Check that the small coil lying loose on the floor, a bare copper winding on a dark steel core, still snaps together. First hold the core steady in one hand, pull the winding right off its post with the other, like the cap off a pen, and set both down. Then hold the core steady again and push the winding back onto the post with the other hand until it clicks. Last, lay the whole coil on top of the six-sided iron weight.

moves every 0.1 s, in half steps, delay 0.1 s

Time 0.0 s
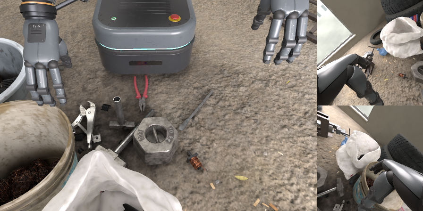C551 R445593344499600500503500400096t517487622i529606624m506607625r482607621e378549427 L560572356501600500497500600096t517513622i529394624m506393625r482393621e599569448

hold
Lm500502500
Lm500519499r501511502
Lm500544486r504542495
Li500501500m500554464r505563468
Lm500540458r503550450
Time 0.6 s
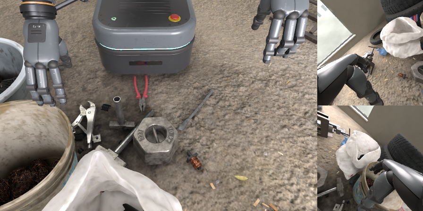C551 R445593344499600500503500400096t517487622i529606624m506607625r482607621e378549427 L560572356501600500497500600085t517513622i529394624m506428617r485424620e599569448

Lm500517470r501522458
hold
Lm500502494r500501493
Lt500498501i500502501m500501495r500500495
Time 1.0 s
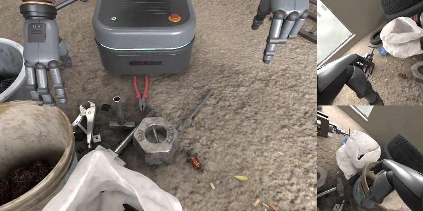C551 R445593344499600500503500400096t517487622i529606624m506607625r482607621e378549427 L560572356501600500497500600071t517513622i529395624m506456579r487460572e599569448

L497512497500504500500t500499501i500501501m500500497r500499496
L490530492500508498500t501500500i500503501
L484556485497516497500t500499500i500504501
L476578477497524495500t500497501i500499500
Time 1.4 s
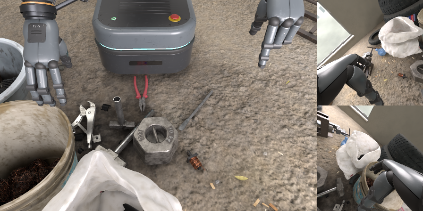C551 R445593344499600500503500400096t517487622i529606624m506607625r482607621e378549427 L559576354502600500502500600068t517512622i529399625m506456575r487460567e599570449

L473592473497526495500t500496501i500499499
L471596474495528495500t500491503i500504501m500500499r500500499
L471596474495528495500t500497501i500500499r500500499
L471596474495528495500t500497500i500500499r500501500
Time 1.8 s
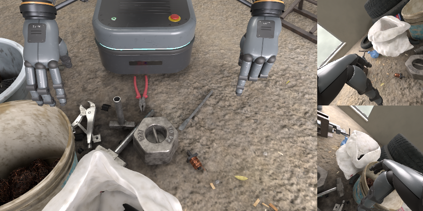C551 R445593344499600500503500400096t517487622i529606624m506607625r482607621e378549427 L553596349505600497522502598059t517506624i528405627m506456575r487460566e596573451

L471594474495528497500i500498498r500500501
L471594474495528497500t499497499i500498498m500500501
L471594474495528495500t500496500i500502498
L471594474495528495500i500503499
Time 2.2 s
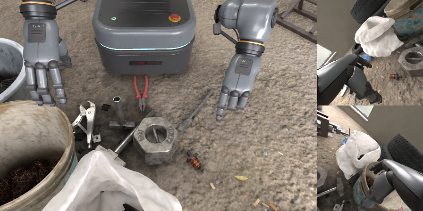C551 R445593344499600500503500400096t517487622i529606624m506607625r482607621e378549427 L548617343508599493541503591055t517503624i528406626m506456575r487460567e592577449

L471594472495528495500t500484501i499509501m500500498r500500498
L471594474497528495500t500498500i500500499m500500499r500500499
L471594474497528495500t500498499i500500499
L471594472495528495500t500500499i500499499m500500501r500500501
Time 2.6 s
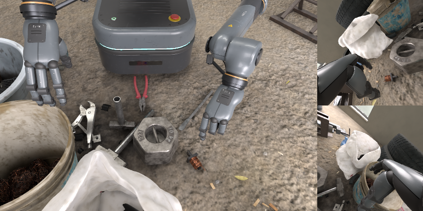C551 R445593344499600500503500400096t517487622i529606624m506607625r482607621e378549427 L542637337510599489560503580044t517495624i527411626m506456574r487460566e587579444

L471594472495528495500i500504500
L471594474495528495500t500496500
L476582477495526497500t500496500i500504500
L481560482497518497500i500504500
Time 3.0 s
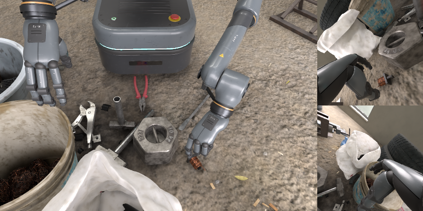C551 R445593344499600500503500400096t517487622i529606624m506607625r482607621e378549427 L536657331511598484575503566041t517492623i527414625m506456575r487460567e578579434

L489534488498510499500t500497500
Lt500485499i499515499m500500498r500500498
L500502500500502500500t500498500i500503500m500501500r500500499
Lt500489499i499511498m500500498r500500498
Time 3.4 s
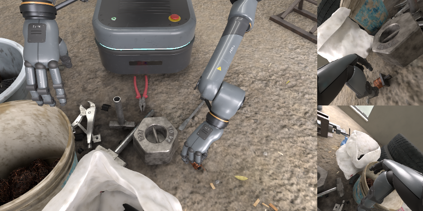C551 R445593344499600500503500400096t517487622i529606624m506607625r482607621e378549427 L534664329510598482579503561027t517483623i526424625m506456574r487460566e571579428

Lt500507500i501493500m500500501r500500501
hold
hold
hold
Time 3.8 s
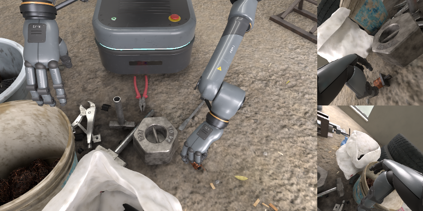C551 R445593344499600500503500400096t517487622i529606624m506607625r482607621e378549427 L534664329510598482580503561033t517487623i527419625m506456575r487460566e571578427

L505518497
L511536493
L512546491
L510546491
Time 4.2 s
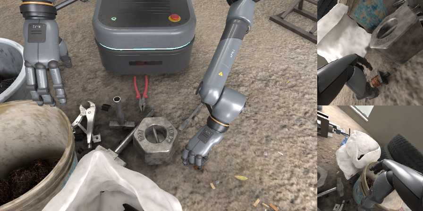C551 R445593344499600500503500400096t517487622i529606624m506607625r482607621e378549427 L535669328510598482580503560036t517489623i527418625m506456575r487460567e568578425

L506536492
L503524497
L502512500
hold
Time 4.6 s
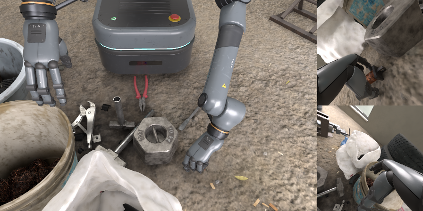C551 R445593344499600500503500400096t517487622i529606624m506607625r482607621e378549427 L537675327510598482580503561036t517490623i527418625m506456575r487460567e558577420

hold
Lt500496500i500503500
Lt499494500i499505500
hold
Li500505500
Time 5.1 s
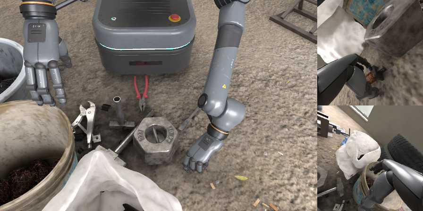C551 R445593344499600500503500400096t517487622i529606624m506607625r482607621e378549427 L537675327510598482580503561033t517487623i527419625m506456575r487460567e557577419

Lt500496500i499505500
hold
Lt500497500i499505500
Lt500497500
Lt500497500i499505500
Lt500497501i499506500
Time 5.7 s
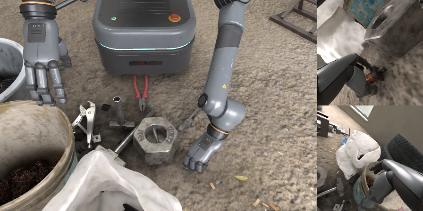C551 R445593344499600500503500400096t517487622i529606624m506607625r482607621e378549427 L536675327510598481580504561025t516481623i526423625m506456575r487460567e557577419

Lt500497500
Lt500496500i499506499
Lt500495500i499507500
hold
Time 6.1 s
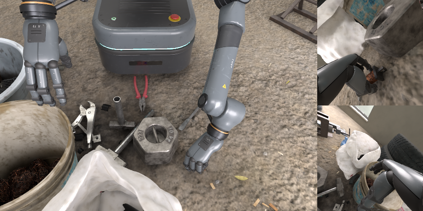C551 R445593344499600500503500400096t517487622i529606624m506607625r482607621e378549427 L536675327510598481580504561020t517478624i526427625m506456575r487460567e557577419

Lt500496500i499506500
Lt500501500i499509499
Lt500501500i499510499
Li499509499
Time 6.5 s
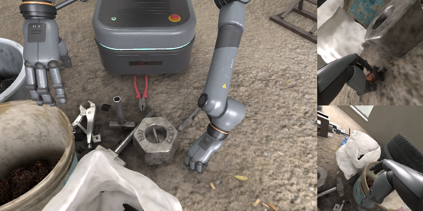C551 R445593344499600500503500400096t517487622i529606624m506607625r482607621e378549427 L536675326509598481580504561015t516476624i525432626m506456575r487460567e558577419

Li499509499
Lt502485496i499517494m500500499r500500499
Lt503469490i497530486m500500497r500500497
Lt505458481i497539477
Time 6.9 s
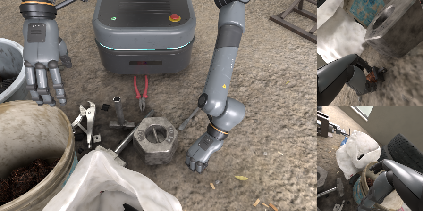C551 R445593344499600500503500400096t517487622i529606624m506607625r482607621e378549427 L536675327509598481579504561012t516475623i525437625m506456574r487460566e557577419

Lt506460482i497537478m500500497r500500497
Lt510461482i497538477m500500497r500500497
Lt513463483m500500497r500500497
Lm500500497r500500497
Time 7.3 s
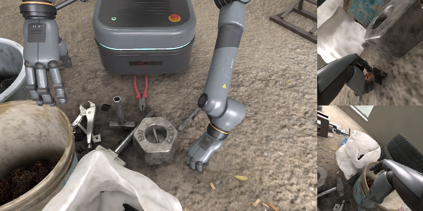C551 R445593344499600500503500400096t517487622i529606624m506607625r482607621e378549427 L536675327510598481579504561007t510470622i525437625m506456570r487460562e557577419

hold
Lt514463483m500500497r500499497
Rm500493500r500499500
Rm500467495r502480501 Lt515463483i497539477m500500497r500499498
Rm500445474r504449487
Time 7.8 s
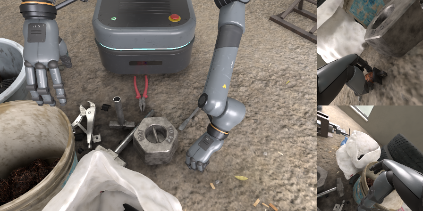C551 R445593344499600500503500400096t517487622i529606624m506605625r482607621e378549427 L536675327510598481579504561007t510470622i525437625m506456566r487459558e558577419

Ri500499500m500450458r505438458
Rm500473462r503460449 Lm500499499r500499499
Rm500492479r500487463
Rm500497492r500498487
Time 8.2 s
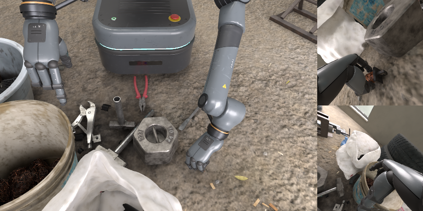C551 R445593344499600500503500400072t517487622i529605624m506546585r487541583e378549427 L536675327510598481579504561008t512471622i525437625m506456564r487458557e558577419

Rm500499495r500500495
R502500500t500501500m500500496r500500497 L502500501
R507500503503502493500 L502484501t514462482
R512500506505504485500t500502501i500498501 L502460500t513464484i497537479
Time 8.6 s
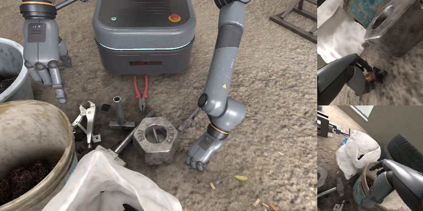C551 R446593344499600500503500400071t517487622i529605624m506543576r487540568e378549427 L537675327510598482580504561009t513471622i525437625m506455564r486457556e558577420

R518502508507506476500 L500428498t512471489i497531485m500499499r500499499
R525504509507508470500t500503501i500497501 L498404499t510477493i498525490m500499498r500499498
R527506512508508465500 L496400501500496500500t509478493i498525489r500499499
R529504512508508465500i500498501 L495406505502492500500t507473490i498529486
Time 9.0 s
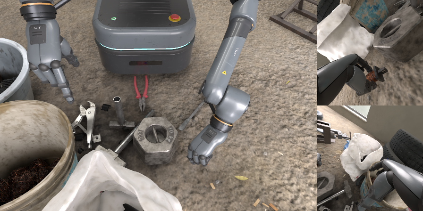C551 R450594345515599504499505400068t517489623i529603625m506544575r487540567e377552429 L537662327511598482580503560011t518473623i525436625m506454563r486457555e572576426

R529504512510508465500t500502500 L489420513502486500500t505468488i498532484m500501501r500500501
R529506510510508465500t500503501i500497500 L483434516504478499500t504465485i497535481
R529508512510508465500t500504501i500496501 L478446522506470499500t505461483i497538478
R527506512508508465500t500511502i499489502m500500498r500500498 L477452524505466497500t506460481i497540476
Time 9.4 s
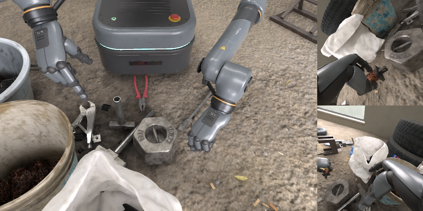C551 R457595348540591510495512401063t517492623i528600625m506544575r487540567e378557432 L535645330513598485573501569010t519473623i525437625m506455563r486456556e580576431

R527506512508508465500t500501500i500499500m500500501r500500499e508536525 L475454526503466497500
R529508512510510465500t500505501i500495500m500500499e512540524 L475454526503464497500
R529508512511510467500t500497499i501505499m500500501r500500501e512538524 L475454526505464497500
R529508512509508467500t500501500i500501500 L475454526505466497500
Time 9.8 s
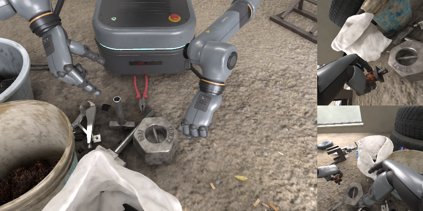C551 R464596351563577512493521402054t517498625i528594626m506544574r487540566e379564437 L530635335519598491553497585009t516472623i525437625m506455563r486456556e579581436

R529508512508508465500t500513501i499487501m500500498r500500499 L477454526505466495500
R530508514508508465500t500501499i500499499m500500501r500500501 L475454526505464495500
R530508514508508465500i500502499m500500501r500500501 L475454526505464497500e475504489
R530508514510508465500t500496498i501504498r500500501 L478454528505466497500
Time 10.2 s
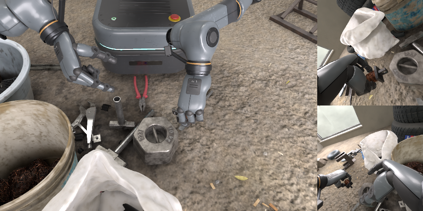C551 R472597353581558512494529405044t517506625i527587627m506544574r487540566e382572443 L525625342523597500529493596009t516472623i525437625m506455563r486456556e574584437

R529510512510510465500t500502500i500497500m500500499r500500499 L478454528505466497500
R531510511509510467500t500514500i499486500m500500497r500500497 L475454526507466496500
R532508513509508467500t500501499i500498499m500500501r500500501 L475454526507466496500
R532508515508508465500t500506500i500495500m500500499r500500499 L475454526505466495500
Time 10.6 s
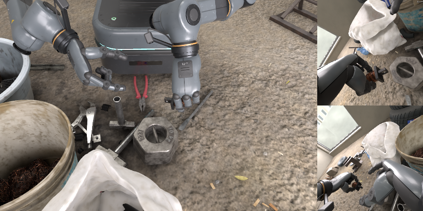C551 R479598356593534509496537407043t517506624i527587626m506544574r487540566e388580449 L521616348523597510503490599009t516472623i525437625m506455563r486456556e568585434

R532510515510508465500t500495498i501504497m500500502r500500501 L475454526505466495500
R532510513509508467500t499500500i500500499m500500501 L475456526507466496500
R523506509507506476500t500507500i500494500m500500498r500500499 L480464521505472497500
R514504505505504486500t500499498i500501499m500501500r500500501 L483470514501480498500e457504492
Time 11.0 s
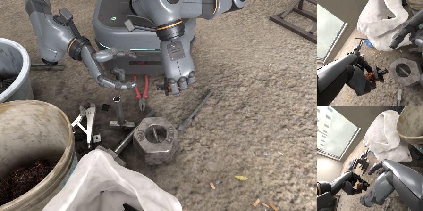C551 R486599358599509505501544410042t517507623i527586623m506544575r487540566e397588456 L516606354522596519477486596009t516472623i525437625m506455563r486456556e558585430

R509502504502502491500t501503499i500496499m500500499r500500499 L481468507500484500500e399528526
R507502503500502492500t500509500i499491499m500500497r500500497 L489476513504482499500e352534553
R502500501501502496500t500496498i501504498m500500501r500500501 L494484520507482496500e382516542
Rt500498500i501503500m500500501r500500501 L494486518505486495500e437500519
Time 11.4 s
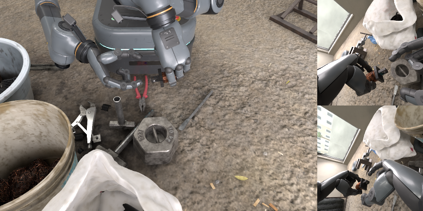C551 R488599359600500503503546411033t517512622i527580623m506544573r487540565e401591459 L512600357520595523463485592009t516472623i525437625m506455563r486456556e539589434

Rt500502500i500498500m500500499r500501499
Rt500496498i501504499m500500501r500500501 L497496503
L500500500500500500500
L500498500
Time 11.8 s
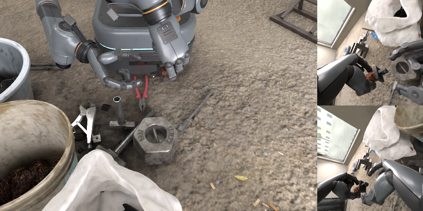C551 R488599359600500503502546411034t517512622i527581622m506544573r487541565e401591459 L511598359520594526457484589009t516472623i525437625m506455563r486456556e531589437

hold
R502500500500498498500t500499500i500499500
R508502500499496496500t500504500i500495500m500500499r500500499
R516504498499494494500t500502496i500497495m500500501r500501500
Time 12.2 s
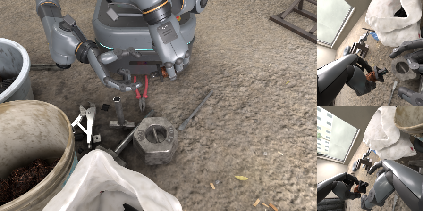C551 R489599359600500503503546411043t517506620i527587621m506544575r487540567e402592459 L511598359520594526457484589009t516472623i525437625m506455563r486456556e531589437

R526508496500488490500t500506499i500495500m500499500r500500499
R536512494499484486500t500497500i500503500m500500501r500500501
R537512493498482484500t500503493i500498493
R536510496498484484500t500505499i500496499m500500499r500500499
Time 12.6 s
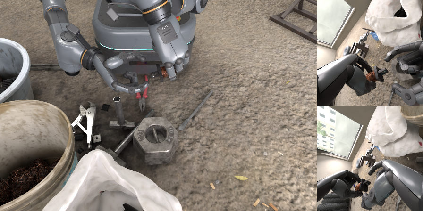C551 R494601359599492512514545412037t517510618i527583620m506543575r487540566e409594456 L511598359520594526457484589009t516472623i525437625m506455563r486456556e531589437

R528506497499488488500t500498499i500502499m500501500r500499500
R518504498500492492500t500501495i500498495m500501500r500500501
Rt500508499i499491497m500500499r500500499
Rt500498500i500501499m500499500r500501500
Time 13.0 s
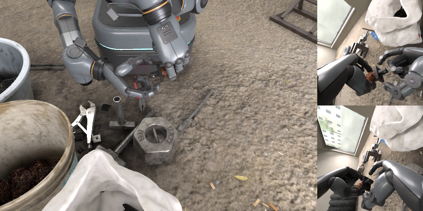C551 R500602358596483521526542413035t517511614i527581616m506544575r487540567e416595452 L511598359520594526457484589009t516472623i525437625m506455563r486456556e531589437

Rt500500499i500501500
Rt501508497i500492496m500500499r500500499
Rt500500495i500500496m500500501r500500501
R502500501t500503499i500497499m500500499r500500499
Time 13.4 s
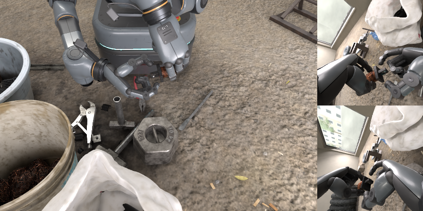C551 R500602358596483521527542413028t517516612i527576613m506544574r487541566e417595452 L511598359520594526457484589009t516472623i525437625m506455563r486456556e531589437

R507498503t499497497i500503498m500500501r500500501
R515498501t500497499i501503499
R521496501
R524496505
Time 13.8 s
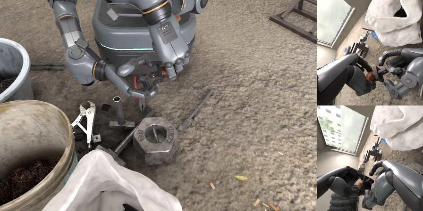C551 R501602358596483521527542413028t517516609i527576610m506544575r487540567e417596452 L511598359520594526457484589009t516472623i525437625m506455563r486456556e531589437

R521496503
R515498503
R506498501
hold
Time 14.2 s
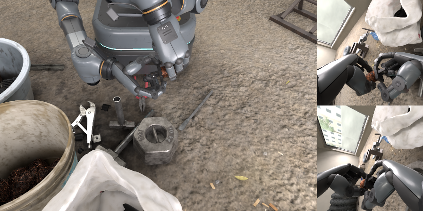C551 R505601359596483521527542413031t517514609i527579610m506544575r487540567e419596451 L511598359520594526457484589009t516472623i525437625m506455563r486456556e531589437

hold
Rt500501499i500499499
Rt500505498i500495499
hold
Rt500505500i500495500
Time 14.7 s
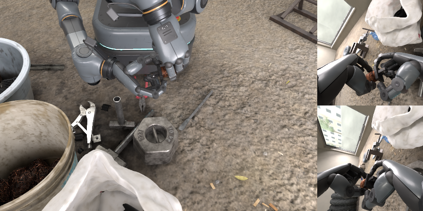C551 R506601359596483521527542413027t517517608i527576609m506544575r487540567e419596451 L511598359520594526457484589009t516472623i525437625m506455563r486456556e531589437

Rt500504500i500495500
Ri500495500
Rt500499499i500499499
Rt500509498i499490496m500500498r500500498
Rt502519494i499482491m500500497r500500497
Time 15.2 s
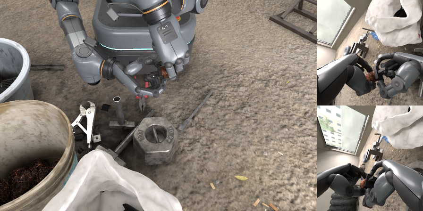C551 R506601359596483521527542413022t517520608i526572609m506544575r487540567e419596451 L511598359520594526457484589009t516472623i525437625m506455563r486456556e531589437

Rt502524492i498478489m500500497r500500497
Rm500500497r500500497
Rt504524492i498477489m500500497r500500497
Rm500500497r500500497
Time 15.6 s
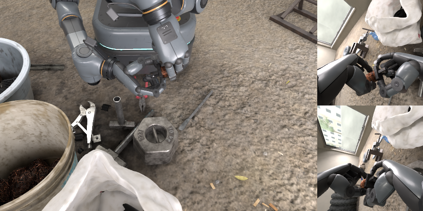C551 R506601359596483521527543414018t516522607i526570608m506544572r487541563e419596451 L511598359520594526457485589009t516472623i525437625m506455563r486456556e531589437

Rm500500497r500500497
Rm500500497r500500497
L500500500t508465486i497537480
Rt504524491m500500497r500501498 Lt504483495i499518493
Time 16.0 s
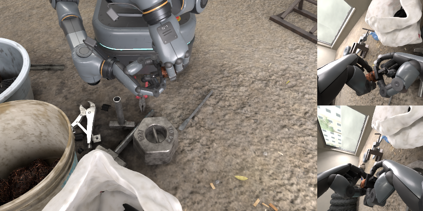C551 R506601359596483521527543414018t516522607i526570608m506544568r487541559e419596451 L511598359520594526457485589009t516472623i525437625m506455563r486456556e531589437

Lt500500499i500499500
Lt500501500
Rt505524491i498477488m500500497r500501499 Lt500501500i500499500
Lt500501500i500499500
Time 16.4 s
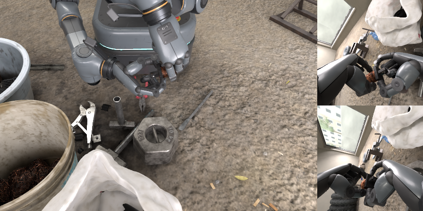C551 R506601359596483521527543414018t515523607i526570609m506544566r487542558e419596451 L511598359520594526457485589013t516474623i525435625m506455563r486456556e531589437

Lt500502500i500497500
Lt501508500i501491499m500501505r500502504
Lt501514500i501486499m500500506r500501505
Lt501514500i502486500m500500506r500501505
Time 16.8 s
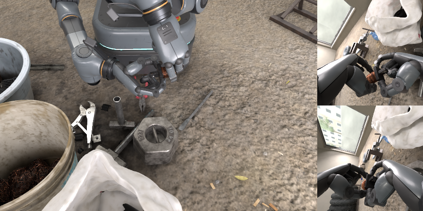C551 R506601359596483521527543414018t514523607i526570609m506544563r486542557e419596451 L511598359520594526457484589019t516478623i526430625m506456564r486457557e531589437

Lt500508500m500500506r500501505
Li500497500m500500505r500501505
Lm500500504r500501504
hold
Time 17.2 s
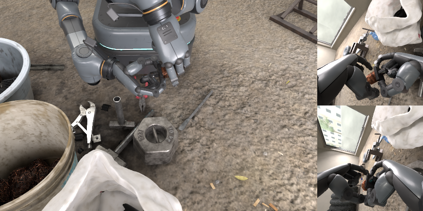C551 R506601359596483521527542413018t514523607i526570609m506544563r486542557e419596451 L511598359520594526457484589038t517491623i527417625m506456572r487459564e531589437

hold
Rt508523491m500501500
Lr500500501
hold
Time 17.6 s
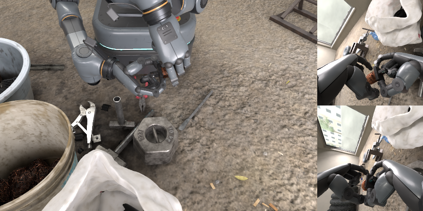C551 R506601359596483521527542413018t515523607i526570609m506545563r486542557e419596451 L511598359520594526457484589038t517491623i527417625m506456574r487459566e531589437

hold
L513492501
L525486502e497502507
L534482504499498506500e502506510
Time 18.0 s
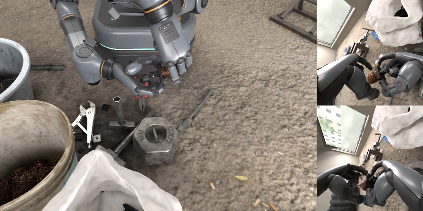C551 R506601359596483521527542413019t516523607i526570609m506545563r486542557e419596451 L513597359520594526457484589038t517491623i527417625m506456574r487459567e531589437

L534484506495498515500e513508511
L528490506491496525500e524512515
L517496504491494531500e525514519
L511498504489494533500e525514521
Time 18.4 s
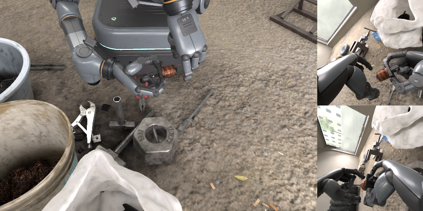C551 R506601359596483521527542413019t516523607i526570609m506545563r486542557e419596451 L519595360506597523457482589038t517491623i527417625m506456574r487459567e534591440

L511500502488496536500e526514525
L509500504488496536500e527514529
L511500504490494535500e528514530
L511502504490494535500e526512533
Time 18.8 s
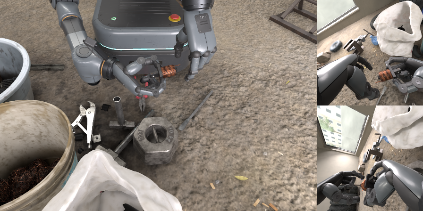C551 R506601359596483521527542413019t516523607i526570609m506545563r486542557e419596451 L520595361480597514459479589038t517491623i527417625m506456574r487459567e539594445

L511502502488494536500e527512537
L509502504488494536500e526512541
L511502504490496535500e526510541
L511502504488496536500e527510543
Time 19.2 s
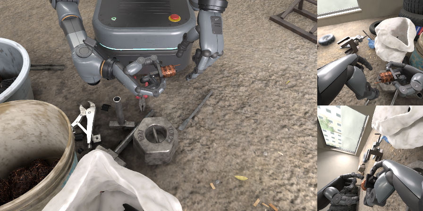C551 R506601359596483521527542413019t516523607i526570609m506545563r486542557e419596451 L521595361455589505462475589038t517491623i527417625m506456574r487459567e545597453

L511502504487494534500e525508545
L509504504489494533500e524506548
L509504504490494535500e524504548
L509504504488494536500e522504550
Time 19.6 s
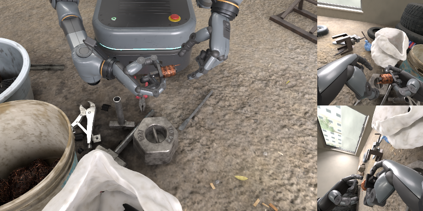C551 R506601359596483521527542413019t516523607i526570609m506545563r486542557e419596451 L522595361434575497466473590038t517491623i527417625m506456574r487459567e550599462

L509506502488494536500e520502549
L511506502488496536500e519498547
L509504504488496536500e521496546
L509504504488494536500e521496544
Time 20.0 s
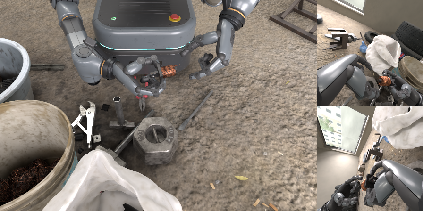C551 R506601359596483521527542413019t516523607i526570609m506545563r486542557e419596451 L523595362417554489470473591038t517491623i527417625m506456574r487459567e555599472

L509506504488494536500e520494542
L507506503490494535500e521492538
L507506503489494533500e520492532
L507506503490496527500
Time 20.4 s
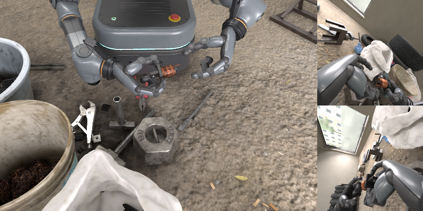C551 R506601359596483521527542413019t516523607i526570609m506545563r486542557e419596451 L524596362406530482473472592038t517491623i527417625m506456574r487459567e560598481

L505504503492498520500
L502500501496498511500
L500500500
hold
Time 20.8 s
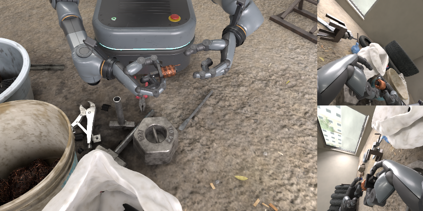C551 R506601359596483521527542413019t516523607i526570609m506545563r486542557e419596451 L525596362404517479475473593038t517491623i527417625m506456574r487459567e560597485

hold
Rt507524491
Lt500502501i500496501m500500505
Lt500509501i501489501m500495523
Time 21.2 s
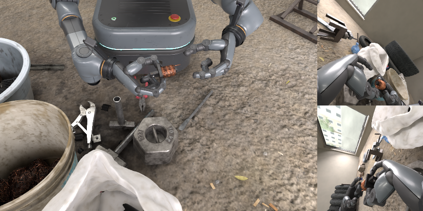C551 R506601359596483521527542413019t517523607i526570609m506545563r486542557e419596451 L525596362404517479475473593038t517491623i527417625m506456575r487459567e560597485

Lt500516500i502482500m500471543
Lt500518498i502483498m500448541
Lt500513498i501489498m500446524
Lm500467505
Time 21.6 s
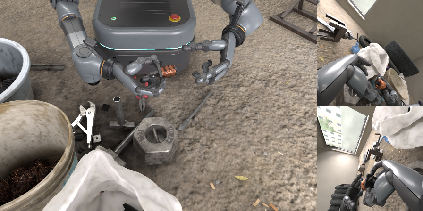C551 R506601359596483521527542413019t517522608i526570609m506545563r486542557e419596451 L525596362404517479475473593085t516509623i529397624m506418623r487459567e560597485

Lm500484500
hold
Lt501499500i500499500m500498500
L498500500m500501500
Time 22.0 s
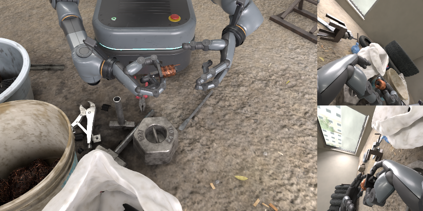C551 R506601359596483521527542413019t517522608i526570609m506545563r486542557e419596451 L525596362404517479475473593096t516513622i529395624m506394625r487459567e560597485

L496502499500500502500t500496501i500503501m500503500
L494502499m500504500
L491502498499500502500t500494501i500505501m500503500
L489502498t500496501m500501500
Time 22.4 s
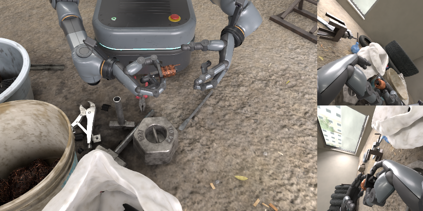C551 R506601359596483521527542413019t517522608i526570609m506545563r486542557e419596451 L524596362404516479475473593095t517509623i529398625m506397624r487459567e559597485

L489504498499500502500t500490502i500503501m500503501r500500499
L491504498t500497500i500500499m500503500r500501500e506498501
L492504500499500502500t500496500i500504500m500507500e513496501
L492504500499500502500t500498499i499508499m500504499e508498500
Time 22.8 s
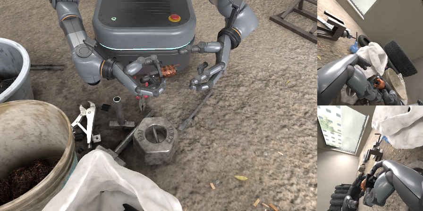C551 R506601359596483521527542413019t517522608i526570609m506545563r486542557e419596451 L522597362403515479476474593084t517501624i528402626m506400625r487460567e559597485

L489504498t500496500i500505498m500506500
L489502498499500502500t500495500i500503498m500505500
L489502498t500495500i500505499m500508500
L489504498499500502500t500495500i500504500m500505500
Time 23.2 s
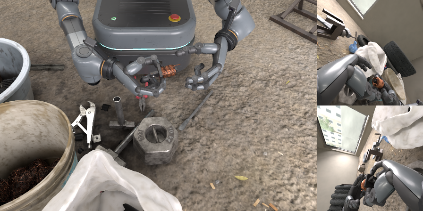C551 R506601359596483521527542413019t517522608i526570609m506545563r486542557e419596451 L520598361403513479476474594072t517497624i528410625m506408624r487460567e560597485

L489502498499500502500t500496500i500504500m500505500
L487502497t500496500i500504500m500505500e501500498
L483504496500500502500t500496500i500504500m500505500e507498496
L474504494t500496500i500502500m500502500e511498493
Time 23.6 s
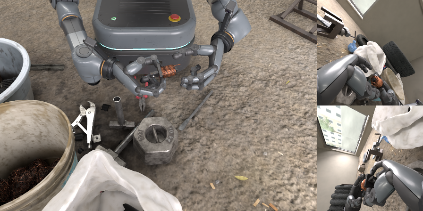C551 R506601359596483521527542413019t517522608i526570609m506545563r486542557e419596451 L517598361403511479477475594060t517492624i527416625m506415624r487460567e559597485

L468504493t500487499i500506499m500506499r500500498e500502492
L470502495t500499500i500501500m500502500r500499500
L476500495t500495500i500503500m500504500r500499500
Lt500505500i500498500m500499500r500500501
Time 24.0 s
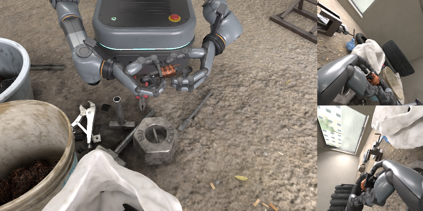C551 R506601359596483521527542413019t517522608i526570609m506545563r486542557e419596451 L511599360403511479477474594049t517485623i527419625m506419624r487460566e559598483

Li500499500
Lm500498500
hold
Lt500497500i500503500m500502500
Lt500494500i500505500m500504500
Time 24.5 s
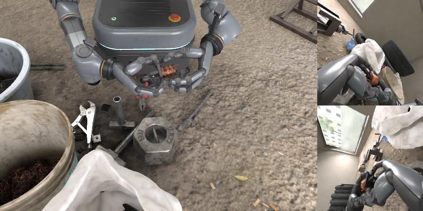C551 R506601359596483521527542413019t517522608i526570609m506545563r486542557e419596451 L510599359403511479477474594054t517488623i527418625m506418624r487460567e558598483

Li500505500m500505500
Lt500495500i500505500m500504500
Lt500496500i500505500m500504500
Li500505500m500504500
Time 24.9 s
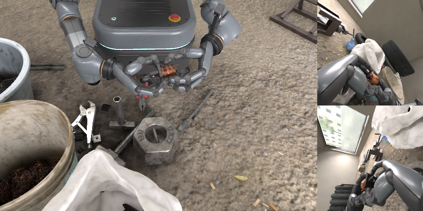C551 R506601359596483521527542413019t517522608i526570609m506545563r486542557e419596451 L510599359403511479477474594041t517482623i526425625m506424624r487460567e558598483

Lt500497500i500505500m500504500
Lt500497500i500505500m500504500
Lt500496500i500505500m500504500
Lt500496500i500505500m500504500
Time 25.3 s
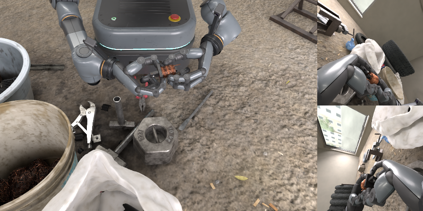C551 R506601359596483521527542413019t517522608i526570609m506545563r486542557e419596451 L510599359403511479477474594032t517478623i526431625m506429624r487460567e558598483

Lt499496500i500505500m500504500
Lt499496500i500501500m500504500
L498500500t500501500m500504501
Lm500504501
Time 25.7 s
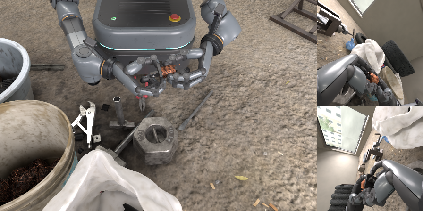C551 R506601359596483521527542413019t517522608i526570609m506545563r486542557e419596451 L510599359403511479477474594026t517476624i525433625m506434624r487460567e558598483

Lm500505500
Lt500498500i500502500m500501500
Lt501483497i499509498m500507497r500500498
Lt502474493i499513496m500511495r500500497
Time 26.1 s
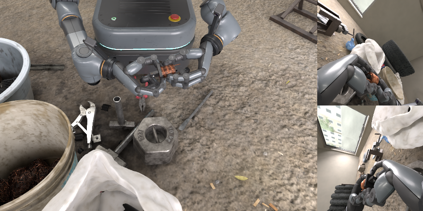C551 R506601359596483521527542413019t517522608i526570609m506545563r486542557e419596451 L510599359403511479477474594024t517476624i525434625m506437625r487460567e558598483

Lt502479493i499511496m500510495r500500497
Lt503476492i499514496m500511495r500500497
Lt504472490i499516495m500513494r500500497
Lr500500497
Lt504471489r500500497
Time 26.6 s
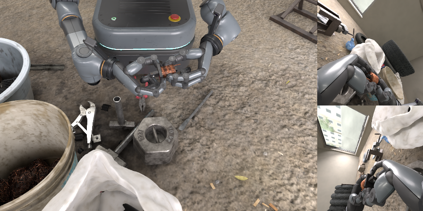C551 R506601359596483521527542413019t518522608i526570609m506545563r486542557e419596451 L510599359403511479477474594020t516473623i525434625m506438624r487460562e558598483

Lt504470488i499517494m500514493r500500497
L504500501t504469488i499518494
L509498502r500499498
L513498503t505467486i498519493m500515492
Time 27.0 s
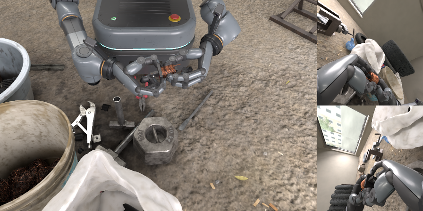C551 R506601359596483521527542413019t518522608i526570609m506545563r486542557e419596451 L510599359403511479477474594020t516473623i525434625m506438624r487460559e558598483

L519498504t505463484i498521492m500517491r500499499
L523498503t505462483i498522492m500518491r500499499
L525496502r500499499
R491500496500502500500 L525496502r500499499
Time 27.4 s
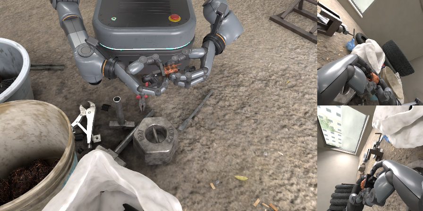C551 R507601360596483522527542414019t518522608i526570609m506545563r486542557e419596451 L512599360403510479477474594020t516472623i525434625m506438624r487458557e559597483

Rt505524488 L525498502
R486502495
L516498500
hold
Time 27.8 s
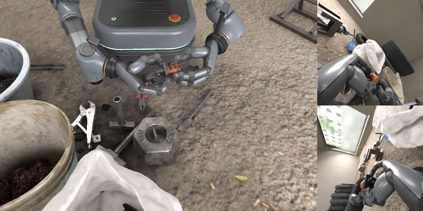C551 R508601360596483522527542413019t517522608i526570609m506545563r486542557e419596451 L514599361403510479477474594020t516472623i525434625m506438624r486458556e561597484

hold
L521496501
L525496502
Rt503524489 L530496503
L531496503
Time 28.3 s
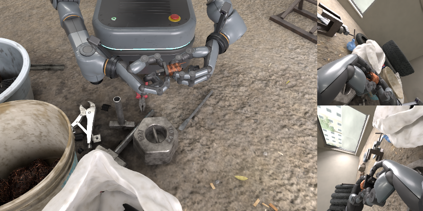C551 R508601360596483522527542413019t517523609i526570610m506545563r486542557e420596451 L514599361403510480478474594019t516472623i525434625m506438625r486458556e561597484

L527496502
L522496499498498500500
hold
hold
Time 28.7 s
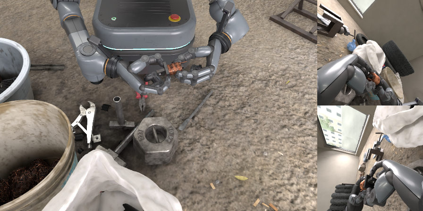C551 R508601360596483522527542413019t516523609i526570610m506545563r486542557e420596451 L516598361403510480478474594018t514471623i525434625m506440624r486458556e562597485

L512498497
L501500496
L492500494
L490498494
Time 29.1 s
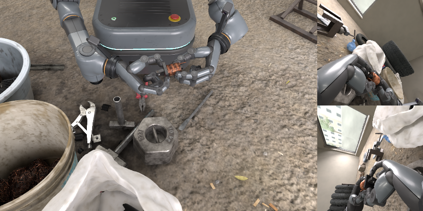C551 R507601360596483521527542413019t515523609i526570610m506545563r486542557e419596451 L515599361403510479477474594018t514471623i525434625m506440624r486458556e561597484

L495498497
hold
hold
L502496500
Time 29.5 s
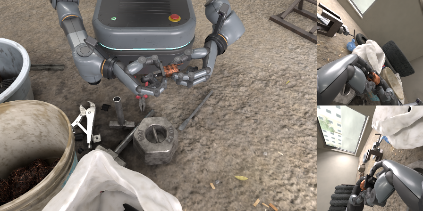C551 R506601359596483521526542413018t515523608i526570609m506545563r486542557e419596451 L513599360403510479477474594018t514471623i525434625m506440624r486458556e560597484

Lt506472489i499517494m500512494
Lt502490497i500506498m500504498
Lt500501500i500499500m500499500
Lt500501500i500499500
Lt500501500i500498500m500498500
Lt500501500i500498500m500498500
Lt501504500i500495500m500493500r500501502
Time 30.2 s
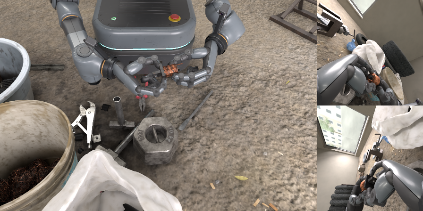C551 R506601359596483521526542413018t515523608i526570609m506546563r486542557e419596452 L514599360403510479477474594023t513474623i525432625m506437624r486458556e560597484

Lt503510500i501491500m500486500r500501505
Lt504510500i501494499m500485499r500501505
Lt503506500m500492499r500501506
Rt506522492i498476487 Lt501500500m500499500r500501505
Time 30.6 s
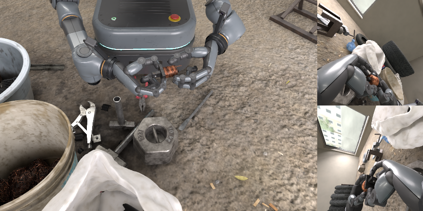C551 R506601359596483521526542413018t514524607i526570609m506545563r486542557e419596452 L514599360403510479477475594042t516483623i526424625m506424624r487459561e560597484

Lm500502501r500501504
Lm500502501
Lr500500501
Lr500500501
hold
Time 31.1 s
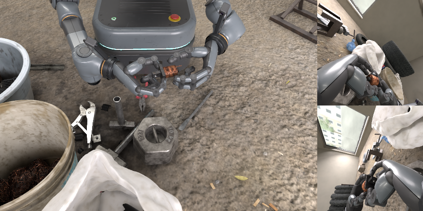C551 R506601359596483521526542413018t513524607i526570609m506545563r486542557e419596452 L514599360403510479477474594043t517483623i526424624m506424625r487460567e560597484

hold
Rt508522491i498476486 L493500497
L487500497
L485500495
L487500497
L491500498
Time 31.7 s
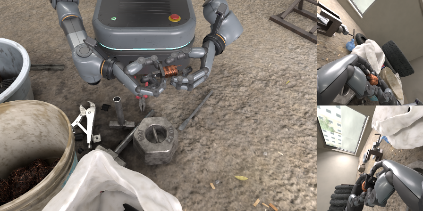C551 R506601359596483521526542413018t515523607i526570609m506545563r486542557e419596452 L511599359403510479477474594043t517483623i526424624m506424625r487460567e559598483

hold
hold
hold
Lt500496501i500504501m500505500
hold
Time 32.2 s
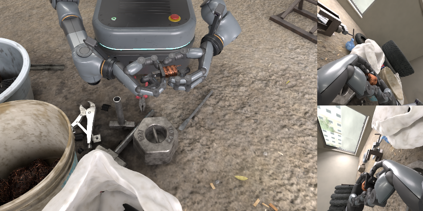C551 R506601359596483521526542413018t515523607i526570609m506545563r486542557e419596452 L510599359403510479477474594042t517483623i526424624m506424625r487460567e558598483

Lt500496500i500505500m500505500
Lt500495500i499507500m500505500
Lt500495500i499506500m500505500
Lt500495500i499506500m500505500
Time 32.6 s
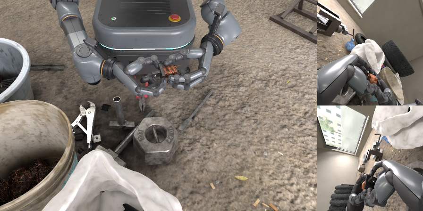C551 R506601359596483521526542413018t515523607i526570609m506545563r486542557e419596452 L510599359403510479477474594029t517477624i526431625m506431625r487460567e558598483

Lt500499500i499507500m500505500
Li499506500m500503500
Lt500497499i500502499m500501499
Lt501481495i499507497m500507497r500500498
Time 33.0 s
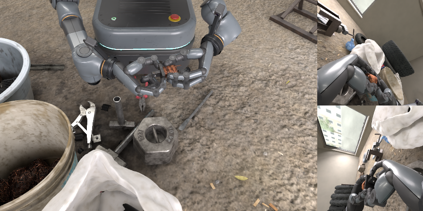C551 R506601359596483521526542413018t515523607i526570609m506545563r486542557e419596452 L511599359403510479477474594024t517477624i525437626m506435625r487460567e558598483

Lt503466488i499515494m500515493r500500497
Lt505458481i498521492m500520491r500500497
Lr500500497
L500500500m500521490r500500497
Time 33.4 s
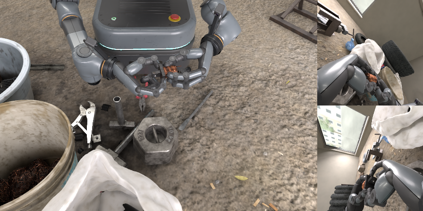C551 R506601359596483521526542413018t515523607i526570609m506545563r486542557e419596452 L510599359403510479477474594020t516473623i525438624m506435625r487460564e558598483

Lt506464484i499518493m500520491r500500497
Lt506460482i498520492m500521490r500500497
Lt506463484i498519493m500520491r500500497
Lt505469488i499515494m500517492
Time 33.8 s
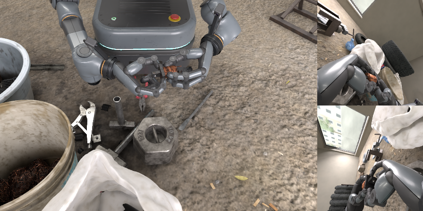C551 R506601359596483521526542413018t515523607i526570608m506545563r486542557e419596452 L510599359403510479477474594020t516472623i525438624m506435625r487460560e558598483

Lt505467487i499516494m500518492r500499498
L507500503t505466486i499517494
L520500506t504471489i499514495m500516493r500499499
L550498511t504469488i499516494m500517493r500499499
L589496518t505465485i499518493m500519491r500499499
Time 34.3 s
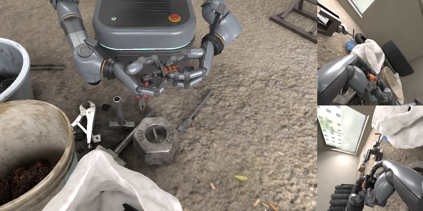C551 R506601359596483521527542413019t515523607i526570609m506545563r486542557e419596452 L511599360403510479477474594020t516472623i525437625m506435625r487459557e559598483

Rt507524491 L606498522t505462483i499518493m500522489r500498499
L587498521t503472485i499512495m500518491
L552494512t504477488m500507498
L522496507t499512506i500495503m500491507r500503511
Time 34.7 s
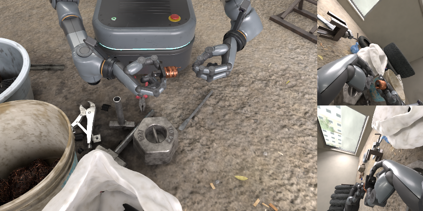C551 R506601359596483521526542413019t515523607i526570609m506545563r486542557e419596451 L529598364403510479477474594000t518454618i524446622m506451618r486457556e569594488

Lt499507505i500498502m500495506
Lt499504504i500500502m500498504
Lt500497501i500504500m500503501
Li500505500m500503500
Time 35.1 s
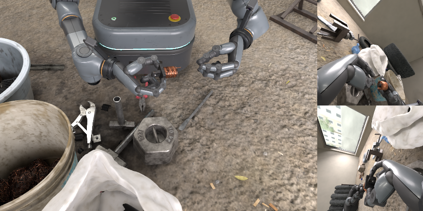C551 R506601359596483521526542413019t515522607i526570609m506545563r486542557e419596452 L532598365403510479477474594000t517461623i524444625m506446624r487460566e571593489

Lt501496498i500502499m500501499
L496500501t500499499i500500499m500499499
L494502499499498502500t500501500i500499500m500498500
L489504498497498505500t500507500i501494500m500493500
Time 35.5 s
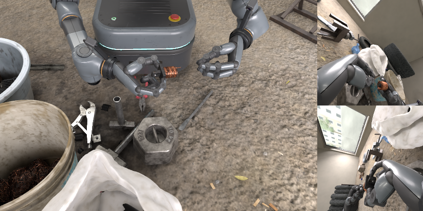C551 R506601359596483521526542413019t515522607i526570609m506545563r486542557e419596452 L531598365403510479477474594000t517459623i524446624m506448624r487460567e571593489

L485506497496498507500t500505500i500497500m500495500
L483506498496498507500t500509500i501492500m500492500
L483508498496498507500t500504500i500497500m500497500
L483506498496498507500t500508500i501493500m500493500
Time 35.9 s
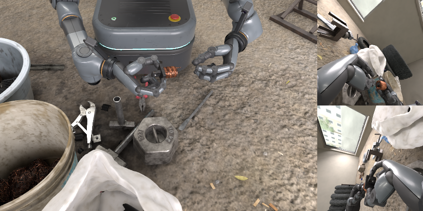C551 R506601359596483521526542413019t515522607i526570609m506545563r486542557e419596452 L529599364403505477477476594007t517465623i525441624m506441624r487460567e568594489

L483506498496498507500t500503500i500497500m500497500
L483506498497498507500t500508500i501493500m500492500
L484506500497498507500t500503500i500497500m500497500
L484506500496498507500t500508500i501493500m500493500
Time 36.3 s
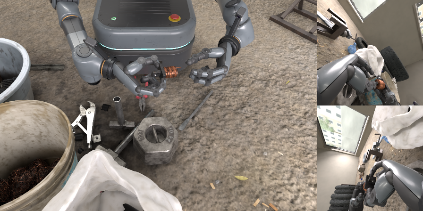C551 R506601359596483521526542413019t515522607i526570609m506545563r486542557e419596452 L525600363403499476477477595021t517472623i525435624m506435624r487460567e564595489

L483506498496498507500t500503500i500497500m500497500
L485506497496498507500t500508500i501493500m500493500
L485506497496498507500t500503500i500497500m500497500
L483506498496498507500t500507500i501493500m500493500e489502498
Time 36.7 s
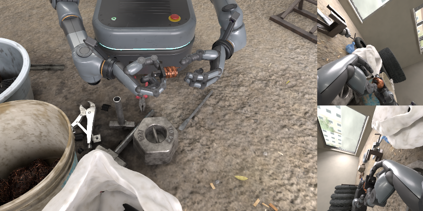C551 R506601359596483521526542413019t515522607i526570609m506545563r486542557e419596452 L521601363404493474476479595034t517478623i526428624m506428624r487460567e561596489

L481504496497498507500t500503500i500497500m500497500e498502499
L478504495497498505500t500506500i501494500m500494500e495502497
L474500494e493502496
L470496493499498502500e504500491
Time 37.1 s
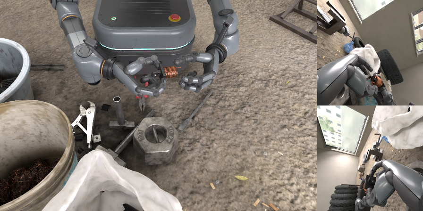C551 R506601359596483521526542413019t515522607i526570609m506545563r486542557e419596452 L517602362404488473476480595045t517484623i526422625m506422624r487460567e559597488

Rt508524492 L467496491e516498488
R500500500 L474498494e512500489
L483498496
L491498498
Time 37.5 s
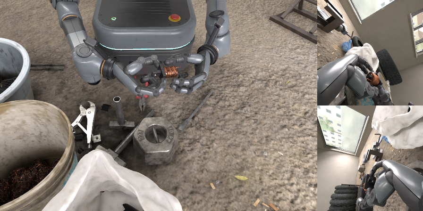C551 R506601359596483521526542413019t516522608i526570609m506545563r486542557e419596452 L511601361405486473475481595051t517487623i527419624m506419624r487460567e561597486

hold
hold
Lt500498500
Lt500494500i500505500m500504500
hold
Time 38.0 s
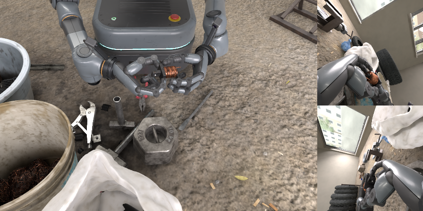C551 R506601359596483521526542413019t517522608i526570609m506545563r486542557e419596452 L510601360405486472475481595050t517486623i527419625m506419624r487460567e560597486

Li500505500m500504500
Lt500496500i500505500m500504500
Li500505500m500504500
Lt500497500i500505500m500504500
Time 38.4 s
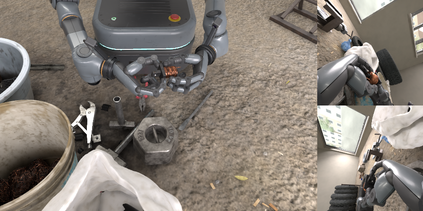C551 R506601359596483521526542413019t517522608i526570609m506545563r486542557e419596452 L510601360405486472475481595038t517480623i526426625m506425624r487460567e560597486

Lt500497500i500505500m500504500
Lt500497500i500504500m500504500
Lt500497500i500504500m500504500
Lt500496500i500500501m500504500
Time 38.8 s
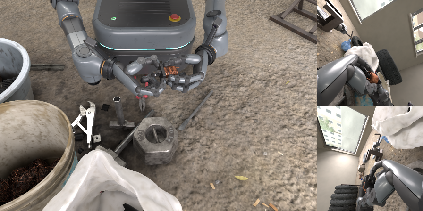C551 R506601359596483521526542413019t517522608i526570609m506545563r486542557e419596452 L510601360405486472475481595030t517477623i525432625m506430624r487460567e560597486

Lt500496500i500499500m500504501
Lt500496500m500504500
Lt500501500m500504500
Lm500505500
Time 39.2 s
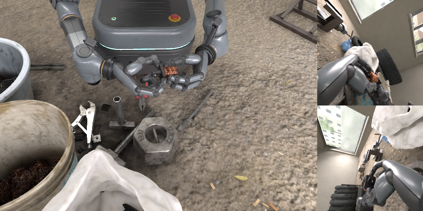C551 R506601359596483521526542413019t517522608i526570609m506545563r486542557e419596452 L510601360405486472475481595025t517474624i526431625m506435624r487460567e560597486

Lt500499500i500501500m500499500
Lt501485497i499507499m500505498r500500498
Lt502479494i499510497m500508496r500500497
Lt502479493i499511497m500509496r500500497
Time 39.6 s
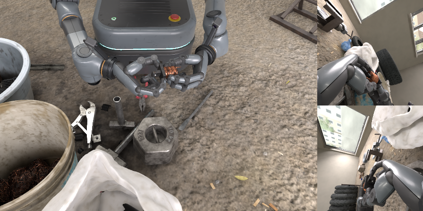C551 R506601359596483521526542413019t517522608i526570609m506545563r486542557e419596452 L510601360405486472475481595021t516472623i525432625m506437624r487460566e560597486

Lt503476492i499513496m500510496r500500497
Lt504473490i499515496m500511495r500500497
Lm500512495r500500497
Lt504470489i499517495m500513495r500500497
Lt504470488m500514494r500500497
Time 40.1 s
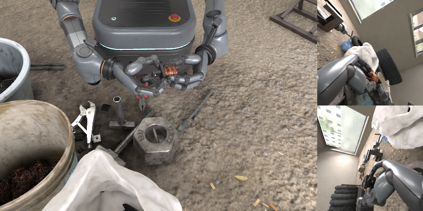C551 R506601359596483521526542413019t517522608i526570609m506545563r486542557e419596451 L510601360405487472475481595019t516471623i525432625m506438624r487460561e560597486

Lt504469488i499518495
Lt505468486i499518494m500514493r500499498
Rt505524492i498477486 L502498500501502496500t505467486i498519494
L506494501502502491500t505466486m500515493r500499499
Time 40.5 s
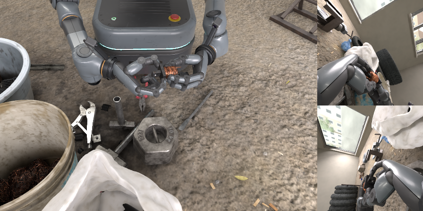C551 R506601359596483521526542413019t517522608i526570609m506545563r486542557e419596452 L510601360405487472475481595019t516471623i525433625m506438624r487459558e560597486

L511490502505504485500t505465484i498520493m500516492r500499499
L517488502505504478500t506461482i498522492m500518491r500499499
L519486502506502474500r500499499
L521484503506500474500t506462482
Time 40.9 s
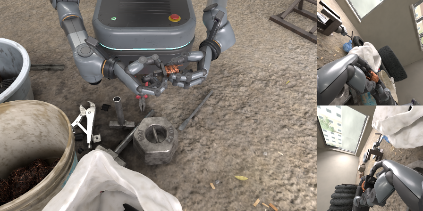C551 R507601359596483521527542413019t516522608i526569609m506545563r486542557e419596452 L512600361403500475476481595019t516470623i525432625m506438624r487458557e564596486

L519486510505492478500
L514490515501482485500e462502538
Rt506525490 L512492516498478492500e461498542
L511494514497482495500i498525491m500519490e471496535
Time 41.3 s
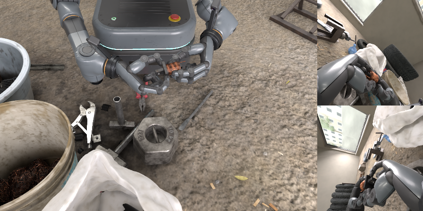C551 R508601360596483522528542414019t516521609i526569609m506545563r486542557e419596451 L513599362406514468466482592018t516468623i526431625m506437625r486457556e559597489

L511494512497488497500e485496524
Rt504525489i498478487 Lt506464482i498524491e495498515
hold
hold
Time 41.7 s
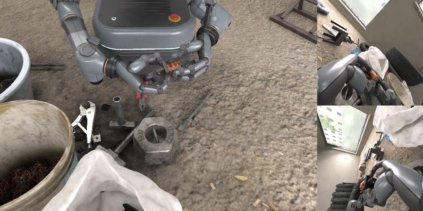C551 R508601361596483523528542414019t515521608i526568610m506545563r486542557e419596451 L513598363409516463460483590018t516468623i526430626m506437625r486457556e554596493

hold
L513496501500502502500
L516498498500508502500
L519500492501514504500
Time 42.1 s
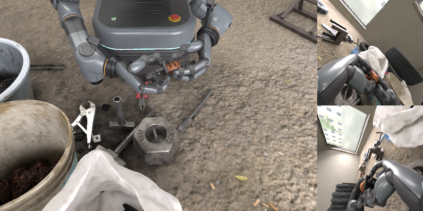C551 R508601360596483523528542414019t515521608i526568610m506545563r486542557e419596451 L513598363408515465462482591018t516468623i526430625m506437625r486457556e555596492

L522502487501520506500
L523502482501524506500
L524502480501524506500
L524502478501522506500
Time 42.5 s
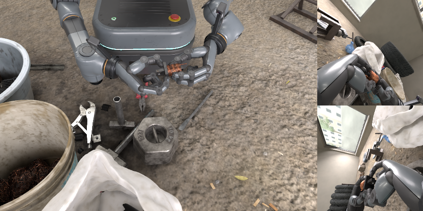C551 R507601359596483521527542413018t514522609i526568610m506545563r486542557e419596451 L514599361403511480478480596018t516469623i525431625m506438625r486457556e571594484

L524502478501520506500
L524502480501516504500
Rt504518491i498477485 L521500485501510504500
Rt504517492i498476486
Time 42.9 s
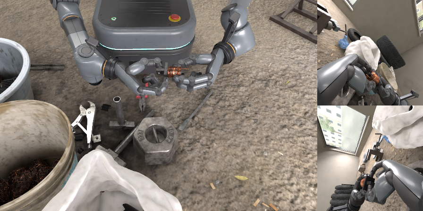C551 R507601359596483521527542413008t516532606i526567609m506545563r486542557e419596451 L515600358400507496495478597018t515470623i525432625m506440624r486457556e582589473

Rt504518491
Rt505518490i498474484 L517498492
hold
L515498492
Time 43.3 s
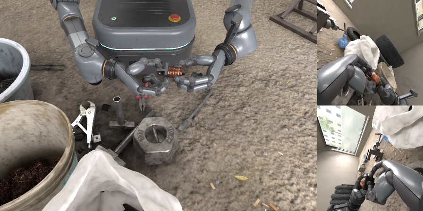C551 R507601359596483521526542413007t515533607i526568610m506545563r486542557e419596451 L515600358400506497496478597018t515470623i525433625m506440624r486457556e582589472

L511498493
L505498495
L501500496
L499500496
L501498496
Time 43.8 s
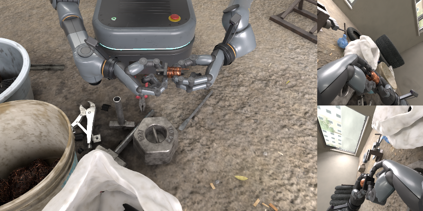C551 R506601359596483521526542413007t515533607i526568610m506545563r486542557e419596451 L514600358400507497495478597018t515471623i525433625m506440624r486457556e582589472

hold
hold
Rt504514493i499480489 L505498495498500500500
Rt501505498i499492497
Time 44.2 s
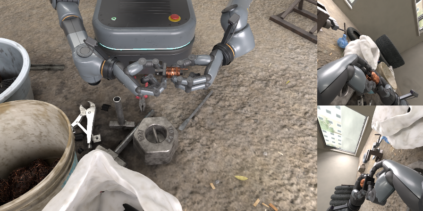C551 R506601358596483520526542413007t515533607i526567610m506545563r486542557e419596451 L514600358400507497495478597018t515471623i525433625m506440624r486457556e582590472

Rt500499500i500500501
Rt500499500i500501500
Rt500498500i500501499
Rt500497501i500500499
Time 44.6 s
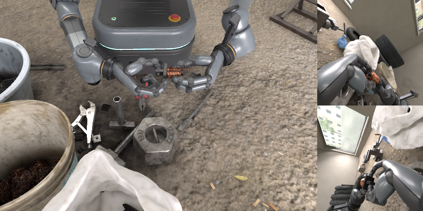C551 R506601359596483521526542413011t515531607i526571611m506545563r486542557e419596451 L514600358400507497495478598018t515470623i525433625m506440624r486457556e582590471

Rt500493502i500503499m500499502r500499502
Rt501487500i501508498m500499505r500499505
Rt502487502i501510501m500500506r500498506
Rt502489502m500500506r500499506
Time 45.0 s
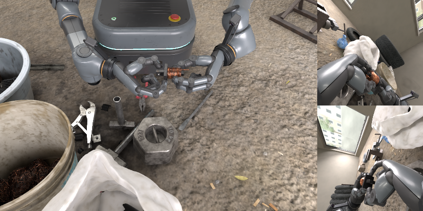C551 R506601359596483521526542413023t516521608i527577610m506544567r487541560e419596451 L514600357400507497495479598018t515470623i525433625m506440624r486457556e582590471

Rt501494502i500501502m500500506r500499505
Rm500499505r500500503
hold
Rt500499500r500500501
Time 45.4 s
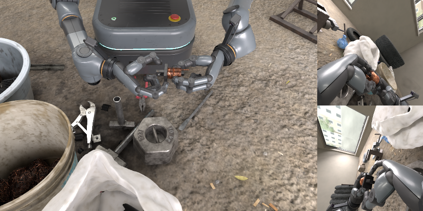C551 R506601359596483521526542413033t517513610i527581612m506544574r487540566e419596452 L514600357400507496495479598018t515470623i525433625m506440624r486457556e582590471

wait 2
L497500503500494498500
L492500508499488496500
L486498511499480494500
L483496514499476494500
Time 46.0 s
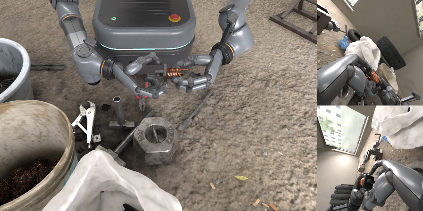C551 R506601359596483521526542413033t517513610i527580612m506544575r487540567e419596452 L514600358401508492491479597018t515470623i525433625m506440624r486457556e581590473

L484494512499480494500
L488494509499484496500
hold
hold
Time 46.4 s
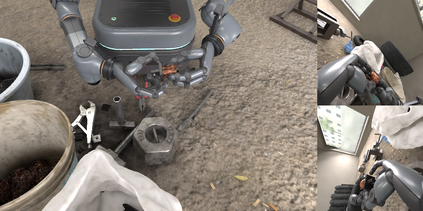C551 R506601359596483521526542413033t517513610i527580612m506544575r487540567e419596452 L511599360403512478475480595018t515470623i525433625m506440624r486457556e572594482

hold
hold
R499498502494506501500
R499498502490514502500
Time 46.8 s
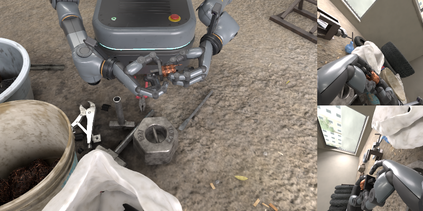C551 R506601359596483521526542413033t517513610i527580612m506544575r487540567e419596451 L511599360404512476474480595018t515470623i525433625m506440624r486457556e571594483

R501498504488516503500e500506527
R501498504488516503500e492502520
R500498502492510502500
hold
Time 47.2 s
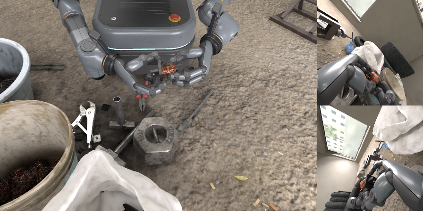C551 R506601359598486511515535408033t517513610i527580612m506544575r487540567e419597456 L511599360404512477474480595018t515470623i525433625m506440624r486457556e571594483

hold
hold
Rt500505497i499495497
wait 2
Rt500505499i499496499 Lt507461481m500515492
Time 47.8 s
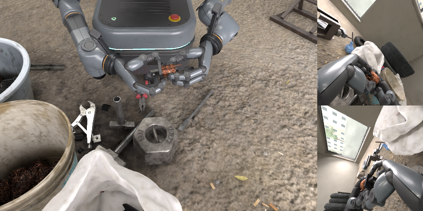C551 R506601359599486511515535407027t517516608i527576610m506544575r487540567e418597457 L511599360404512476474480595018t515470623i525433625m506440624r486457556e571594483

Rt500505500i499495500
Ri499495500
Rt500498500i500498500
Rt501507498i500492497m500500499r500500499
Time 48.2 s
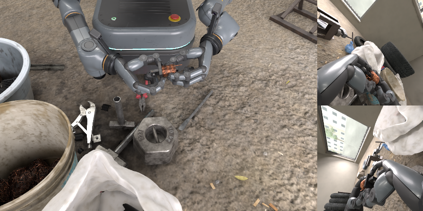C551 R506601359599486511515535407022t517519608i526572609m506544575r487540567e419597457 L511599360404512476474480595018t515470623i525433625m506440624r486457556e571594483

Rt502516496i499484493m500500497r500500497
Rt502517495
Rt502517495i499484493m500500497r500500497
Ri499484493m500500497r500500497
Rm500500497r500500497
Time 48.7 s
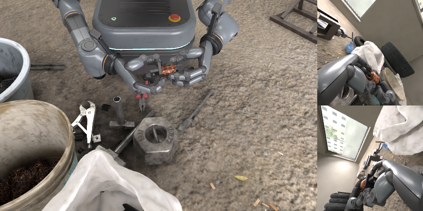C551 R506601359598486511515535407019t516522607i526570608m506544571r487540563e419597457 L511599360404512477474481595018t515470623i525432625m506440624r486457556e571594483

Rt503519494i498481492m500500497r500500497
Rt503522492i498479490m500500497r500500497
Rt504524491i498477488m500500497 Lt504479493i499511497m500508496
Rm500500497r500501498 Lt501500500i500501500m500501500
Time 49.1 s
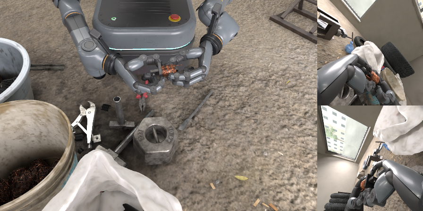C551 R506601359598486511515535407018t516522607i526570608m506544568r487540559e418597457 L511599360404512477475481595018t515470623i525432625m506439624r486457556e571594483

Rm500500497 Lt500501500i500499500m500499500
Rm500500497r500501499 Lt500501500i500499500m500499500
Rt504520493i498481491m500500497r500501499 Lt500501500i500498500m500498500
Rt504516495i499484493m500501498r500501499 Lt501502500i500498500
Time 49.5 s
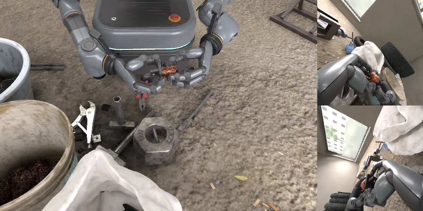C551 R506601359598486511515535407018t515523607i526570608m506544565r487541558e418597457 L511599360404512477474480595023t514473623i526430625m506437624r486457556e571594483

Rr500501499 Lt501509500i501492500m500491500r500501504
Rr500501499 Lt502515500i501488500m500483499r500502506
Lt502511500i501491500m500482499r500502507
Rt504513496i499487495m500500499 Lt501505500i500497500m500492500r500501505
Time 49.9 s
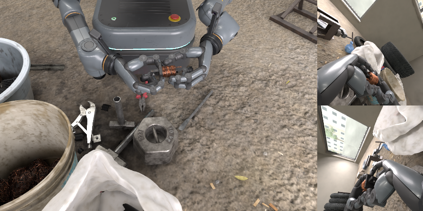C551 R506601359599487511515535407019t515522607i526570608m506545563r486543556e418597457 L511599360404512476474481595046t516484624i527420625m506424624r487459561e571594483

Rt504510497i499489496 Li500501500m500500501r500500504
Lt500499500i500502500
Rm500500501 Lm500502500
Lr500500501
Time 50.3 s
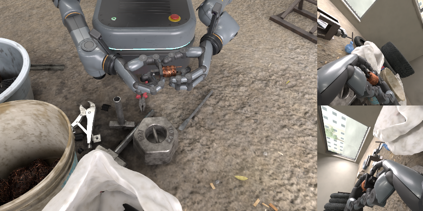C551 R506601359599487511515535407020t516522607i526570609m506545562r486543556e419597457 L511599360404512477475480595049t517486624i527420625m506420625r487460566e571594483

hold
hold
L513498503
L529498508
L544496512e548476511
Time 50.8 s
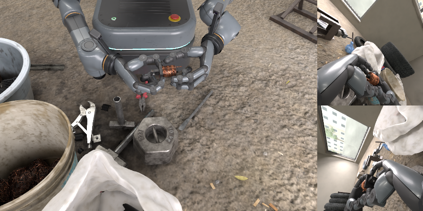C551 R506601359599486511515535407020t516522607i526570609m506545563r486543556e418597457 L512599360404512477475480595049t517486623i527421625m506421625r487460567e572594483

L554494512500500498500
R502502500501502504500 L553494506497504495500i500501500m500501500
R501506498500504508500 L545496498495508489500t500498500i500502500m500502500
R503508495501506512500 L531498484496514482500t500495500i500502500
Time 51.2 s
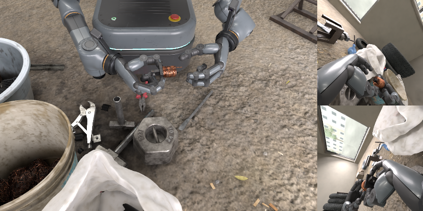C551 R506602359599488510513535407020t516522607i526570609m506545563r486543556e418597457 L523598362403515478476482595048t517486624i526421625m506421625r487460567e583588485

R504512491502510516500 L521500477495518477500t500498500i500502500m500502500
R507518488503512522500 L516504472494520473500t500497500i500503500m500502500
R509522488504514528500 L512504471492520473500t500492499i500506499m500505499r500500497
R511522485505516530500e440460438 L509504469492520473500t500498500i500502500m500501500r500501500
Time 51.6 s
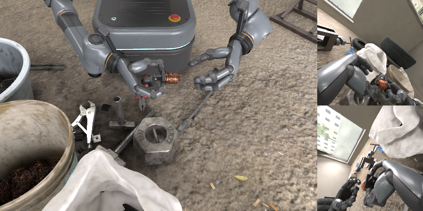C551 R507606357600502502501538407020t516522607i526570609m506545563r486543556e413595454 L527599358405531490486490599041t517482623i526424625m506424624r487460567e593581475

R509520488504516528500t504512497i499488495e463468449 L508504471494520475500i500501500m500501500r500500501
R509522488504516528500t504511497e504496483 L510502471494520473500
R508526484503516530500e541520509 L509502469491520471500t500500501i500502500m500501500
R508528482505518532500t503511497 L509504469491520471500t500498500
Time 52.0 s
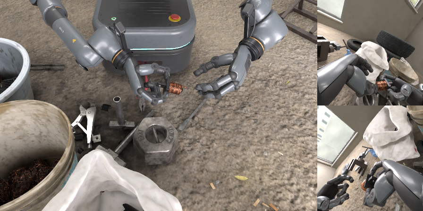C551 R510611354597523491483538409020t517522607i526570609m506545563r486543556e406590445 L530601352412548501500497600038t517480624i526426625m506426624r487460567e597577464

R506526482505518532500i499489496 L508504471494520473500t500499500i500501500
R503516487503512522500i499488495e520502489 L506502480495514481500m500501501
R503506495t503513496i499486494e474478461 Lm500501500
Rt502511497i499489495e453464447 Lm500501500
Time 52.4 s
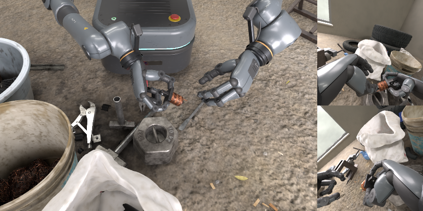C551 R510616350590539482467536413020t517522607i526570609m506545563r486543556e415594446 L531602347422562509512501599035t517479624i526428625m506427625r487460567e598573453

Re454458445 L500500500
R500498500e458454442
R500498500500502502500t503511497e466452444 L500500498t500499500i500501500m500501500
R507508494503506512500e490460447 L502500489498508490500t500496500i500502500m500502500r500500499
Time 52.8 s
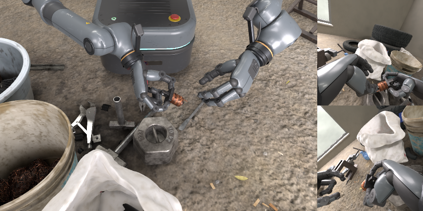C551 R511617350590540482467536413020t517522607i526570609m506545563r486543556e406585435 L532602347422562509512501599035t517479624i526428625m506427624r487460567e598573453

R519516493505510521500e505430408 L505502478495516479500t500498500r500501500
R533516500505508521500e516384367 L507504478495516479500t500497500i500502500r500500499
R513512495502508518500t503512497i499487495e527346360 L506502482494512485500t499500500i500501500m500501500r500500501
R488514484502512518500t503511497i499488496e532372402 L505502486495510487500t500501500
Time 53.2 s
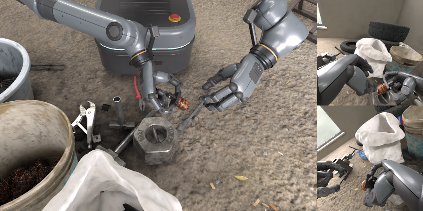C551 R515620350583551478458533416020t517522607i526570609m506545563r486543556e406570416 L533603343431571514521502598030t517476624i526430625m506429624r487460566e597571447

R483512479502512516500t503513496i499486494e530434452 L503500487497508486500t500501500
R500514490502508516500t503515495i499485493 L503502485496510484500t500498500i500501500
R510524491503510520500t503511497i499488496 L504506481493514481500t500494499i500503500m500502500r500500498
R512534489503510520500i499489496 L503508477493518477500t500499500i500501500m500500501r500500499
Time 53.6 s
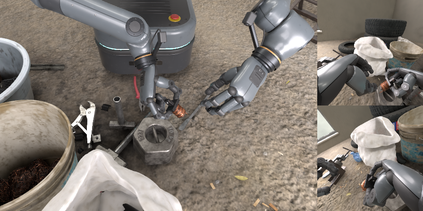C551 R512624346574561472447528420019t517522607i526570609m506545563r486543556e412553402 L534604340440579516529502596029t517476624i526431625m506430624r487460567e596569442

R511542487504510518500 L501516477495518477500t501495499i500503499m500503499r500500499
R507546488503508514500 L497522480495514479500t500501500i500501500m500501500r500500501
R507552488502504508500 L494530483494512483500t500498500i500501500m500502500
R506558488501502504500e541510501 L489536488495510487500t501492498i500504499m500504499r500500498
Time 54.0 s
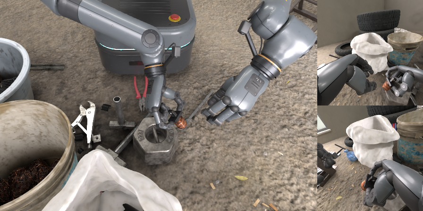C551 R514634343565570469439523424020t517522607i526571609m506545563r486543556e423556401 L535608335456588519540501592023t517472623i525433624m506432624r487460567e593566434

R504562491i499487495e548498495 L486544493498506490500t500499500i500502500m500503500r500499500
R504556491i499488495e548494495 L483550496499504494500t500495499i500503500m500503499r500500499
R501544494e540496497 L481554498t499504502i500498501m500500501r500500501
R501526496e530494497 L480558501t500503501i500499500
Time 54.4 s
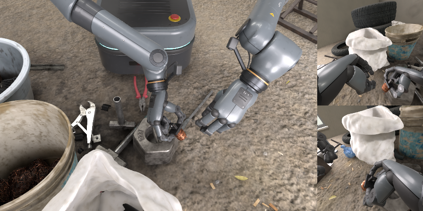C551 R515647341564570469439523424020t517522607i526571609m506545563r486543556e432558401 L532618334462590519545500590016t517468622i525436624m506436624r487459566e589568431

L478562503t501493498i500504499m500504499r500500499
L480558503t500498500i500504500m500503500r500500501
L482544504t500494499i500502500m500503499r500501500
L488528503t499504502i500499501m500500501r500500501
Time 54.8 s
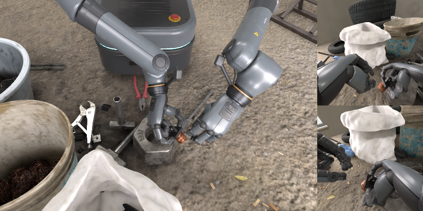C551 R515649340564570469439523424020t517522607i526571609m506545563r486543556e436557401 L528631334462590519545500590012t517466623i525438624m506438624r487460566e584572430

R500500500 Lt500498500i500501500m500502500
L500502500500500498500t500502500i500501500m500500501
Lt500501500
Lm500499500
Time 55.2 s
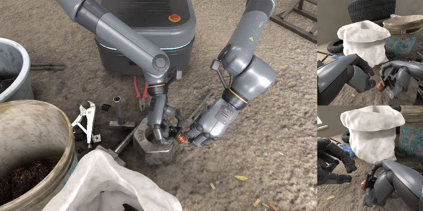C551 R515649340564570469439523424020t517522607i526571609m506545563r486543556e436557401 L527633334462591519544500590011t517467623i525439624m506439625r487460567e582573430

hold
hold
R500496498
hold
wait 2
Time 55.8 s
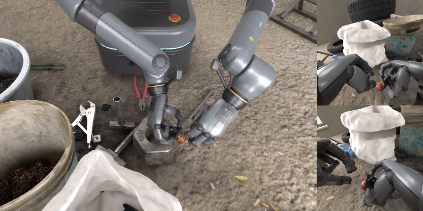C551 R515649340564570469439523424020t517522607i526571609m506545563r486543556e436557401 L527633334462591519544500590013t517468624i525439624m506438625r487460567e582573430

R498504500 L498508500
R498510500e510498498 L497516503
R498518500e518496498 L493526504
R500520498e519502502 L493532506
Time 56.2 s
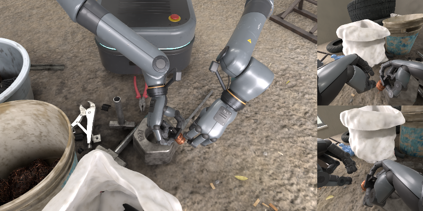C551 R515650340564570469438523424020t517522607i526571609m506545563r486543556e437557400 L526635335462591519545500590013t517468624i525439624m506438625r487460567e582574430

R496520499 L493536506
R492516502 L493538506
R495510503 L491536506
R497504503 L493534506
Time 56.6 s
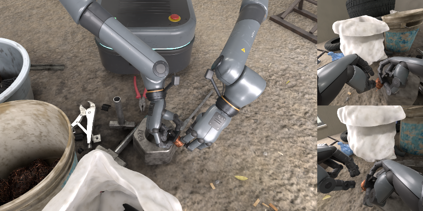C551 R514655340564570469439523425020t517522607i526571609m506545563r486543556e439558401 L525643336462591519545500590013t517468624i525439624m506438625r487460567e579576430

Rt502512497i499487495 L495530505
R498500500t502515495i499485493 L497520503
Rt502517495i499483492 L496510501
hold
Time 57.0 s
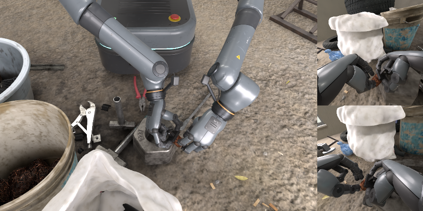C551 R514655340564570469439523424020t517522607i526570609m506545563r486543556e439558401 L524649337462591519544500590013t517468624i525439624m506438625r487460567e576578430

hold
hold
L502502500502500501500t500498500m500501500
L500508500505500503500t501494498i500502499m500503499r500500498
Rt503518494i499482492 L499512502505500503500t500498500i500501500m500501500r500500499
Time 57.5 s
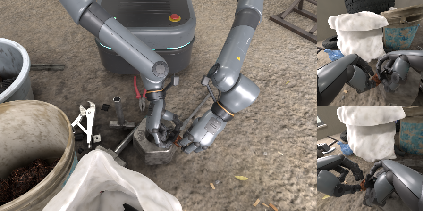C551 R514655340564570469439523424019t517522607i526570609m506545563r486543556e439558401 L524649336462590520544499590012t517467623i525439624m506439624r487460567e575578430

Rt503521493i498480490 L497512503503500503500t501493498i500503499m500503499r500500499
Rt503523491i498478488 L495510503t501491497i500505499m500504498r500500497
Rt503524491i498477488 L494512508t500497499i500502499m500501499
Rt504524491 L492514510502500500500i500501500r500500497
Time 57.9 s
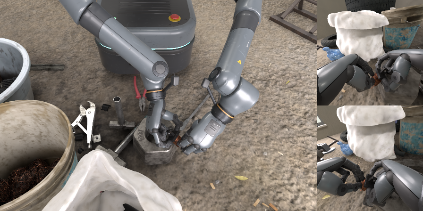C551 R514655340564570469439523424019t517522607i526570609m506545563r486543556e439558401 L523651336460589521544499590002t517460621i525441624m506443623r487460564e574578429

L491518512r500499498
L489520515
L488522517
L485524516
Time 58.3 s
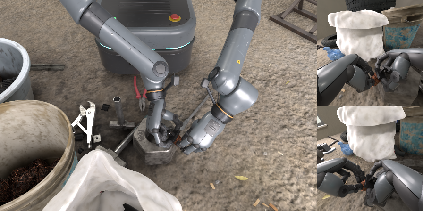C551 R514655340564570469439523424019t516522607i526569609m506545563r486543556e439558401 L523651337460589520544499590005t516462622i525438624m506441623r487459561e574578429

L483524516
L486524518
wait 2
L484524518r500500501
L484526520
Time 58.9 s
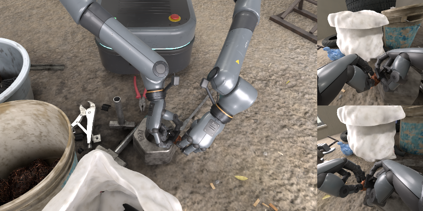C551 R514655340564570469438523425019t516522607i526570609m506545563r486543556e439559401 L523652337460589520543500590006t516463622i525439624m506442622r487459561e574579429

L483530523
L483532523
R494500501 L481536525
R492498502e498486492 L480538527
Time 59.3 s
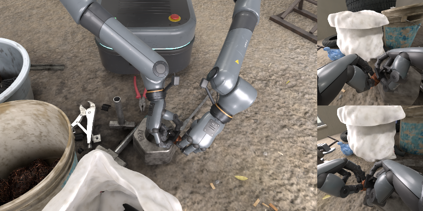C551 R514655340564570469438523425019t516522608i526570609m506545563r486543556e440559401 L523652337460590519543500590007t516463622i525439624m506442622r487459562e574579429

R490496500e500480490 L478542530
R488494501e496482491 L476544530
R485494499e490486492 L477546532
R484494500
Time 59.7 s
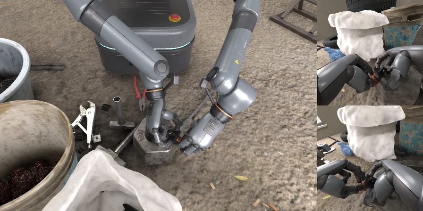C551 R513654340564570469439523424019t516522608i526570609m506545563r486543556e441556400 L523652337460590518543501590008t515463622i525437625m506441622r487459562e573579430

L475544533
hold
R486500495499502502500t504525489 Lr500501501
hold
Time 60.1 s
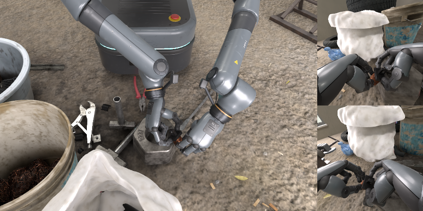C551 R513653341565570470439523424019t516521609i526568610m506545563r486543556e440555400 L523653337460590518543501590008t513463622i525437625m506440622r487459562e573579430

R485500495
hold
R486500495t504526487 L478538530
R487500497 L480536527
R489502496 L481530525
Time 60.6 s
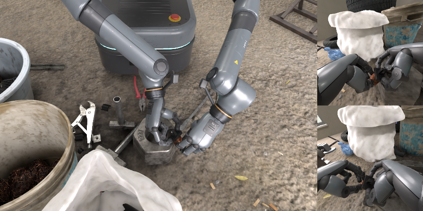C551 R513653341564570470439523424019t516521610i526568610m506545563r486543556e440555400 L523653337460590518543501590008t513463622i525437625m506440622r487460563e573579430

R491502498 L484524520
R491502498 L487520515
R493504497 L491514512
R496504499 L494508510
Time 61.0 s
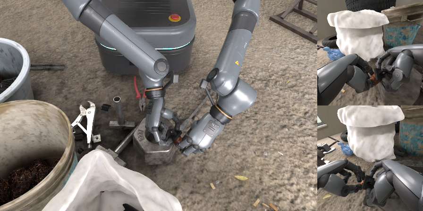C551 R513654341564570469439523424019t516521609i526568609m506545563r486543556e440555400 L523652336460590520543500590008t513463622i525437625m506440622r487460563e573579429

R496504499 L497504505
R497504497i499481489 L499504502
R500504498 L500502502
R498504499i499482491 Lt502496499
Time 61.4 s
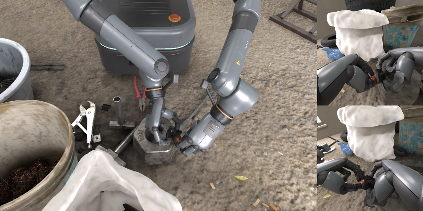C551 R513654341564570469439523424018t515521610i526566607m506545563r486543556e440556400 L523652336460589521544499590008t515464622i525439625m506441623r487460563e573578428

hold
R497502497 Lt501497499m500502500r500500499
Ri498483493 Li500502500
Lt502498500i500503499m500501500
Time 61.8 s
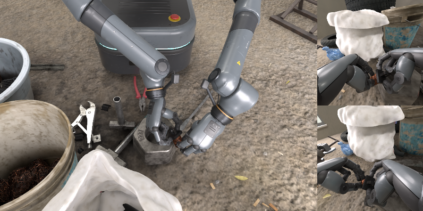C551 R514654341564570469439523424018t514521610i526566606m506545563r486543556e441556400 L523651336460589521544498590007t515463622i525439624m506440623r487460563e573578428

L497504503502504500500t502498500m500501500
L497504503502510501500m500501500
Rt507526485 L493504504503516503500t501500500i500501499r500500501
L489506505503520503500t501505501i500499500m500497501r500500503
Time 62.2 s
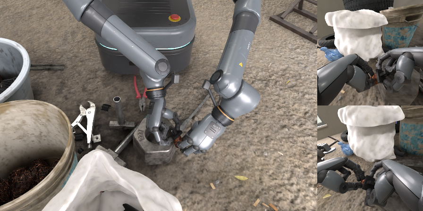C551 R514654341564570469439522424018t514522610i526566607m506545563r486543556e441556400 L523651336460589524548498588006t516462622i525440624m506441623r487460562e572578427

L487506505503522503500t501508501i500497500m500495501r500500504
L487508507503522503500i500496501
L489510507503522503500t500507501i500495501m500492503
R498502499 L488510509503520503500t500504500i500496500m500491503r500500501
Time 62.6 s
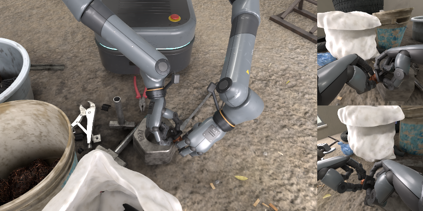C551 R514654341564570469439522424018t514522610i526566607m506545563r486543556e441556400 L523651336462588530560499580015t517470623i525436625m506440622r487460566e567575421

R495502497 L486512509503520503500t500503500i500496500m500489504
L484512512505520503500m500488504
L485512514505514503500t500502500m500486505
L483512516505510503500m500484506e450472473
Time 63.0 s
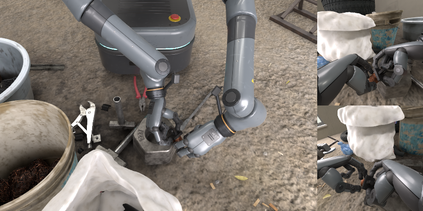C551 R514654341564570469438523425018t515522611i526566607m506545563r486543556e441556400 L523652336465587535569499572022t517473623i525432625m506438621r487460567e557569412

Lm500493502e465482483
R499498496t508526484i499483494 L499500504m500504499
L499500506500502500500i500502499m500507498
L497500507500504500500i500503499e491494496
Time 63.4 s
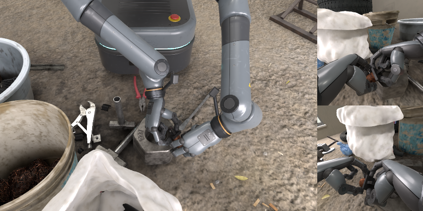C551 R513654341564570469438522425017t514522611i526567607m506545563r486543556e440556400 L520653337465586537571499570030t517475623i526429625m506427626r487460567e550565408

L497500507i500504499m500505498e488492494
Le493494496
R501500494 L499500504i500504500m500505499
R501500494 Lm500506499
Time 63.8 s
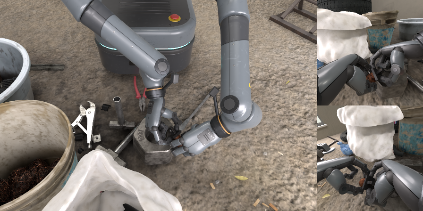C551 R513654342564570469438522425017t514522611i526566607m506545563r486543556e440556400 L520653338465586537572499570029t517475623i526430624m506429625r487460567e549564408

L499500504t500498500i500501500m500502499
Lt500496500i500499500m500501499
L497500505e510512508
Lt500497500
Lt500496500m500501499
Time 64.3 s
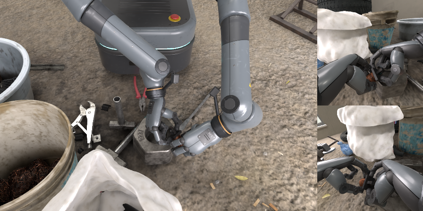C551 R513654342564570469438522424017t514522611i526566607m506545563r486543556e440556400 L521653338465586537572499569027t517472623i526429625m506427625r487460567e550564408

Rt508526483i498483495 Lt501487496i499509498m500508497r500500499
Lt503473489i499517495m500516494r500500497
L497500503t505463481i498524492m500523491
Lm500522492r500500497
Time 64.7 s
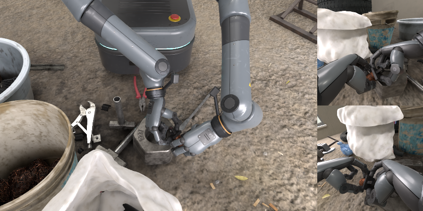C551 R513654342564570469438522425017t514522611i526567608m506545563r486543556e440556400 L521653338465586537572499570024t517469623i526429625m506428624r487460566e550565409

Lt505465483r500500497
Lr500500497
Lr500500497
Rt508525482
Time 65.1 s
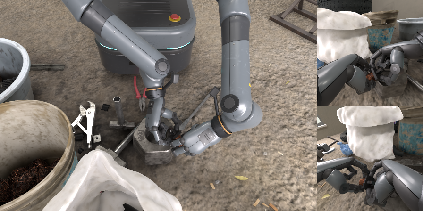C551 R513654342564570468438522425017t515523611i526567608m506545563r486543556e440556400 L521653338465586537572499570023t516468623i526429625m506428624r487460562e550565409

Rt507522487i499487496 Lr500499497
Rt502508496i499495499
Rt500499500i500499500
Rt500498500i500501501 Lr500499498
Rt500498499i500503501
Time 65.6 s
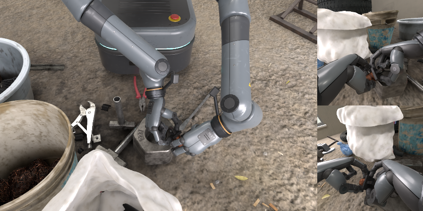C551 R513654342564570468438522425018t515521611i526566607m506545563r486543556e440556400 L521653338465586537572499570023t516468623i526430624m506428624r487459558e550565409

Rt500499499i500504501
Rt501495498i501509501m500499502r500499502
Rt502490500i502516504m500499505r500499505
Rt502494499i501518505m500500506r500497506
Ri501517505m500500506r500498506
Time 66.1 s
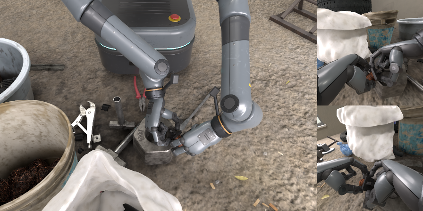C551 R513655341563570468438522425027t515515610i526571607m506544566r487542558e440556400 L521653338465586537572499569022t516468623i526430624m506428624r486458556e550565409

Rt501502499i501514504m500500505r500499505 Lt507464482i498522493r500499500
Ri500498500m500499505r500500504
Ri499493498
Ri499492498
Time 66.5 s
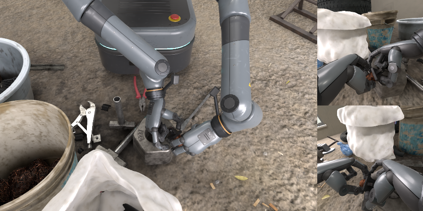C551 R513654341564570469438522425036t517513609i528587612m506544573r487540565e441556400 L521653338465586537572499569022t516469623i526430624m506429624r486457556e550565409

hold
R500498500
R497492503i500498500 L498498499
R493484506 L500494498
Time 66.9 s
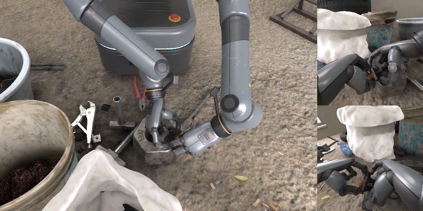C551 R513654341564570469438522425032t517514609i527580610m506544575r487540566e441556400 L521653338465586537572499569022t516469623i526430625m506429624r486457556e550565409

R485474508i500498500 L503490495
R479464509 L504486493t506466484i498520494m500519493
R476462510 L506488492t505473488i499517495m500515494e491484488
R478464511i500501500 L505490495t505473489m500515495
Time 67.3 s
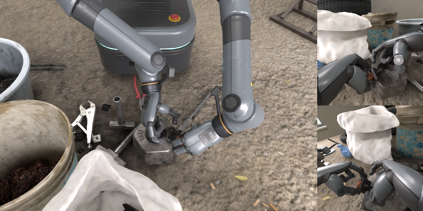C551 R509648343564570469438522425031t517514609i527578610m506544575r487540566e435552398 L521651337465586538573499569023t517469623i526430625m506429624r486457556e551565408

R483472508
R489480505 Lt505468486i498519494m500517494
R495490503 Lt505465483i498521493m500518493
Lt505463482i498522493m500519492
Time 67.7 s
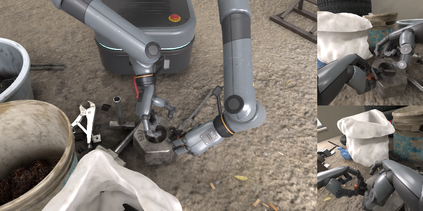C551 R506643344564570469438522425031t517514609i527579610m506544575r487540566e429547396 L522651337465586538573499569023t518469623i526430625m506430624r486457556e548562406

hold
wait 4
R500500500 L500498500
hold
hold
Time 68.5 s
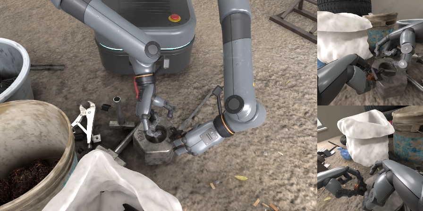C551 R506643344564570469438522425031t517514609i527579610m506544575r487540566e429546396 L522651337465586538573499569022t517469623i526430625m506430624r486457556e548561406

R492486502
R482468504
R471444507
R463428511
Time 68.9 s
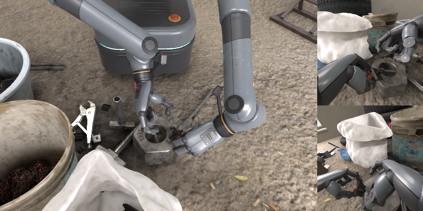C551 R504638345564570469438522425031t517514609i527579610m506544575r487540566e427544396 L522651337465586538573499569022t517469623i526430625m506430624r486457556e548561406

R458420512
R458418512e447430502
R458418512e448428508
R460422512
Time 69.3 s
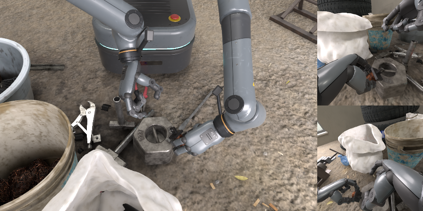C551 R495621348564570468438522425031t517514609i527579610m506544575r487540566e415531395 L522651337465586538573499569022t517469623i526430625m506430624r486457556e548561406

R469438509
R479458507
R488478503
hold
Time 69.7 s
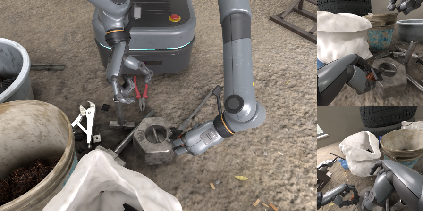C551 R489610350564570469438522425031t517514609i527579610m506544575r487540566e406520398 L522651337465586538573499569022t517469623i526430625m506430624r486457556e548562406

hold
hold
L500496498
L501494496
L504492493
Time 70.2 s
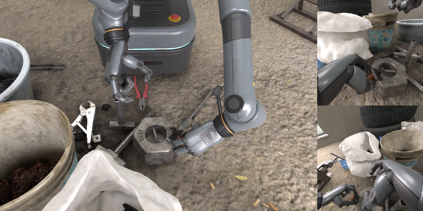C551 R489609350564570469438523425031t517514609i527579610m506544575r487540566e406519398 L522650337465586538573499569022t517469623i526430625m506430624r486457556e548562406

L508488492499498502500e523514511
L508482490e530520515
L510476489
L511474493500498500500
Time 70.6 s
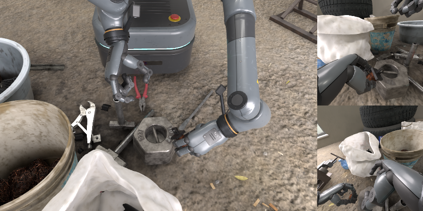C551 R489609350564570469438523425031t517514609i527579610m506544575r487540566e406519398 L523648335464586537572500569022t517469623i526430625m506430624r486457556e553564409

L509470502
L507468511
L504468516
L501468520
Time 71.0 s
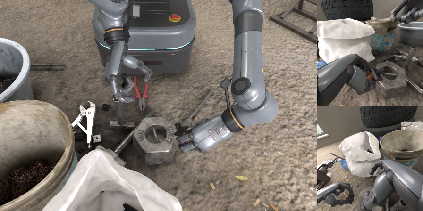C551 R489609350564570469438523425031t517514609i527579610m506544575r487540566e406519398 L525641336464586537571500570022t517469623i526430625m506430624r486457556e563570415

L498472525
L496476526500502500500e535508527
L497482521e527504518
L497486513502502500500
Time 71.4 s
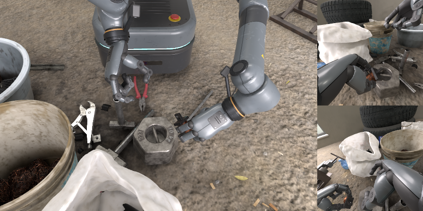C551 R489609350564570469438523425031t517514609i527579610m506544575r487540566e406519398 L524636341465586537572499569022t517469623i526430625m506430624r486457556e572574423

L497494507
hold
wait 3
Rt500499502i500502503
Rt500494509i501509511
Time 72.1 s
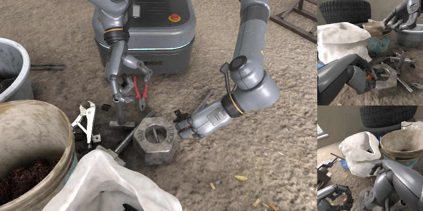C551 R489609350564570469438523425032t517514609i527579611m506544575r487540566e406519398 L524635342466586538572499569022t517469623i526430625m506430624r486457556e574574424

Rt500484513i501518513
Rt500478510i502520509
Rt500481504i501515502
hold
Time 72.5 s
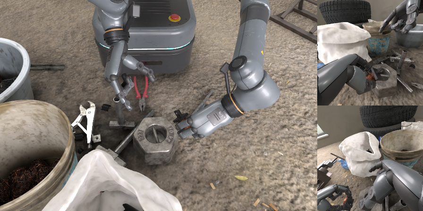C551 R489609350564570469438523425063t517494623i529602625m506544575r487540566e406519398 L524635342466586538573499569022t517469623i526430625m506430624r486457556e574574424

hold
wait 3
R500500502
R501504506503502497500 Lt504463482m500519493
R503510514511506493500
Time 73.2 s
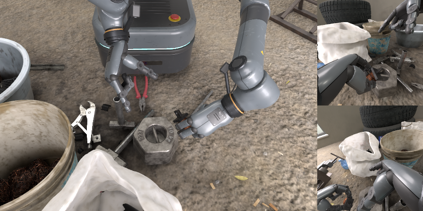C551 R489609350564570469438523425071t517488622i529605624m506544575r487540566e406519398 L524635342466586538573499569022t517469623i526430625m506430624r486457556e574574424

R503514520516512488500
R504520528521518485500
R506524536528522481500e496516499
R510526541533526476500e494516501
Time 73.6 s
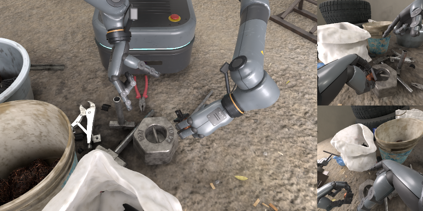C551 R490613355567568471434538436071t517488622i529605624m506544575r487540566e405522399 L524635342466586538573499569022t515469623i526431625m506429625r486457556e574574424

R511526549539532472500e493522504
R515526556545536471500e489524505
R519522561550542468500e487528507 Lt507464482m500520492
R523518562556548466500e488534509
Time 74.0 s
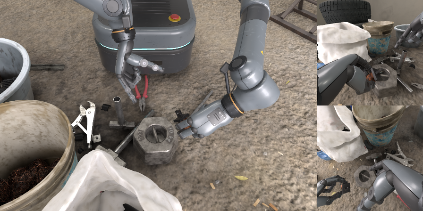C551 R493618366574562472432567469071t517488622i529605624m506544575r487540566e404526399 L524635342466586538572499569022t515469623i526431625m506429625r486457556e574575424

R528514565560552465500e488534509
R534504566564556465500e486536511
R537496563568562466500e485540514
R538488557572566465500e484544518
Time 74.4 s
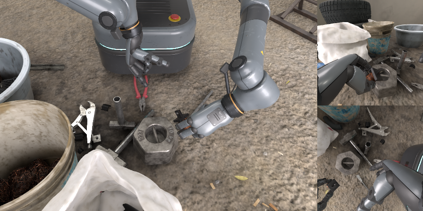C551 R499620380577555467452583529071t517488622i529605624m506544575r487540566e401534401 L524635342466586538572499569022t515469623i526431625m506429625r486457556e574575424

R541478552578570465500e482544521
R540468540582572466500e483544523
R539462528585574468500e483544524
R536458514587574469500e482544527 Lt508464482
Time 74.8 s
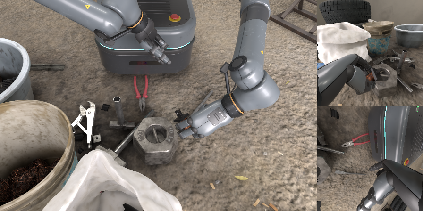C551 R508615389570559460502554584071t517488622i529605624m506544575r487540566e398542405 L524635342466586538573499569022t515469623i526431625m506429625r486457556e574574424

R531452501592574472500e482544529
R523452484596572473500e483548533
R515454470596570473500e483546535
R506458457598570473500e484544537
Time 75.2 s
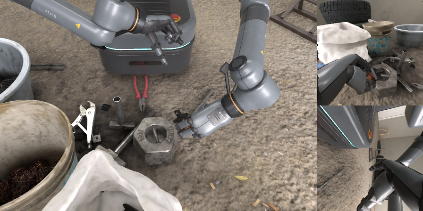C551 R514606389563571468556487582071t517488622i529606624m506544575r487540566e395551411 L524635342466586538572499569022t517469623i526430625m506430625r486457556e574574424

R495464446600568472500e482542539
R483472436600564472500e484540539
R471482431598560473500e485538541
R463494429596556473500e485536542
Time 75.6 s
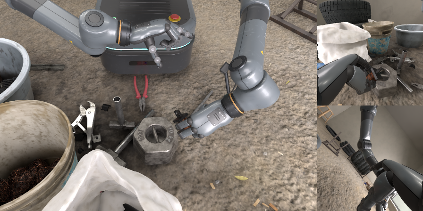C551 R512599378567574492574435516071t517488622i529606624m506544575r487540566e391559418 L524635342466586538573499569022t518469623i526430625m506430625r486457556e574574424

R454504429594552472500e487532540
R447514430590550471500e489530540
R442522436586548472500e489528540
R439528442579544471500e489524540
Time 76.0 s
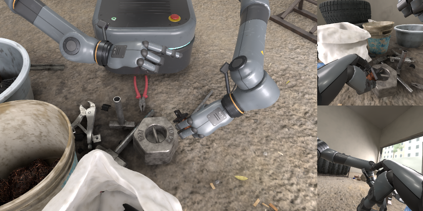C551 R502600363582557510552436443071t517488622i529606624m506544575r487540566e389566426 L524635342466586538572499569022t518469623i526430625m506430625r486457556e574574424

R437534449575540470500
R439538457569536471500
R442540464562532473500
R446540472554528475500e494512526
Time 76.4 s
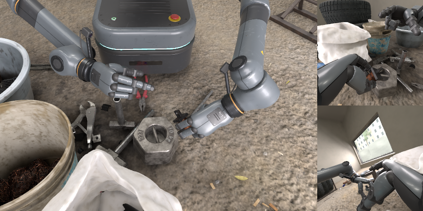C551 R490606353594532510520471406071t517488622i529606624m506544575r487540566e387570433 L524635342466586538572499569022t518469623i526430625m506430625r486457556e574574424

R452536478546524479500e493508522
R457532483539522483500e494508520
R464528488531518484500e496508517
R471524492525514486500
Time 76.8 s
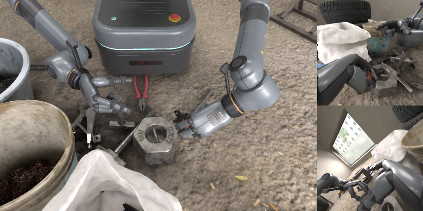C551 R480613349599514500500502400071t517488622i529606624m506544575r487540566e385572438 L524635342466586538573499569022t518469623i526430625m506430625r486457556e574574424

R480516494519510492500
R489508496509506496500 Lt505464482i498522492
R496502499
hold
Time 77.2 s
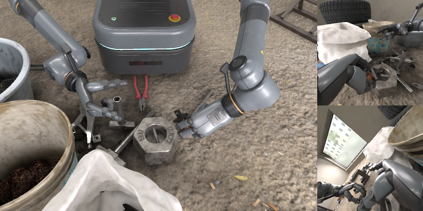C551 R476616347600509495494513401071t517488622i529606624m506544575r487540566e385573440 L524635342466586538573499569022t517469623i526430625m506430625r486457556e574574424

R500500500500500500500
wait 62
Lt504464482
hold
hold
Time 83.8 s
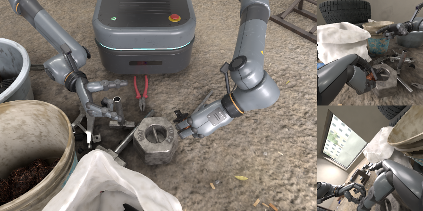C551 R476616347600509495494513401071t517488622i529606624m506544575r487540566e385573440 L524635342466586538573499569022t516469623i526431625m506430625r486457556e574574424

hold
hold
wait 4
Lt507464482
hold
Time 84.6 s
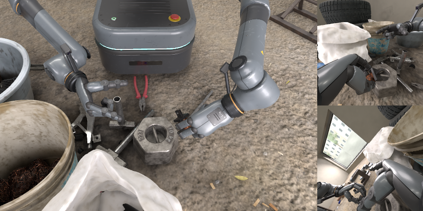C551 R476616347600509495494513401071t517488622i529606624m506544575r487540566e385573440 L524635342466586538573499569022t515469623i526431624m506430625r486457556e574574424

hold
R500508500e500508500 L500508500e502508500
R500524500e500524500 L500524500e502524500
R500540500e500538500 L500538500e500540500
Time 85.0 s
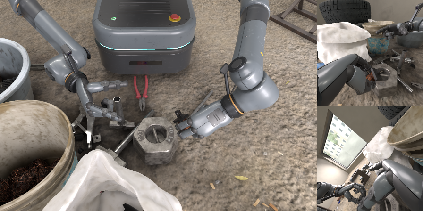C551 R476617347600509495494513401071t517488622i529606624m506544575r487540566e385574440 L524637342466586538573499569022t516469623i526431624m506430625r486457556e574575424

R500544500e500542500 L500542500e500544500
R500540500e498542500 L500538500e502542501
R500526500e498530500 L500526500e502532501
R500510500e498514500 L500510500
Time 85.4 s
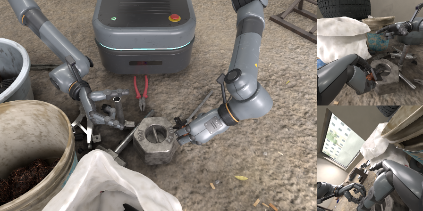C551 R476626347600509495494513401071t517488622i529606624m506544575r487540566e385583440 L524646342466586538572499569022t516469623i526431624m506430625r486457556e574584424

Re500502500
hold
hold
hold
hold
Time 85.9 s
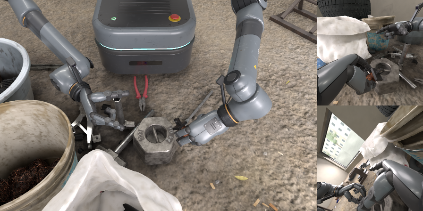C551 R476627347600509495494513401071t517488622i529606624m506544575r487540566e385584440 L524646342466586538573499569022t516469623i526431624m506430625r486457556e574586424

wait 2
Lt507463482
Rt500501500i500498500
R500502500 L496494501497494495500
R498504500t500504501i500498501 L490490502495488489500
R498506500498500500500i500497501 L485484506494480483500
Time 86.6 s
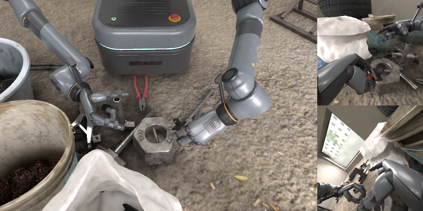C551 R476627347600509495494513401068t517489622i529603624m506544575r487540566e385584440 L524646342467587535570498571022t516469623i526431624m506430625r486457556e575586425

R498510500t500505501i499495501 L481480507491476479500
R498510500498500500500t500509502i499492502m500500499 L475478508491474478500
R496510499t500505501i500497500m500501500 L475480508491474478500
R496510499498500500500t500504500i500497500m500500501 L475478508491474478500
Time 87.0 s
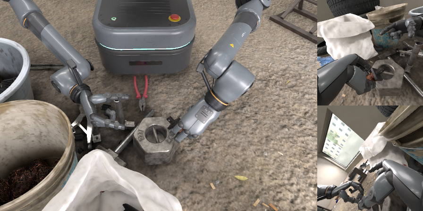C551 R476629347599509495494512401058t517496624i528597626m506544574r487540566e385585440 L519642344476594525556492582022t517469623i526431624m506430625r486457556e580588432

R498512500t500503499i500498499m500500501 L475478508491474478500
R499512502499500502500t500503500i500497500 L475480508493474477500
R498510500t500504500i500496500 L475482508493474477500
R498510499498500500500t500505500i500496500 L475480506490474476500
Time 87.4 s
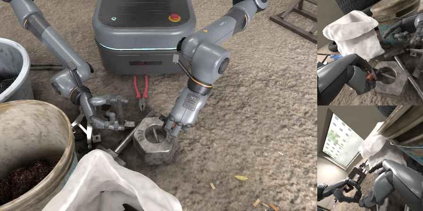C551 R475632347599510495494511401052t517500624i528593625m506544575r487540566e386585439 L515638345489598515537490592022t517469623i526431624m506430625r486457556e579591435

R498510499i500494500 L475480506490474476500
R498510500498500500500t500504500i500496500 L475478506490474476500
R496510501t500504500i500494500 L475480506490474476500
R496512501498500500500t500504500 L473484506491474478500
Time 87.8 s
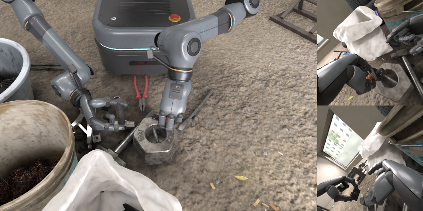C551 R475634347599510495494509401044t517505624i527587625m506544575r487540566e387585439 L510634346504600507517492598022t517469623i526431624m506430624r486457556e573593434

R498512500t500507500i500494500 L468492505493476479500
R498514499498500500500t500508500 L453510503494484485500
R494518499t500502500i500495500 L443528503498492490500e448500479
R492532502t500501500i500495500 L447534500499496496500e457500483
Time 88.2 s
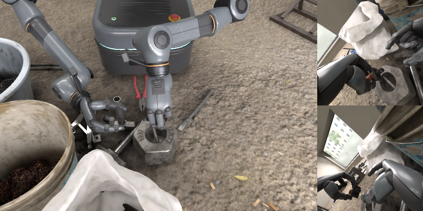C551 R474637347599510495494508401033t517513624i527581625m506544575r487540566e388586438 L502635347516599503501496600022t517469623i526431624m506430624r486457556e563595430

R488544501t500501500 L459528499
R486554501t500503500 L478516501
R488554501t500499500i500498500
R492550500t500505500i500493499m500500499r500500499
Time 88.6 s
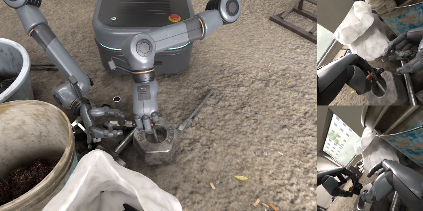C551 R471647348599510495494508400030t517514624i526577625m506544575r487540566e391588436 L495640347517598504500496600022t517469623i526431624m506430624r486457556e556595428

R496544501t500502500i500499500r500500501 L500500500
R498532500i500502500r500500501
R500520500
Rm500500501
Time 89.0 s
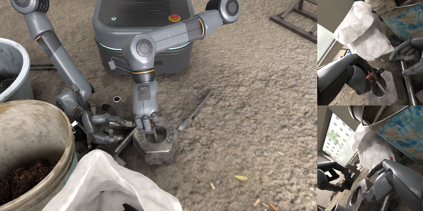C551 R470655348599510495494508400027t517516624i526575625m506544574r487540567e398591433 L495640347517598504500496600022t517469623i526431624m506430624r486457556e556595428

hold
R500500500
hold
R500502500 L498500500
R500506500 L487506499
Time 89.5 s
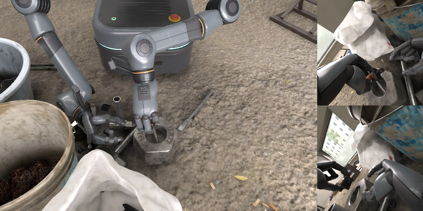C551 R470656348599510495494508401027t517516624i526576625m506544575r487540567e399591433 L495640347517598504500496600022t517469623i526431624m506430624r486457556e556595428

R500508500 L477516499
L463528498502500500500
L456534498502500501500
L461532499502500501500
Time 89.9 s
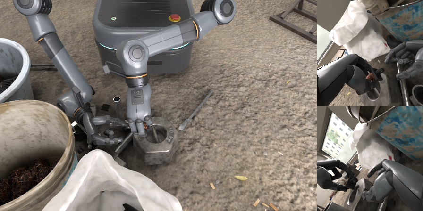C551 R470657348599510495494508401027t517516624i526576625m506544575r487540567e400592433 L489645347517598505500495600022t517469623i526431624m506430624r486457556e552595427

L473528500
L485520499
L496514499
L500510500
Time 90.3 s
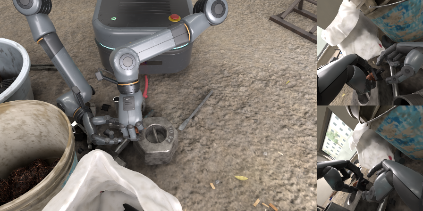C551 R470657348599510495494508401027t517516624i526576625m506544575r487540567e400592433 L484651347517598505500494600022t517469623i526431624m506430624r486457556e545595426

L500508500
hold
hold
Rt500501500i500499500
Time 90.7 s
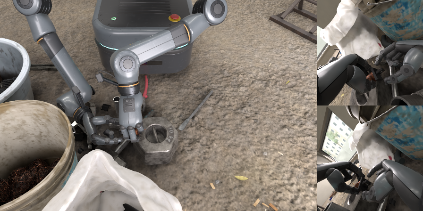C551 R470657348599510495494508401027t517516624i526576625m506544575r487540567e400592433 L484652346517598505500495600022t517469623i526431624m506430624r486457556e545595426

R500500500504500501500 L502500501
R500500500510500500500t500503500i500497500 L504502501
R502500500518500500500t500504499i500496499m500500499r500500499 L504504501
R506502499525500500500t500512498i499488498m500500497r500500498 L504506501
R506502499527502500500t500504500i500497500m500500499r500501500
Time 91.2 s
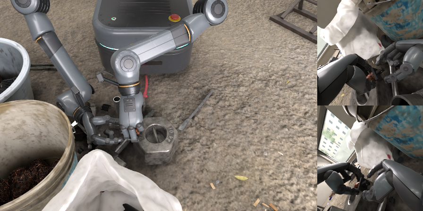C551 R470657348599510496494516401023t517519624i526573625m506544575r487540567e398590432 L484652347517598505500495600022t517469623i526431624m506430624r486457556e545595427

R504502499526502498500t500507499i499493499r500500499
R504500499520500499500t499498501i500502501m500500502r500500501
R501500498515500501500t500503500i500496500m500500501
Rt499497501i500503501
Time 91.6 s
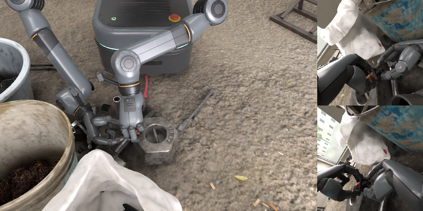C551 R471657347599510496493533406013t517526623i525566624m506544574r487540566e395587431 L484652347517598505500495600022t517469623i526431624m506430624r486457556e545596427

Rt500498500
hold
Rt500499500
Rt500503500i500497500
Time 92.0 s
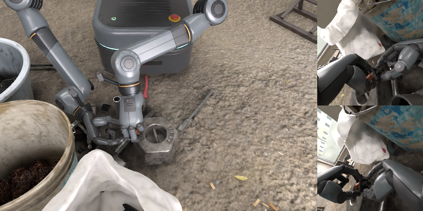C551 R471657347599511497493536407016t517524623i525569625m506544575r487540567e395587431 L484652347517598505500495600022t517469623i526431624m506430624r486457556e545596427

Rt500505500i500495500
Ri500495500
Rt500504500i500495500
Rt500503500i500495500
Rt500503500i500495500
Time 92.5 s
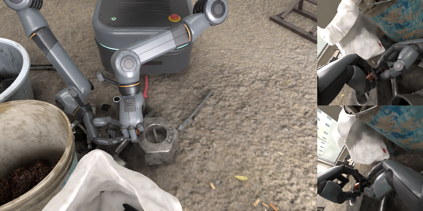C551 R471657347599511497493536407009t517528623i525563625m506544575r487540567e395587431 L484652347517598505500495600022t517469623i526431624m506430624r486457556e546596427

Rt500503500i500495500
Rt500504500i500494500
Rt500504500i500494500
Rt500504500i500494499
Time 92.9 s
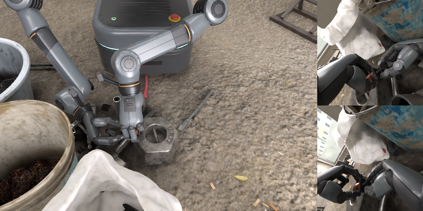C551 R471657347599511497493536407002t517532623i524557625m506544575r487540567e395587431 L484652347517598505500495600022t517469623i526431624m506430624r486457556e546596427

Rt500502500i500499499
Rt500506498i499492497m500500499r500500499
Rt502512496i499486494m500500497r500500497
Rt502517494i498481492
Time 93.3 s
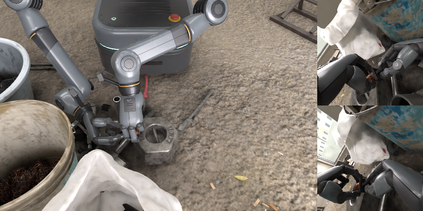C551 R471657347599511497493536407000t516535623i524554625m506544574r487540566e395587431 L484652347517598505500495600022t517469623i526431624m506430624r486457556e546596427

Rm500500497r500500497
Rt503514495i499484493m500500497r500500497
Rt503508498i499490496m500500497r500500497
Rt503506498i499492497m500500497r500500497 Lm500518493
Rm500500497r500500497
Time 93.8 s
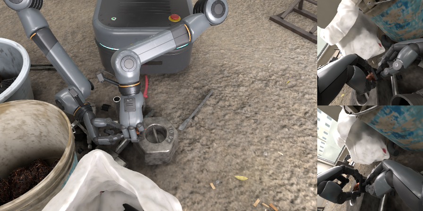C551 R471657347599511496493536407000t515535623i524553625m506544569r487540561e395587431 L484652347517598505500495600022t517469623i526431624m506430624r486457556e546596427

Rt503507498m500500497 L504506499502498500500t505471488i499516495m500514495
Rm500500497r500501498 L502504500t501490497i500506499m500505499
L500500500t500501500i500499500m500499500
Rt502508498i499490496m500501498r500501499 Lt500501500
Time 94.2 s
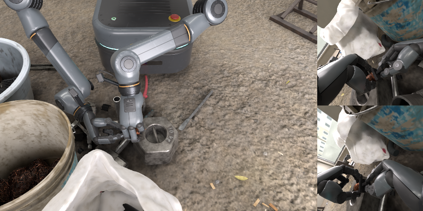C551 R471658347599511496493536407000t516535623i524553625m506544565r487541558e395587431 L484652347517598506499494600024t517471623i526431625m506430624r486457556e545595426

R500500500i499492497r500501499 Lt500501500i500498500m500498500
Rr500501499 Lt500501500i500498500m500498500
Rt503508498r500501499 Lt500502500i500497500m500497500
Lt500501500i500499500m500499500
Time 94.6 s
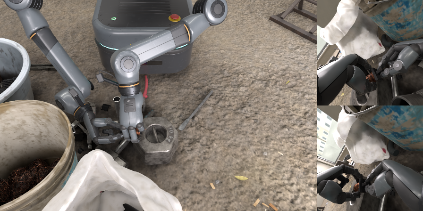C551 R471658347599511496493536407000t516535623i524553625m506545564r487542557e395587431 L484652347517598506499494600029t517473623i526428625m506427625r486457556e545595426

L500494500498498499500i500501500m500501500
L500488500495496497500t500501500i500503500m500503500r500503510
L502480500492494494500t500499500i500501500m500501500
L504476499492492492500t501492498i500504499m500504499r500501507
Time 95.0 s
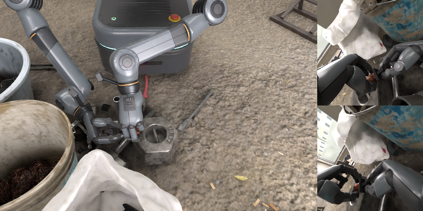C551 R471658347599511496493536407000t516535623i524553625m506545564r486543557e395587431 L485651347518598504497496600029t517474623i526429625m506428625r487459562e545595427

L502482500494494493500t500498500i500504500m500505500r500500503
L500490500i500504500
L500496500500498498500i500499500m500500501
Lt501488497i500505499m500505498r500500498
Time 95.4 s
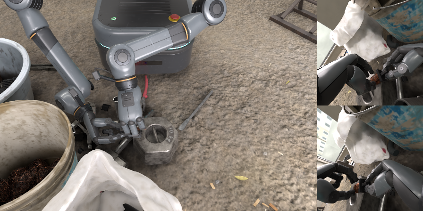C551 R471658347599511496493536407000t516535623i524553625m506545564r486543557e395587431 L485647346522598501494500600022t517471623i525433624m506433624r487460567e544595426

Lt500501500i500501500m500502500r500499500
Lt500496499i500503500m500504499r500500499
Lt500504502i500499501m500500501r500500501
L500498500t500501500i500501500m500501500
Lt501487496i499507498m500507498r500500499
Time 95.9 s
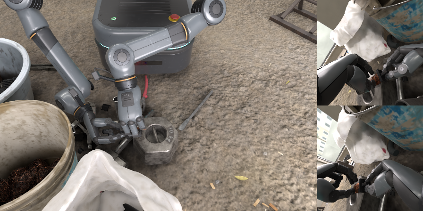C551 R471658347599511496493536407000t516535623i524553625m506545564r486543557e395587431 L485647346522597501493500600016t517468622i525435624m506436624r487460566e544595426

Lt500500501i500502500m500501500r500500501
Lt500497500i500502500m500501500r500500499
Lt501491497i500505499m500505498r500500497
Lt500503501i500499501m500499501r500500501
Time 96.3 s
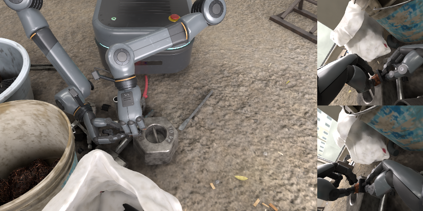C551 R471658347599511496493536407000t516535623i524553625m506545564r486543557e395587431 L485647346522597501493500600010t517465623i525438624m506438624r487460566e544595426

Lt500498500i500501500m500501500r500500501
Lt499508503i500499501m500498502r500500502
hold
hold
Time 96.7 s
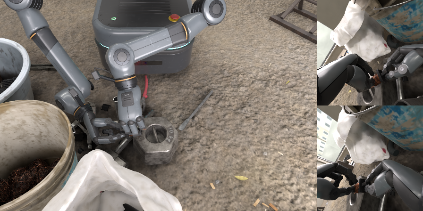C551 R471658347599511496493536407000t516535623i524553625m506545564r486543557e395587431 L485647346522597501493500600006t517463622i525440624m506440624r487460566e544595426

hold
L500502502
L500504502
L500508500
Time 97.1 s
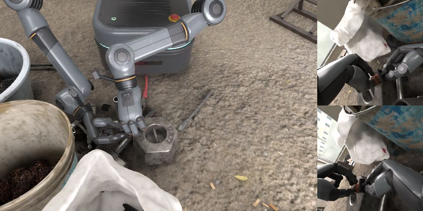C551 R471658347599511496493536407000t516535623i524553625m506545564r486543557e395587431 L485647347522597501493500600011t517467624i525440625m506439625r487460567e544595426

L500510500
L499510502
L500510502
L500510502i500499500
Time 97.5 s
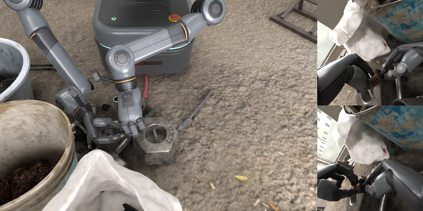C551 R471657347599511496493536407000t516535623i524553625m506545564r486543557e395587431 L485649346522597501493501600011t517467624i525440625m506439625r487460567e544595426

L500512502
hold
hold
hold
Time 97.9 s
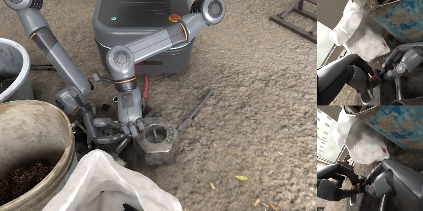C551 R471658347599511496493536407000t516535623i524553625m506545564r486543557e395587431 L485649346522597501493501600013t516468624i525439625m506438625r487460567e543595426

Lt501498499i500501500m500502499
L503512503t502498499
L503514503t502497499
L505514503m500503499
L505516505t501496499m500502499
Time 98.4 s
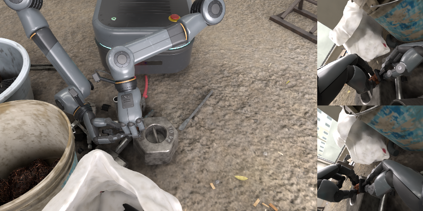C551 R471657347599511496493536407000t516535623i524553625m506545564r486543557e395587431 L485649346522597500493501600014t516469623i525439625m506438625r487460567e543595427

Lt501493498i500503499m500504498r500500498e504498499
Lm500504499r500500497
Lr500500497
L503516503r500500497
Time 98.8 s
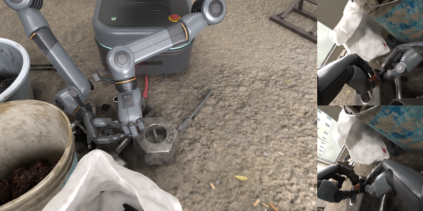C551 R471657347599511496493536407000t516535623i524553625m506545564r486543557e395587430 L485649346522598500493501600013t516468623i525439624m506438625r487460564e544595426

Lt502494499
Rt503506499i500494498 Lm500504498
Rt501502499i500498499
Rt500499500i500501500
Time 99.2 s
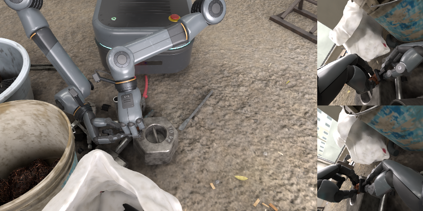C551 R471657347599511497493536407000t517535623i524553625m506545564r486543557e395587430 L485649346522598500493501600013t516468623i525439624m506438625r487460562e544595426

Rt500499500i500501500
Rt500498500i500502500
Rt500498500i500502500
Rt500494500i500507500m500500502r500499502 L505516505
Rt501487500i501513500m500499505r500499505
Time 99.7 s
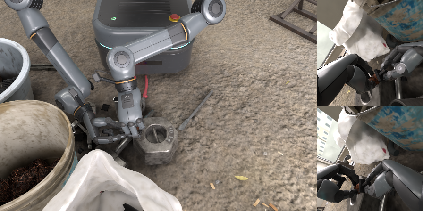C551 R471657347599511497493536407002t516532623i524556625m506545564r486543557e395587430 L485649346522598500493501600013t516468623i525439624m506438625r487460562e544595426

Rt501485500i501512500m500500506r500499505
Rt501487500m500500506r500499506
Rt500497500m500500505r500499505
Rt500504500m500499504r500499504
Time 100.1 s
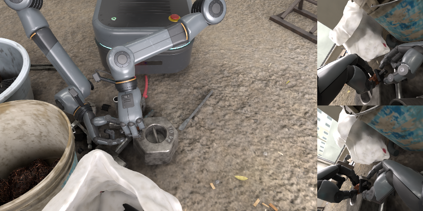C551 R471657347599511497493536407024t517517623i526569625m506544571r487541563e395587430 L485649346522598500493501600013t516468623i525439624m506438625r487460562e544595426

Rt500507500
Rm500500502
hold
hold
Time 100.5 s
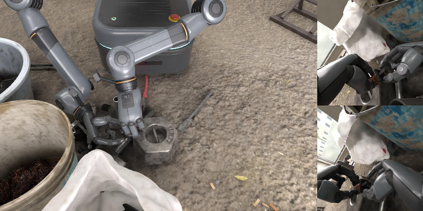C551 R471657347599511497493536407017t517523623i526569625m506544575r487540566e395587430 L485649347522598500493501600013t516468623i525439624m506438625r487460562e544595426

hold
R500502500498498500500t499499500i500501500
R502502501494498501500t499497500i500503500
R502502501490498500500t500496500i501504500
R500502502488496501500t500498500i500502500
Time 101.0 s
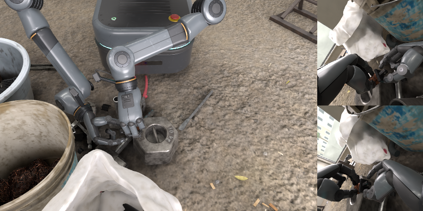C551 R472657348599511497494533406020t517522623i526571625m506544575r487540566e395587430 L485649347522598500493501600013t516468623i525439624m506438625r487460562e544595426

R500502500484496502500t500495500i500504500
R502502501484496502500t500498500i500502500
R505502503488496501500t500495500i500505500
R508500500490498500500
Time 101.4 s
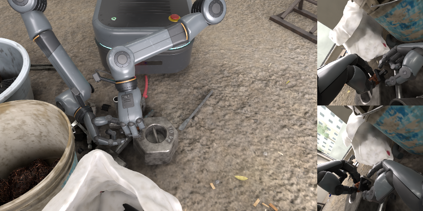C551 R472657348599512499497522403025t517518623i526575625m506544575r487540566e397589430 L485649347522598500493501600013t516468623i525439624m506438625r487460562e544595426

R514502499
R519502502
R521502501
R518502500
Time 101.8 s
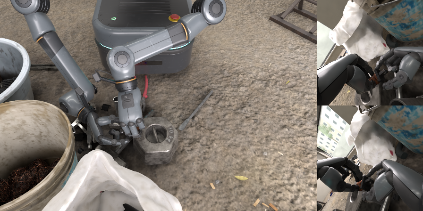C551 R475657348599512499497519402030t517515623i526578625m506544575r487540566e400590431 L485649347522598500493501600013t516468623i525439624m506438625r487460562e544595426

R515504501
R512502499
hold
R502502500
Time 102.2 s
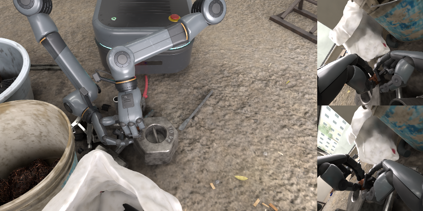C551 R478658348599512499497519402030t517515623i526578625m506544575r487540566e401591430 L485649347522598500493501600013t516468623i525439624m506438625r487460562e544595426

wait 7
Rt500502500i500499500
Rt500506500i499494500
hold
Rt500505500i499494500
Rt500504500i499494500
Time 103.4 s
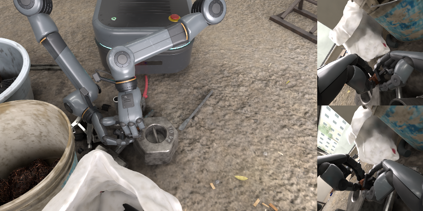C551 R478658348599512499497519402023t517519623i526574625m506544575r487540566e401591430 L485649347522598500493501600013t516468623i525439624m506438625r487460562e544595426

Ri499494500
Rt500503500i499493499
Rt500499500i499493499 Lt503494499
Rt501506499i500493498m500500499
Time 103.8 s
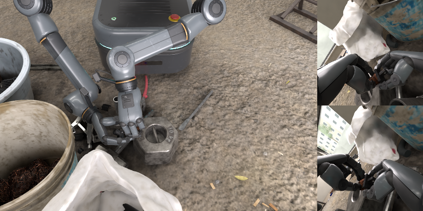C551 R478658348599512499497519402017t517522624i525567625m506544575r487540566e401591430 L485649347522598500493501600013t516468623i525439624m506438625r487460562e544595426

Rt502516496i499485495m500500497r500500498
Rt503526493i498477491r500500497
Rt503525493i498477491m500500497r500500497
Rt503524493i498476490m500500497r500500497
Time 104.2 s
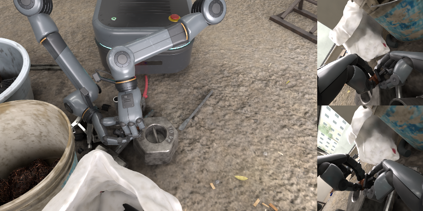C551 R479658348599512499497519402013t516525623i525564624m506544573r487540565e401591430 L485649347522598501493501600013t516469623i525439624m506439624r487460562e544595426

R496504501m500500497r500500497
Rm500500497r500500497
Rm500500497r500500497
Rt505528490i498470486m500500497
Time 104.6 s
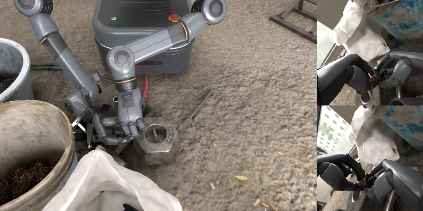C551 R479658348599512499497519402011t515527623i525564624m506544570r487540561e402591430 L485649347522598501493501600013t517469623i525439624m506439624r487460562e544595426

Rt505530489i497469485m500500497r500501498
Rm500500497
Ri497468485m500500497r500501499
hold
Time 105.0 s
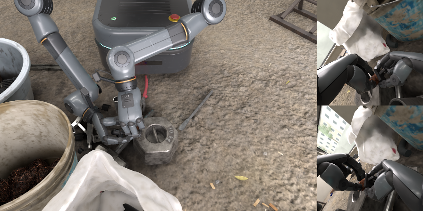C551 R479658348599512499497519402010t515528622i525564624m506545566r487541558e402591430 L485649347522598501493501600013t517469623i525439624m506439624r487460562e544595426

Rt506529489m500500498r500501499
hold
L507518503t500492498
R494504499 L507520503
R489504498 L509522504
R485504499 L512526506
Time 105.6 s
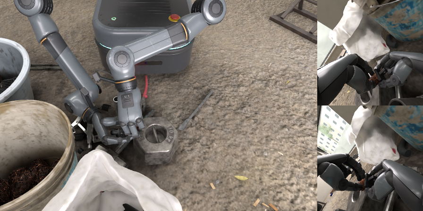C551 R479658348599511499497519402010t515528622i525564624m506545564r487542557e402591430 L485649347522598500493501600013t517469623i525439624m506439624r487460562e544595426

R483504498500500502500 L516530507
R479506497 L518534508
R476506495 L520536508
R476506495 L520538508
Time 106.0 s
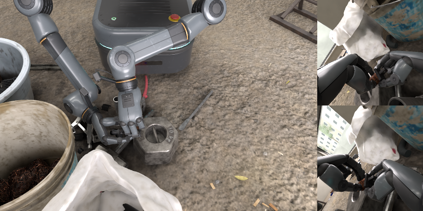C551 R478658348599512500498519402011t515528622i525564624m506545564r487542557e402591430 L485650347521598499494502600014t517468623i525438624m506439624r487460562e544595427

R476506495 L522538507t500493499
hold
Lr500500501
hold
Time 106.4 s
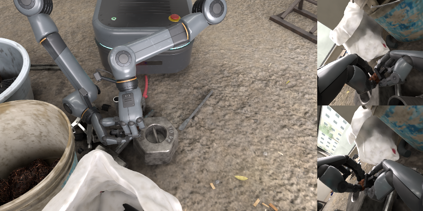C551 R478658348599511500498519402011t515527622i525564624m506545564r487542557e402591430 L485650347521598499494502600016t518470624i525436625m506438624r487460562e545596427

hold
Rt507530489r500501499 L518536506
L520536506504498493500
R476506495 L520540508504498491500
L522542507504498489500
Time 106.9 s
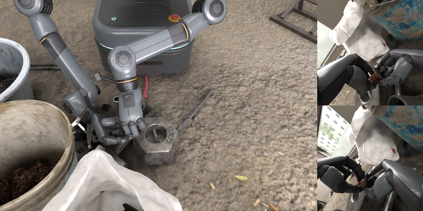C551 R478658348599512500498518402011t515527622i525564624m506545564r486543556e402591430 L485650347522598500494502600017t518470624i525436625m506438624r487460563e544595427

R474506496t505530489 L525544509505498486500
R476504495 L525540509505498486500
R474504496 L527542508505498486500t501487497i499509499r500500499
L522540507505498486500
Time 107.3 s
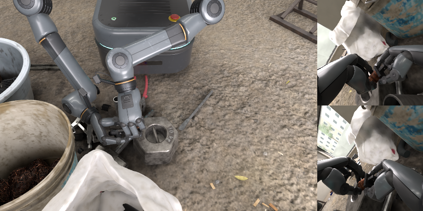C551 R477658347599512500498519402011t516527622i525564625m506545564r486543556e401591430 L486652347528596500494502600019t517472624i525432625m506441623r487460563e543595427

R494504499 L514528509506500488500t500490497i499509498m500502499r500499499
R498504500 L512528509t500492497m500502499r500499498
R500504502 L512528509507498494500t499505502i500500501m500497502r500500505
Lt499508502i500498501
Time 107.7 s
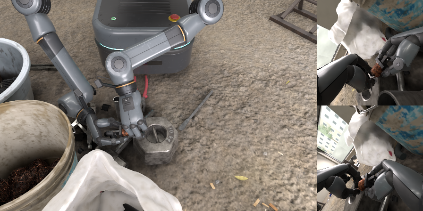C551 R474658347599512499497519402010t514528622i525563624m506545563r486543556e401590430 L488654347534594499494503600002t517461622i525441623m506443622r487459561e542595426

Lt500508502
L512528509t500502500i500497501
R500504500t507530489i497470485 Li500497502
Li500497502
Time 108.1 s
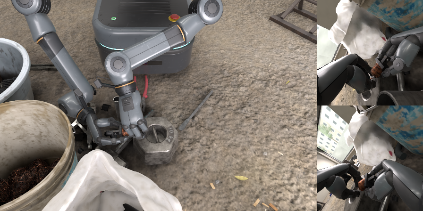C551 R474658347599512499497519402010t514528622i525563624m506545563r486543556e401590430 L488654348535594500494503600012t517469624i525441624m506439625r487459567e541595426

Lt500499500i500496502
Rt507526491i498474488 L500504500500500500500
hold
L500504500
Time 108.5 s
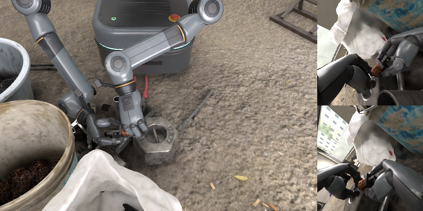C551 R474658347599512499497519402010t515528622i525563624m506545563r486543556e401590430 L488654348534594499494503600011t517467623i525441624m506439625r487459567e542595426

Li500496501
hold
Rt505524492i498475489
R498498500t504521494i498479492 L506500501
R498496500 L513494501
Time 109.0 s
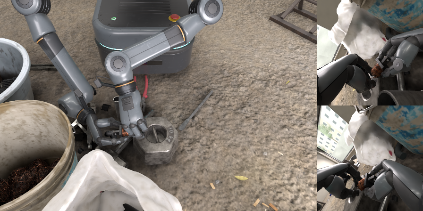C551 R474658347599512499497519402010t516527622i525563624m506545563r486543556e400590430 L488653348534594499494503600011t517467623i525439625m506439625r487459567e542595426

R496484499 L520486499
R496468499 L527476500i500502499
R498450499t506524492i498476490 L533462500i500503499
R500438500t506522493i498478491 L541452501
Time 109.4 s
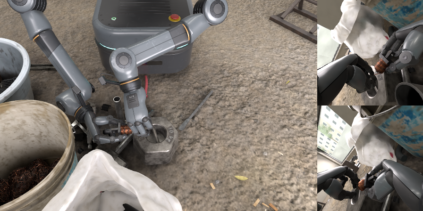C551 R473654347599512499497519402011t515527622i525563624m506545563r486543556e397588431 L493650348534594499494503600012t517467624i525438625m506439625r487459567e546595427

R500428500t506525492i498475489 L549440501
R502426500t507529490i498472487 L556430501
R505426503t507531488i498470485 L558426501498500500500e556490503
R508428506 L556430503496500501500
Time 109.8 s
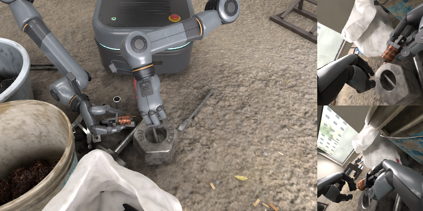C551 R473639347599512499497519402010t515527622i525563624m506545563r486543556e388583434 L503636348534594499494503600012t517467624i525439625m506439625r487459567e555595428

R513428513 L549442507489502505500
R521428520 L541456509481504507500
R529426528 L537466510475504508500
R537424534 L531472511472506511500
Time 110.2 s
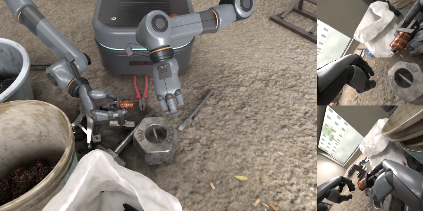C551 R477624350599513499497519402010t514528622i525563624m506545563r486543556e382581440 L513624349530595488496514599012t517467624i525439625m506439625r487459567e568594432

R540424540 L529474512468506512500
R541424542 L529474512468506512500
R533438535 L530476514468508512500
R525454527 L530476514468508512500e555486551
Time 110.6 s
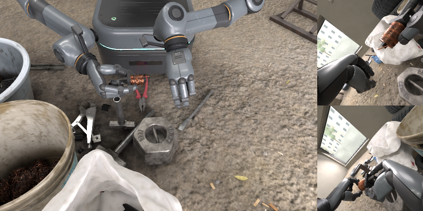C551 R486608359599513499497519402010t514528622i525563624m506545563r486543556e383587451 L519618351521592466499535593012t517467624i525439625m506439625r487459567e580594442

R516474515 L529478512470506511500e551484550
L529478512470506513500e545484551
Rt509530488 L532478513468506514500
L532476513468508512500
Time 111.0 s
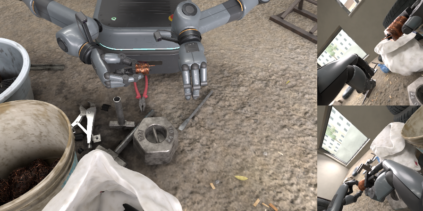C551 R488603361599512499497519402010t514528622i525563624m506545563r486543556e385591455 L525613353510583445499556583012t517467624i525439625m506439625r487459567e590591453

L525480511474506510500
L518488506481504507500
L511494504489502505500
hold
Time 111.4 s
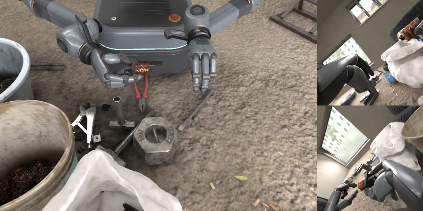C551 R488603361599512500497519402010t515528622i525563624m506545563r486543556e385591455 L530608355503572431498569572012t517467624i525439625m506439625r487459567e596588462

L500500500
hold
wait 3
R502498501
hold
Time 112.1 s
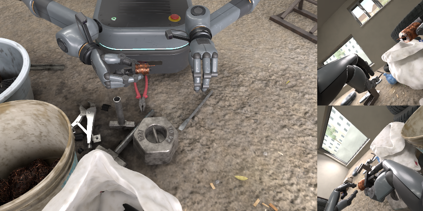C551 R488603361599512500497519402010t515528622i525563624m506545563r486543556e385591455 L530608355502571430498570571012t517467624i525439625m506439625r487459567e597588463

hold
R500498500
hold
Lt501499500i500498500
Lt519492499i501486502m500491503r500501503
Lt541475489i505452496m500468506r500500520
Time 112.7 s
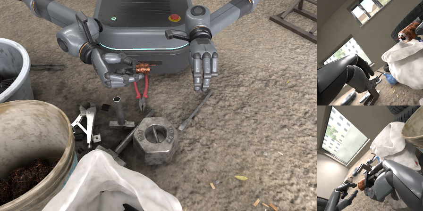C551 R489603361599512500497519402010t515528622i525563624m506545563r486543556e385591455 L530608355502571430498570571012t518467624i525438625m506439625r487459567e597588463

Lt547459474i507433481m500439498r498468549
Lt529449461i506444476m500428480r493416540
Lt501453461i503470480m500443471r491401506
Lt490471476i501488490m500473481
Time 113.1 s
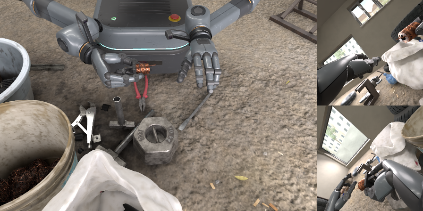C551 R489603361599512500497519402010t515528622i525563624m506545563r486543556e385591455 L530608355502571430498570571035t572419591i532368607m506367618r483403621e597588463

Lt491488491i501494494m500493494r498482489
Lt496497498i499507505m500506505r500500499
Lt501501501i497531512m500526513r501514508
Lt504504503i495549507m500548511r503534510
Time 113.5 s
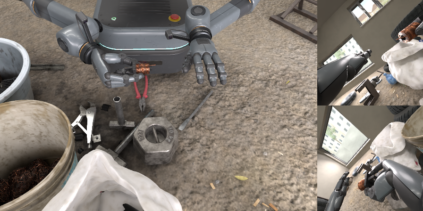C551 R489603361599512500497519402010t515528622i525563624m506545563r486543556e385591455 L530608355502571430498570571021t561399575i532367605m506356610r479365605e597588463

Lt504505504i496542498m500549501r504545505
Lt503504503i498525492m500535492r504541494
Lt502503501r502522493
hold
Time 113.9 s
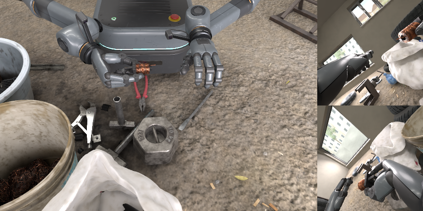C551 R489603361599512500497519402010t515528622i525563624m506545563r486543556e385591455 L530608355502571430498570571000t565404579i527417606m506412613r484416609e597588463

Lr500503498
R499496496 Lt501500500
R495486487
R491472471
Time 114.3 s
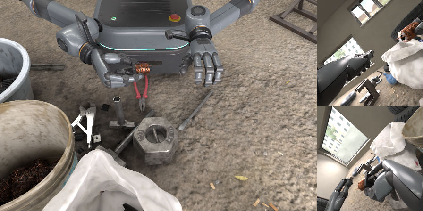C551 R489602361599512500497519402010t515528622i525563624m506545563r486543556e385591455 L530608355502571430498570571000t567405579i527419605m506415611r484421606e597588463

R487454454
R484442440
R483436436
R484440440
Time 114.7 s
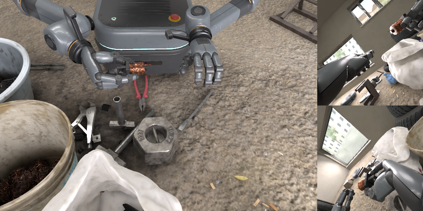C551 R486593350599512500497519402010t515528622i525563624m506545563r486543556e383585446 L530608355502571430498570571000t567405579i527419605m506415611r484421606e597588463

R487454454
R491470469
R494486485
hold
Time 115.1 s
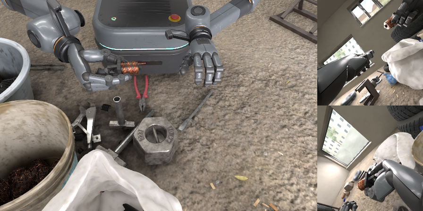C551 R483584341599512499497519402010t515528622i525563624m506545563r486543556e380576436 L530608355502571430498570571000t567405579i527419605m506415611r484421606e597588463

hold
hold
L500500500500500498500
Rt509530488 L500500498499502494500
L500498498499502488500
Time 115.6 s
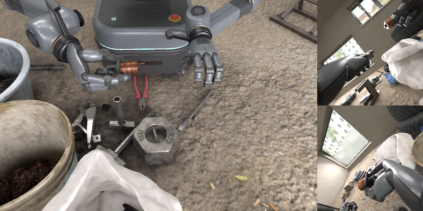C551 R483584341599512499497519402010t515528622i525563624m506545563r486543556e380575436 L530608355503571430498570571000t567405579i527419605m506415611r484421606e597588463

L499498496499502478500
L499496494499504469500
L500496492500506463500
L500494492500506455500
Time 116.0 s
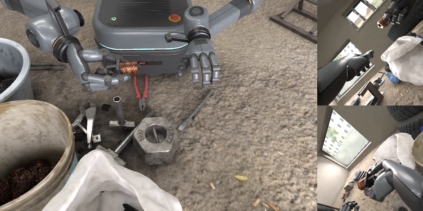C551 R483584341599512499497519402010t517528622i525563624m506545563r486543556e380575436 L530608354512570429511570571000t567405579i527419605m506415611r484421606e597587460

L500492492498506447500
L502490489498508441500
L505488486499508434500
L505482486498506429500
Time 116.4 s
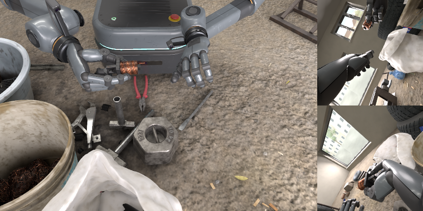C551 R483584341599512499497519402010t517528622i525563624m506545563r486543556e380575436 L531606352533560427539561569000t567405579i527419605m506415611r484421606e598585454

L505478486496506423500
L507474486497506418500e499486467
L507472486497504417500
L507466486496504415500
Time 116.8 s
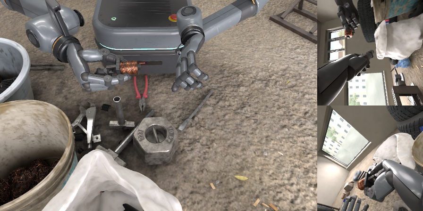C551 R483584341599512499497519402010t517528622i525563624m506545563r486543556e380575436 L533601348557532424569531565000t567405579i527419605m506415611r484421606e598581447

L507462486498502412500
L505460486498500412500
L501458487496498413500
L499456488496498415500
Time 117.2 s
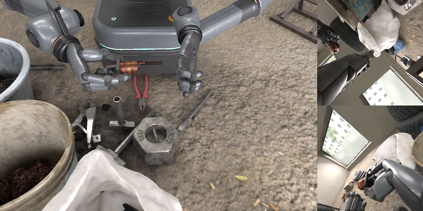C551 R483584341599512499497519402010t517528622i525563624m506545563r486543556e380575436 L535592345563490423575484564000t567405579i527419605m506415611r484421606e597577439

L499454488497496417500
L497456488498494420500
L496460491499492424500e497470470
L494462491498492429500
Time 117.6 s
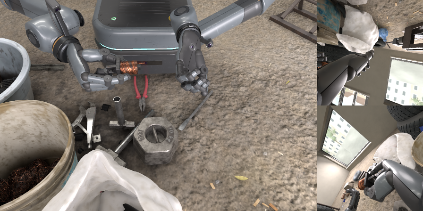C551 R483584341599512499497519402010t517528622i525563624m506545563r486543556e380575436 L534581343548453426551445567000t567405579i527419605m506415611r484421606e597572433

L494464493497492435500
L495470495499492443500
L493474496499494451500
L493478496499494459500
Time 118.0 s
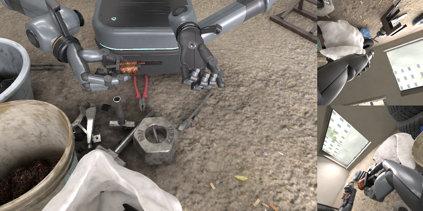C551 R483584341599512499497519402010t517528622i525563624m506545563r486543556e380575436 L532573341524434428515430570000t567405579i527419605m506415611r484421606e596566428

Rt506530488 L495482497499494467500
L497486497498496476500
L498492499500498484500
hold
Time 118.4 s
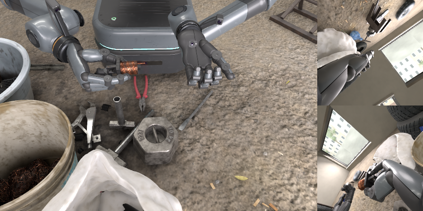C551 R483584341599512499497519402010t516528622i525563624m506545563r486543556e380575436 L530569340509430430495429570000t567405579i527419605m506415611r484421606e596564426

hold
hold
Li499513493m500515492r501514493
hold
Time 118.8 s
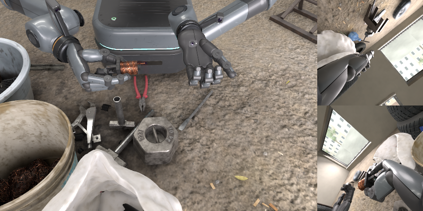C551 R483584341599512499497519402010t515528622i525563624m506545563r486543556e380575436 L530568340507429429492429570000t567405579i527419604m506416611r484422605e596563426

Li499512493m500513492r501512492
Li500503498m500503498r500503498
Lt499500500i500503498m500503498r500503498
Lt497499500i500503497m500504497r500503497
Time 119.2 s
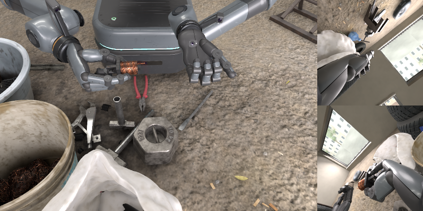C551 R483584341599512499497519402010t515528622i525563624m506545563r486543556e380575436 L530568340507429429492429570000t567405579i526433597m506431602r485436597e596563426

Lt496498499i500504497r500504497
Lt495497499i500504497m500504496r500504497
Lt495498499i500503497m500503497r500503497
Lt504502501i500501499m500501499r500501498
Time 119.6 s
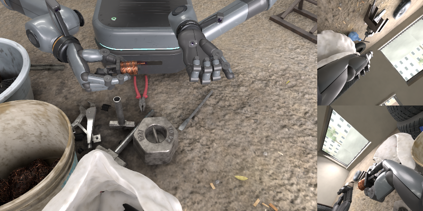C551 R483584341599512499497519402010t515528622i525563624m506545563r486543556e380575436 L530568340507430429492429570000t562403578i526438593m506436598r486440594e596563426

hold
hold
R506498501506500501500 L496500499i500499501m500499501r500499501
R513498501513500501500 L491500498i500496503m500496503r500496504
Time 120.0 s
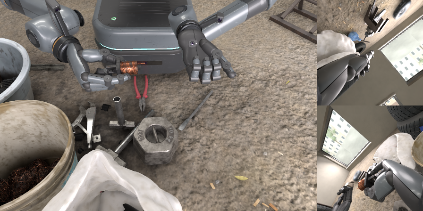C551 R483584341599512499497520402010t515528622i525563624m506545563r486543556e380575436 L530568340507430429492429570000t567405579i526438592m506436598r486441592e596563426

R521498503519500502500 L487500497
R525498502523500503500e507494478 L483502498i500495504m500495504r500495504e485504487
R523496501521500503500e507490478 L481502496500498500500e484504483
R516498500517500502500 L479502497i500495504m500495504r500495504
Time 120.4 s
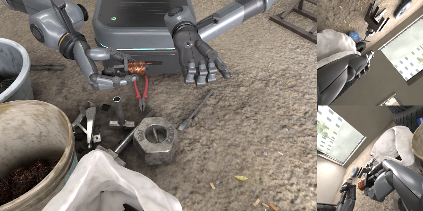C551 R488584342599514501496533406010t515528622i525563624m506545563r486543556e382575433 L527569340508429430492429570000t567405580i526433597m506431602r485436597e594564424

R511498502 L479502497
L481502496i500495503m500494504r500495503
L481502496500500498500
L479502497i500495503m500494503r500494503
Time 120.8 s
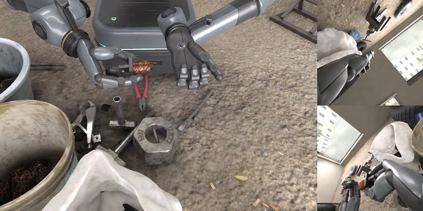C551 R489584342599514502496539408010t515528622i525563624m506545563r486543556e383575431 L523569339508429430491429570000t567405580i527428601m506425606r485430601e590566421

L479502497
L481502496i500496502m500496502r500496502
L485502497m500497501
L489502498
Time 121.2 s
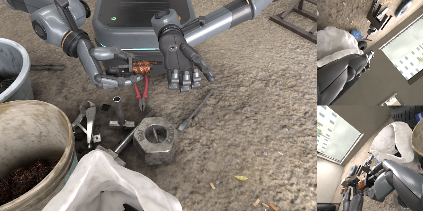C551 R489584342599514502496539408010t515528622i525563624m506545563r486543556e383574431 L518570338508429430491429570000t567405580i527423603m506420609r485425604e587568419

hold
hold
hold
L494498499
L487498499
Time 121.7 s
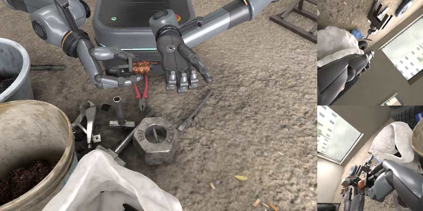C551 R489584342599514502496539408010t515528622i525563624m506545563r486543556e383574431 L517570338507429430491429570000t567405580i527422604m506418609r485425604e586568419

L479498499
L473498498
L470498497500502500500
Rt508531488i497470486 L470500497
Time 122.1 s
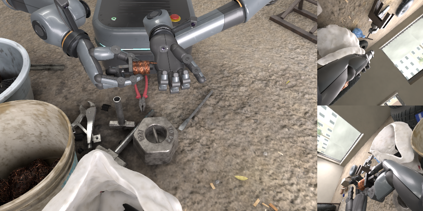C551 R489584342599514502496539408010t515528622i525563624m506545563r486543556e383574431 L512570337507429430491429570000t567405580i527422604m506418609r485425604e582570417

L469500497
L470498497
L481496496
L491494496
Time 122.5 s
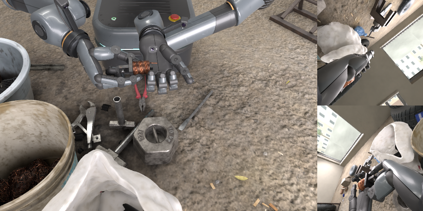C551 R489584342599514502496539408010t516528622i525563624m506545563r486543556e383574431 L506570337507429430491429570000t567405580i527422604m506418609r485425604e577571415

L497494497
L500494498
hold
hold
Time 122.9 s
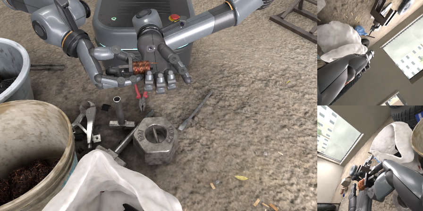C551 R489584342599514502496539408010t516528622i525563624m506545563r486543556e383574431 L506569336507429430491429570000t567405580i527422604m506418609r485425604e576571414

hold
Li500501499m500501500r500501500
L500498498
Li500504497m500505497r500504497
L499498496t499500500i500504497m500505497r500505497
Lt498499500i500504498m500505497
L499498496t501500500i500503499m500503499r500503499
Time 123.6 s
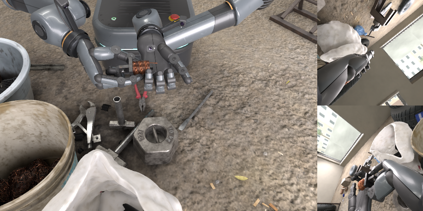C551 R489584342599514502496539408010t516528622i525563624m506545563r486543556e383574431 L506568335507429430491429570000t567405580i527426601m506423607r485428602e576571414

Lt501500500i500503498m500503498r500503498
Li500502499m500502499r500502499
L498498500i500501500
hold
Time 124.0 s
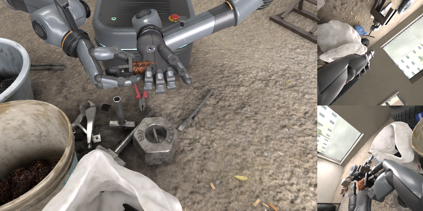C551 R489584342599514502496539408010t516528622i525563624m506545563r486543556e383574431 L505568335507429430491429570000t567405580i526429599m506427605r485432600e576571414

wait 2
Li500501499m500501500r500501499
L502500500
L501500498i500502498m500503498r500502498
Li500503498m500503498r500503498
L500498498i500503498m500503498r500503498
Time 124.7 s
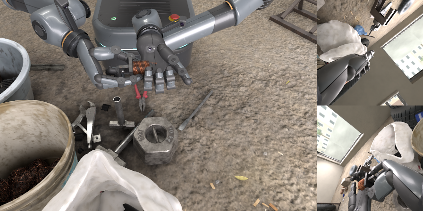C551 R489584342599514502496539408010t516528622i525563624m506545563r486543556e383574431 L505568335507429430491429570000t567405580i526431598m506428604r485433599e576571414

Lt499500500i500503498m500503498r500503498
L500500498i500503498m500503497r500503498
Lt498499500i500503498m500503497r500503498
Lt501500500i500501499
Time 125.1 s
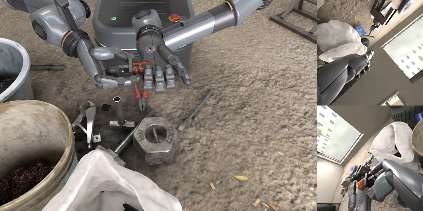C551 R489584342599514502496539408010t516528622i525563624m506545563r486543556e383574431 L505568334507429430491429570000t566405580i526435595m506433600r486438596e576571413

hold
hold
Li500507490m500508489r500507489
hold
Li500507490m500507489r500506489
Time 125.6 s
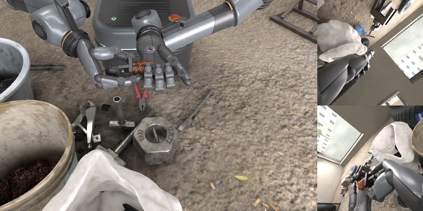C551 R489584342599514502496539408010t516528622i525563624m506545563r486543556e383574431 L505568334507429430491429570000t567405580i526440588m506439593r486443588e575571413

Li500507490m500508489r500506489
Li500507490m500508488r500500501
Li500506489m500507488
Li500500499m500500499r500500499
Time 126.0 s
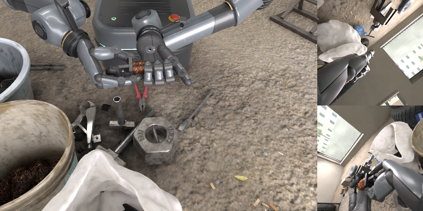C551 R489584342599514502496539408010t516528622i525563624m506545563r486543556e383574431 L505568334507429430491429570000t567405580i525449575m506449578r486448582e575571413

Lt499500500i500500499m500500499r500501499
Li500500499m500500499r500501498
Li500500498m500500498r500501498
Lt498499499m500500499r500501498
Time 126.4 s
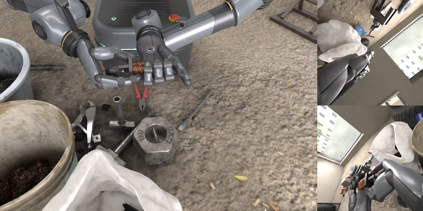C551 R489584342599514502496539408010t516528622i525563624m506545563r486543556e383574431 L505568334507429430491429570000t566405580i525450572m506450575r486448582e575571413

Lt497498499i500500498m500500498
Lt496498499i500500499m500500499r500501498
Lt496498499i500500498m500500498
Lt496499500i500500498m500500498r500501497
Lt496499499i500500498m500500497r500501497
Li500500498m500500497r500502496
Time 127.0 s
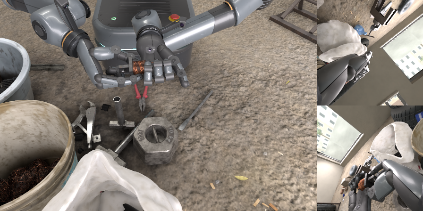C551 R489584342599514502496539408010t516528622i525563624m506545563r486543556e383574431 L505568334507429430491429570000t560402578i525449569m506449572r486449580e575571413

Lt498499499i500500498m500500497
L500500500500502500500i500500497m500500496
Li500500497m500500496r500501496
Lt499500500i500500497m500500496r500501496
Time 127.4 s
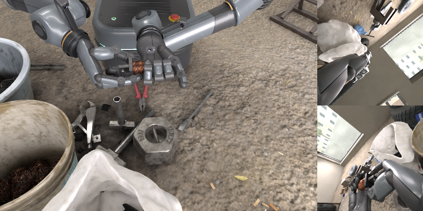C551 R489584342599514502496538408010t515528622i525563624m506545563r486543556e383574431 L505568334506429430492430570000t557401577i526449566m506449568r486450578e575571413

Li500500497m500500496
Li500500497r500501496
Li500500497m500500496
Li500500497r500501496
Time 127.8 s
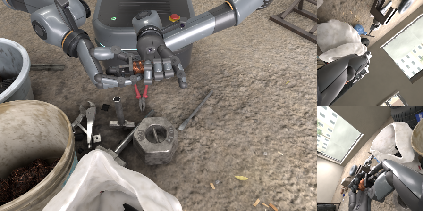C551 R489584342599514502496538408010t515528622i525563624m506545563r486543556e383574431 L505568334506429430492430570000t556401577i526450563m506450565r486451578e576571413

Li500499497m500499496r500501496
Li500499497m500499496
Li500499497r500501496
Rt511531487 Li500499497m500499496
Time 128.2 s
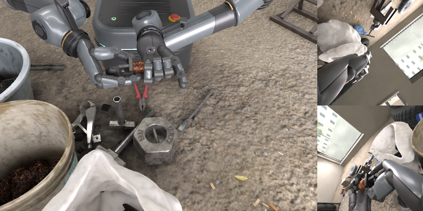C551 R489584342599514502496538408010t514528622i525563624m506545563r486543556e383574431 L505568334506429430492430570000t556401577i525451561m506451562r486452577e576571413

Li500499497m500499496r500501496
Li500499497
Li500499497m500499496
Li500499497m500499496r500501496
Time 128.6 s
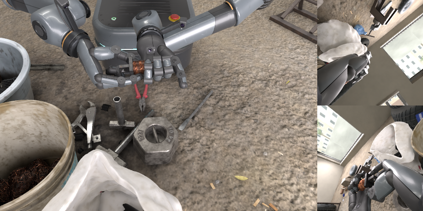C551 R489584342599514502496538408010t515528622i525563624m506545563r486543556e383574431 L505568334506429430492430570000t556401577i525452559m506453560r486452577e576571413

Li500499497
Li500499497m500499496
hold
Lm500499496r500501496
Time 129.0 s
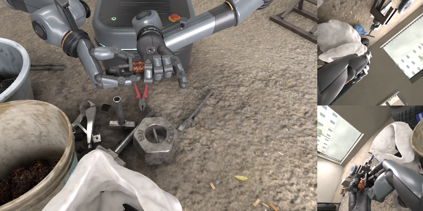C551 R489584342599514502496538408010t515528622i525563624m506545563r486543556e383574431 L505568334506429430492430570000t556401577i525453557m506454558r486452577e576571413

hold
Lm500499496
hold
hold
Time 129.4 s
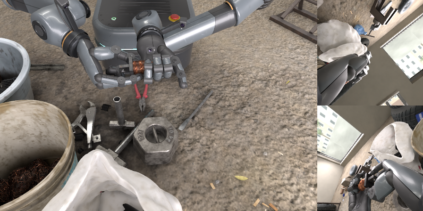C551 R489584342599514502497538408010t515528622i525563624m506545563r486543556e383574431 L505568334506429430492430570000t556401577i525454557m506455555r486452577e576571413

hold
Lr500501496
hold
L503500503
L507500504
L511500504
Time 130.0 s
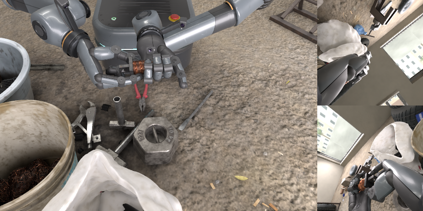C551 R489584342599514502497538408010t515528622i525563624m506545563r486543556e383574431 L505568334506429430492430570000t557401577i525454557m506455555r486453576e576571413

L515500503
L517500504r500501496
L517500504e517488504
L515500503r500501496
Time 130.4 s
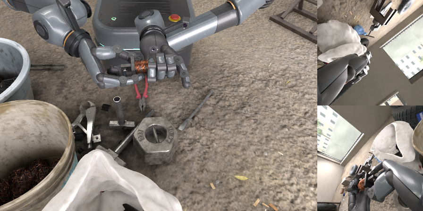C551 R490584342599514502497538408010t516527622i525563624m506545563r486543556e383575431 L508568334507429430492430571000t556401577i525454557m506455554r487453576e577571414

L509498502r500501497
Li500499499m500499499r500500497
Lr500500497
Li500498499m500497499r500500497
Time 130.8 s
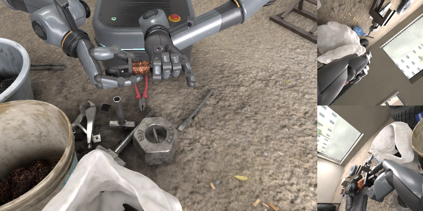C551 R489584342599514502496539408010t518528622i525563624m506545564r486543556e383574431 L510568335506429430492429570000t557401577i525454557m506455554r486454571e580569415

Lr500500497
L502500500i500499497m500498497r500500497
Rt506531488i498470486 L508500500t503501501i500499501m500499502r500500499
L517500502t504501501i500497510m500498513r500500502
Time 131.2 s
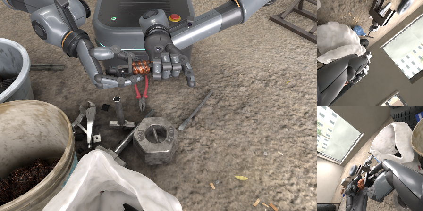C551 R489584342599514502496539408010t518528622i525563624m506545564r486543556e383574431 L510568335506429430492429570000t557401577i525454556m506455554r486454567e580569415

L528498504t508503502i500497514m500495519r500499504
L536500504t507503501i500496513m500494519r500498506
L538500505t505503501i500498508
L538500505i500497508m500495509r500497505
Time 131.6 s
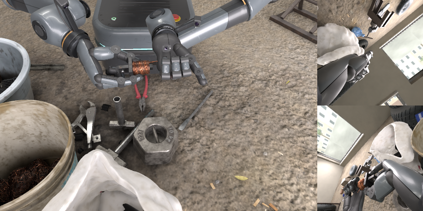C551 R489584342599514502496539408010t517528622i525563624m506545563r486543556e383574431 L515568335506429430492429570000t564404579i525451569m506452572r486453571e584568417

R500500500498498500500 L536502504500500498500i500497506r500498504
R500502500499496502500 L536504504499502496500t501500500i500495506m500496506r500497506
R502502500495496505500 L534506506498504492500
R502502501493494506500 L532510507497506488500i500498503m500498503r500498503
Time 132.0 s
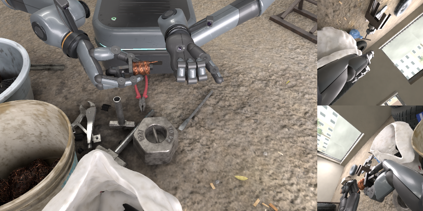C551 R489585342599515503497538408010t517528622i525563624m506545563r486543556e382573430 L523568336505429430491430570000t567405579i525447578m506447581r486450577e591565421

R504504501492492508500 L532514507498508484500
R504506501488490509500 L532516507498508482500
R504508501484488512500 L531518509497510478500
R506510501483486514500 L529522510496512476500
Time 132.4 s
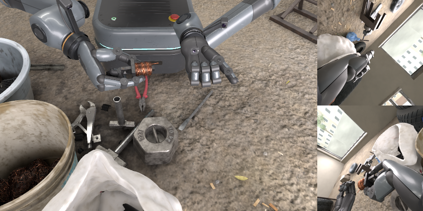C551 R490586342598521508501532405010t517528622i525563624m506545563r486543556e382570428 L530571338494428431488432572000t567405579i525445581m506445584r486448580e597561426

R508510500481484517500t506531488 L529522508496514472500
R509512502479482517500 L529526508495516470500
R509514502478482520500 L527524508497516468500e523464517
R509514502476480520500 L527526508497516468500e520464516
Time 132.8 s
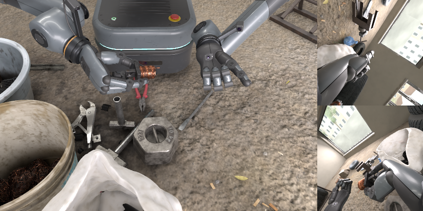C551 R491589343593533515509519402010t517528622i525563624m506545564r486543556e382564424 L535576340472429435482437576000t567405579i525445581m506445584r486448580e603555431

R509514502476480520500 L525526509496516466500
R509514504476480520500 L525528509497516468500
R509514504476480520500 L523526509495516468500
R511514504476480520500 L521526510495518468500
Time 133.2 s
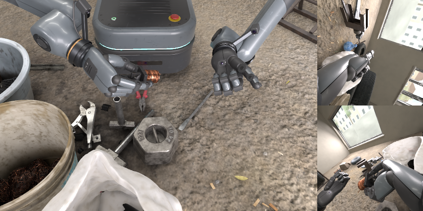C551 R493593343584550521522504403010t516528622i525563624m506545564r486543556e383558419 L540582342449438441477444579000t567405579i525445581m506445584r486448580e607549435

R511516504476480522500 L518528508496518466500
R511516504478480522500 L514526509497516468500
R511516504478480520500 L512526509497516468500
R514516505476478520500 L510528508497516468500
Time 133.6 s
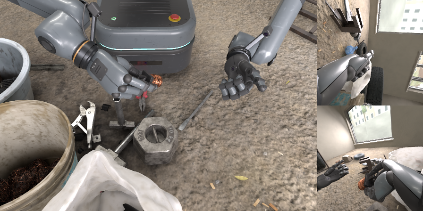C551 R495597344572566523537492407010t516528622i525563624m506545564r486543556e385555415 L543589344429450451475452584000t567405579i525445581m506445584r486448580e609544436

R515518505476478520500 L510528508497516468500
R515520505476480520500 L508530508497516468500
R517520504476480520500 L506528507494516466500
R517522504476480520500 L506528509494516466500
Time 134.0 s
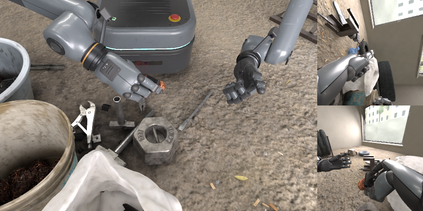C551 R497602345557579521553483417010t516528622i525563624m506545564r486543556e389554412 L544596346414468461475461588000t567405579i525445581m506445584r486448580e609541436

R519524504476480520500 L504528509497516468500
R522526505476480520500 L504528509497516468500
R522528505478480520500 L504528507497518468500
R524528507476480520500 L504530507497516468500
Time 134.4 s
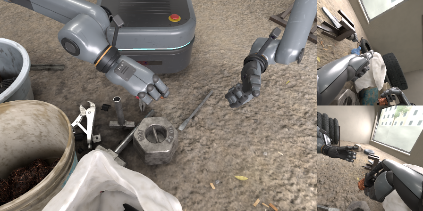C551 R501608345542590513568479430010t516528622i525563624m506545564r486543556e394555408 L545603349404489473477470593000t567405579i525445581m506445584r486448580e609538435

R526530506476480520500e527502483 L502532508497516468500
R526530504475480518500e529502483 L499538506497514472500e490492482
R526532504475480518500 L495548505497512478500e486506477
R526534506478480520500 L488560503498510482500
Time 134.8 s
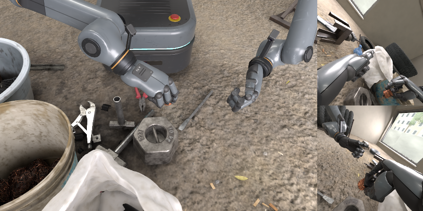C551 R506615346527596502581479445010t516528622i525563624m506545564r486543556e399555405 L545611351402510484482477596000t567405579i525445581m506445584r486448580e607536433

R526534506478480520500 L482572502499506488500
R526534504477482518500 L478584501498502492500
R520542506481484515500 L475592498499500496500
R515548505486488511500 L475590498
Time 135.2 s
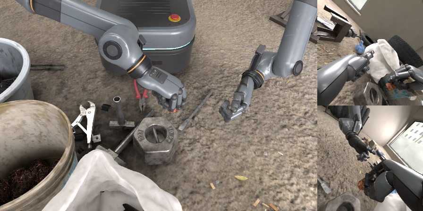C551 R511623346513598488591483461010t516528622i525563624m506545564r486543556e406558402 L542626351403520489485480597000t567405579i525445581m506445584r486448580e603545427

R509556504491494506500 L477572499
R504558501497498503500t506531488 L485548499
R500550500 L493522497
R500532500
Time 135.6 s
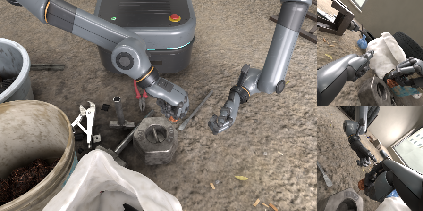C551 R513635347508598482594486467010t516528622i525563624m506545564r486543556e411564403 L537642351403520489485480597000t567405579i525445581m506445584r486448580e596558423

L500498500
R500502500
hold
hold
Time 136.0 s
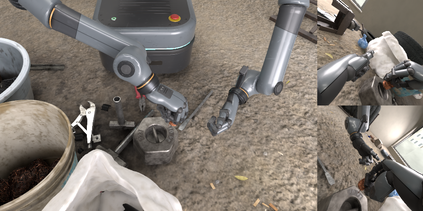C551 R513639347508598482594486468010t516528622i525563624m506545564r486543556e413567404 L537643351403520489485480597000t567405579i525445581m506445584r486448580e596558423

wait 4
Lt500501500i500500501
Lt509512508i500500515m500501499
Lt510541527i500489535m500504497r500503497
Lt490571540i502465540m500509494r501507493
Lt450588534i504451524m500507495r501508491
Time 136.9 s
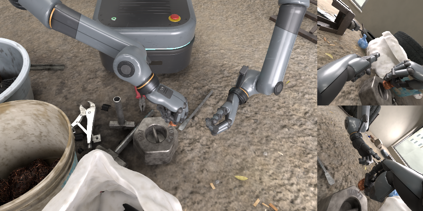C551 R513639347508598482594486468010t516528622i525563624m506545564r486543556e413567404 L537643351403520489485480597000t577430597i525440610m506447582r486450578e596558423

Lt443568517i503465507m500507494r500508491
Lt463539501i502483498
Lt487516497r500503496
Lt492506498
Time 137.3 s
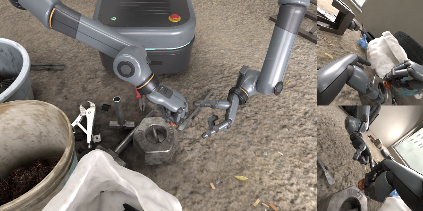C551 R513639347508598482594486468010t516528622i525563624m506545564r486543556e413567404 L537643351403520489485480597067t523509623i529396624m506456576r487459568e596558423

Lt494502499
Lt496499500i500502500
R500504498500502500500 L498502499t499495502i500506502m500500498r500500499
R501512496502504500500 L494504499t500496501i500502501m500500499r500499500
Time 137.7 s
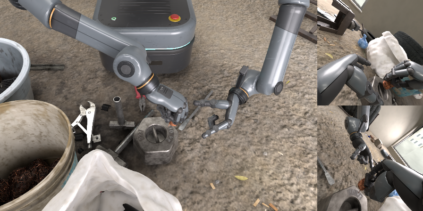C551 R513639347508598482594486467010t516528622i525563624m506545564r486543556e413567404 L537643351403520489485480597068t517512622i529398625m506456575r487460567e596558423

R503524495502506500500 L490506500i500499500
R505530497502508500500 L489506498t500498501i500502500m500500501r500500501
R503532497504508501500 L489506498i500501500
R503528495504508499500 L489506498t499489502i499510502m500500499r500500498
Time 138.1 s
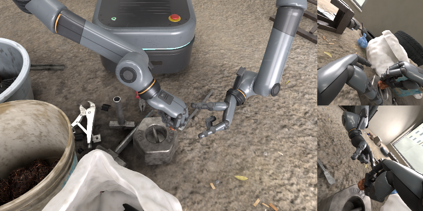C551 R513645346507598483592487463010t516528622i525563624m506545564r486543556e415570405 L535644350403520489485480597062t517507624i528401626m506456575r487460567e595560423

R501522498 L487508499t499499500i500501499m500500501r500500499
R502514500500502500500 L487508499t500497499i500501499m500500501r500500501
R498516499 L489508498i500499499m500500501r500500501
R496518499 L489508498t500494499i500503499
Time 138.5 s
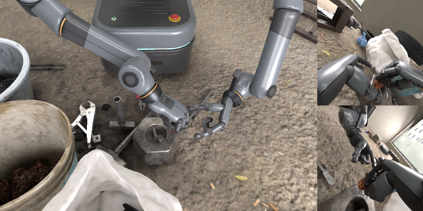C551 R514648345508599485591487460009t516528622i525563624m506545564r486543556e418573406 L533646350403520489485480597055t517502624i528405625m506456575r487460567e594561422

L487508499i500504500
R500506500 L488506501t500494500i500506500
L488506501t500494500i500505500
R500500500 L489508498t500494500i499508500
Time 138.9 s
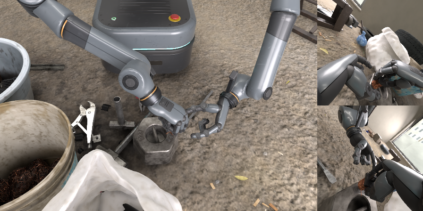C551 R514650345507599485591487460010t516528622i525563624m506545564r486543556e418574406 L530647350403520489485480597046t517496623i527410625m506456575r487460567e592563422

L489508498t500495500i500504500
L489506498t500495500i500505500
L491506498i500505500
L494504499t500497500
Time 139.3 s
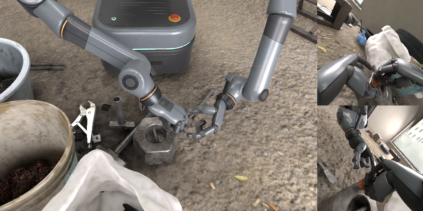C551 R514650345507599485591487460010t516528622i525563624m506545564r486543556e418574406 L528649350403520489485480597036t517489623i527417625m506456575r487460567e591565421

Lt500495500i500506500m500500499
Lt500502500i500501500
Lt500500501i500502500
Lt499500500i500499500
L498500500t499500500i500501500
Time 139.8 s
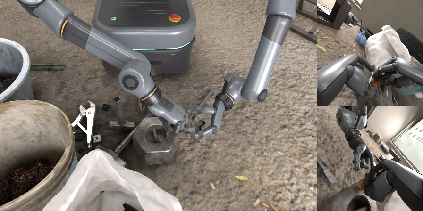C551 R514650345507599485591487460010t516528622i525563624m506545564r486543556e418574406 L527649350403520489485480597032t517488624i526422625m506456574r487460567e590565421

L494502499t500498500i500499500m500500501
L487506499t501497500i500502500
L481510496t501495500i500505500m500500499
L477510497t500499500i500501500m500500499
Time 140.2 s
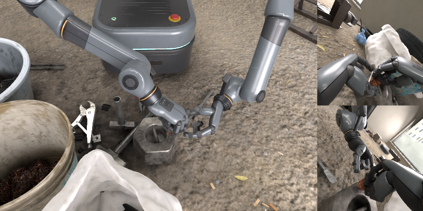C551 R514650345507599485591487460010t516528622i525563624m506545564r486543556e418574406 L525650349403520489485480597029t517485624i526423625m506456575r487460567e590566421

L477508497t500499500i500500499m500500501
L477506497i500499500m500500501
L481506498
L483504498
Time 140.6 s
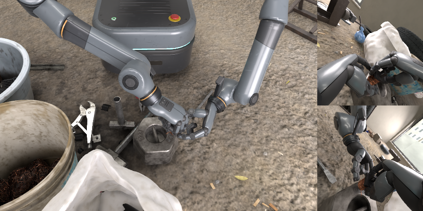C551 R514650345507599485591487460010t516528622i525563624m506545564r486543556e418574406 L521652349403520489485480597027t517484624i526424625m506456575r487460567e587569420

L485502499
L491500498
hold
hold
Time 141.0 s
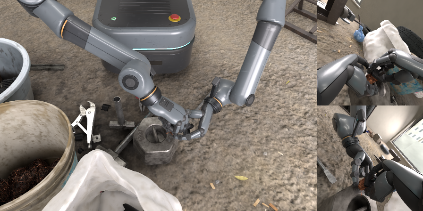C551 R514650345507599485591487460010t516528622i525563624m506545564r486543556e418574406 L518653348403520489485480597027t517484624i526424625m506456575r487460567e586570420

L500500500t500499500i500502500
Lt500495500i500505500
Li500505500
Lt500495500i500505500
Lt500496500i500505500
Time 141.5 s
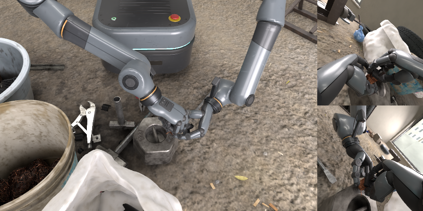C551 R514650345507599485591487460010t516528622i525563624m506545564r486543556e418574406 L518653348403521489485480597021t517480624i526429625m506456575r487460567e586570420

Lt500496500i500505500
Lt500496500i500503500
Lt500495500i500500499
Lt500495500
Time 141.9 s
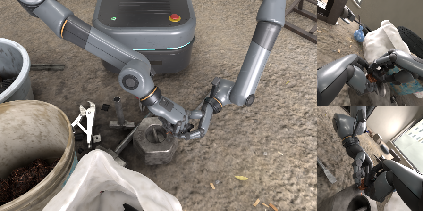C551 R514650345507599485591487460010t516528622i525563624m506545564r486543556e418574406 L518653348403520489485480597015t517475624i525432625m506456575r487460567e586570420

Lt500499499i500503499
Lt501484495i498519495m500500498r500500498
Lt503469488i497533487m500500497r500500497
Lt505461482i497539480m500500497r500500497
Lm500500497r500500497
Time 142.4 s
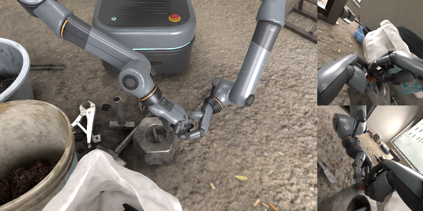C551 R514650345507599485591487460010t516528622i525563624m506545564r486543556e418574406 L518653348403520489485480597011t516472623i525434625m506456573r487459565e585570420

Lt507461482i497538480m500500497r500500497
Lt507462482m500500497r500500497
Li497538479m500500497r500500497
R500502500t506527490i498473488
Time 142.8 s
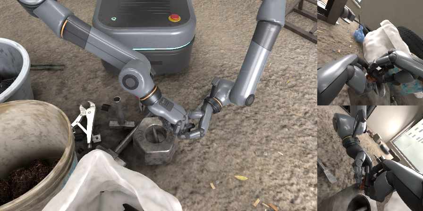C551 R514650345507599484591487460010t516528622i525563624m506545564r486543556e418574406 L518652348403520489485479597010t515471623i525434625m506456570r487459561e586570420

R500500500t503513497i499487496 Lm500500497r500499497
R498498499t500499500i500500501
Ri500501500 Lt508462482m500500497
Rt500499500i500501500 Lr500499499
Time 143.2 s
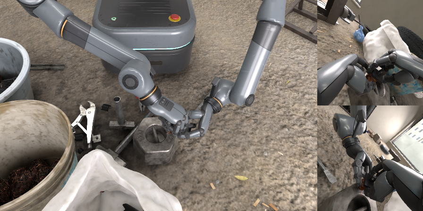C551 R514650345507599484591487460013t516526622i525565625m506545564r486543556e418574406 L518652348403520489485479597009t515471623i525434624m506456566r487459557e586570420

Rt500499500i500501499
Rt500497500i500503500 Lm500499499r500499499
Rt500495501i500506500m500499505r500498504
Rt501496501i501507500m500500506r500497506
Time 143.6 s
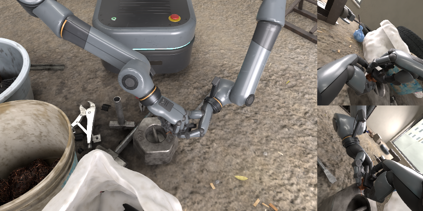C551 R513650345507599485591487460015t516524622i525567625m506545564r486543556e418574406 L518652348403520489485480597010t515471623i525434624m506455564r486457556e586570420

R502500500504500499500t501498501i501507500m500500506r500498507
R502500500510500498500m500500506r500499506
R500500500519500495500i500505501m500499505r500500504
R500500498528500496500r500500503
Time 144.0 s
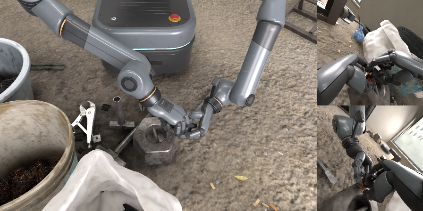C551 R514650345508599490591488459021t517521624i526573624m506544572r487540565e419573405 L518652348403520489485480597010t514471623i525434624m506455564r486457556e586570420

R499500496532500495500e531444466
R499500496532500495500i500501500m500500501 Lt510462482
R501500498527500494500i500499500
R502500500519500495500
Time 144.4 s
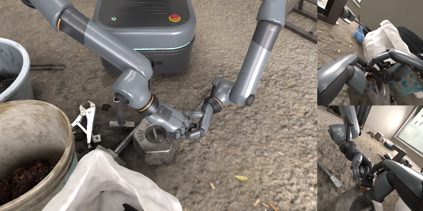C551 R513650345512599511590494457022t517521624i526575625m506543575r487540567e424563399 L518652348403520489485480597010t515471623i525434624m506455564r486457556e586570420

R500502502512500497500i500499500
Ri500498500
hold
R500500500
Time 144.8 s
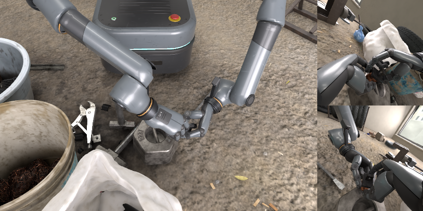C551 R514650346514597518590495457021t517521624i526572625m506543575r487540567e426565400 L518652348403520489485480597010t515471623i525434624m506455564r486457556e586570420

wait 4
R500502502
hold
hold
Lt510462482i497539479
Rt500504500i500496500
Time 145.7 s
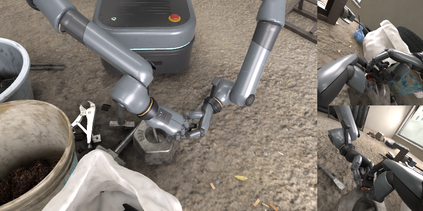C551 R514651346514597518590495457020t517521624i526572625m506543575r487540567e426566400 L518652348403520489485480597010t515471623i525434624m506455564r486457556e586570420

Rt500505500i500495500
Ri500495500
Rt500504500i500495500
Rt500502500i500498500
Rt501514497i499486496m500500498r500500498
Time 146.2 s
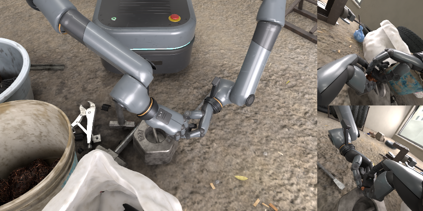C551 R514651346514597518590495457014t517525624i525567625m506543575r487540567e426566400 L518652348403520489485480597010t516471623i525434625m506455564r486457556e586570420

Rt502525492i498476491m500500497r500500497
Rt504531489i498471487m500500497r500500497
Rt505531488i498471486m500500497r500500497
Rt506534486i497468484m500500497r500500497
Rt507537483i497465481m500500497r500500497
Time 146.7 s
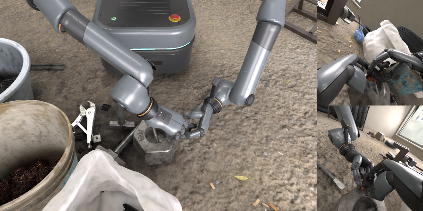C551 R514651346514597518590495457010t515528623i525564624m506544571r487540563e426566400 L518653348403520489485480597010t516471623i525434625m506455564r486457556e586570420

R500498498500500500500i497464480m500500497r500500497
Rm500500497r500500497 Lt510461481
Rm500500497
R500500500
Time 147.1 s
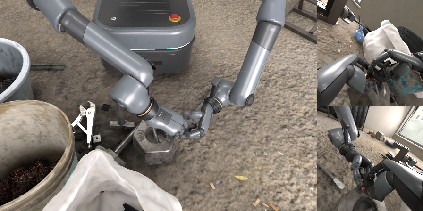C551 R514651346514597518590495456009t515529623i525564624m506544567r487540559e427565400 L518653348403520489484480597010t517471623i525434625m506455564r486457556e586570420

R500502500m500501498r500501499 L500502502
R499504502
R497506503 L500504502
R497508503t509536483m500501499r500501499
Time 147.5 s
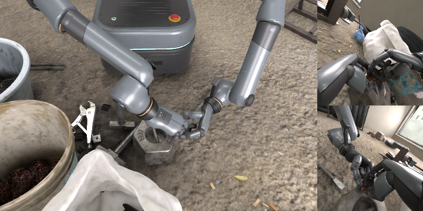C551 R514651346514597518590495456009t514529623i525564624m506544565r487541558e427566400 L518653348403520488484480597010t517471623i525434625m506455564r486457556e586570420

R497512503e502500500 L501506504
R497514505
R495516505 L501508504
R496518507
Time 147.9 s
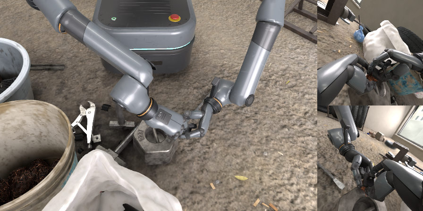C551 R513651346514597518590495456009t514529622i525565624m506545564r487542557e427565400 L518653348403520488484480597010t518471623i525434625m506455564r486457556e585570420

R496520507 L501510504
R494522508
L501510506
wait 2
R494524508
L501512506
Rt507535484r500501500
R494526510
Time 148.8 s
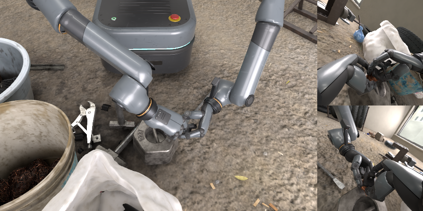C551 R513651346515597517590494456009t514530622i525565624m506545564r487542557e426566400 L518653348403520488484481597011t518471623i525434625m506455564r486457556e585571420

L501514506
R492526510
R492528510 L503514505
L504516507t506461481
R492530510
L504518507
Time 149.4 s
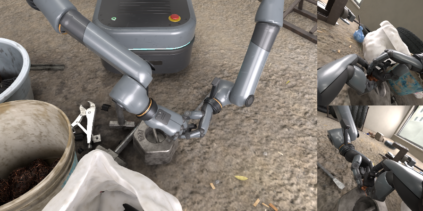C551 R513652346515597517590494456008t512531622i525565624m506545564r486543557e426566400 L518653348403520488485481597011t518472623i525434625m506455564r486457556e585571420

R490530511
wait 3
L504520507
hold
L504522509
L504524509
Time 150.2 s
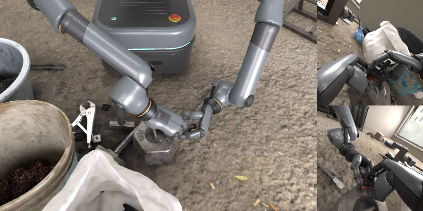C551 R513652346515597517590494456007t512532621i525565624m506545564r486543557e426566400 L518653348403519488485481597011t518472623i525434624m506455564r486457556e585572420

Lt504461481i497538479
L505524511
L505526511
hold
hold
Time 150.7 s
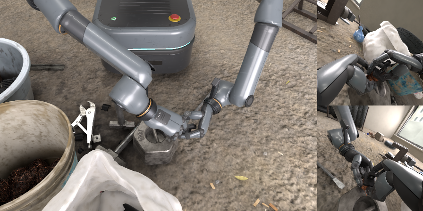C551 R513652346515597517590494456007t512532621i525565624m506545564r486543557e426566400 L518653348402519488485481597011t519472623i525434624m506455564r486457556e584572420

hold
L505528511
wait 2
L505530513
hold
L506524509
Rt508522490i497466481 L508512500
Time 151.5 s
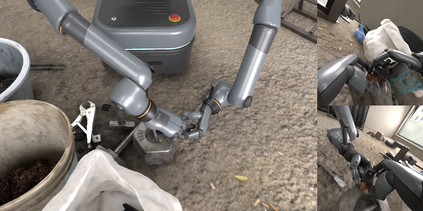C551 R513654346515597517590494456000t513545617i525560623m506545564r486543557e427567400 L518656350403520489485480597012t517473623i525436624m506455564r486457556e584573421

hold
Rt508522489i497466480 L506514501
Rt508524487i497464479
Li497535481
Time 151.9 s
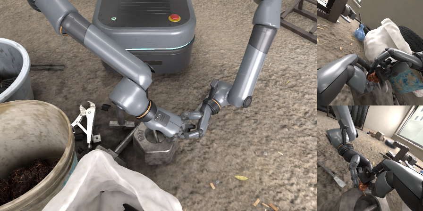C551 R513654346515597517590494456000t513546618i525558623m506545564r486543557e427567400 L518656350403520489485480597012t516474623i525436624m506455564r486457556e584573421

hold
Ri497465478
hold
Rt508523488i497467480
Rt507520490i497470483 L506512501
R494512508t507517492i498471484
R496510507t506511496i498477489m500499502r500499502 L504508501
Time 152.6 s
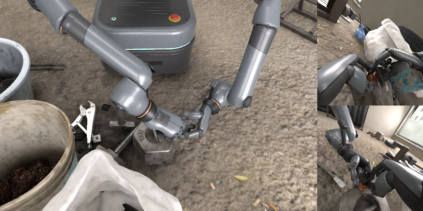C551 R513654346515597517589494456000t513546619i524557624m506545564r486543557e427567400 L518656350403519488485480597012t516474623i525436624m506455564r486457556e584573421

R495508505t505497501i500492497m500498507r500499505
R497506505t503486504i500504501m500500507r500497507 L502506500
R497504505t504486504m500499508r500498507 L502504500
R499504502t504479505i501509501m500500505r500499505 L502502500
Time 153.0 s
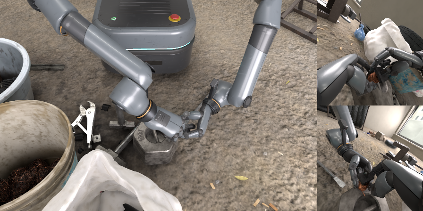C551 R513653346514597518590495456000t513541620i525559624m506544570r487540563e427567400 L518656350403520489485480597012t516474623i525436624m506455564r486457556e584573421

R500502502t506484504i501506501
R502500500t506483501i501511500
R501496498t503495500i501508501 L500502500
R501494498t499497499i501513500
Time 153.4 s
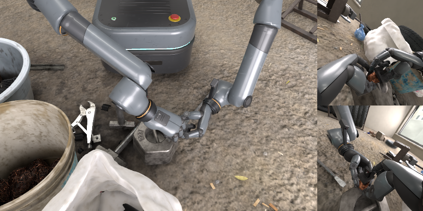C551 R513653346514597518590495457018t519520624i525565624m506544574r487540566e427567400 L518656350403520489485479597011t515473623i525436624m506455564r486457556e584573420

R499494496t498503500i501510501
R499494496t498497499i502515500 L500504500
R499492496t499499499
R499482496t499494500i501515500
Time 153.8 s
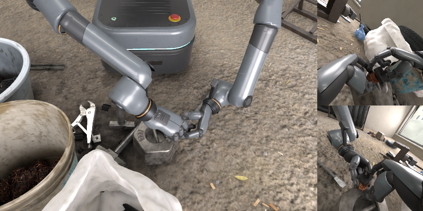C551 R512652346514597518590495457025t517519624i526576624m506544574r487540566e426566400 L518656350403520489485479597011t515473623i525436624m506455564r486457556e584572420

R497472495t499496500
R497464495t500494500i501508499 Lt509459481i497536481
R497460497t500495500i500498500
R498466499i499494501e488474491
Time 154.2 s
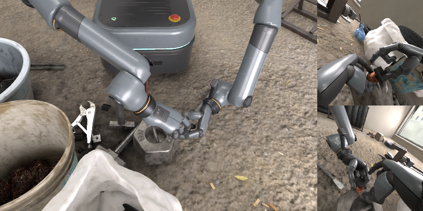C551 R512646345514597518590495457036t517513623i527589624m506544574r487540566e424563399 L518656350403520489485480597011t515473623i525436624m506455564r486457556e584572420

R498476499
hold
hold
R500500500
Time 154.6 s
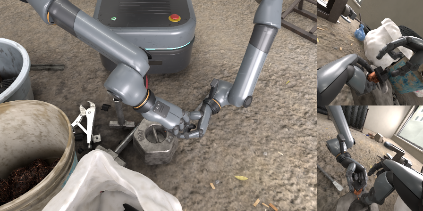C551 R512641345514597518590495456036t517510624i527582625m506544574r487540566e422559398 L518656350403520489485480597011t515473623i525436624m506455564r486457556e584573421

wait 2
R500502502495504505500t500503500i500496500
R503500503490510509500t500501500i500499500
R503498505486516509500t500503500i500496500
R504500509482518512500t500501500i500500499
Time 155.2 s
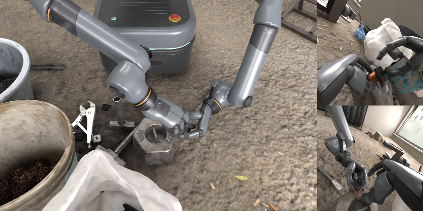C551 R512641345511598514588496453034t517512624i527580625m506544574r487540566e421556397 L518656350403520489485480597011t515473623i525436624m506455564r486457556e584573420

R508500515481520515500t500499500i500501500 Lt510459481i497537480
R509500514479522515500t500499500i500501500
R506498509477524514500t500500499
R506496509475524514500t500501500i500499500e501540514
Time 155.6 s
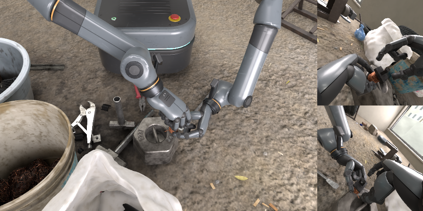C551 R513641347502600499581498442034t517512624i527580625m506544574r487540566e419558398 L518656350403520489485480597011t516473623i525436624m506455564r486457556e584573421

R506498509475524516500
R509500510477522516500i500499500
R508500508477522516500t500503500i500497500
R508500508477524518500t500501500i500499500
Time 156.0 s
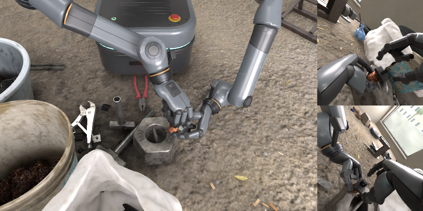C551 R514640348489598483570495429032t517513624i527580625m506544574r487540566e421565400 L518656350403520489485480597011t517473623i525436624m506455564r486457556e584573421

R506500509477524518500t500502500i500497500
R506500509475522516500i500499500
R509500510475522516500
R509502510477524518500
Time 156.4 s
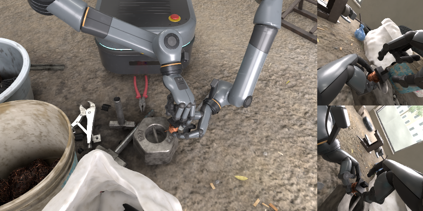C551 R514640349473591469558490419029t517515624i526577625m506544574r487540566e429570402 L518656350403520489485480597011t517473623i525436624m506455564r486457556e584573421

R508502508477524518500t500501500
R506502509477524518500i500499500
R506502509479522515500
R506504507481518515500
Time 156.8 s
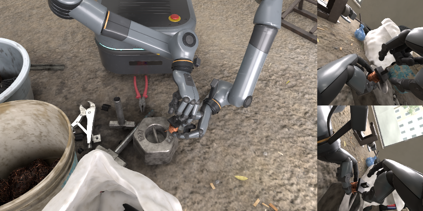C551 R516639351456581461545482412028t517516624i526577625m506544574r487540566e441574404 L518656350403520489485480597011t517473623i525436624m506455564r486457556e584573421

R503508503484514512500t500501500i500498500
R500512500491508506500t500510499i499490498m500500499r500500499
R498512499497504503500t500503500i500496500m500500501r500500501
R498512499t500501500i500498500m500500501
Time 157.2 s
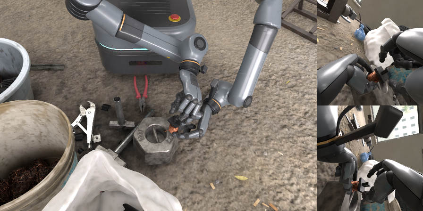C551 R516641352446572457537475411024t517518623i526573625m506544574r487540566e450577408 L518656350403520489485480597011t517473623i525436624m506455564r486457556e584573421

Rt501512498i499488498m500500499r500500499
Rt500501500i500501500m500500499r500500499
Rm500500501r500501500
Rt500494501i501507501m500500501r500500501
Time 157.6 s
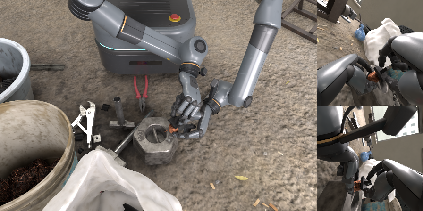C551 R516642352445572457537475410011t517526623i525564624m506544574r487540566e451578409 L518656350403520489485480597011t517473623i525435624m506455564r486457556e584573421

hold
Rt500501500
R500500498t500503500i500499500
R499500496t500511498i499492498m500500498r500500498
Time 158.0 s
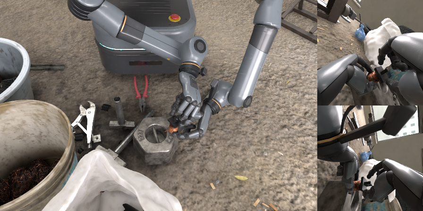C551 R516642351445572457537475410020t517521623i526571625m506544575r487540567e451578409 L518656350403520489485480597011t517473623i525436624m506455564r486457556e584573421

R499498496t502520495i499481495m500500497r500500497
R499498496t504532488i498470488m500500497r500500497e501492496
Rt505532486i498472486m500500497r500500497
Rt504527489i498480490m500500497r500500497
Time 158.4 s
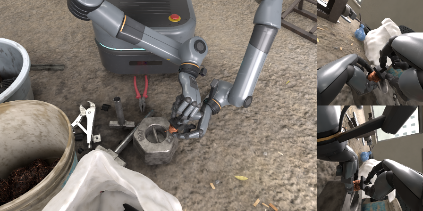C551 R515642351445572458536475410004t516531622i525558622m506544572r487540564e451577408 L518656350403520489485480597011t517473623i525435624m506455564r486457556e584573421

R502500500t501489504i501514506m500500504r500500503
Rt502490504
Rt503508499i500495499m500500502r500500502
Rt505531487i498470485m500500497r500500498
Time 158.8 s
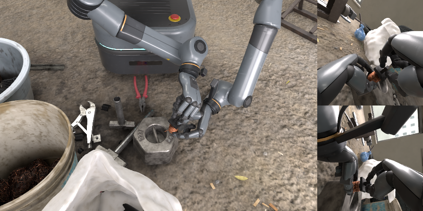C551 R515642350445572457537475410004t516532623i525562625m506544574r487540565e451576408 L518656350403520489485480597011t517473623i525435624m506455564r486457556e584573421

Rt506539480i497463478r500500497
Rt505529485i498473484m500500497r500500497
Rt506524489i498477488m500500497r500500497
Rt508528486i498475485m500500497r500500497
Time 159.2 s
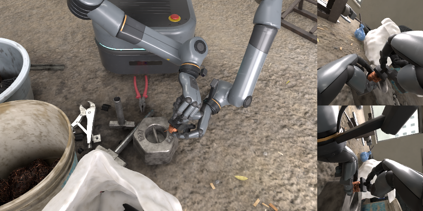C551 R515642350445572457537475410000t514540621i524554622m506544571r487540563e451576408 L518656350403520489485480597011t517473623i525435624m506455564r486457556e584573421

Rt509531483i498471482m500500497r500500497
Rt509532482i498471481m500500497r500501497
Rt509533481i497469480m500500497
R500492500m500500497r500501498 L502492500
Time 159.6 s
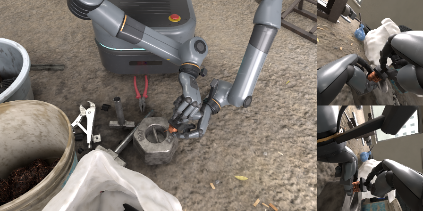C551 R516642350445572457537475410000t514541621i524554622m506544567r487541559e451576408 L518656350403520489485480597011t517473623i525435624m506455564r486457556e584573421

R502480501t510533481r500501499 L504480499
R504460501 L507462496
R506448501i498470481m500501499r500501499 L508448498
R506440501 L510440498
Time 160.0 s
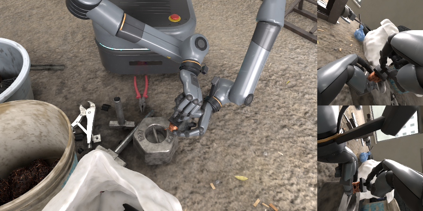C551 R516638351445572457537475410000t514540621i524553622m506544564r487542557e450575407 L518653351403520489485479597011t517473623i525435624m506455564r486457556e587570421

R506440501 L510438498e531448501
R506450501 L510446498
R504462501e499480488 L507458496
R502478500 L505474497
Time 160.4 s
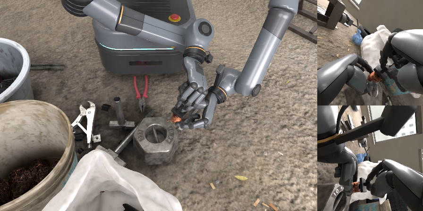C551 R518626351445572457536474410000t514540621i524553622m506545564r486543556e449571404 L520641351403521489484479597011t517473623i525435624m506455564r486457556e594560421

R500490500
Rt511534480
hold
hold
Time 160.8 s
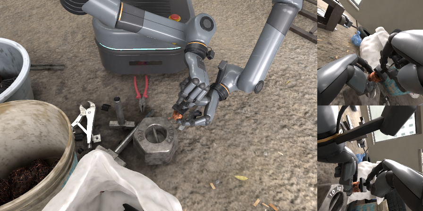C551 R518623351445572457536475410000t514540621i524553622m506545564r486543556e449569403 L520638351403521489485479597011t517473623i525435624m506455564r486457556e595558422

L501502498
L501506498
L500516498
L498524499
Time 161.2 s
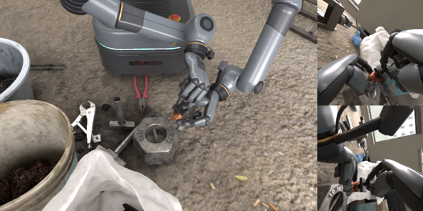C551 R518623350445572457536475410000t515540622i524553622m506545564r486543556e449570403 L520638350403520489485480597011t517473623i525435624m506455564r486457556e595559422

L496528501
L496528501
L494528499
L496530499
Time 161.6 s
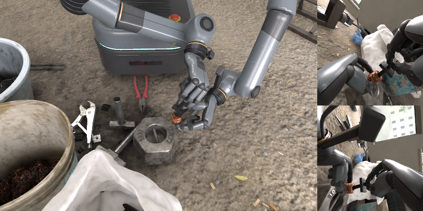C551 R518623350445572457536475410000t514540621i524553622m506545564r486543556e449570403 L519644350403520489485480597011t516473623i525435624m506455564r486457556e592563421

L496524501
Rt514533481i498469479 L496516501
L498508500
hold
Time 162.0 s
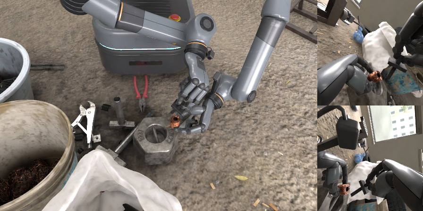C551 R518623351445572458536475410000t512543620i524553622m506545564r486543556e449570403 L518649350403520489485480597011t516473623i525435624m506455564r486457556e589567420

hold
R497496505505502495500t515529485i498472483m500500499 L514498499501500494500
R492494510509504488500t515523490i498477488m500501498r500501498 L531494499503500485500
R485490516514506480500t515516494i499483492 L551488498504498474500
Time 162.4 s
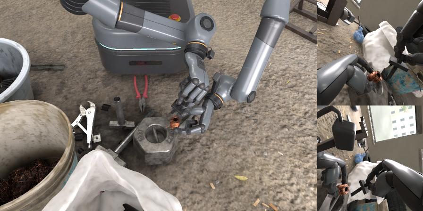C551 R518623351446573459536476410000t512543620i524553623m506545563r486543556e448570403 L519650350403522489484480597011t516473623i525435624m506455564r486457556e589567420

R482488521519508475500t513514495i499485493r500501499 L563486498507496468500
R483490524521508475500t510518493i499482491m500500501r500500501 L565490497506498464500
R488498527523508474500t507523490i498478489m500499501 L559492496506498464500
R495506530522510472500t507527487i498475486 L548496495506498464500
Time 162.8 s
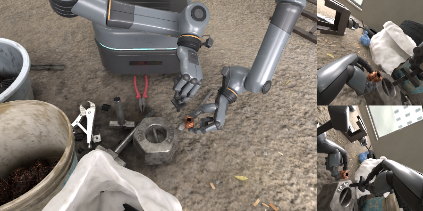C551 R515622356457586471527482406000t519539623i524555624m506546562r486543555e439572403 L532649350411543488478480595011t516473623i525435624m506455564r486457556e596556422

R497512531520510473500t507531484i498472483 L540500495506496464500
R500520533520510473500t508534481i498468480e471522515 L528504496506496464500
R502522534522508472500t509537478i498466476 L520508497508498463500
R502524536523508474500i498466477 L518510496508498463500
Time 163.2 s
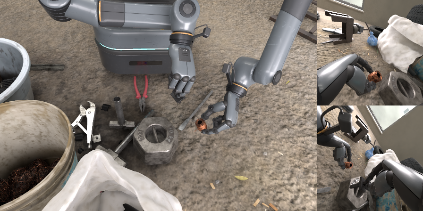C551 R515625363475596488518492402000t517540622i524555624m506545563r486543556e433577406 L541650349426566488470483594011t516473623i525435624m506455564r486457556e600549425

R502524534521510475500t511535479 L518510496508498463500
R500524535520510473500 L521510495506496464500t510460481i497538479
R500524535522508472500 L519508493506496464500e499528515
R502526534522508472500 L519510493506496464500
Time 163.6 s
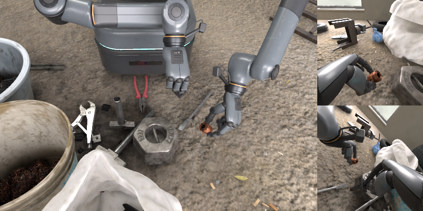C551 R516630372495600505511505401000t516541622i524554623m506545563r486543556e426583411 L545652348447584492465487593011t516473623i525435624m506455564r486457556e603556431

R502526534522508472500 L517510494506496464500
R502526536522508472500 L517510494506496464500
R500528535520508473500 L517512494506498464500
R501538531520510473500e469524536 L515512494506498464500
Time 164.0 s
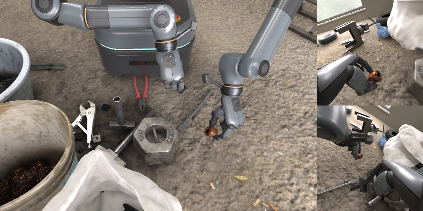C551 R517636380516597521508520402000t516541622i524554623m506545563r486543556e420589419 L550655347471596495459493591011t517473623i525435624m506455564r486457556e601559429

R498554527521508475500 L515512494506496464500
R497572521519508477500 L517512494508496463500
R495586515517508477500 L517512494508498463500
R494590512514506480500 L516514496506498464500
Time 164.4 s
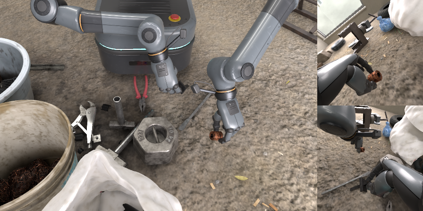C551 R518647386535588533507533406000t516541622i524554623m506545563r486543556e415595427 L555658346497600499456500590011t517473623i525435624m506455564r486457556e595561424

R496590509512504483500e496508517 L515514494505496462500
R497578505e501496496 L515516494506496464500
R498566500501502496500e507494486 L513518495506498466500e451510466
R500548500e508494484 L512530497504498474500e451510468
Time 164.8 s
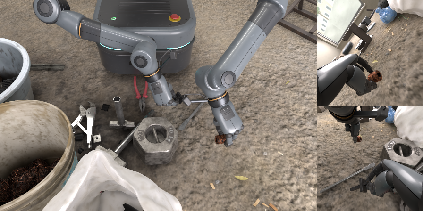C551 R517666389546580539508540409000t516541622i524554623m506545563r486543556e414597431 L560661345524597504455508589011t517473623i525435624m506455564r486457556e587564417

R500532498e507496488 L505540497502498483500e450512473
R500520500 L504546499e456514479
R500512500 L500542500e464512486
L500530500e475506489
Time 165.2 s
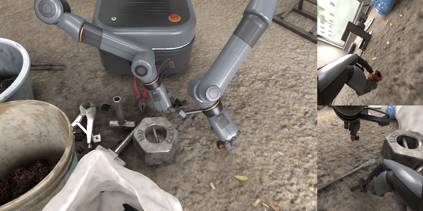C551 R517674389547580539508540409000t516541622i524554623m506545563r486543556e416596429 L562670344537593507455512589011t517473623i525435624m506455564r486457556e577566411

L500518502e486502493
L505516503
hold
hold
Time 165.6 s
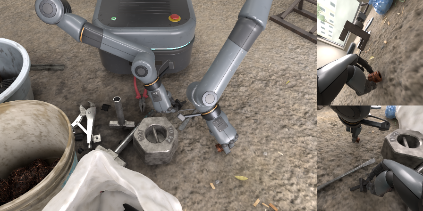C551 R517674389547580538508540409000t516541622i524554623m506545563r486543556e416597429 L561672344537593506455512589011t516473623i525436624m506455564r486457556e573566410

L503508505
Rt510527486i498473484 L501504506t508469488i498529486e499492496
Rt503510497i499490496 L501504506t503489498i499511497
Rt500499500i500501500 Lt500501500i500499500
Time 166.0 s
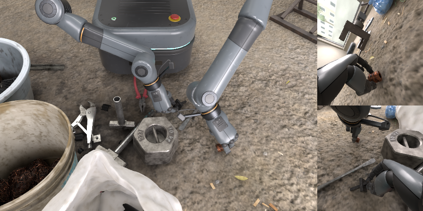C551 R517674389547580539508540409000t516541622i524555623m506545563r486543556e416597429 L561672344537593506455512589011t516473623i525435624m506455564r486457556e573566409

Rt500499500i500501500 Lt500501500
Rt501499500i500502500 Lt500501500i500499500
Rt501499500i500502500 Lt500502500i500499500
Rt501493500i500506500m500500502r500499502 Lt500506499i500495500m500500502r500501502
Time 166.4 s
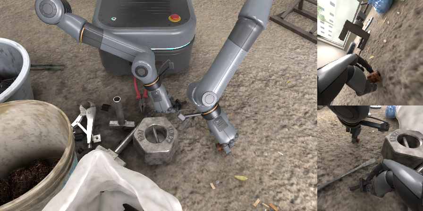C551 R517674389547580539508540409000t515538622i524557624m506545563r486543556e416597429 L562673345537593507455512589015t516476624i525433625m506455564r486457556e573565409

Rt502484500i501514500m500500506r500498506 L500498500t500512499i501487500m500501505r500501505
Rt502483501i501515501r500497506 L500498500t501513500i502484500m500502507r500503506
Ri501508501m500500506r500498507 Li501490500m500501507r500502506
Rt500495501i500501501m500500505r500499505 Li500497500m500500506r500501505
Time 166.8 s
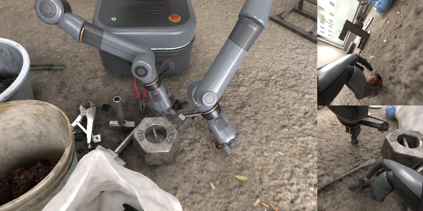C551 R517674389547580539508540409019t517523623i526572625m506545568r487541562e416597429 L562673345537593507455512589034t517488623i527419625m506457570r487460562e573565409

Rt500500501m500499505 Lt500501500r500500504
Rt500502500i500499500m500499504r500500502 Lt500499500
hold
hold
hold
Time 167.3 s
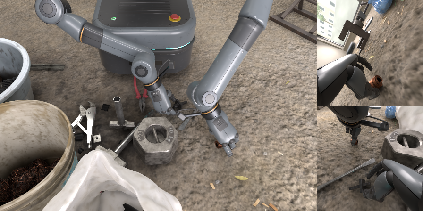C551 R517674389547580539508540409019t517522624i526571625m506544575r487540566e416597429 L562673345537593507455512589036t517490623i527418625m506456574r487460566e573565409

R500490498 L500488502
R497480497 L500476502500502500500
R492466494 L499464502499504504500
R490456494t500497500i500503500 L499462504498506511500
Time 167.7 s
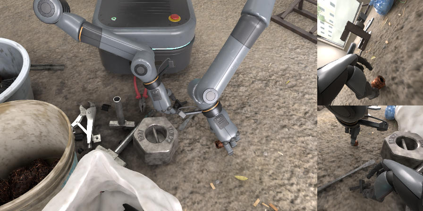C551 R517671388547580539508540409019t517522624i526571625m506544575r487540566e415596429 L561669345537593506456511589036t517489623i527418625m506456574r487460566e575563409

R492444494 L503466503498510519500
R495442495 L505476503499514529500
R495452497t500498500i500502500e482482484 L505478503498514533500
R495464497t500498500 L505478503496516534500
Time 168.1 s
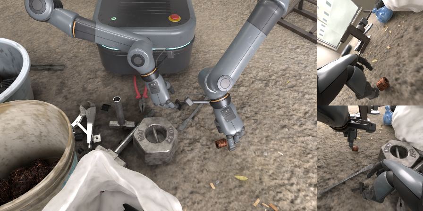C551 R515660387547580538508540409023t517519624i526574625m506544575r487540566e410593427 L561663346521598502462506592036t517489623i527418625m506456574r487460566e585556412

R500480498 L505480503496516534500
L505482505498516533500
R500500500 L503484503498514527500
L502488501498510519500
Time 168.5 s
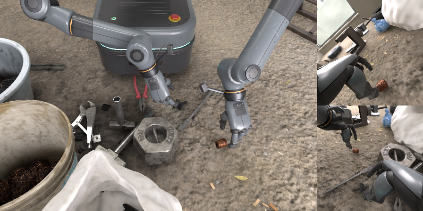C551 R515657387547580539508540409025t517518624i526575625m506544575r487540566e409591425 L561659346498600499472501596036t517489623i527418625m506456574r487460566e595550419

L502494501498504511500
hold
L500500500
hold
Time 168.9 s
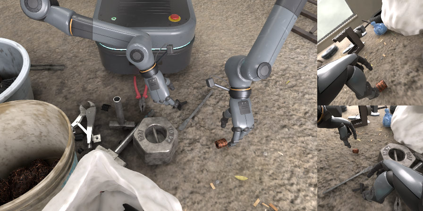C551 R515657387547580539508540409025t517518624i526575625m506544575r487540566e409591425 L561658347491600498475500597036t517489623i527418625m506456574r487460566e598548422

hold
Lt500503501i500496501m500500505
Lt500510501i501489502m500495523
Lt500517500i501485501m500471543
Lt500519498i502482498m500448542
Li501488497m500445524
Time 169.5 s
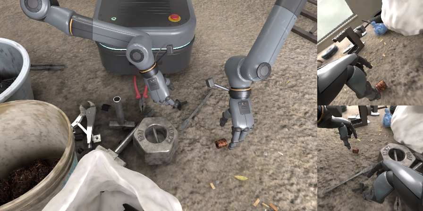C551 R515657387547580539508540409025t517518624i526575625m506544575r487540566e409591426 L561658346491600498475500597055t517500624i528406627m506450601r487460566e598548422

Lm500467505
Lm500484499
Lt500501500
hold
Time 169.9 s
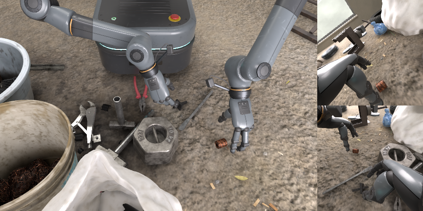C551 R515657387547580539508540409025t517518624i526575625m506544575r487540566e409591426 L561658346491600498475500597096t517512622i529394624m506397624r487460566e598548422

Lm500506501
Lm500532495
Lm500555474
Lm500550458
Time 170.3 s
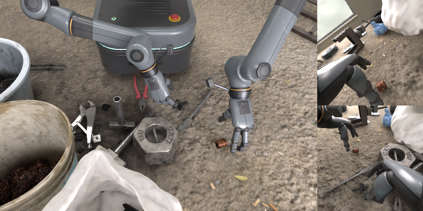C551 R515657387547580539508540409025t517518624i526575625m506544575r487540566e409591425 L561658346491600498475500597096t517513622i529394624m506406624r487460566e598548422

Lm500527462
hold
Lm500503492
Lm500501495
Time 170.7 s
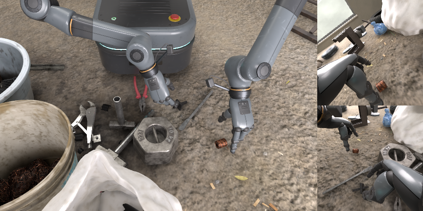C551 R515657387547580539508540409025t517518624i526575625m506544575r487540566e409591425 L561658346491600498475500597071t517512622i529394624m506456580r487460566e598548422

Lm500500496
Rt500499500i500501500 Lt500499500i500502500
R502504501497496503500 L502502501499498504500
R507510504489490507500t500498500i500502500 L505506503498496511500t500497501i500502501
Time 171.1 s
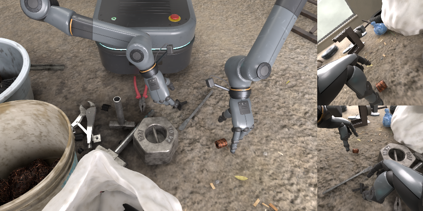C551 R515657387547580539508540409026t517517624i526575625m506544575r487540566e409591425 L561658346491600498475500597070t517512622i529395624m506456575r487460566e598548422

R510516506481484508500 L507510503497492515500i500502501
R512520509478480511500t500497500i500503500 L507512504498490519500t500495501i499505501
R512522509476480512500i500502500 L508514506496490519500t500491502i499508502m500500499
R512522509476480512500t500497500i500502500 L508514506497488521500t500495500i500503500m500500499
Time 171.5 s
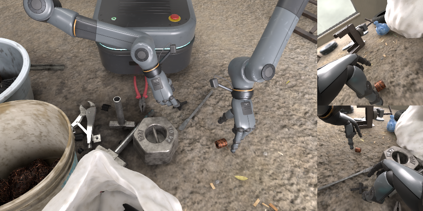C551 R516660388538586534515530406029t517515624i526577625m506544575r487540566e411592425 L562659347481598496470498595065t517509623i529399625m506456575r487460566e599550424

R513524511476478512500i500502500 L508514506497488521500t500497500i500502500m500501500
R513522511474478512500t500497500i500503500 L508514506497488521500t500489501i499511501m500500498r500499498
R512524509474480512500 L508514506494490520500t500498500i500501500m500500501r500499500
R513522511476480512500i500502500e519502495 L508514506494490520500t500497499i500502499r500500501
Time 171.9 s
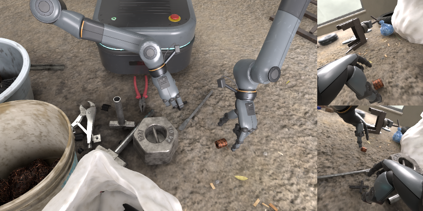C551 R519665389525594522529514405033t517512624i527580625m506544575r487540566e415593425 L563662348467594491462495593053t517501624i528406626m506457574r487460566e601553427

R508518508482484510500e516496488 L508514506497488521500t500500499
R505512505487488507500e512494489 L507514504497488521500t500497500i500504500
Re504496493 L507514504497490521500t500495500i500505500e506530525
L508514506497490521500t500495500e505532530
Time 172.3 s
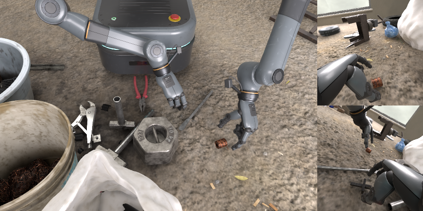C551 R520669391515598511540504408035t517511624i527582625m506544575r487540566e419593423 L564665349454588485456492589048t517497624i528409625m506456575r487460567e603558432

R500500500 L508514506496488519500t500496500i500503500e502530524
L507512504496488519500t500496500i500504500e500522518
L505512505495492515500t500496500i500504500e499518513
L505508505496494511500i500504500
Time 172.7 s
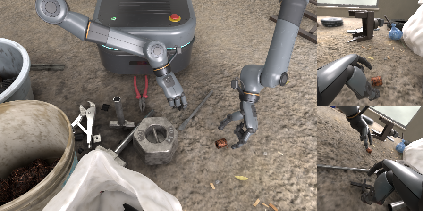C551 R520669391515598510540504408035t517511624i527582625m506544575r487540566e419593423 L565668350443579479450487586040t517492624i527414625m506456575r487460567e603564436

L500502502t500498500i500504500m500500499
Lt501486499i499515498m500500497r500500498
Lt500499500i500503500m500500499r500500499
Li500497500m500500501r500500501
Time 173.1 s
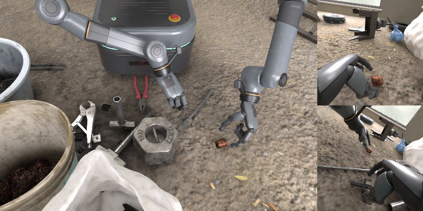C551 R520669391515598511540504408035t517511624i527582625m506544575r487540566e419593423 L566669351440576476449486585030t517486624i526422625m506456574r487460566e603565438

Lr500500501
hold
R500502500 L500502500
R502508500 L498508499
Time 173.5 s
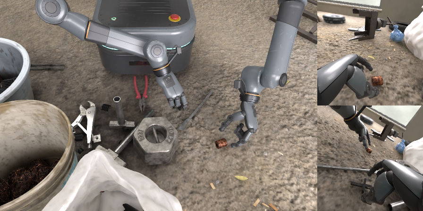C551 R520669391515598511540504408035t517511624i527582625m506544575r487540566e419593423 L566669351440576477449486585033t517488624i527420625m506456575r487460567e603565438

R502514500t500501500i500499500 L493516497t500499500
R502524500 L489524496500502500500t500494500i500505500m500500499r500500499
R501530498e512502497 L488528494t500497500i500503500m500499500r500499500
R501526498502502500500t501505500i500495500m500500499r500500499e511500493 L490524494t500494500i500505500m500500499r500500499
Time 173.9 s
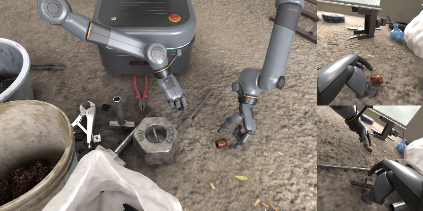C551 R521672390515598510540504408034t517512624i527581625m506544575r487540566e420594424 L565672350439576477449486585031t517486624i527420625m506456575r487460567e601568436

R501516498t501500500i500499500m500501500r500500501e508500498 L493518496t500487498i499512498m500500497r500500498
Rt500499500m500500501 Lt500501500i500499500m500500501r500500501
R500502500m500500501r500500501 L498502500i501496500r500500501
L500500500m500500502
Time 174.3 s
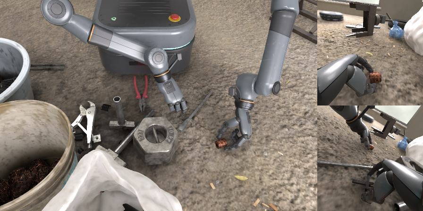C551 R521676390516598511539504408032t517513624i526579625m506544575r487540567e422594423 L563676349439576477450486585018t517477623i526429624m506456573r487460565e598571435

Rt500503500i500496500 Lt500497500i500504500
R500500500t500505500i500495500 Lt500494500i500504500
Rt500505500i500495500 Lt500494500i500504500
Rt500504500i500495500 Lt500495500i500504500
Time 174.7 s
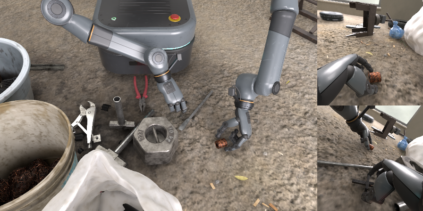C551 R521677390515598511539504408029t517514624i526577625m506544575r487540567e422594423 L563676349439576477450486585022t517480624i526427624m506456575r487460566e598571435

Rt500504500i500495500 Lt500496500
Rt500504500i500494500 Lt500496500i500503500
Rt500499500i500494500 Lt500496500i500503500
Rt500505499i499494498m500500499r500500499 Lt500496500i500504500
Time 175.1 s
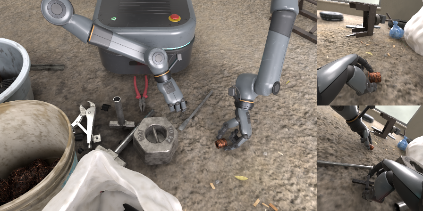C551 R521677390515598511539504408023t517518624i526571625m506544575r487540567e422594423 L563676349439576477450486585015t517475624i526431625m506456575r487460566e598571435

Rt501517496i499485495m500500497r500500497 Lt500500499i500500501
Rt502529493i498477492 Lt501489497i499510497m500500498r500500499
Rt503529492i498475491m500500497r500500497 Lt502479494i498520493m500500497r500500497
Rt505529492i498473490m500500497r500500497 Lt503473491i498526489m500500497
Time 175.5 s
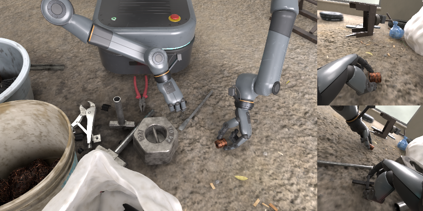C551 R521677390515598511539504408020t515520623i525569624m506544573r487540565e422594423 L563676349439576477450486585012t517473623i525432625m506456575r487460566e598571435

Rm500500497r500500497 Lm500500497r500500497
Rt507528492m500500497r500500497 Lt505473491i498526490m500500497r500500497
Rm500500497r500500497 Lt506473490m500500497r500500497
Lt507473490m500500497r500500497
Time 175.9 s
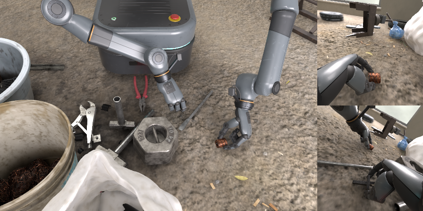C551 R521677390515598511539504408019t514521623i526569625m506544569r487540561e422594423 L563676349439576477450486585010t514471623i525434624m506456570r487459562e598571435

Rt507528492m500500497r500501497
R500494500500500498500 L500498500m500500497r500499497
R500478500501502498500t507528492m500500497 L500482500
R500458498501504496500m500501498r500501499 L500462500500502498500i498527489m500500497r500499498
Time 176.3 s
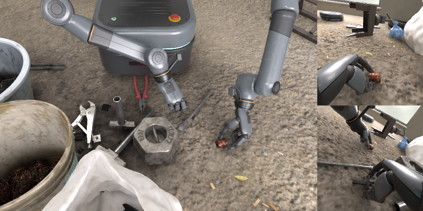C551 R521676390516598511539504408019t514521623i526569625m506544566r487541558e422594424 L563676349439576477450486585010t514471623i525433625m506456567r487459559e598571435

R497430497502506491500 L498436499500504498500
R492412492504510489500e459476485 L496422499501504498500
R483406481505512486500e453470484 L485420499501504496500
R475412471507514484500e450472489 L471428499501506496500t508474491m500499499r500499499
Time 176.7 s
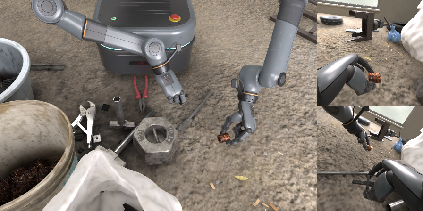C551 R520663389522597512535504406019t515521623i526569625m506545564r487542557e416591422 L563664349440577478451486586010t514471623i525433625m506456564r487458557e604562436

R467418463508516482500e448472496 L458432497501506496500
R463420455508516482500e446470498 L452436499501506496500
R460420452508516482500e449468500 L446440498501506496500
R460424452508516482500e451468501 L446444498501506496500
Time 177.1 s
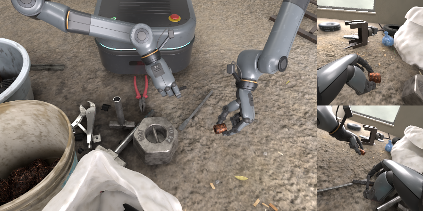C551 R514645382536593513524505403019t515521623i526569625m506545564r487542557e405585421 L555649349442580481454488588010t515471623i525433625m506455563r486457556e607554437

R456432451508518480500t508528492r500501500e454470507 L446440496499508496500
R453448447510520479500e456474512 L446442498501508494500
R447472442509520477500e459482518 L444442499501506494500
R440490436509520477500 L446442498501506496500
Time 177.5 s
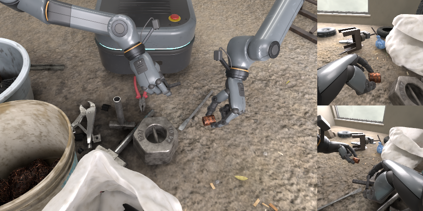C551 R505630371550585513512508401020t517521623i526569625m506545564r486543557e394579422 L543637349445582484458489590010t515471623i525433624m506455563r486457556e607549435

R435506431511522477500 L446444498501506496500
R434512429511522475500 L446448498501506496500
R433516432509522475500 L444460499501506496500t508474490
R435514433509522477500 L446472498501506496500
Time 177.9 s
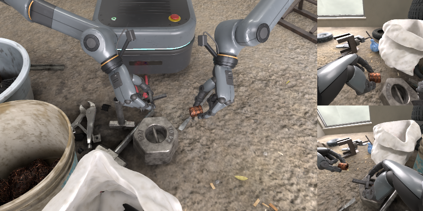C551 R493630357567574510499515401020t517521623i526569625m506545564r486543557e388577427 L532625349447584487461490592010t515471623i525433624m506455563r486457556e606546432

R451512448508518482500 L446486498499506496500
R465508463505512486500 L446496498499506496500
R482504484 L448502498501504496500
R495500495500502498500 L448504498501504496500
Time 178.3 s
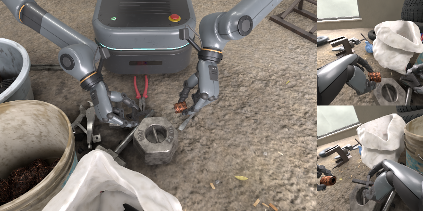C551 R482632345577563505489521403020t518521623i526569625m506545564r486543557e386577429 L520622348450586489465491593011t517471623i525433625m506455563r486457556e602547426

L448504498499504496500
L451504499499504496500
R500498500 L461502499500504498500
L473502500500504498500
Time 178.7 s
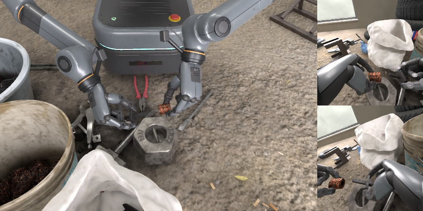C551 R482632345578563504488521403020t518521623i526569625m506545564r486543557e386577429 L509623348452587491467492594011t517471623i525433625m506455563r486457556e596551420

Rt504529492 L487500499
hold
hold
hold
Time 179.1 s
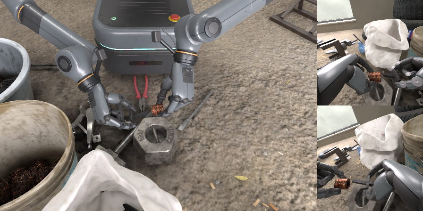C551 R482632345578563504488521403020t516521623i526569625m506545564r486543557e386577429 L506623348453588492469492595011t517471623i525433625m506455563r486457556e594552418

L498500499502502500500
L494500493501504498500
L493498489501508498500
L493498487503512497500
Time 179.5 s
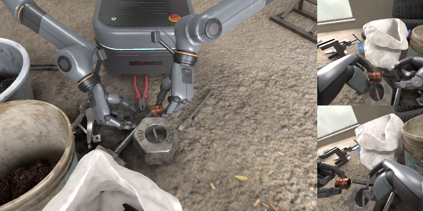C551 R482632345578563504488521403020t516521623i526569625m506545564r486543557e386577429 L505624347453588493470492595011t517471623i525433625m506455563r486457556e593552417

L491498488503510497500
L492498492501508498500
L497498495
hold
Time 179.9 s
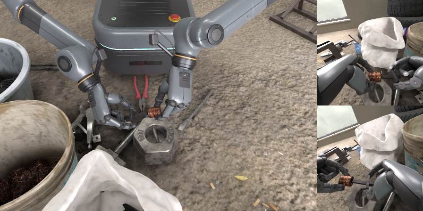C551 R482632345578563504488521403020t516521623i526569625m506545564r486543557e386577429 L503623345455589498477490597011t517471623i525433625m506455563r486457556e591551415

hold
Rt507528492
hold
L499498502498496500500
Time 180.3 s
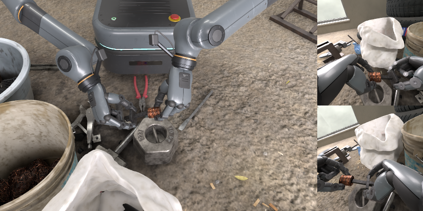C551 R482632345578563504488521403020t516521623i526569625m506545564r486543557e386577429 L503623345455589498477491597011t517471623i525433625m506455563r486457556e591551415

L497498505498494500500
L495500503
L496500501
L496500501
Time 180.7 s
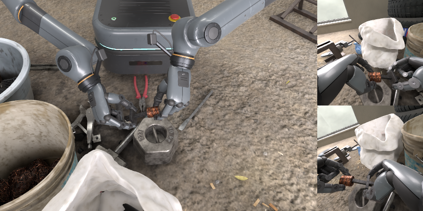C551 R482632345578563504488521403020t517521623i526569625m506545564r486543557e386577429 L503623345455589496475491596011t517471623i525433625m506455563r486457556e591552415

L496498501
L494496499499500496500
L494496499501500494500
L492496500502500489500
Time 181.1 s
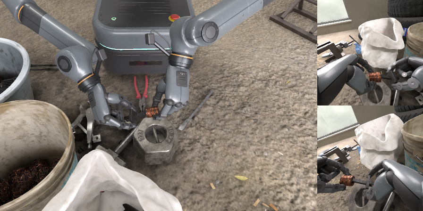C551 R481632345578563504488521403020t517521623i526569625m506545564r486543557e386577429 L502623345456590496475492596011t517471623i525433625m506455563r486457556e590552414

L492498500501500485500
L490498500500500484500
L490500502500500484500
L490502502501502485500
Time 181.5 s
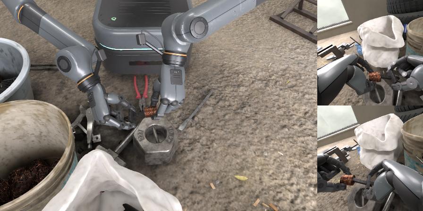C551 R481633345578563504488521403020t517521623i526569625m506545564r486543557e386577429 L501623345466594496473494596011t517471623i525433625m506455563r486457556e586551411

L490502502500502490500
hold
hold
hold
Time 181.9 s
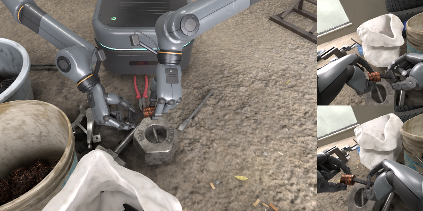C551 R481633345578563504488521403020t516521623i526569625m506545564r486543557e386577429 L500623345471596496474496596011t517471623i525433625m506455563r486457556e584550409

L502498500501504498500
L505494497503508497500
L503494497503506495500
L501494498
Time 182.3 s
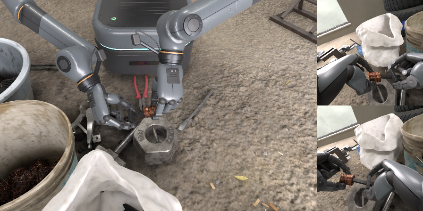C551 R481632345578563504488521403020t516521623i526569625m506545564r486543557e386577429 L501622345472596498476495597011t517471623i525433625m506455563r486457556e584549409

L498494500499502496500
L498496500499502494500
L498498500
hold
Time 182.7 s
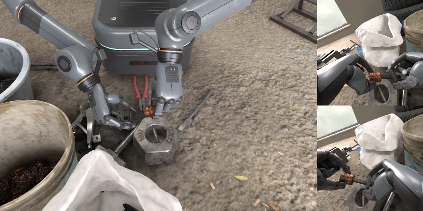C551 R481632345578563504488521403020t517521623i526569625m506545564r486543557e386577429 L501621345476597498478496597011t517471623i525433625m506455563r486457556e583548409

hold
L500498500500498500500
L502496501500496498500
L500494502499498494500
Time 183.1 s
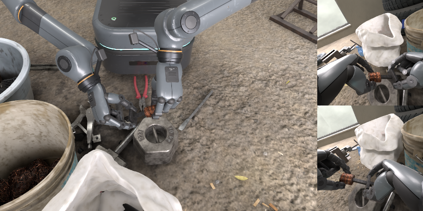C551 R482632345578563504488521403020t517521623i526569625m506545564r486543557e386577429 L501621345476597498477496597011t517471623i525433625m506455563r486457556e583548408

L498494500500500492500
L498496499501500494500
hold
hold
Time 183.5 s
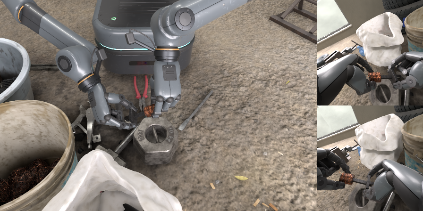C551 R482632345578563504488521403020t517521623i526569625m506545564r486543557e386577429 L501620345481598498476497597011t517471623i525433625m506455563r486457556e581547407

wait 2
L500500500
hold
L498502500
L496502499
L496502499
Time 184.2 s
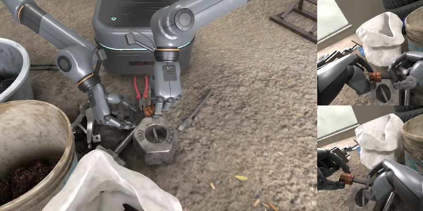C551 R482632345578563504488521403020t517521623i526569625m506545564r486543557e386577429 L501620345481598498476497597011t517471623i525433625m506455563r486457556e581547407

L496500501
L496500501
hold
hold
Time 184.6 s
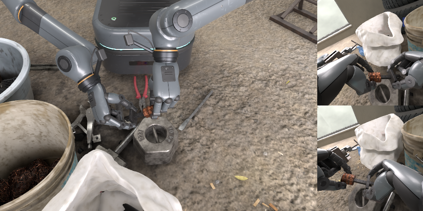C551 R482632345578563504488521403020t517521623i526569625m506545564r486543557e386577429 L500621345481598498476497597011t517471623i525433625m506455563r486457556e581548407

hold
L496500501
L492502500
L488506501t505474491
L484508500
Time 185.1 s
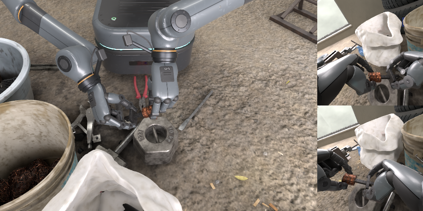C551 R482632345578563504488521403020t517521623i526569625m506545564r486543557e386577429 L499621345481598498476497597011t517471623i525433625m506455563r486457556e580548406

L482510500
R500500500 L482508502
R500502500499500496500 L484506502500500498500
R500504500501500494500 L484506502
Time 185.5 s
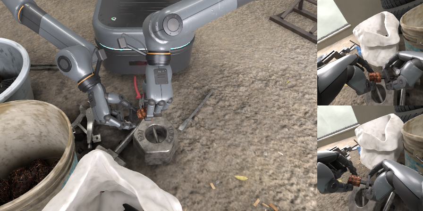C551 R482632345578563504488521403020t517521623i526569625m506545564r486543557e386577429 L496623345481598498476497597011t516471623i525433624m506455563r486457556e577550405

R500508500500498492500 L486506501499498496500
R502512500499496488500 L488506501498498492500
R502518500498496484500 L490508500498498492500
R502522500498498484500 L492510502498498492500
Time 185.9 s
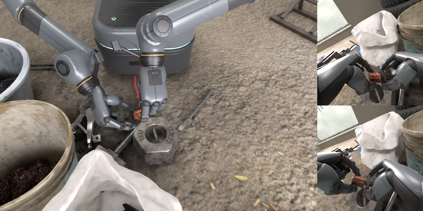C551 R482634345582558505491522403020t517521623i526569625m506545564r486543557e386578430 L493625345484599497475499597011t516471623i525433624m506455563r486457556e573551403

R502526501498498482500 L490514502498498490500
R504528501499496480500 L488514503498498490500
R504532501499496480500 L488516501498498490500
R506532499498498482500 L488520501498498490500
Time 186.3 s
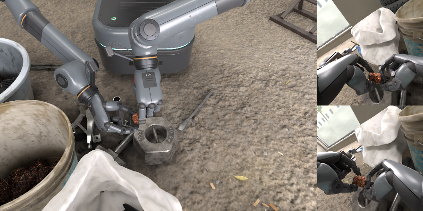C551 R482639345589546507496522402020t517521623i526569625m506545564r486543557e388580430 L491629345492600496473502596011t516471623i525433625m506455563r486457556e568552402

R506534501498498482500 L488522503498500490500
R506532501498498482500 L490520502498500490500
R506530501498498484500 L490520502498498490500
R506528501499498486500 L490520502498498492500
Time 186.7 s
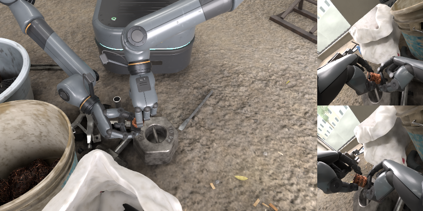C551 R483645345594533508501520402020t517521623i526569625m506545564r486543557e392582427 L490634345499600494472505596011t516471623i525433625m506455563r486457556e562554400

R506524501497498488500 L490516502499500494500t508474490i498527488
R504518501498498490500 L492514502
R504512499499500494500 L494510499498500499500
R504508499499500496500 L496506501498500499500
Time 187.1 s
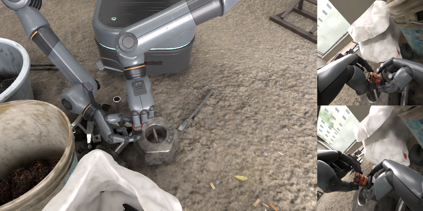C551 R484650345597524509504518402020t517521623i526569625m506545564r486543557e397584425 L489638345505600494472507596011t516471623i525434624m506455563r486457556e557556400

L496502501
R504500501
hold
hold
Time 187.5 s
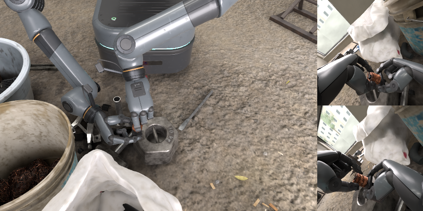C551 R484651345597522509505518402020t517521623i526569625m506545564r486543557e399585424 L489639345506600493472509596011t516472623i525434624m506455563r486457556e556557400

R511504504 L503502503
R516508507 L508506506
R516510508t504529492 L511510510
R516510508 L510508508
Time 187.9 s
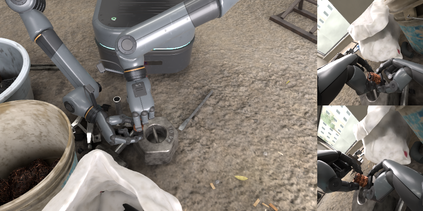C551 R485652346597522509505518402020t517521623i526569625m506545564r486543557e400586425 L490640346506600493472509596011t516472623i525434624m506455563r486457556e557557400

R514510507 L508506506
R507508504 L503504503
R503508503 L494504501
R500508502 L489504498
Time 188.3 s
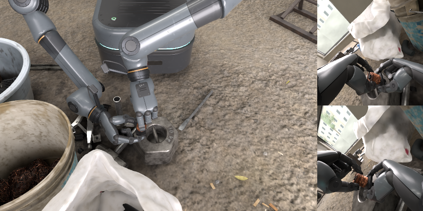C551 R487654346597521508505517402020t516521623i526569625m506545564r486543557e401587425 L492641347506600492472509595011t517471623i525434624m506455563r486457556e558557401

R499510502 L485504499
R499510502 L485504499
R499508502 L485504499
R499508502 L488504501
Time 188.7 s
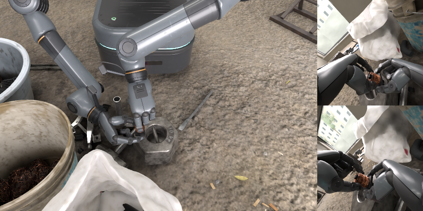C551 R486654346597521508505517402020t517521623i526569625m506545564r486543557e401587425 L490642347506600492472509595011t517471623i525434624m506455563r486457556e556558400

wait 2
L496500501
hold
Lt508469488i498531486
Lt508463483i497537480
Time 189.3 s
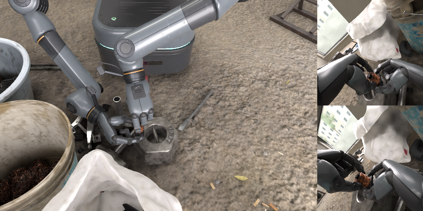C551 R486654346597521508505517402020t517521623i526569625m506545564r486543557e401587425 L488643347506600492472509595011t517471623i525434624m506455563r486457556e555559400

Lt509462482i497538479e503508503
L499504502
L499506504t510462482
L499508504
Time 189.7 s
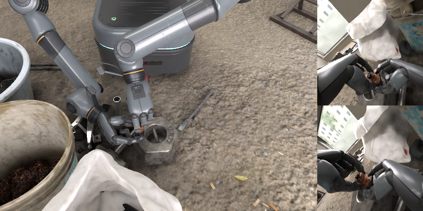C551 R486654346597521508505517402020t517521623i526569625m506545564r486543557e401587425 L488643347506600492472509595010t516471623i525434624m506455563r486457556e555560401

L499510504e495492497
L501512504e490488494
L501514504e493492496
L501514504e496498499
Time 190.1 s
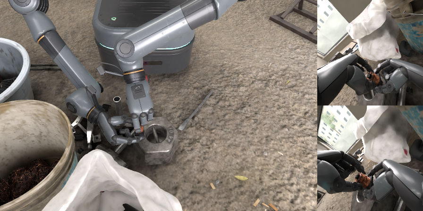C551 R486654346597521508505517402020t517521623i526569625m506545564r486543557e401587425 L488643347506600492472509595010t515470623i525434624m506455563r486457556e554558400

L501516506
hold
hold
hold
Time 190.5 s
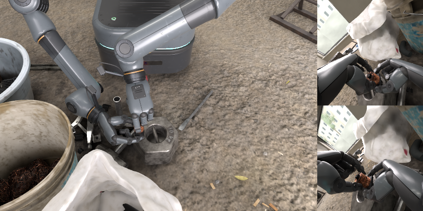C551 R486654346597521508505517402020t517521623i526569625m506545564r486543557e402587425 L488643347505599492472510595010t515470623i525433624m506455563r486457556e554557400

L501520506
L500524508
hold
L502524508t507463482i497537481
hold
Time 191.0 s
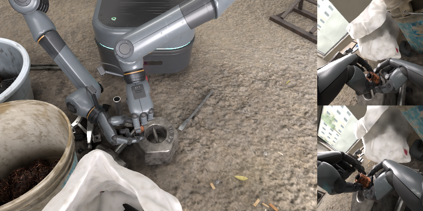C551 R486654346597521508505517402020t516521623i526569625m506545564r486543557e402587425 L488643347505599491472510595009t515470623i525433624m506455563r486457556e554557400

hold
hold
L501516506
L500508502
L500504500
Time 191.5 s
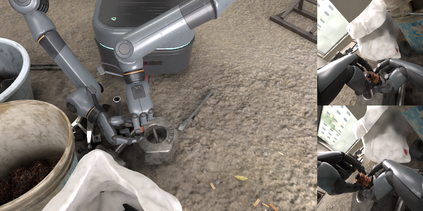C551 R486654346597521508505517402020t517521624i525569625m506545564r486543557e402587425 L488644347505600491471510595008t513468622i525432624m506455563r486457556e554557400

L498498500502502500500
L498494499
L498492499
hold
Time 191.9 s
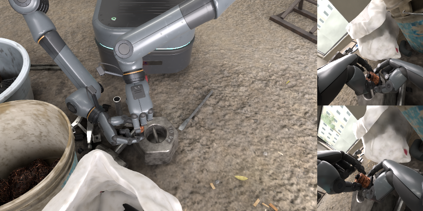C551 R486654346597521508505517402020t517520624i525569625m506545564r486543557e402587425 L488643347506600493471509595009t513469622i525433624m506455563r486457556e554557400

hold
hold
Rt505539485i497464484 L495492497
Rt505541484i497462482 L495490497
Rt505542483 L497488497
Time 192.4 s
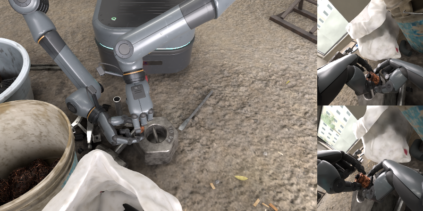C551 R486654346597521508505517402020t517520624i525568625m506545564r486543557e402587425 L488643347506600493471509595009t513469622i525433624m506455563r486457556e554556400

Ri497462481 L497486497
L497484497
L497484495
hold
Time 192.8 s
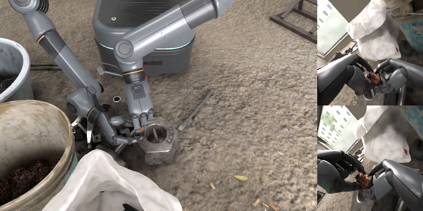C551 R486654346597521508505517402019t517521624i525568624m506545564r486543557e401587425 L488643347506600493471508595009t513469622i525433624m506455563r486457556e554556400

R501510504
hold
hold
R500508502 L498494499
R500504502 L500502500t507471488i498530487
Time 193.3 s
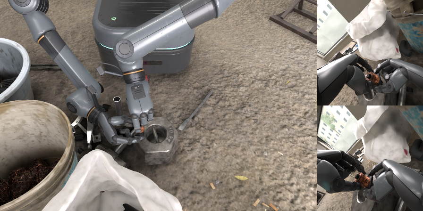C551 R486654346597521508505517402019t517521623i525569625m506545564r486543557e401587425 L488643347506600493472508596009t513469622i525433624m506455563r486457556e554556399

L500502502t502490497i499511497
R500502500 Lt500501500i500499500
Lt500501500i500499500
Lt500501500i500498500
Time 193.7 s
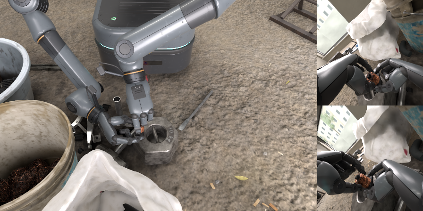C551 R486654346597521508505518402019t515521623i525568625m506545564r486543557e401587425 L488643347505600492472509596012t513471623i526431625m506455563r486457556e554556400

Lt500501500i500498500
Lt501506500i501495500m500500502r500501502
Lt503515500i501490500m500501505r500501505
R498504500 Li501491500m500500506r500503506
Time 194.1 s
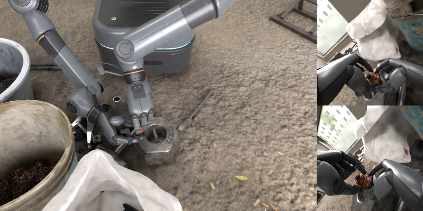C551 R486654346597521509505517402019t515521623i525568625m506545564r486543557e401586425 L488643347505600492472509596018t513476623i526427625m506455564r487458557e554556400

Lt502508501i500495500m500500506r500502506
Lt501503501i500499500m500500506r500501505
Rt509541483 Li500501500m500501505r500500504
Lt501500500
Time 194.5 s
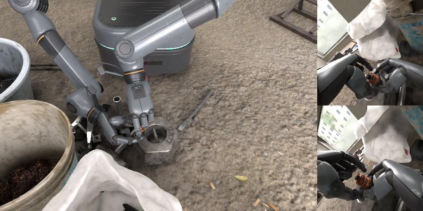C551 R486654346597521509505517402019t515521623i525568625m506545564r486543557e401586425 L488643347505600493472509596033t516487624i527420625m506456573r487460565e554556400

hold
hold
L502486500
R498502500 L504472499
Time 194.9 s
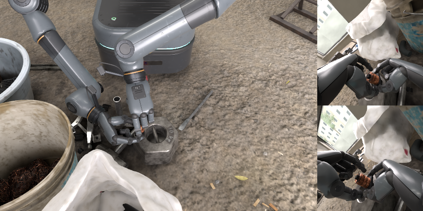C551 R486654346597521509505517402019t516521623i525569625m506545564r486543557e401586425 L489643347505600493472509596032t516487623i526421625m506456575r487460566e554556400

R498498500 L508454500
R498496500500500502500 L517444502
R500484502498498509500 L536440506
R502470501495496515500 L555446508
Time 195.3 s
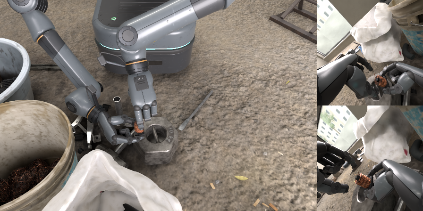C551 R486653346597523509505518402019t514522623i525569625m506545564r486543557e401586425 L491633347505600492472509596032t517487623i526421625m506456575r487460566e558551399

R505464503492496520500 L573450512
R503466505491494525500t511541483 L581452514e580464526
R504474507492494527500 L586454515
R503482505490492529500 L586456515
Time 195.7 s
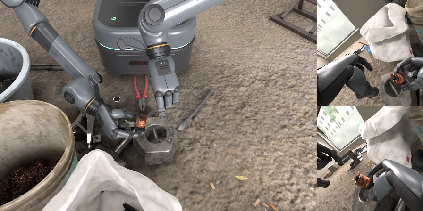C551 R486647347592539511506513401019t514522623i525569625m506545564r486543557e395583427 L507622350505600492472509596032t517487623i526421625m506456575r487460566e574542402

R504492509489492531500 L584456515
R504492507489492533500 L584456517
R506496509489492533500 L585460521
R506494507489492531500 L586464525
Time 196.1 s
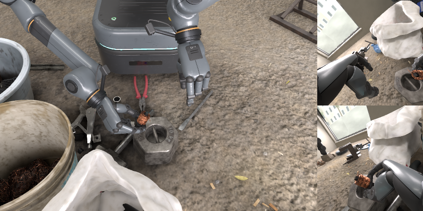C551 R487646349579560512509508401019t515522623i525569625m506545564r486543557e392582428 L525612354505600492472509596032t517487623i526421625m506456575r487460566e590533412

R506496509489492531500e498490490 L587468529
R506496509489492533500 L585470531
R506498509489492533500t511541483i497461481 L586474535
R506496509489492533500 L584478536
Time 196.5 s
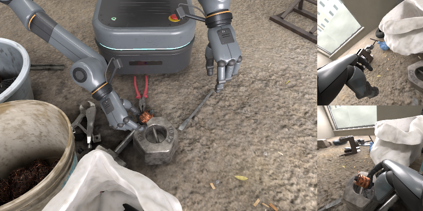C551 R487647351561578511514503401019t515522623i525569625m506545564r486543557e391580427 L544606360505600492472509596032t517487623i526421625m506456575r487460566e603525427

R507496511489492533500 L568482529
R507498511489492533500 L546488520
R509498510489492533500 L523494511
R508498508489492533500
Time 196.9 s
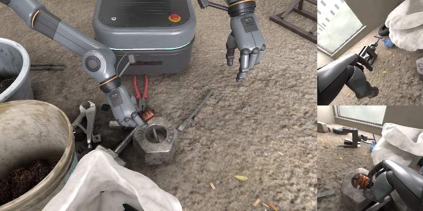C551 R488647353539592507519499402019t517521623i526569625m506545564r486543557e393578423 L556602366505600492472509596032t517487623i526421625m506456575r487460566e611520443

R509500510489490531500e518488473
R507504511489492531500e521490475 L500500500
R509508510489492533500
R511512512489492533500
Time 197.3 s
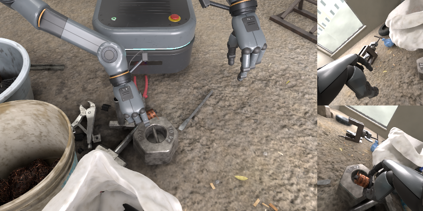C551 R488648355516599500526496403019t517521623i526569625m506545564r486543557e396576418 L557602366505600492472509596032t517487623i526421625m506456575r487460566e611520444

R509516510489492533500
R508518508491492531500
R508516508494494526500
R506510507494496518500
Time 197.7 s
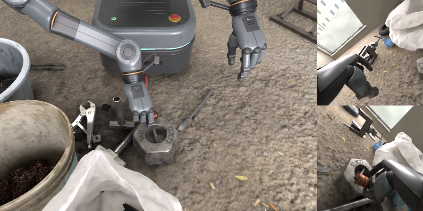C551 R490651356492599494533496406019t518521623i526569625m506545564r486543557e404577414 L557602366505600493472509596032t517487623i526421625m506456575r487460566e611520444

R502504501496498509500
hold
R500498500
hold
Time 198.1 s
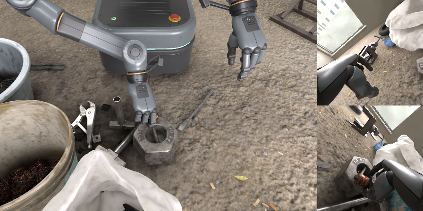C551 R490652357486599491534496406019t518521623i526569625m506545564r486543557e407578413 L557602366505600493472509596032t517487623i526421625m506456575r487460566e611520444

hold
R496500499503500495500
R494502499504500491500
R489506498507500486500
R489508498508500484500
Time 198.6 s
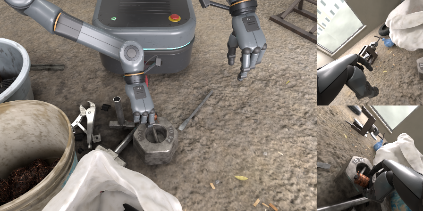C551 R489653357490599493534497406019t518521623i526569625m506545564r486543557e405578414 L557602366505600493472509596032t517487623i526421625m506456575r487460566e611520444

R491506496507500488500
R495506497e496494499
R498506500501500498500
R500504500
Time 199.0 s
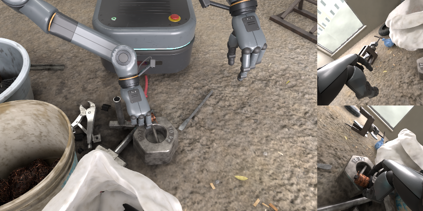C551 R488655356497600498534499406019t518521623i526569625m506545564r486543557e402577415 L557602366505600492472509596032t517487623i526421625m506456575r487460566e611520444

R500504500
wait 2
R500502500
Rt505531490i497469487
Rt502511498i499489497
Rt500499500i500501500
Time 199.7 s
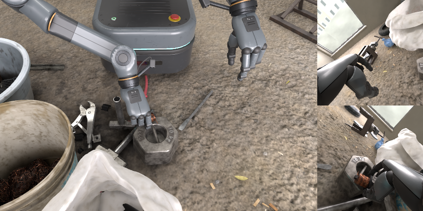C551 R488655356498600498534499406019t517521623i526569625m506545564r486543557e402577415 L557602366505600492472509596032t517487623i526421625m506456575r487460566e611520444

Ri500501500
Rt501499500i500501500
Rt501498500i500502500
Rt500494500i500505500m500500502r500499501
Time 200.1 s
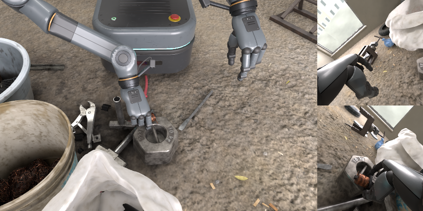C551 R488655356498600498534499406023t517519624i526572625m506545564r486543557e403577415 L557602366505600492472509596032t517487623i526421625m506456575r487460566e611520444

Rt500490500i501512500m500499505r500499505
Rt499492500i501512500m500498507r500498506
Rt499497500i500505500m500499507r500498506
Ri500499500m500500506r500499505
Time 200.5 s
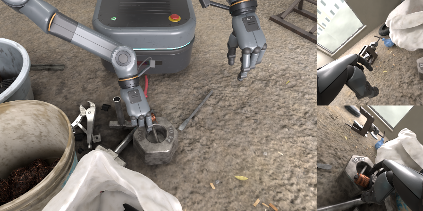C551 R488655356498600498534499406036t517510624i527582625m506544569r487541561e403577415 L557602366505600492472509596032t517487623i526421625m506456575r487460566e611520444

Rt500501500
Rr500500502
hold
Rr500500501
R500498500
R500486500
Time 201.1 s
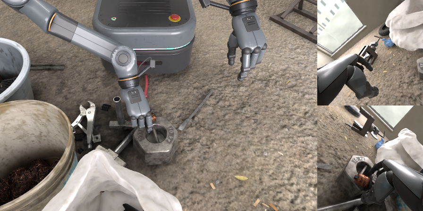C551 R488655356498600498534499406036t517511624i527582625m506544574r487540566e403577415 L557602366505600492472509596032t517487623i526421625m506456575r487460566e611520444

R498472500
R498456500
R498440500
R495422503e476460487
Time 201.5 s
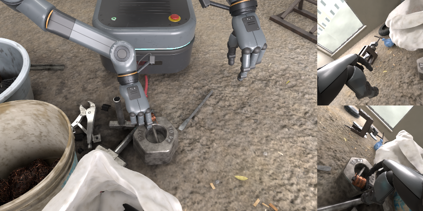C551 R487650356498600498534499406036t517511624i527582625m506544574r487540567e401575415 L557602366505600492472509596032t517487623i526421625m506456575r487460566e611520444

R489410507e470450486
R484402510
R480400513
R471406515
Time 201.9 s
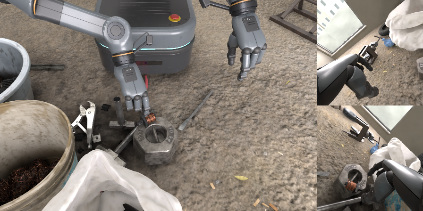C551 R486631358498600497534498406036t517511624i527582625m506544574r487540567e394566413 L557602366505600493472509596032t517487623i526421625m506456575r487460566e611520444

R458412520
R442424526e443440528
R431430531e436434542
R426436534e437432554
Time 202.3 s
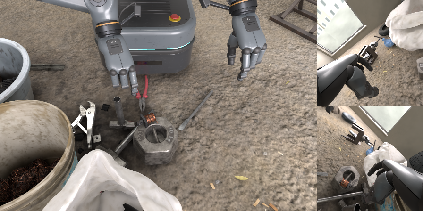C551 R477612362498600497534498406036t517511624i527582625m506544574r487540567e384555416 L557602366505600492472509596032t517487623i526421625m506456575r487460566e611520444

R426440536
R439450529
R456464521
R476482510
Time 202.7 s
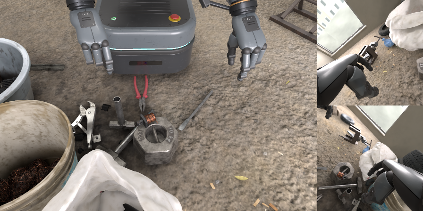C551 R462599369498600497533498406036t517511624i527582625m506544574r487540567e372541429 L557602366505600492472509596032t517487623i526421625m506456575r487460566e611520444

hold
hold
R500500500
hold
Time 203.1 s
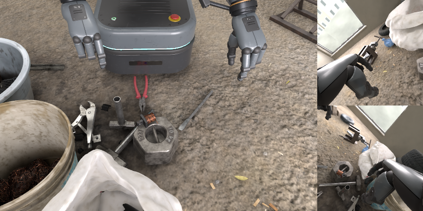C551 R459597371498600498533499406036t517511624i527582625m506544574r487540567e370538432 L557602366505600493472509596032t517487623i526421625m506456575r487460566e611520444

hold
hold
hold
hold
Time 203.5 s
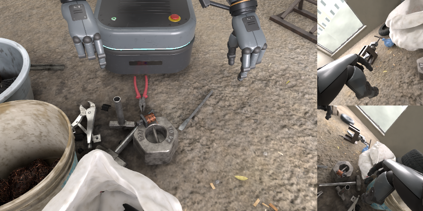C551 R459597371498600498533499406036t517511624i527582625m506544574r487540567e370538432 L557602366505600492472509596032t517487623i526421625m506456575r487460566e611520444

hold
hold
hold
hold
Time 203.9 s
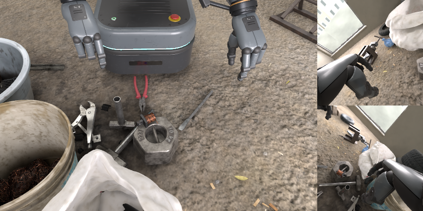C551 R459597371498600498533499406036t517511624i527582625m506544574r487540567e370538432 L557602366505600492472509596032t517487623i526421625m506456575r487460566e611520444

done
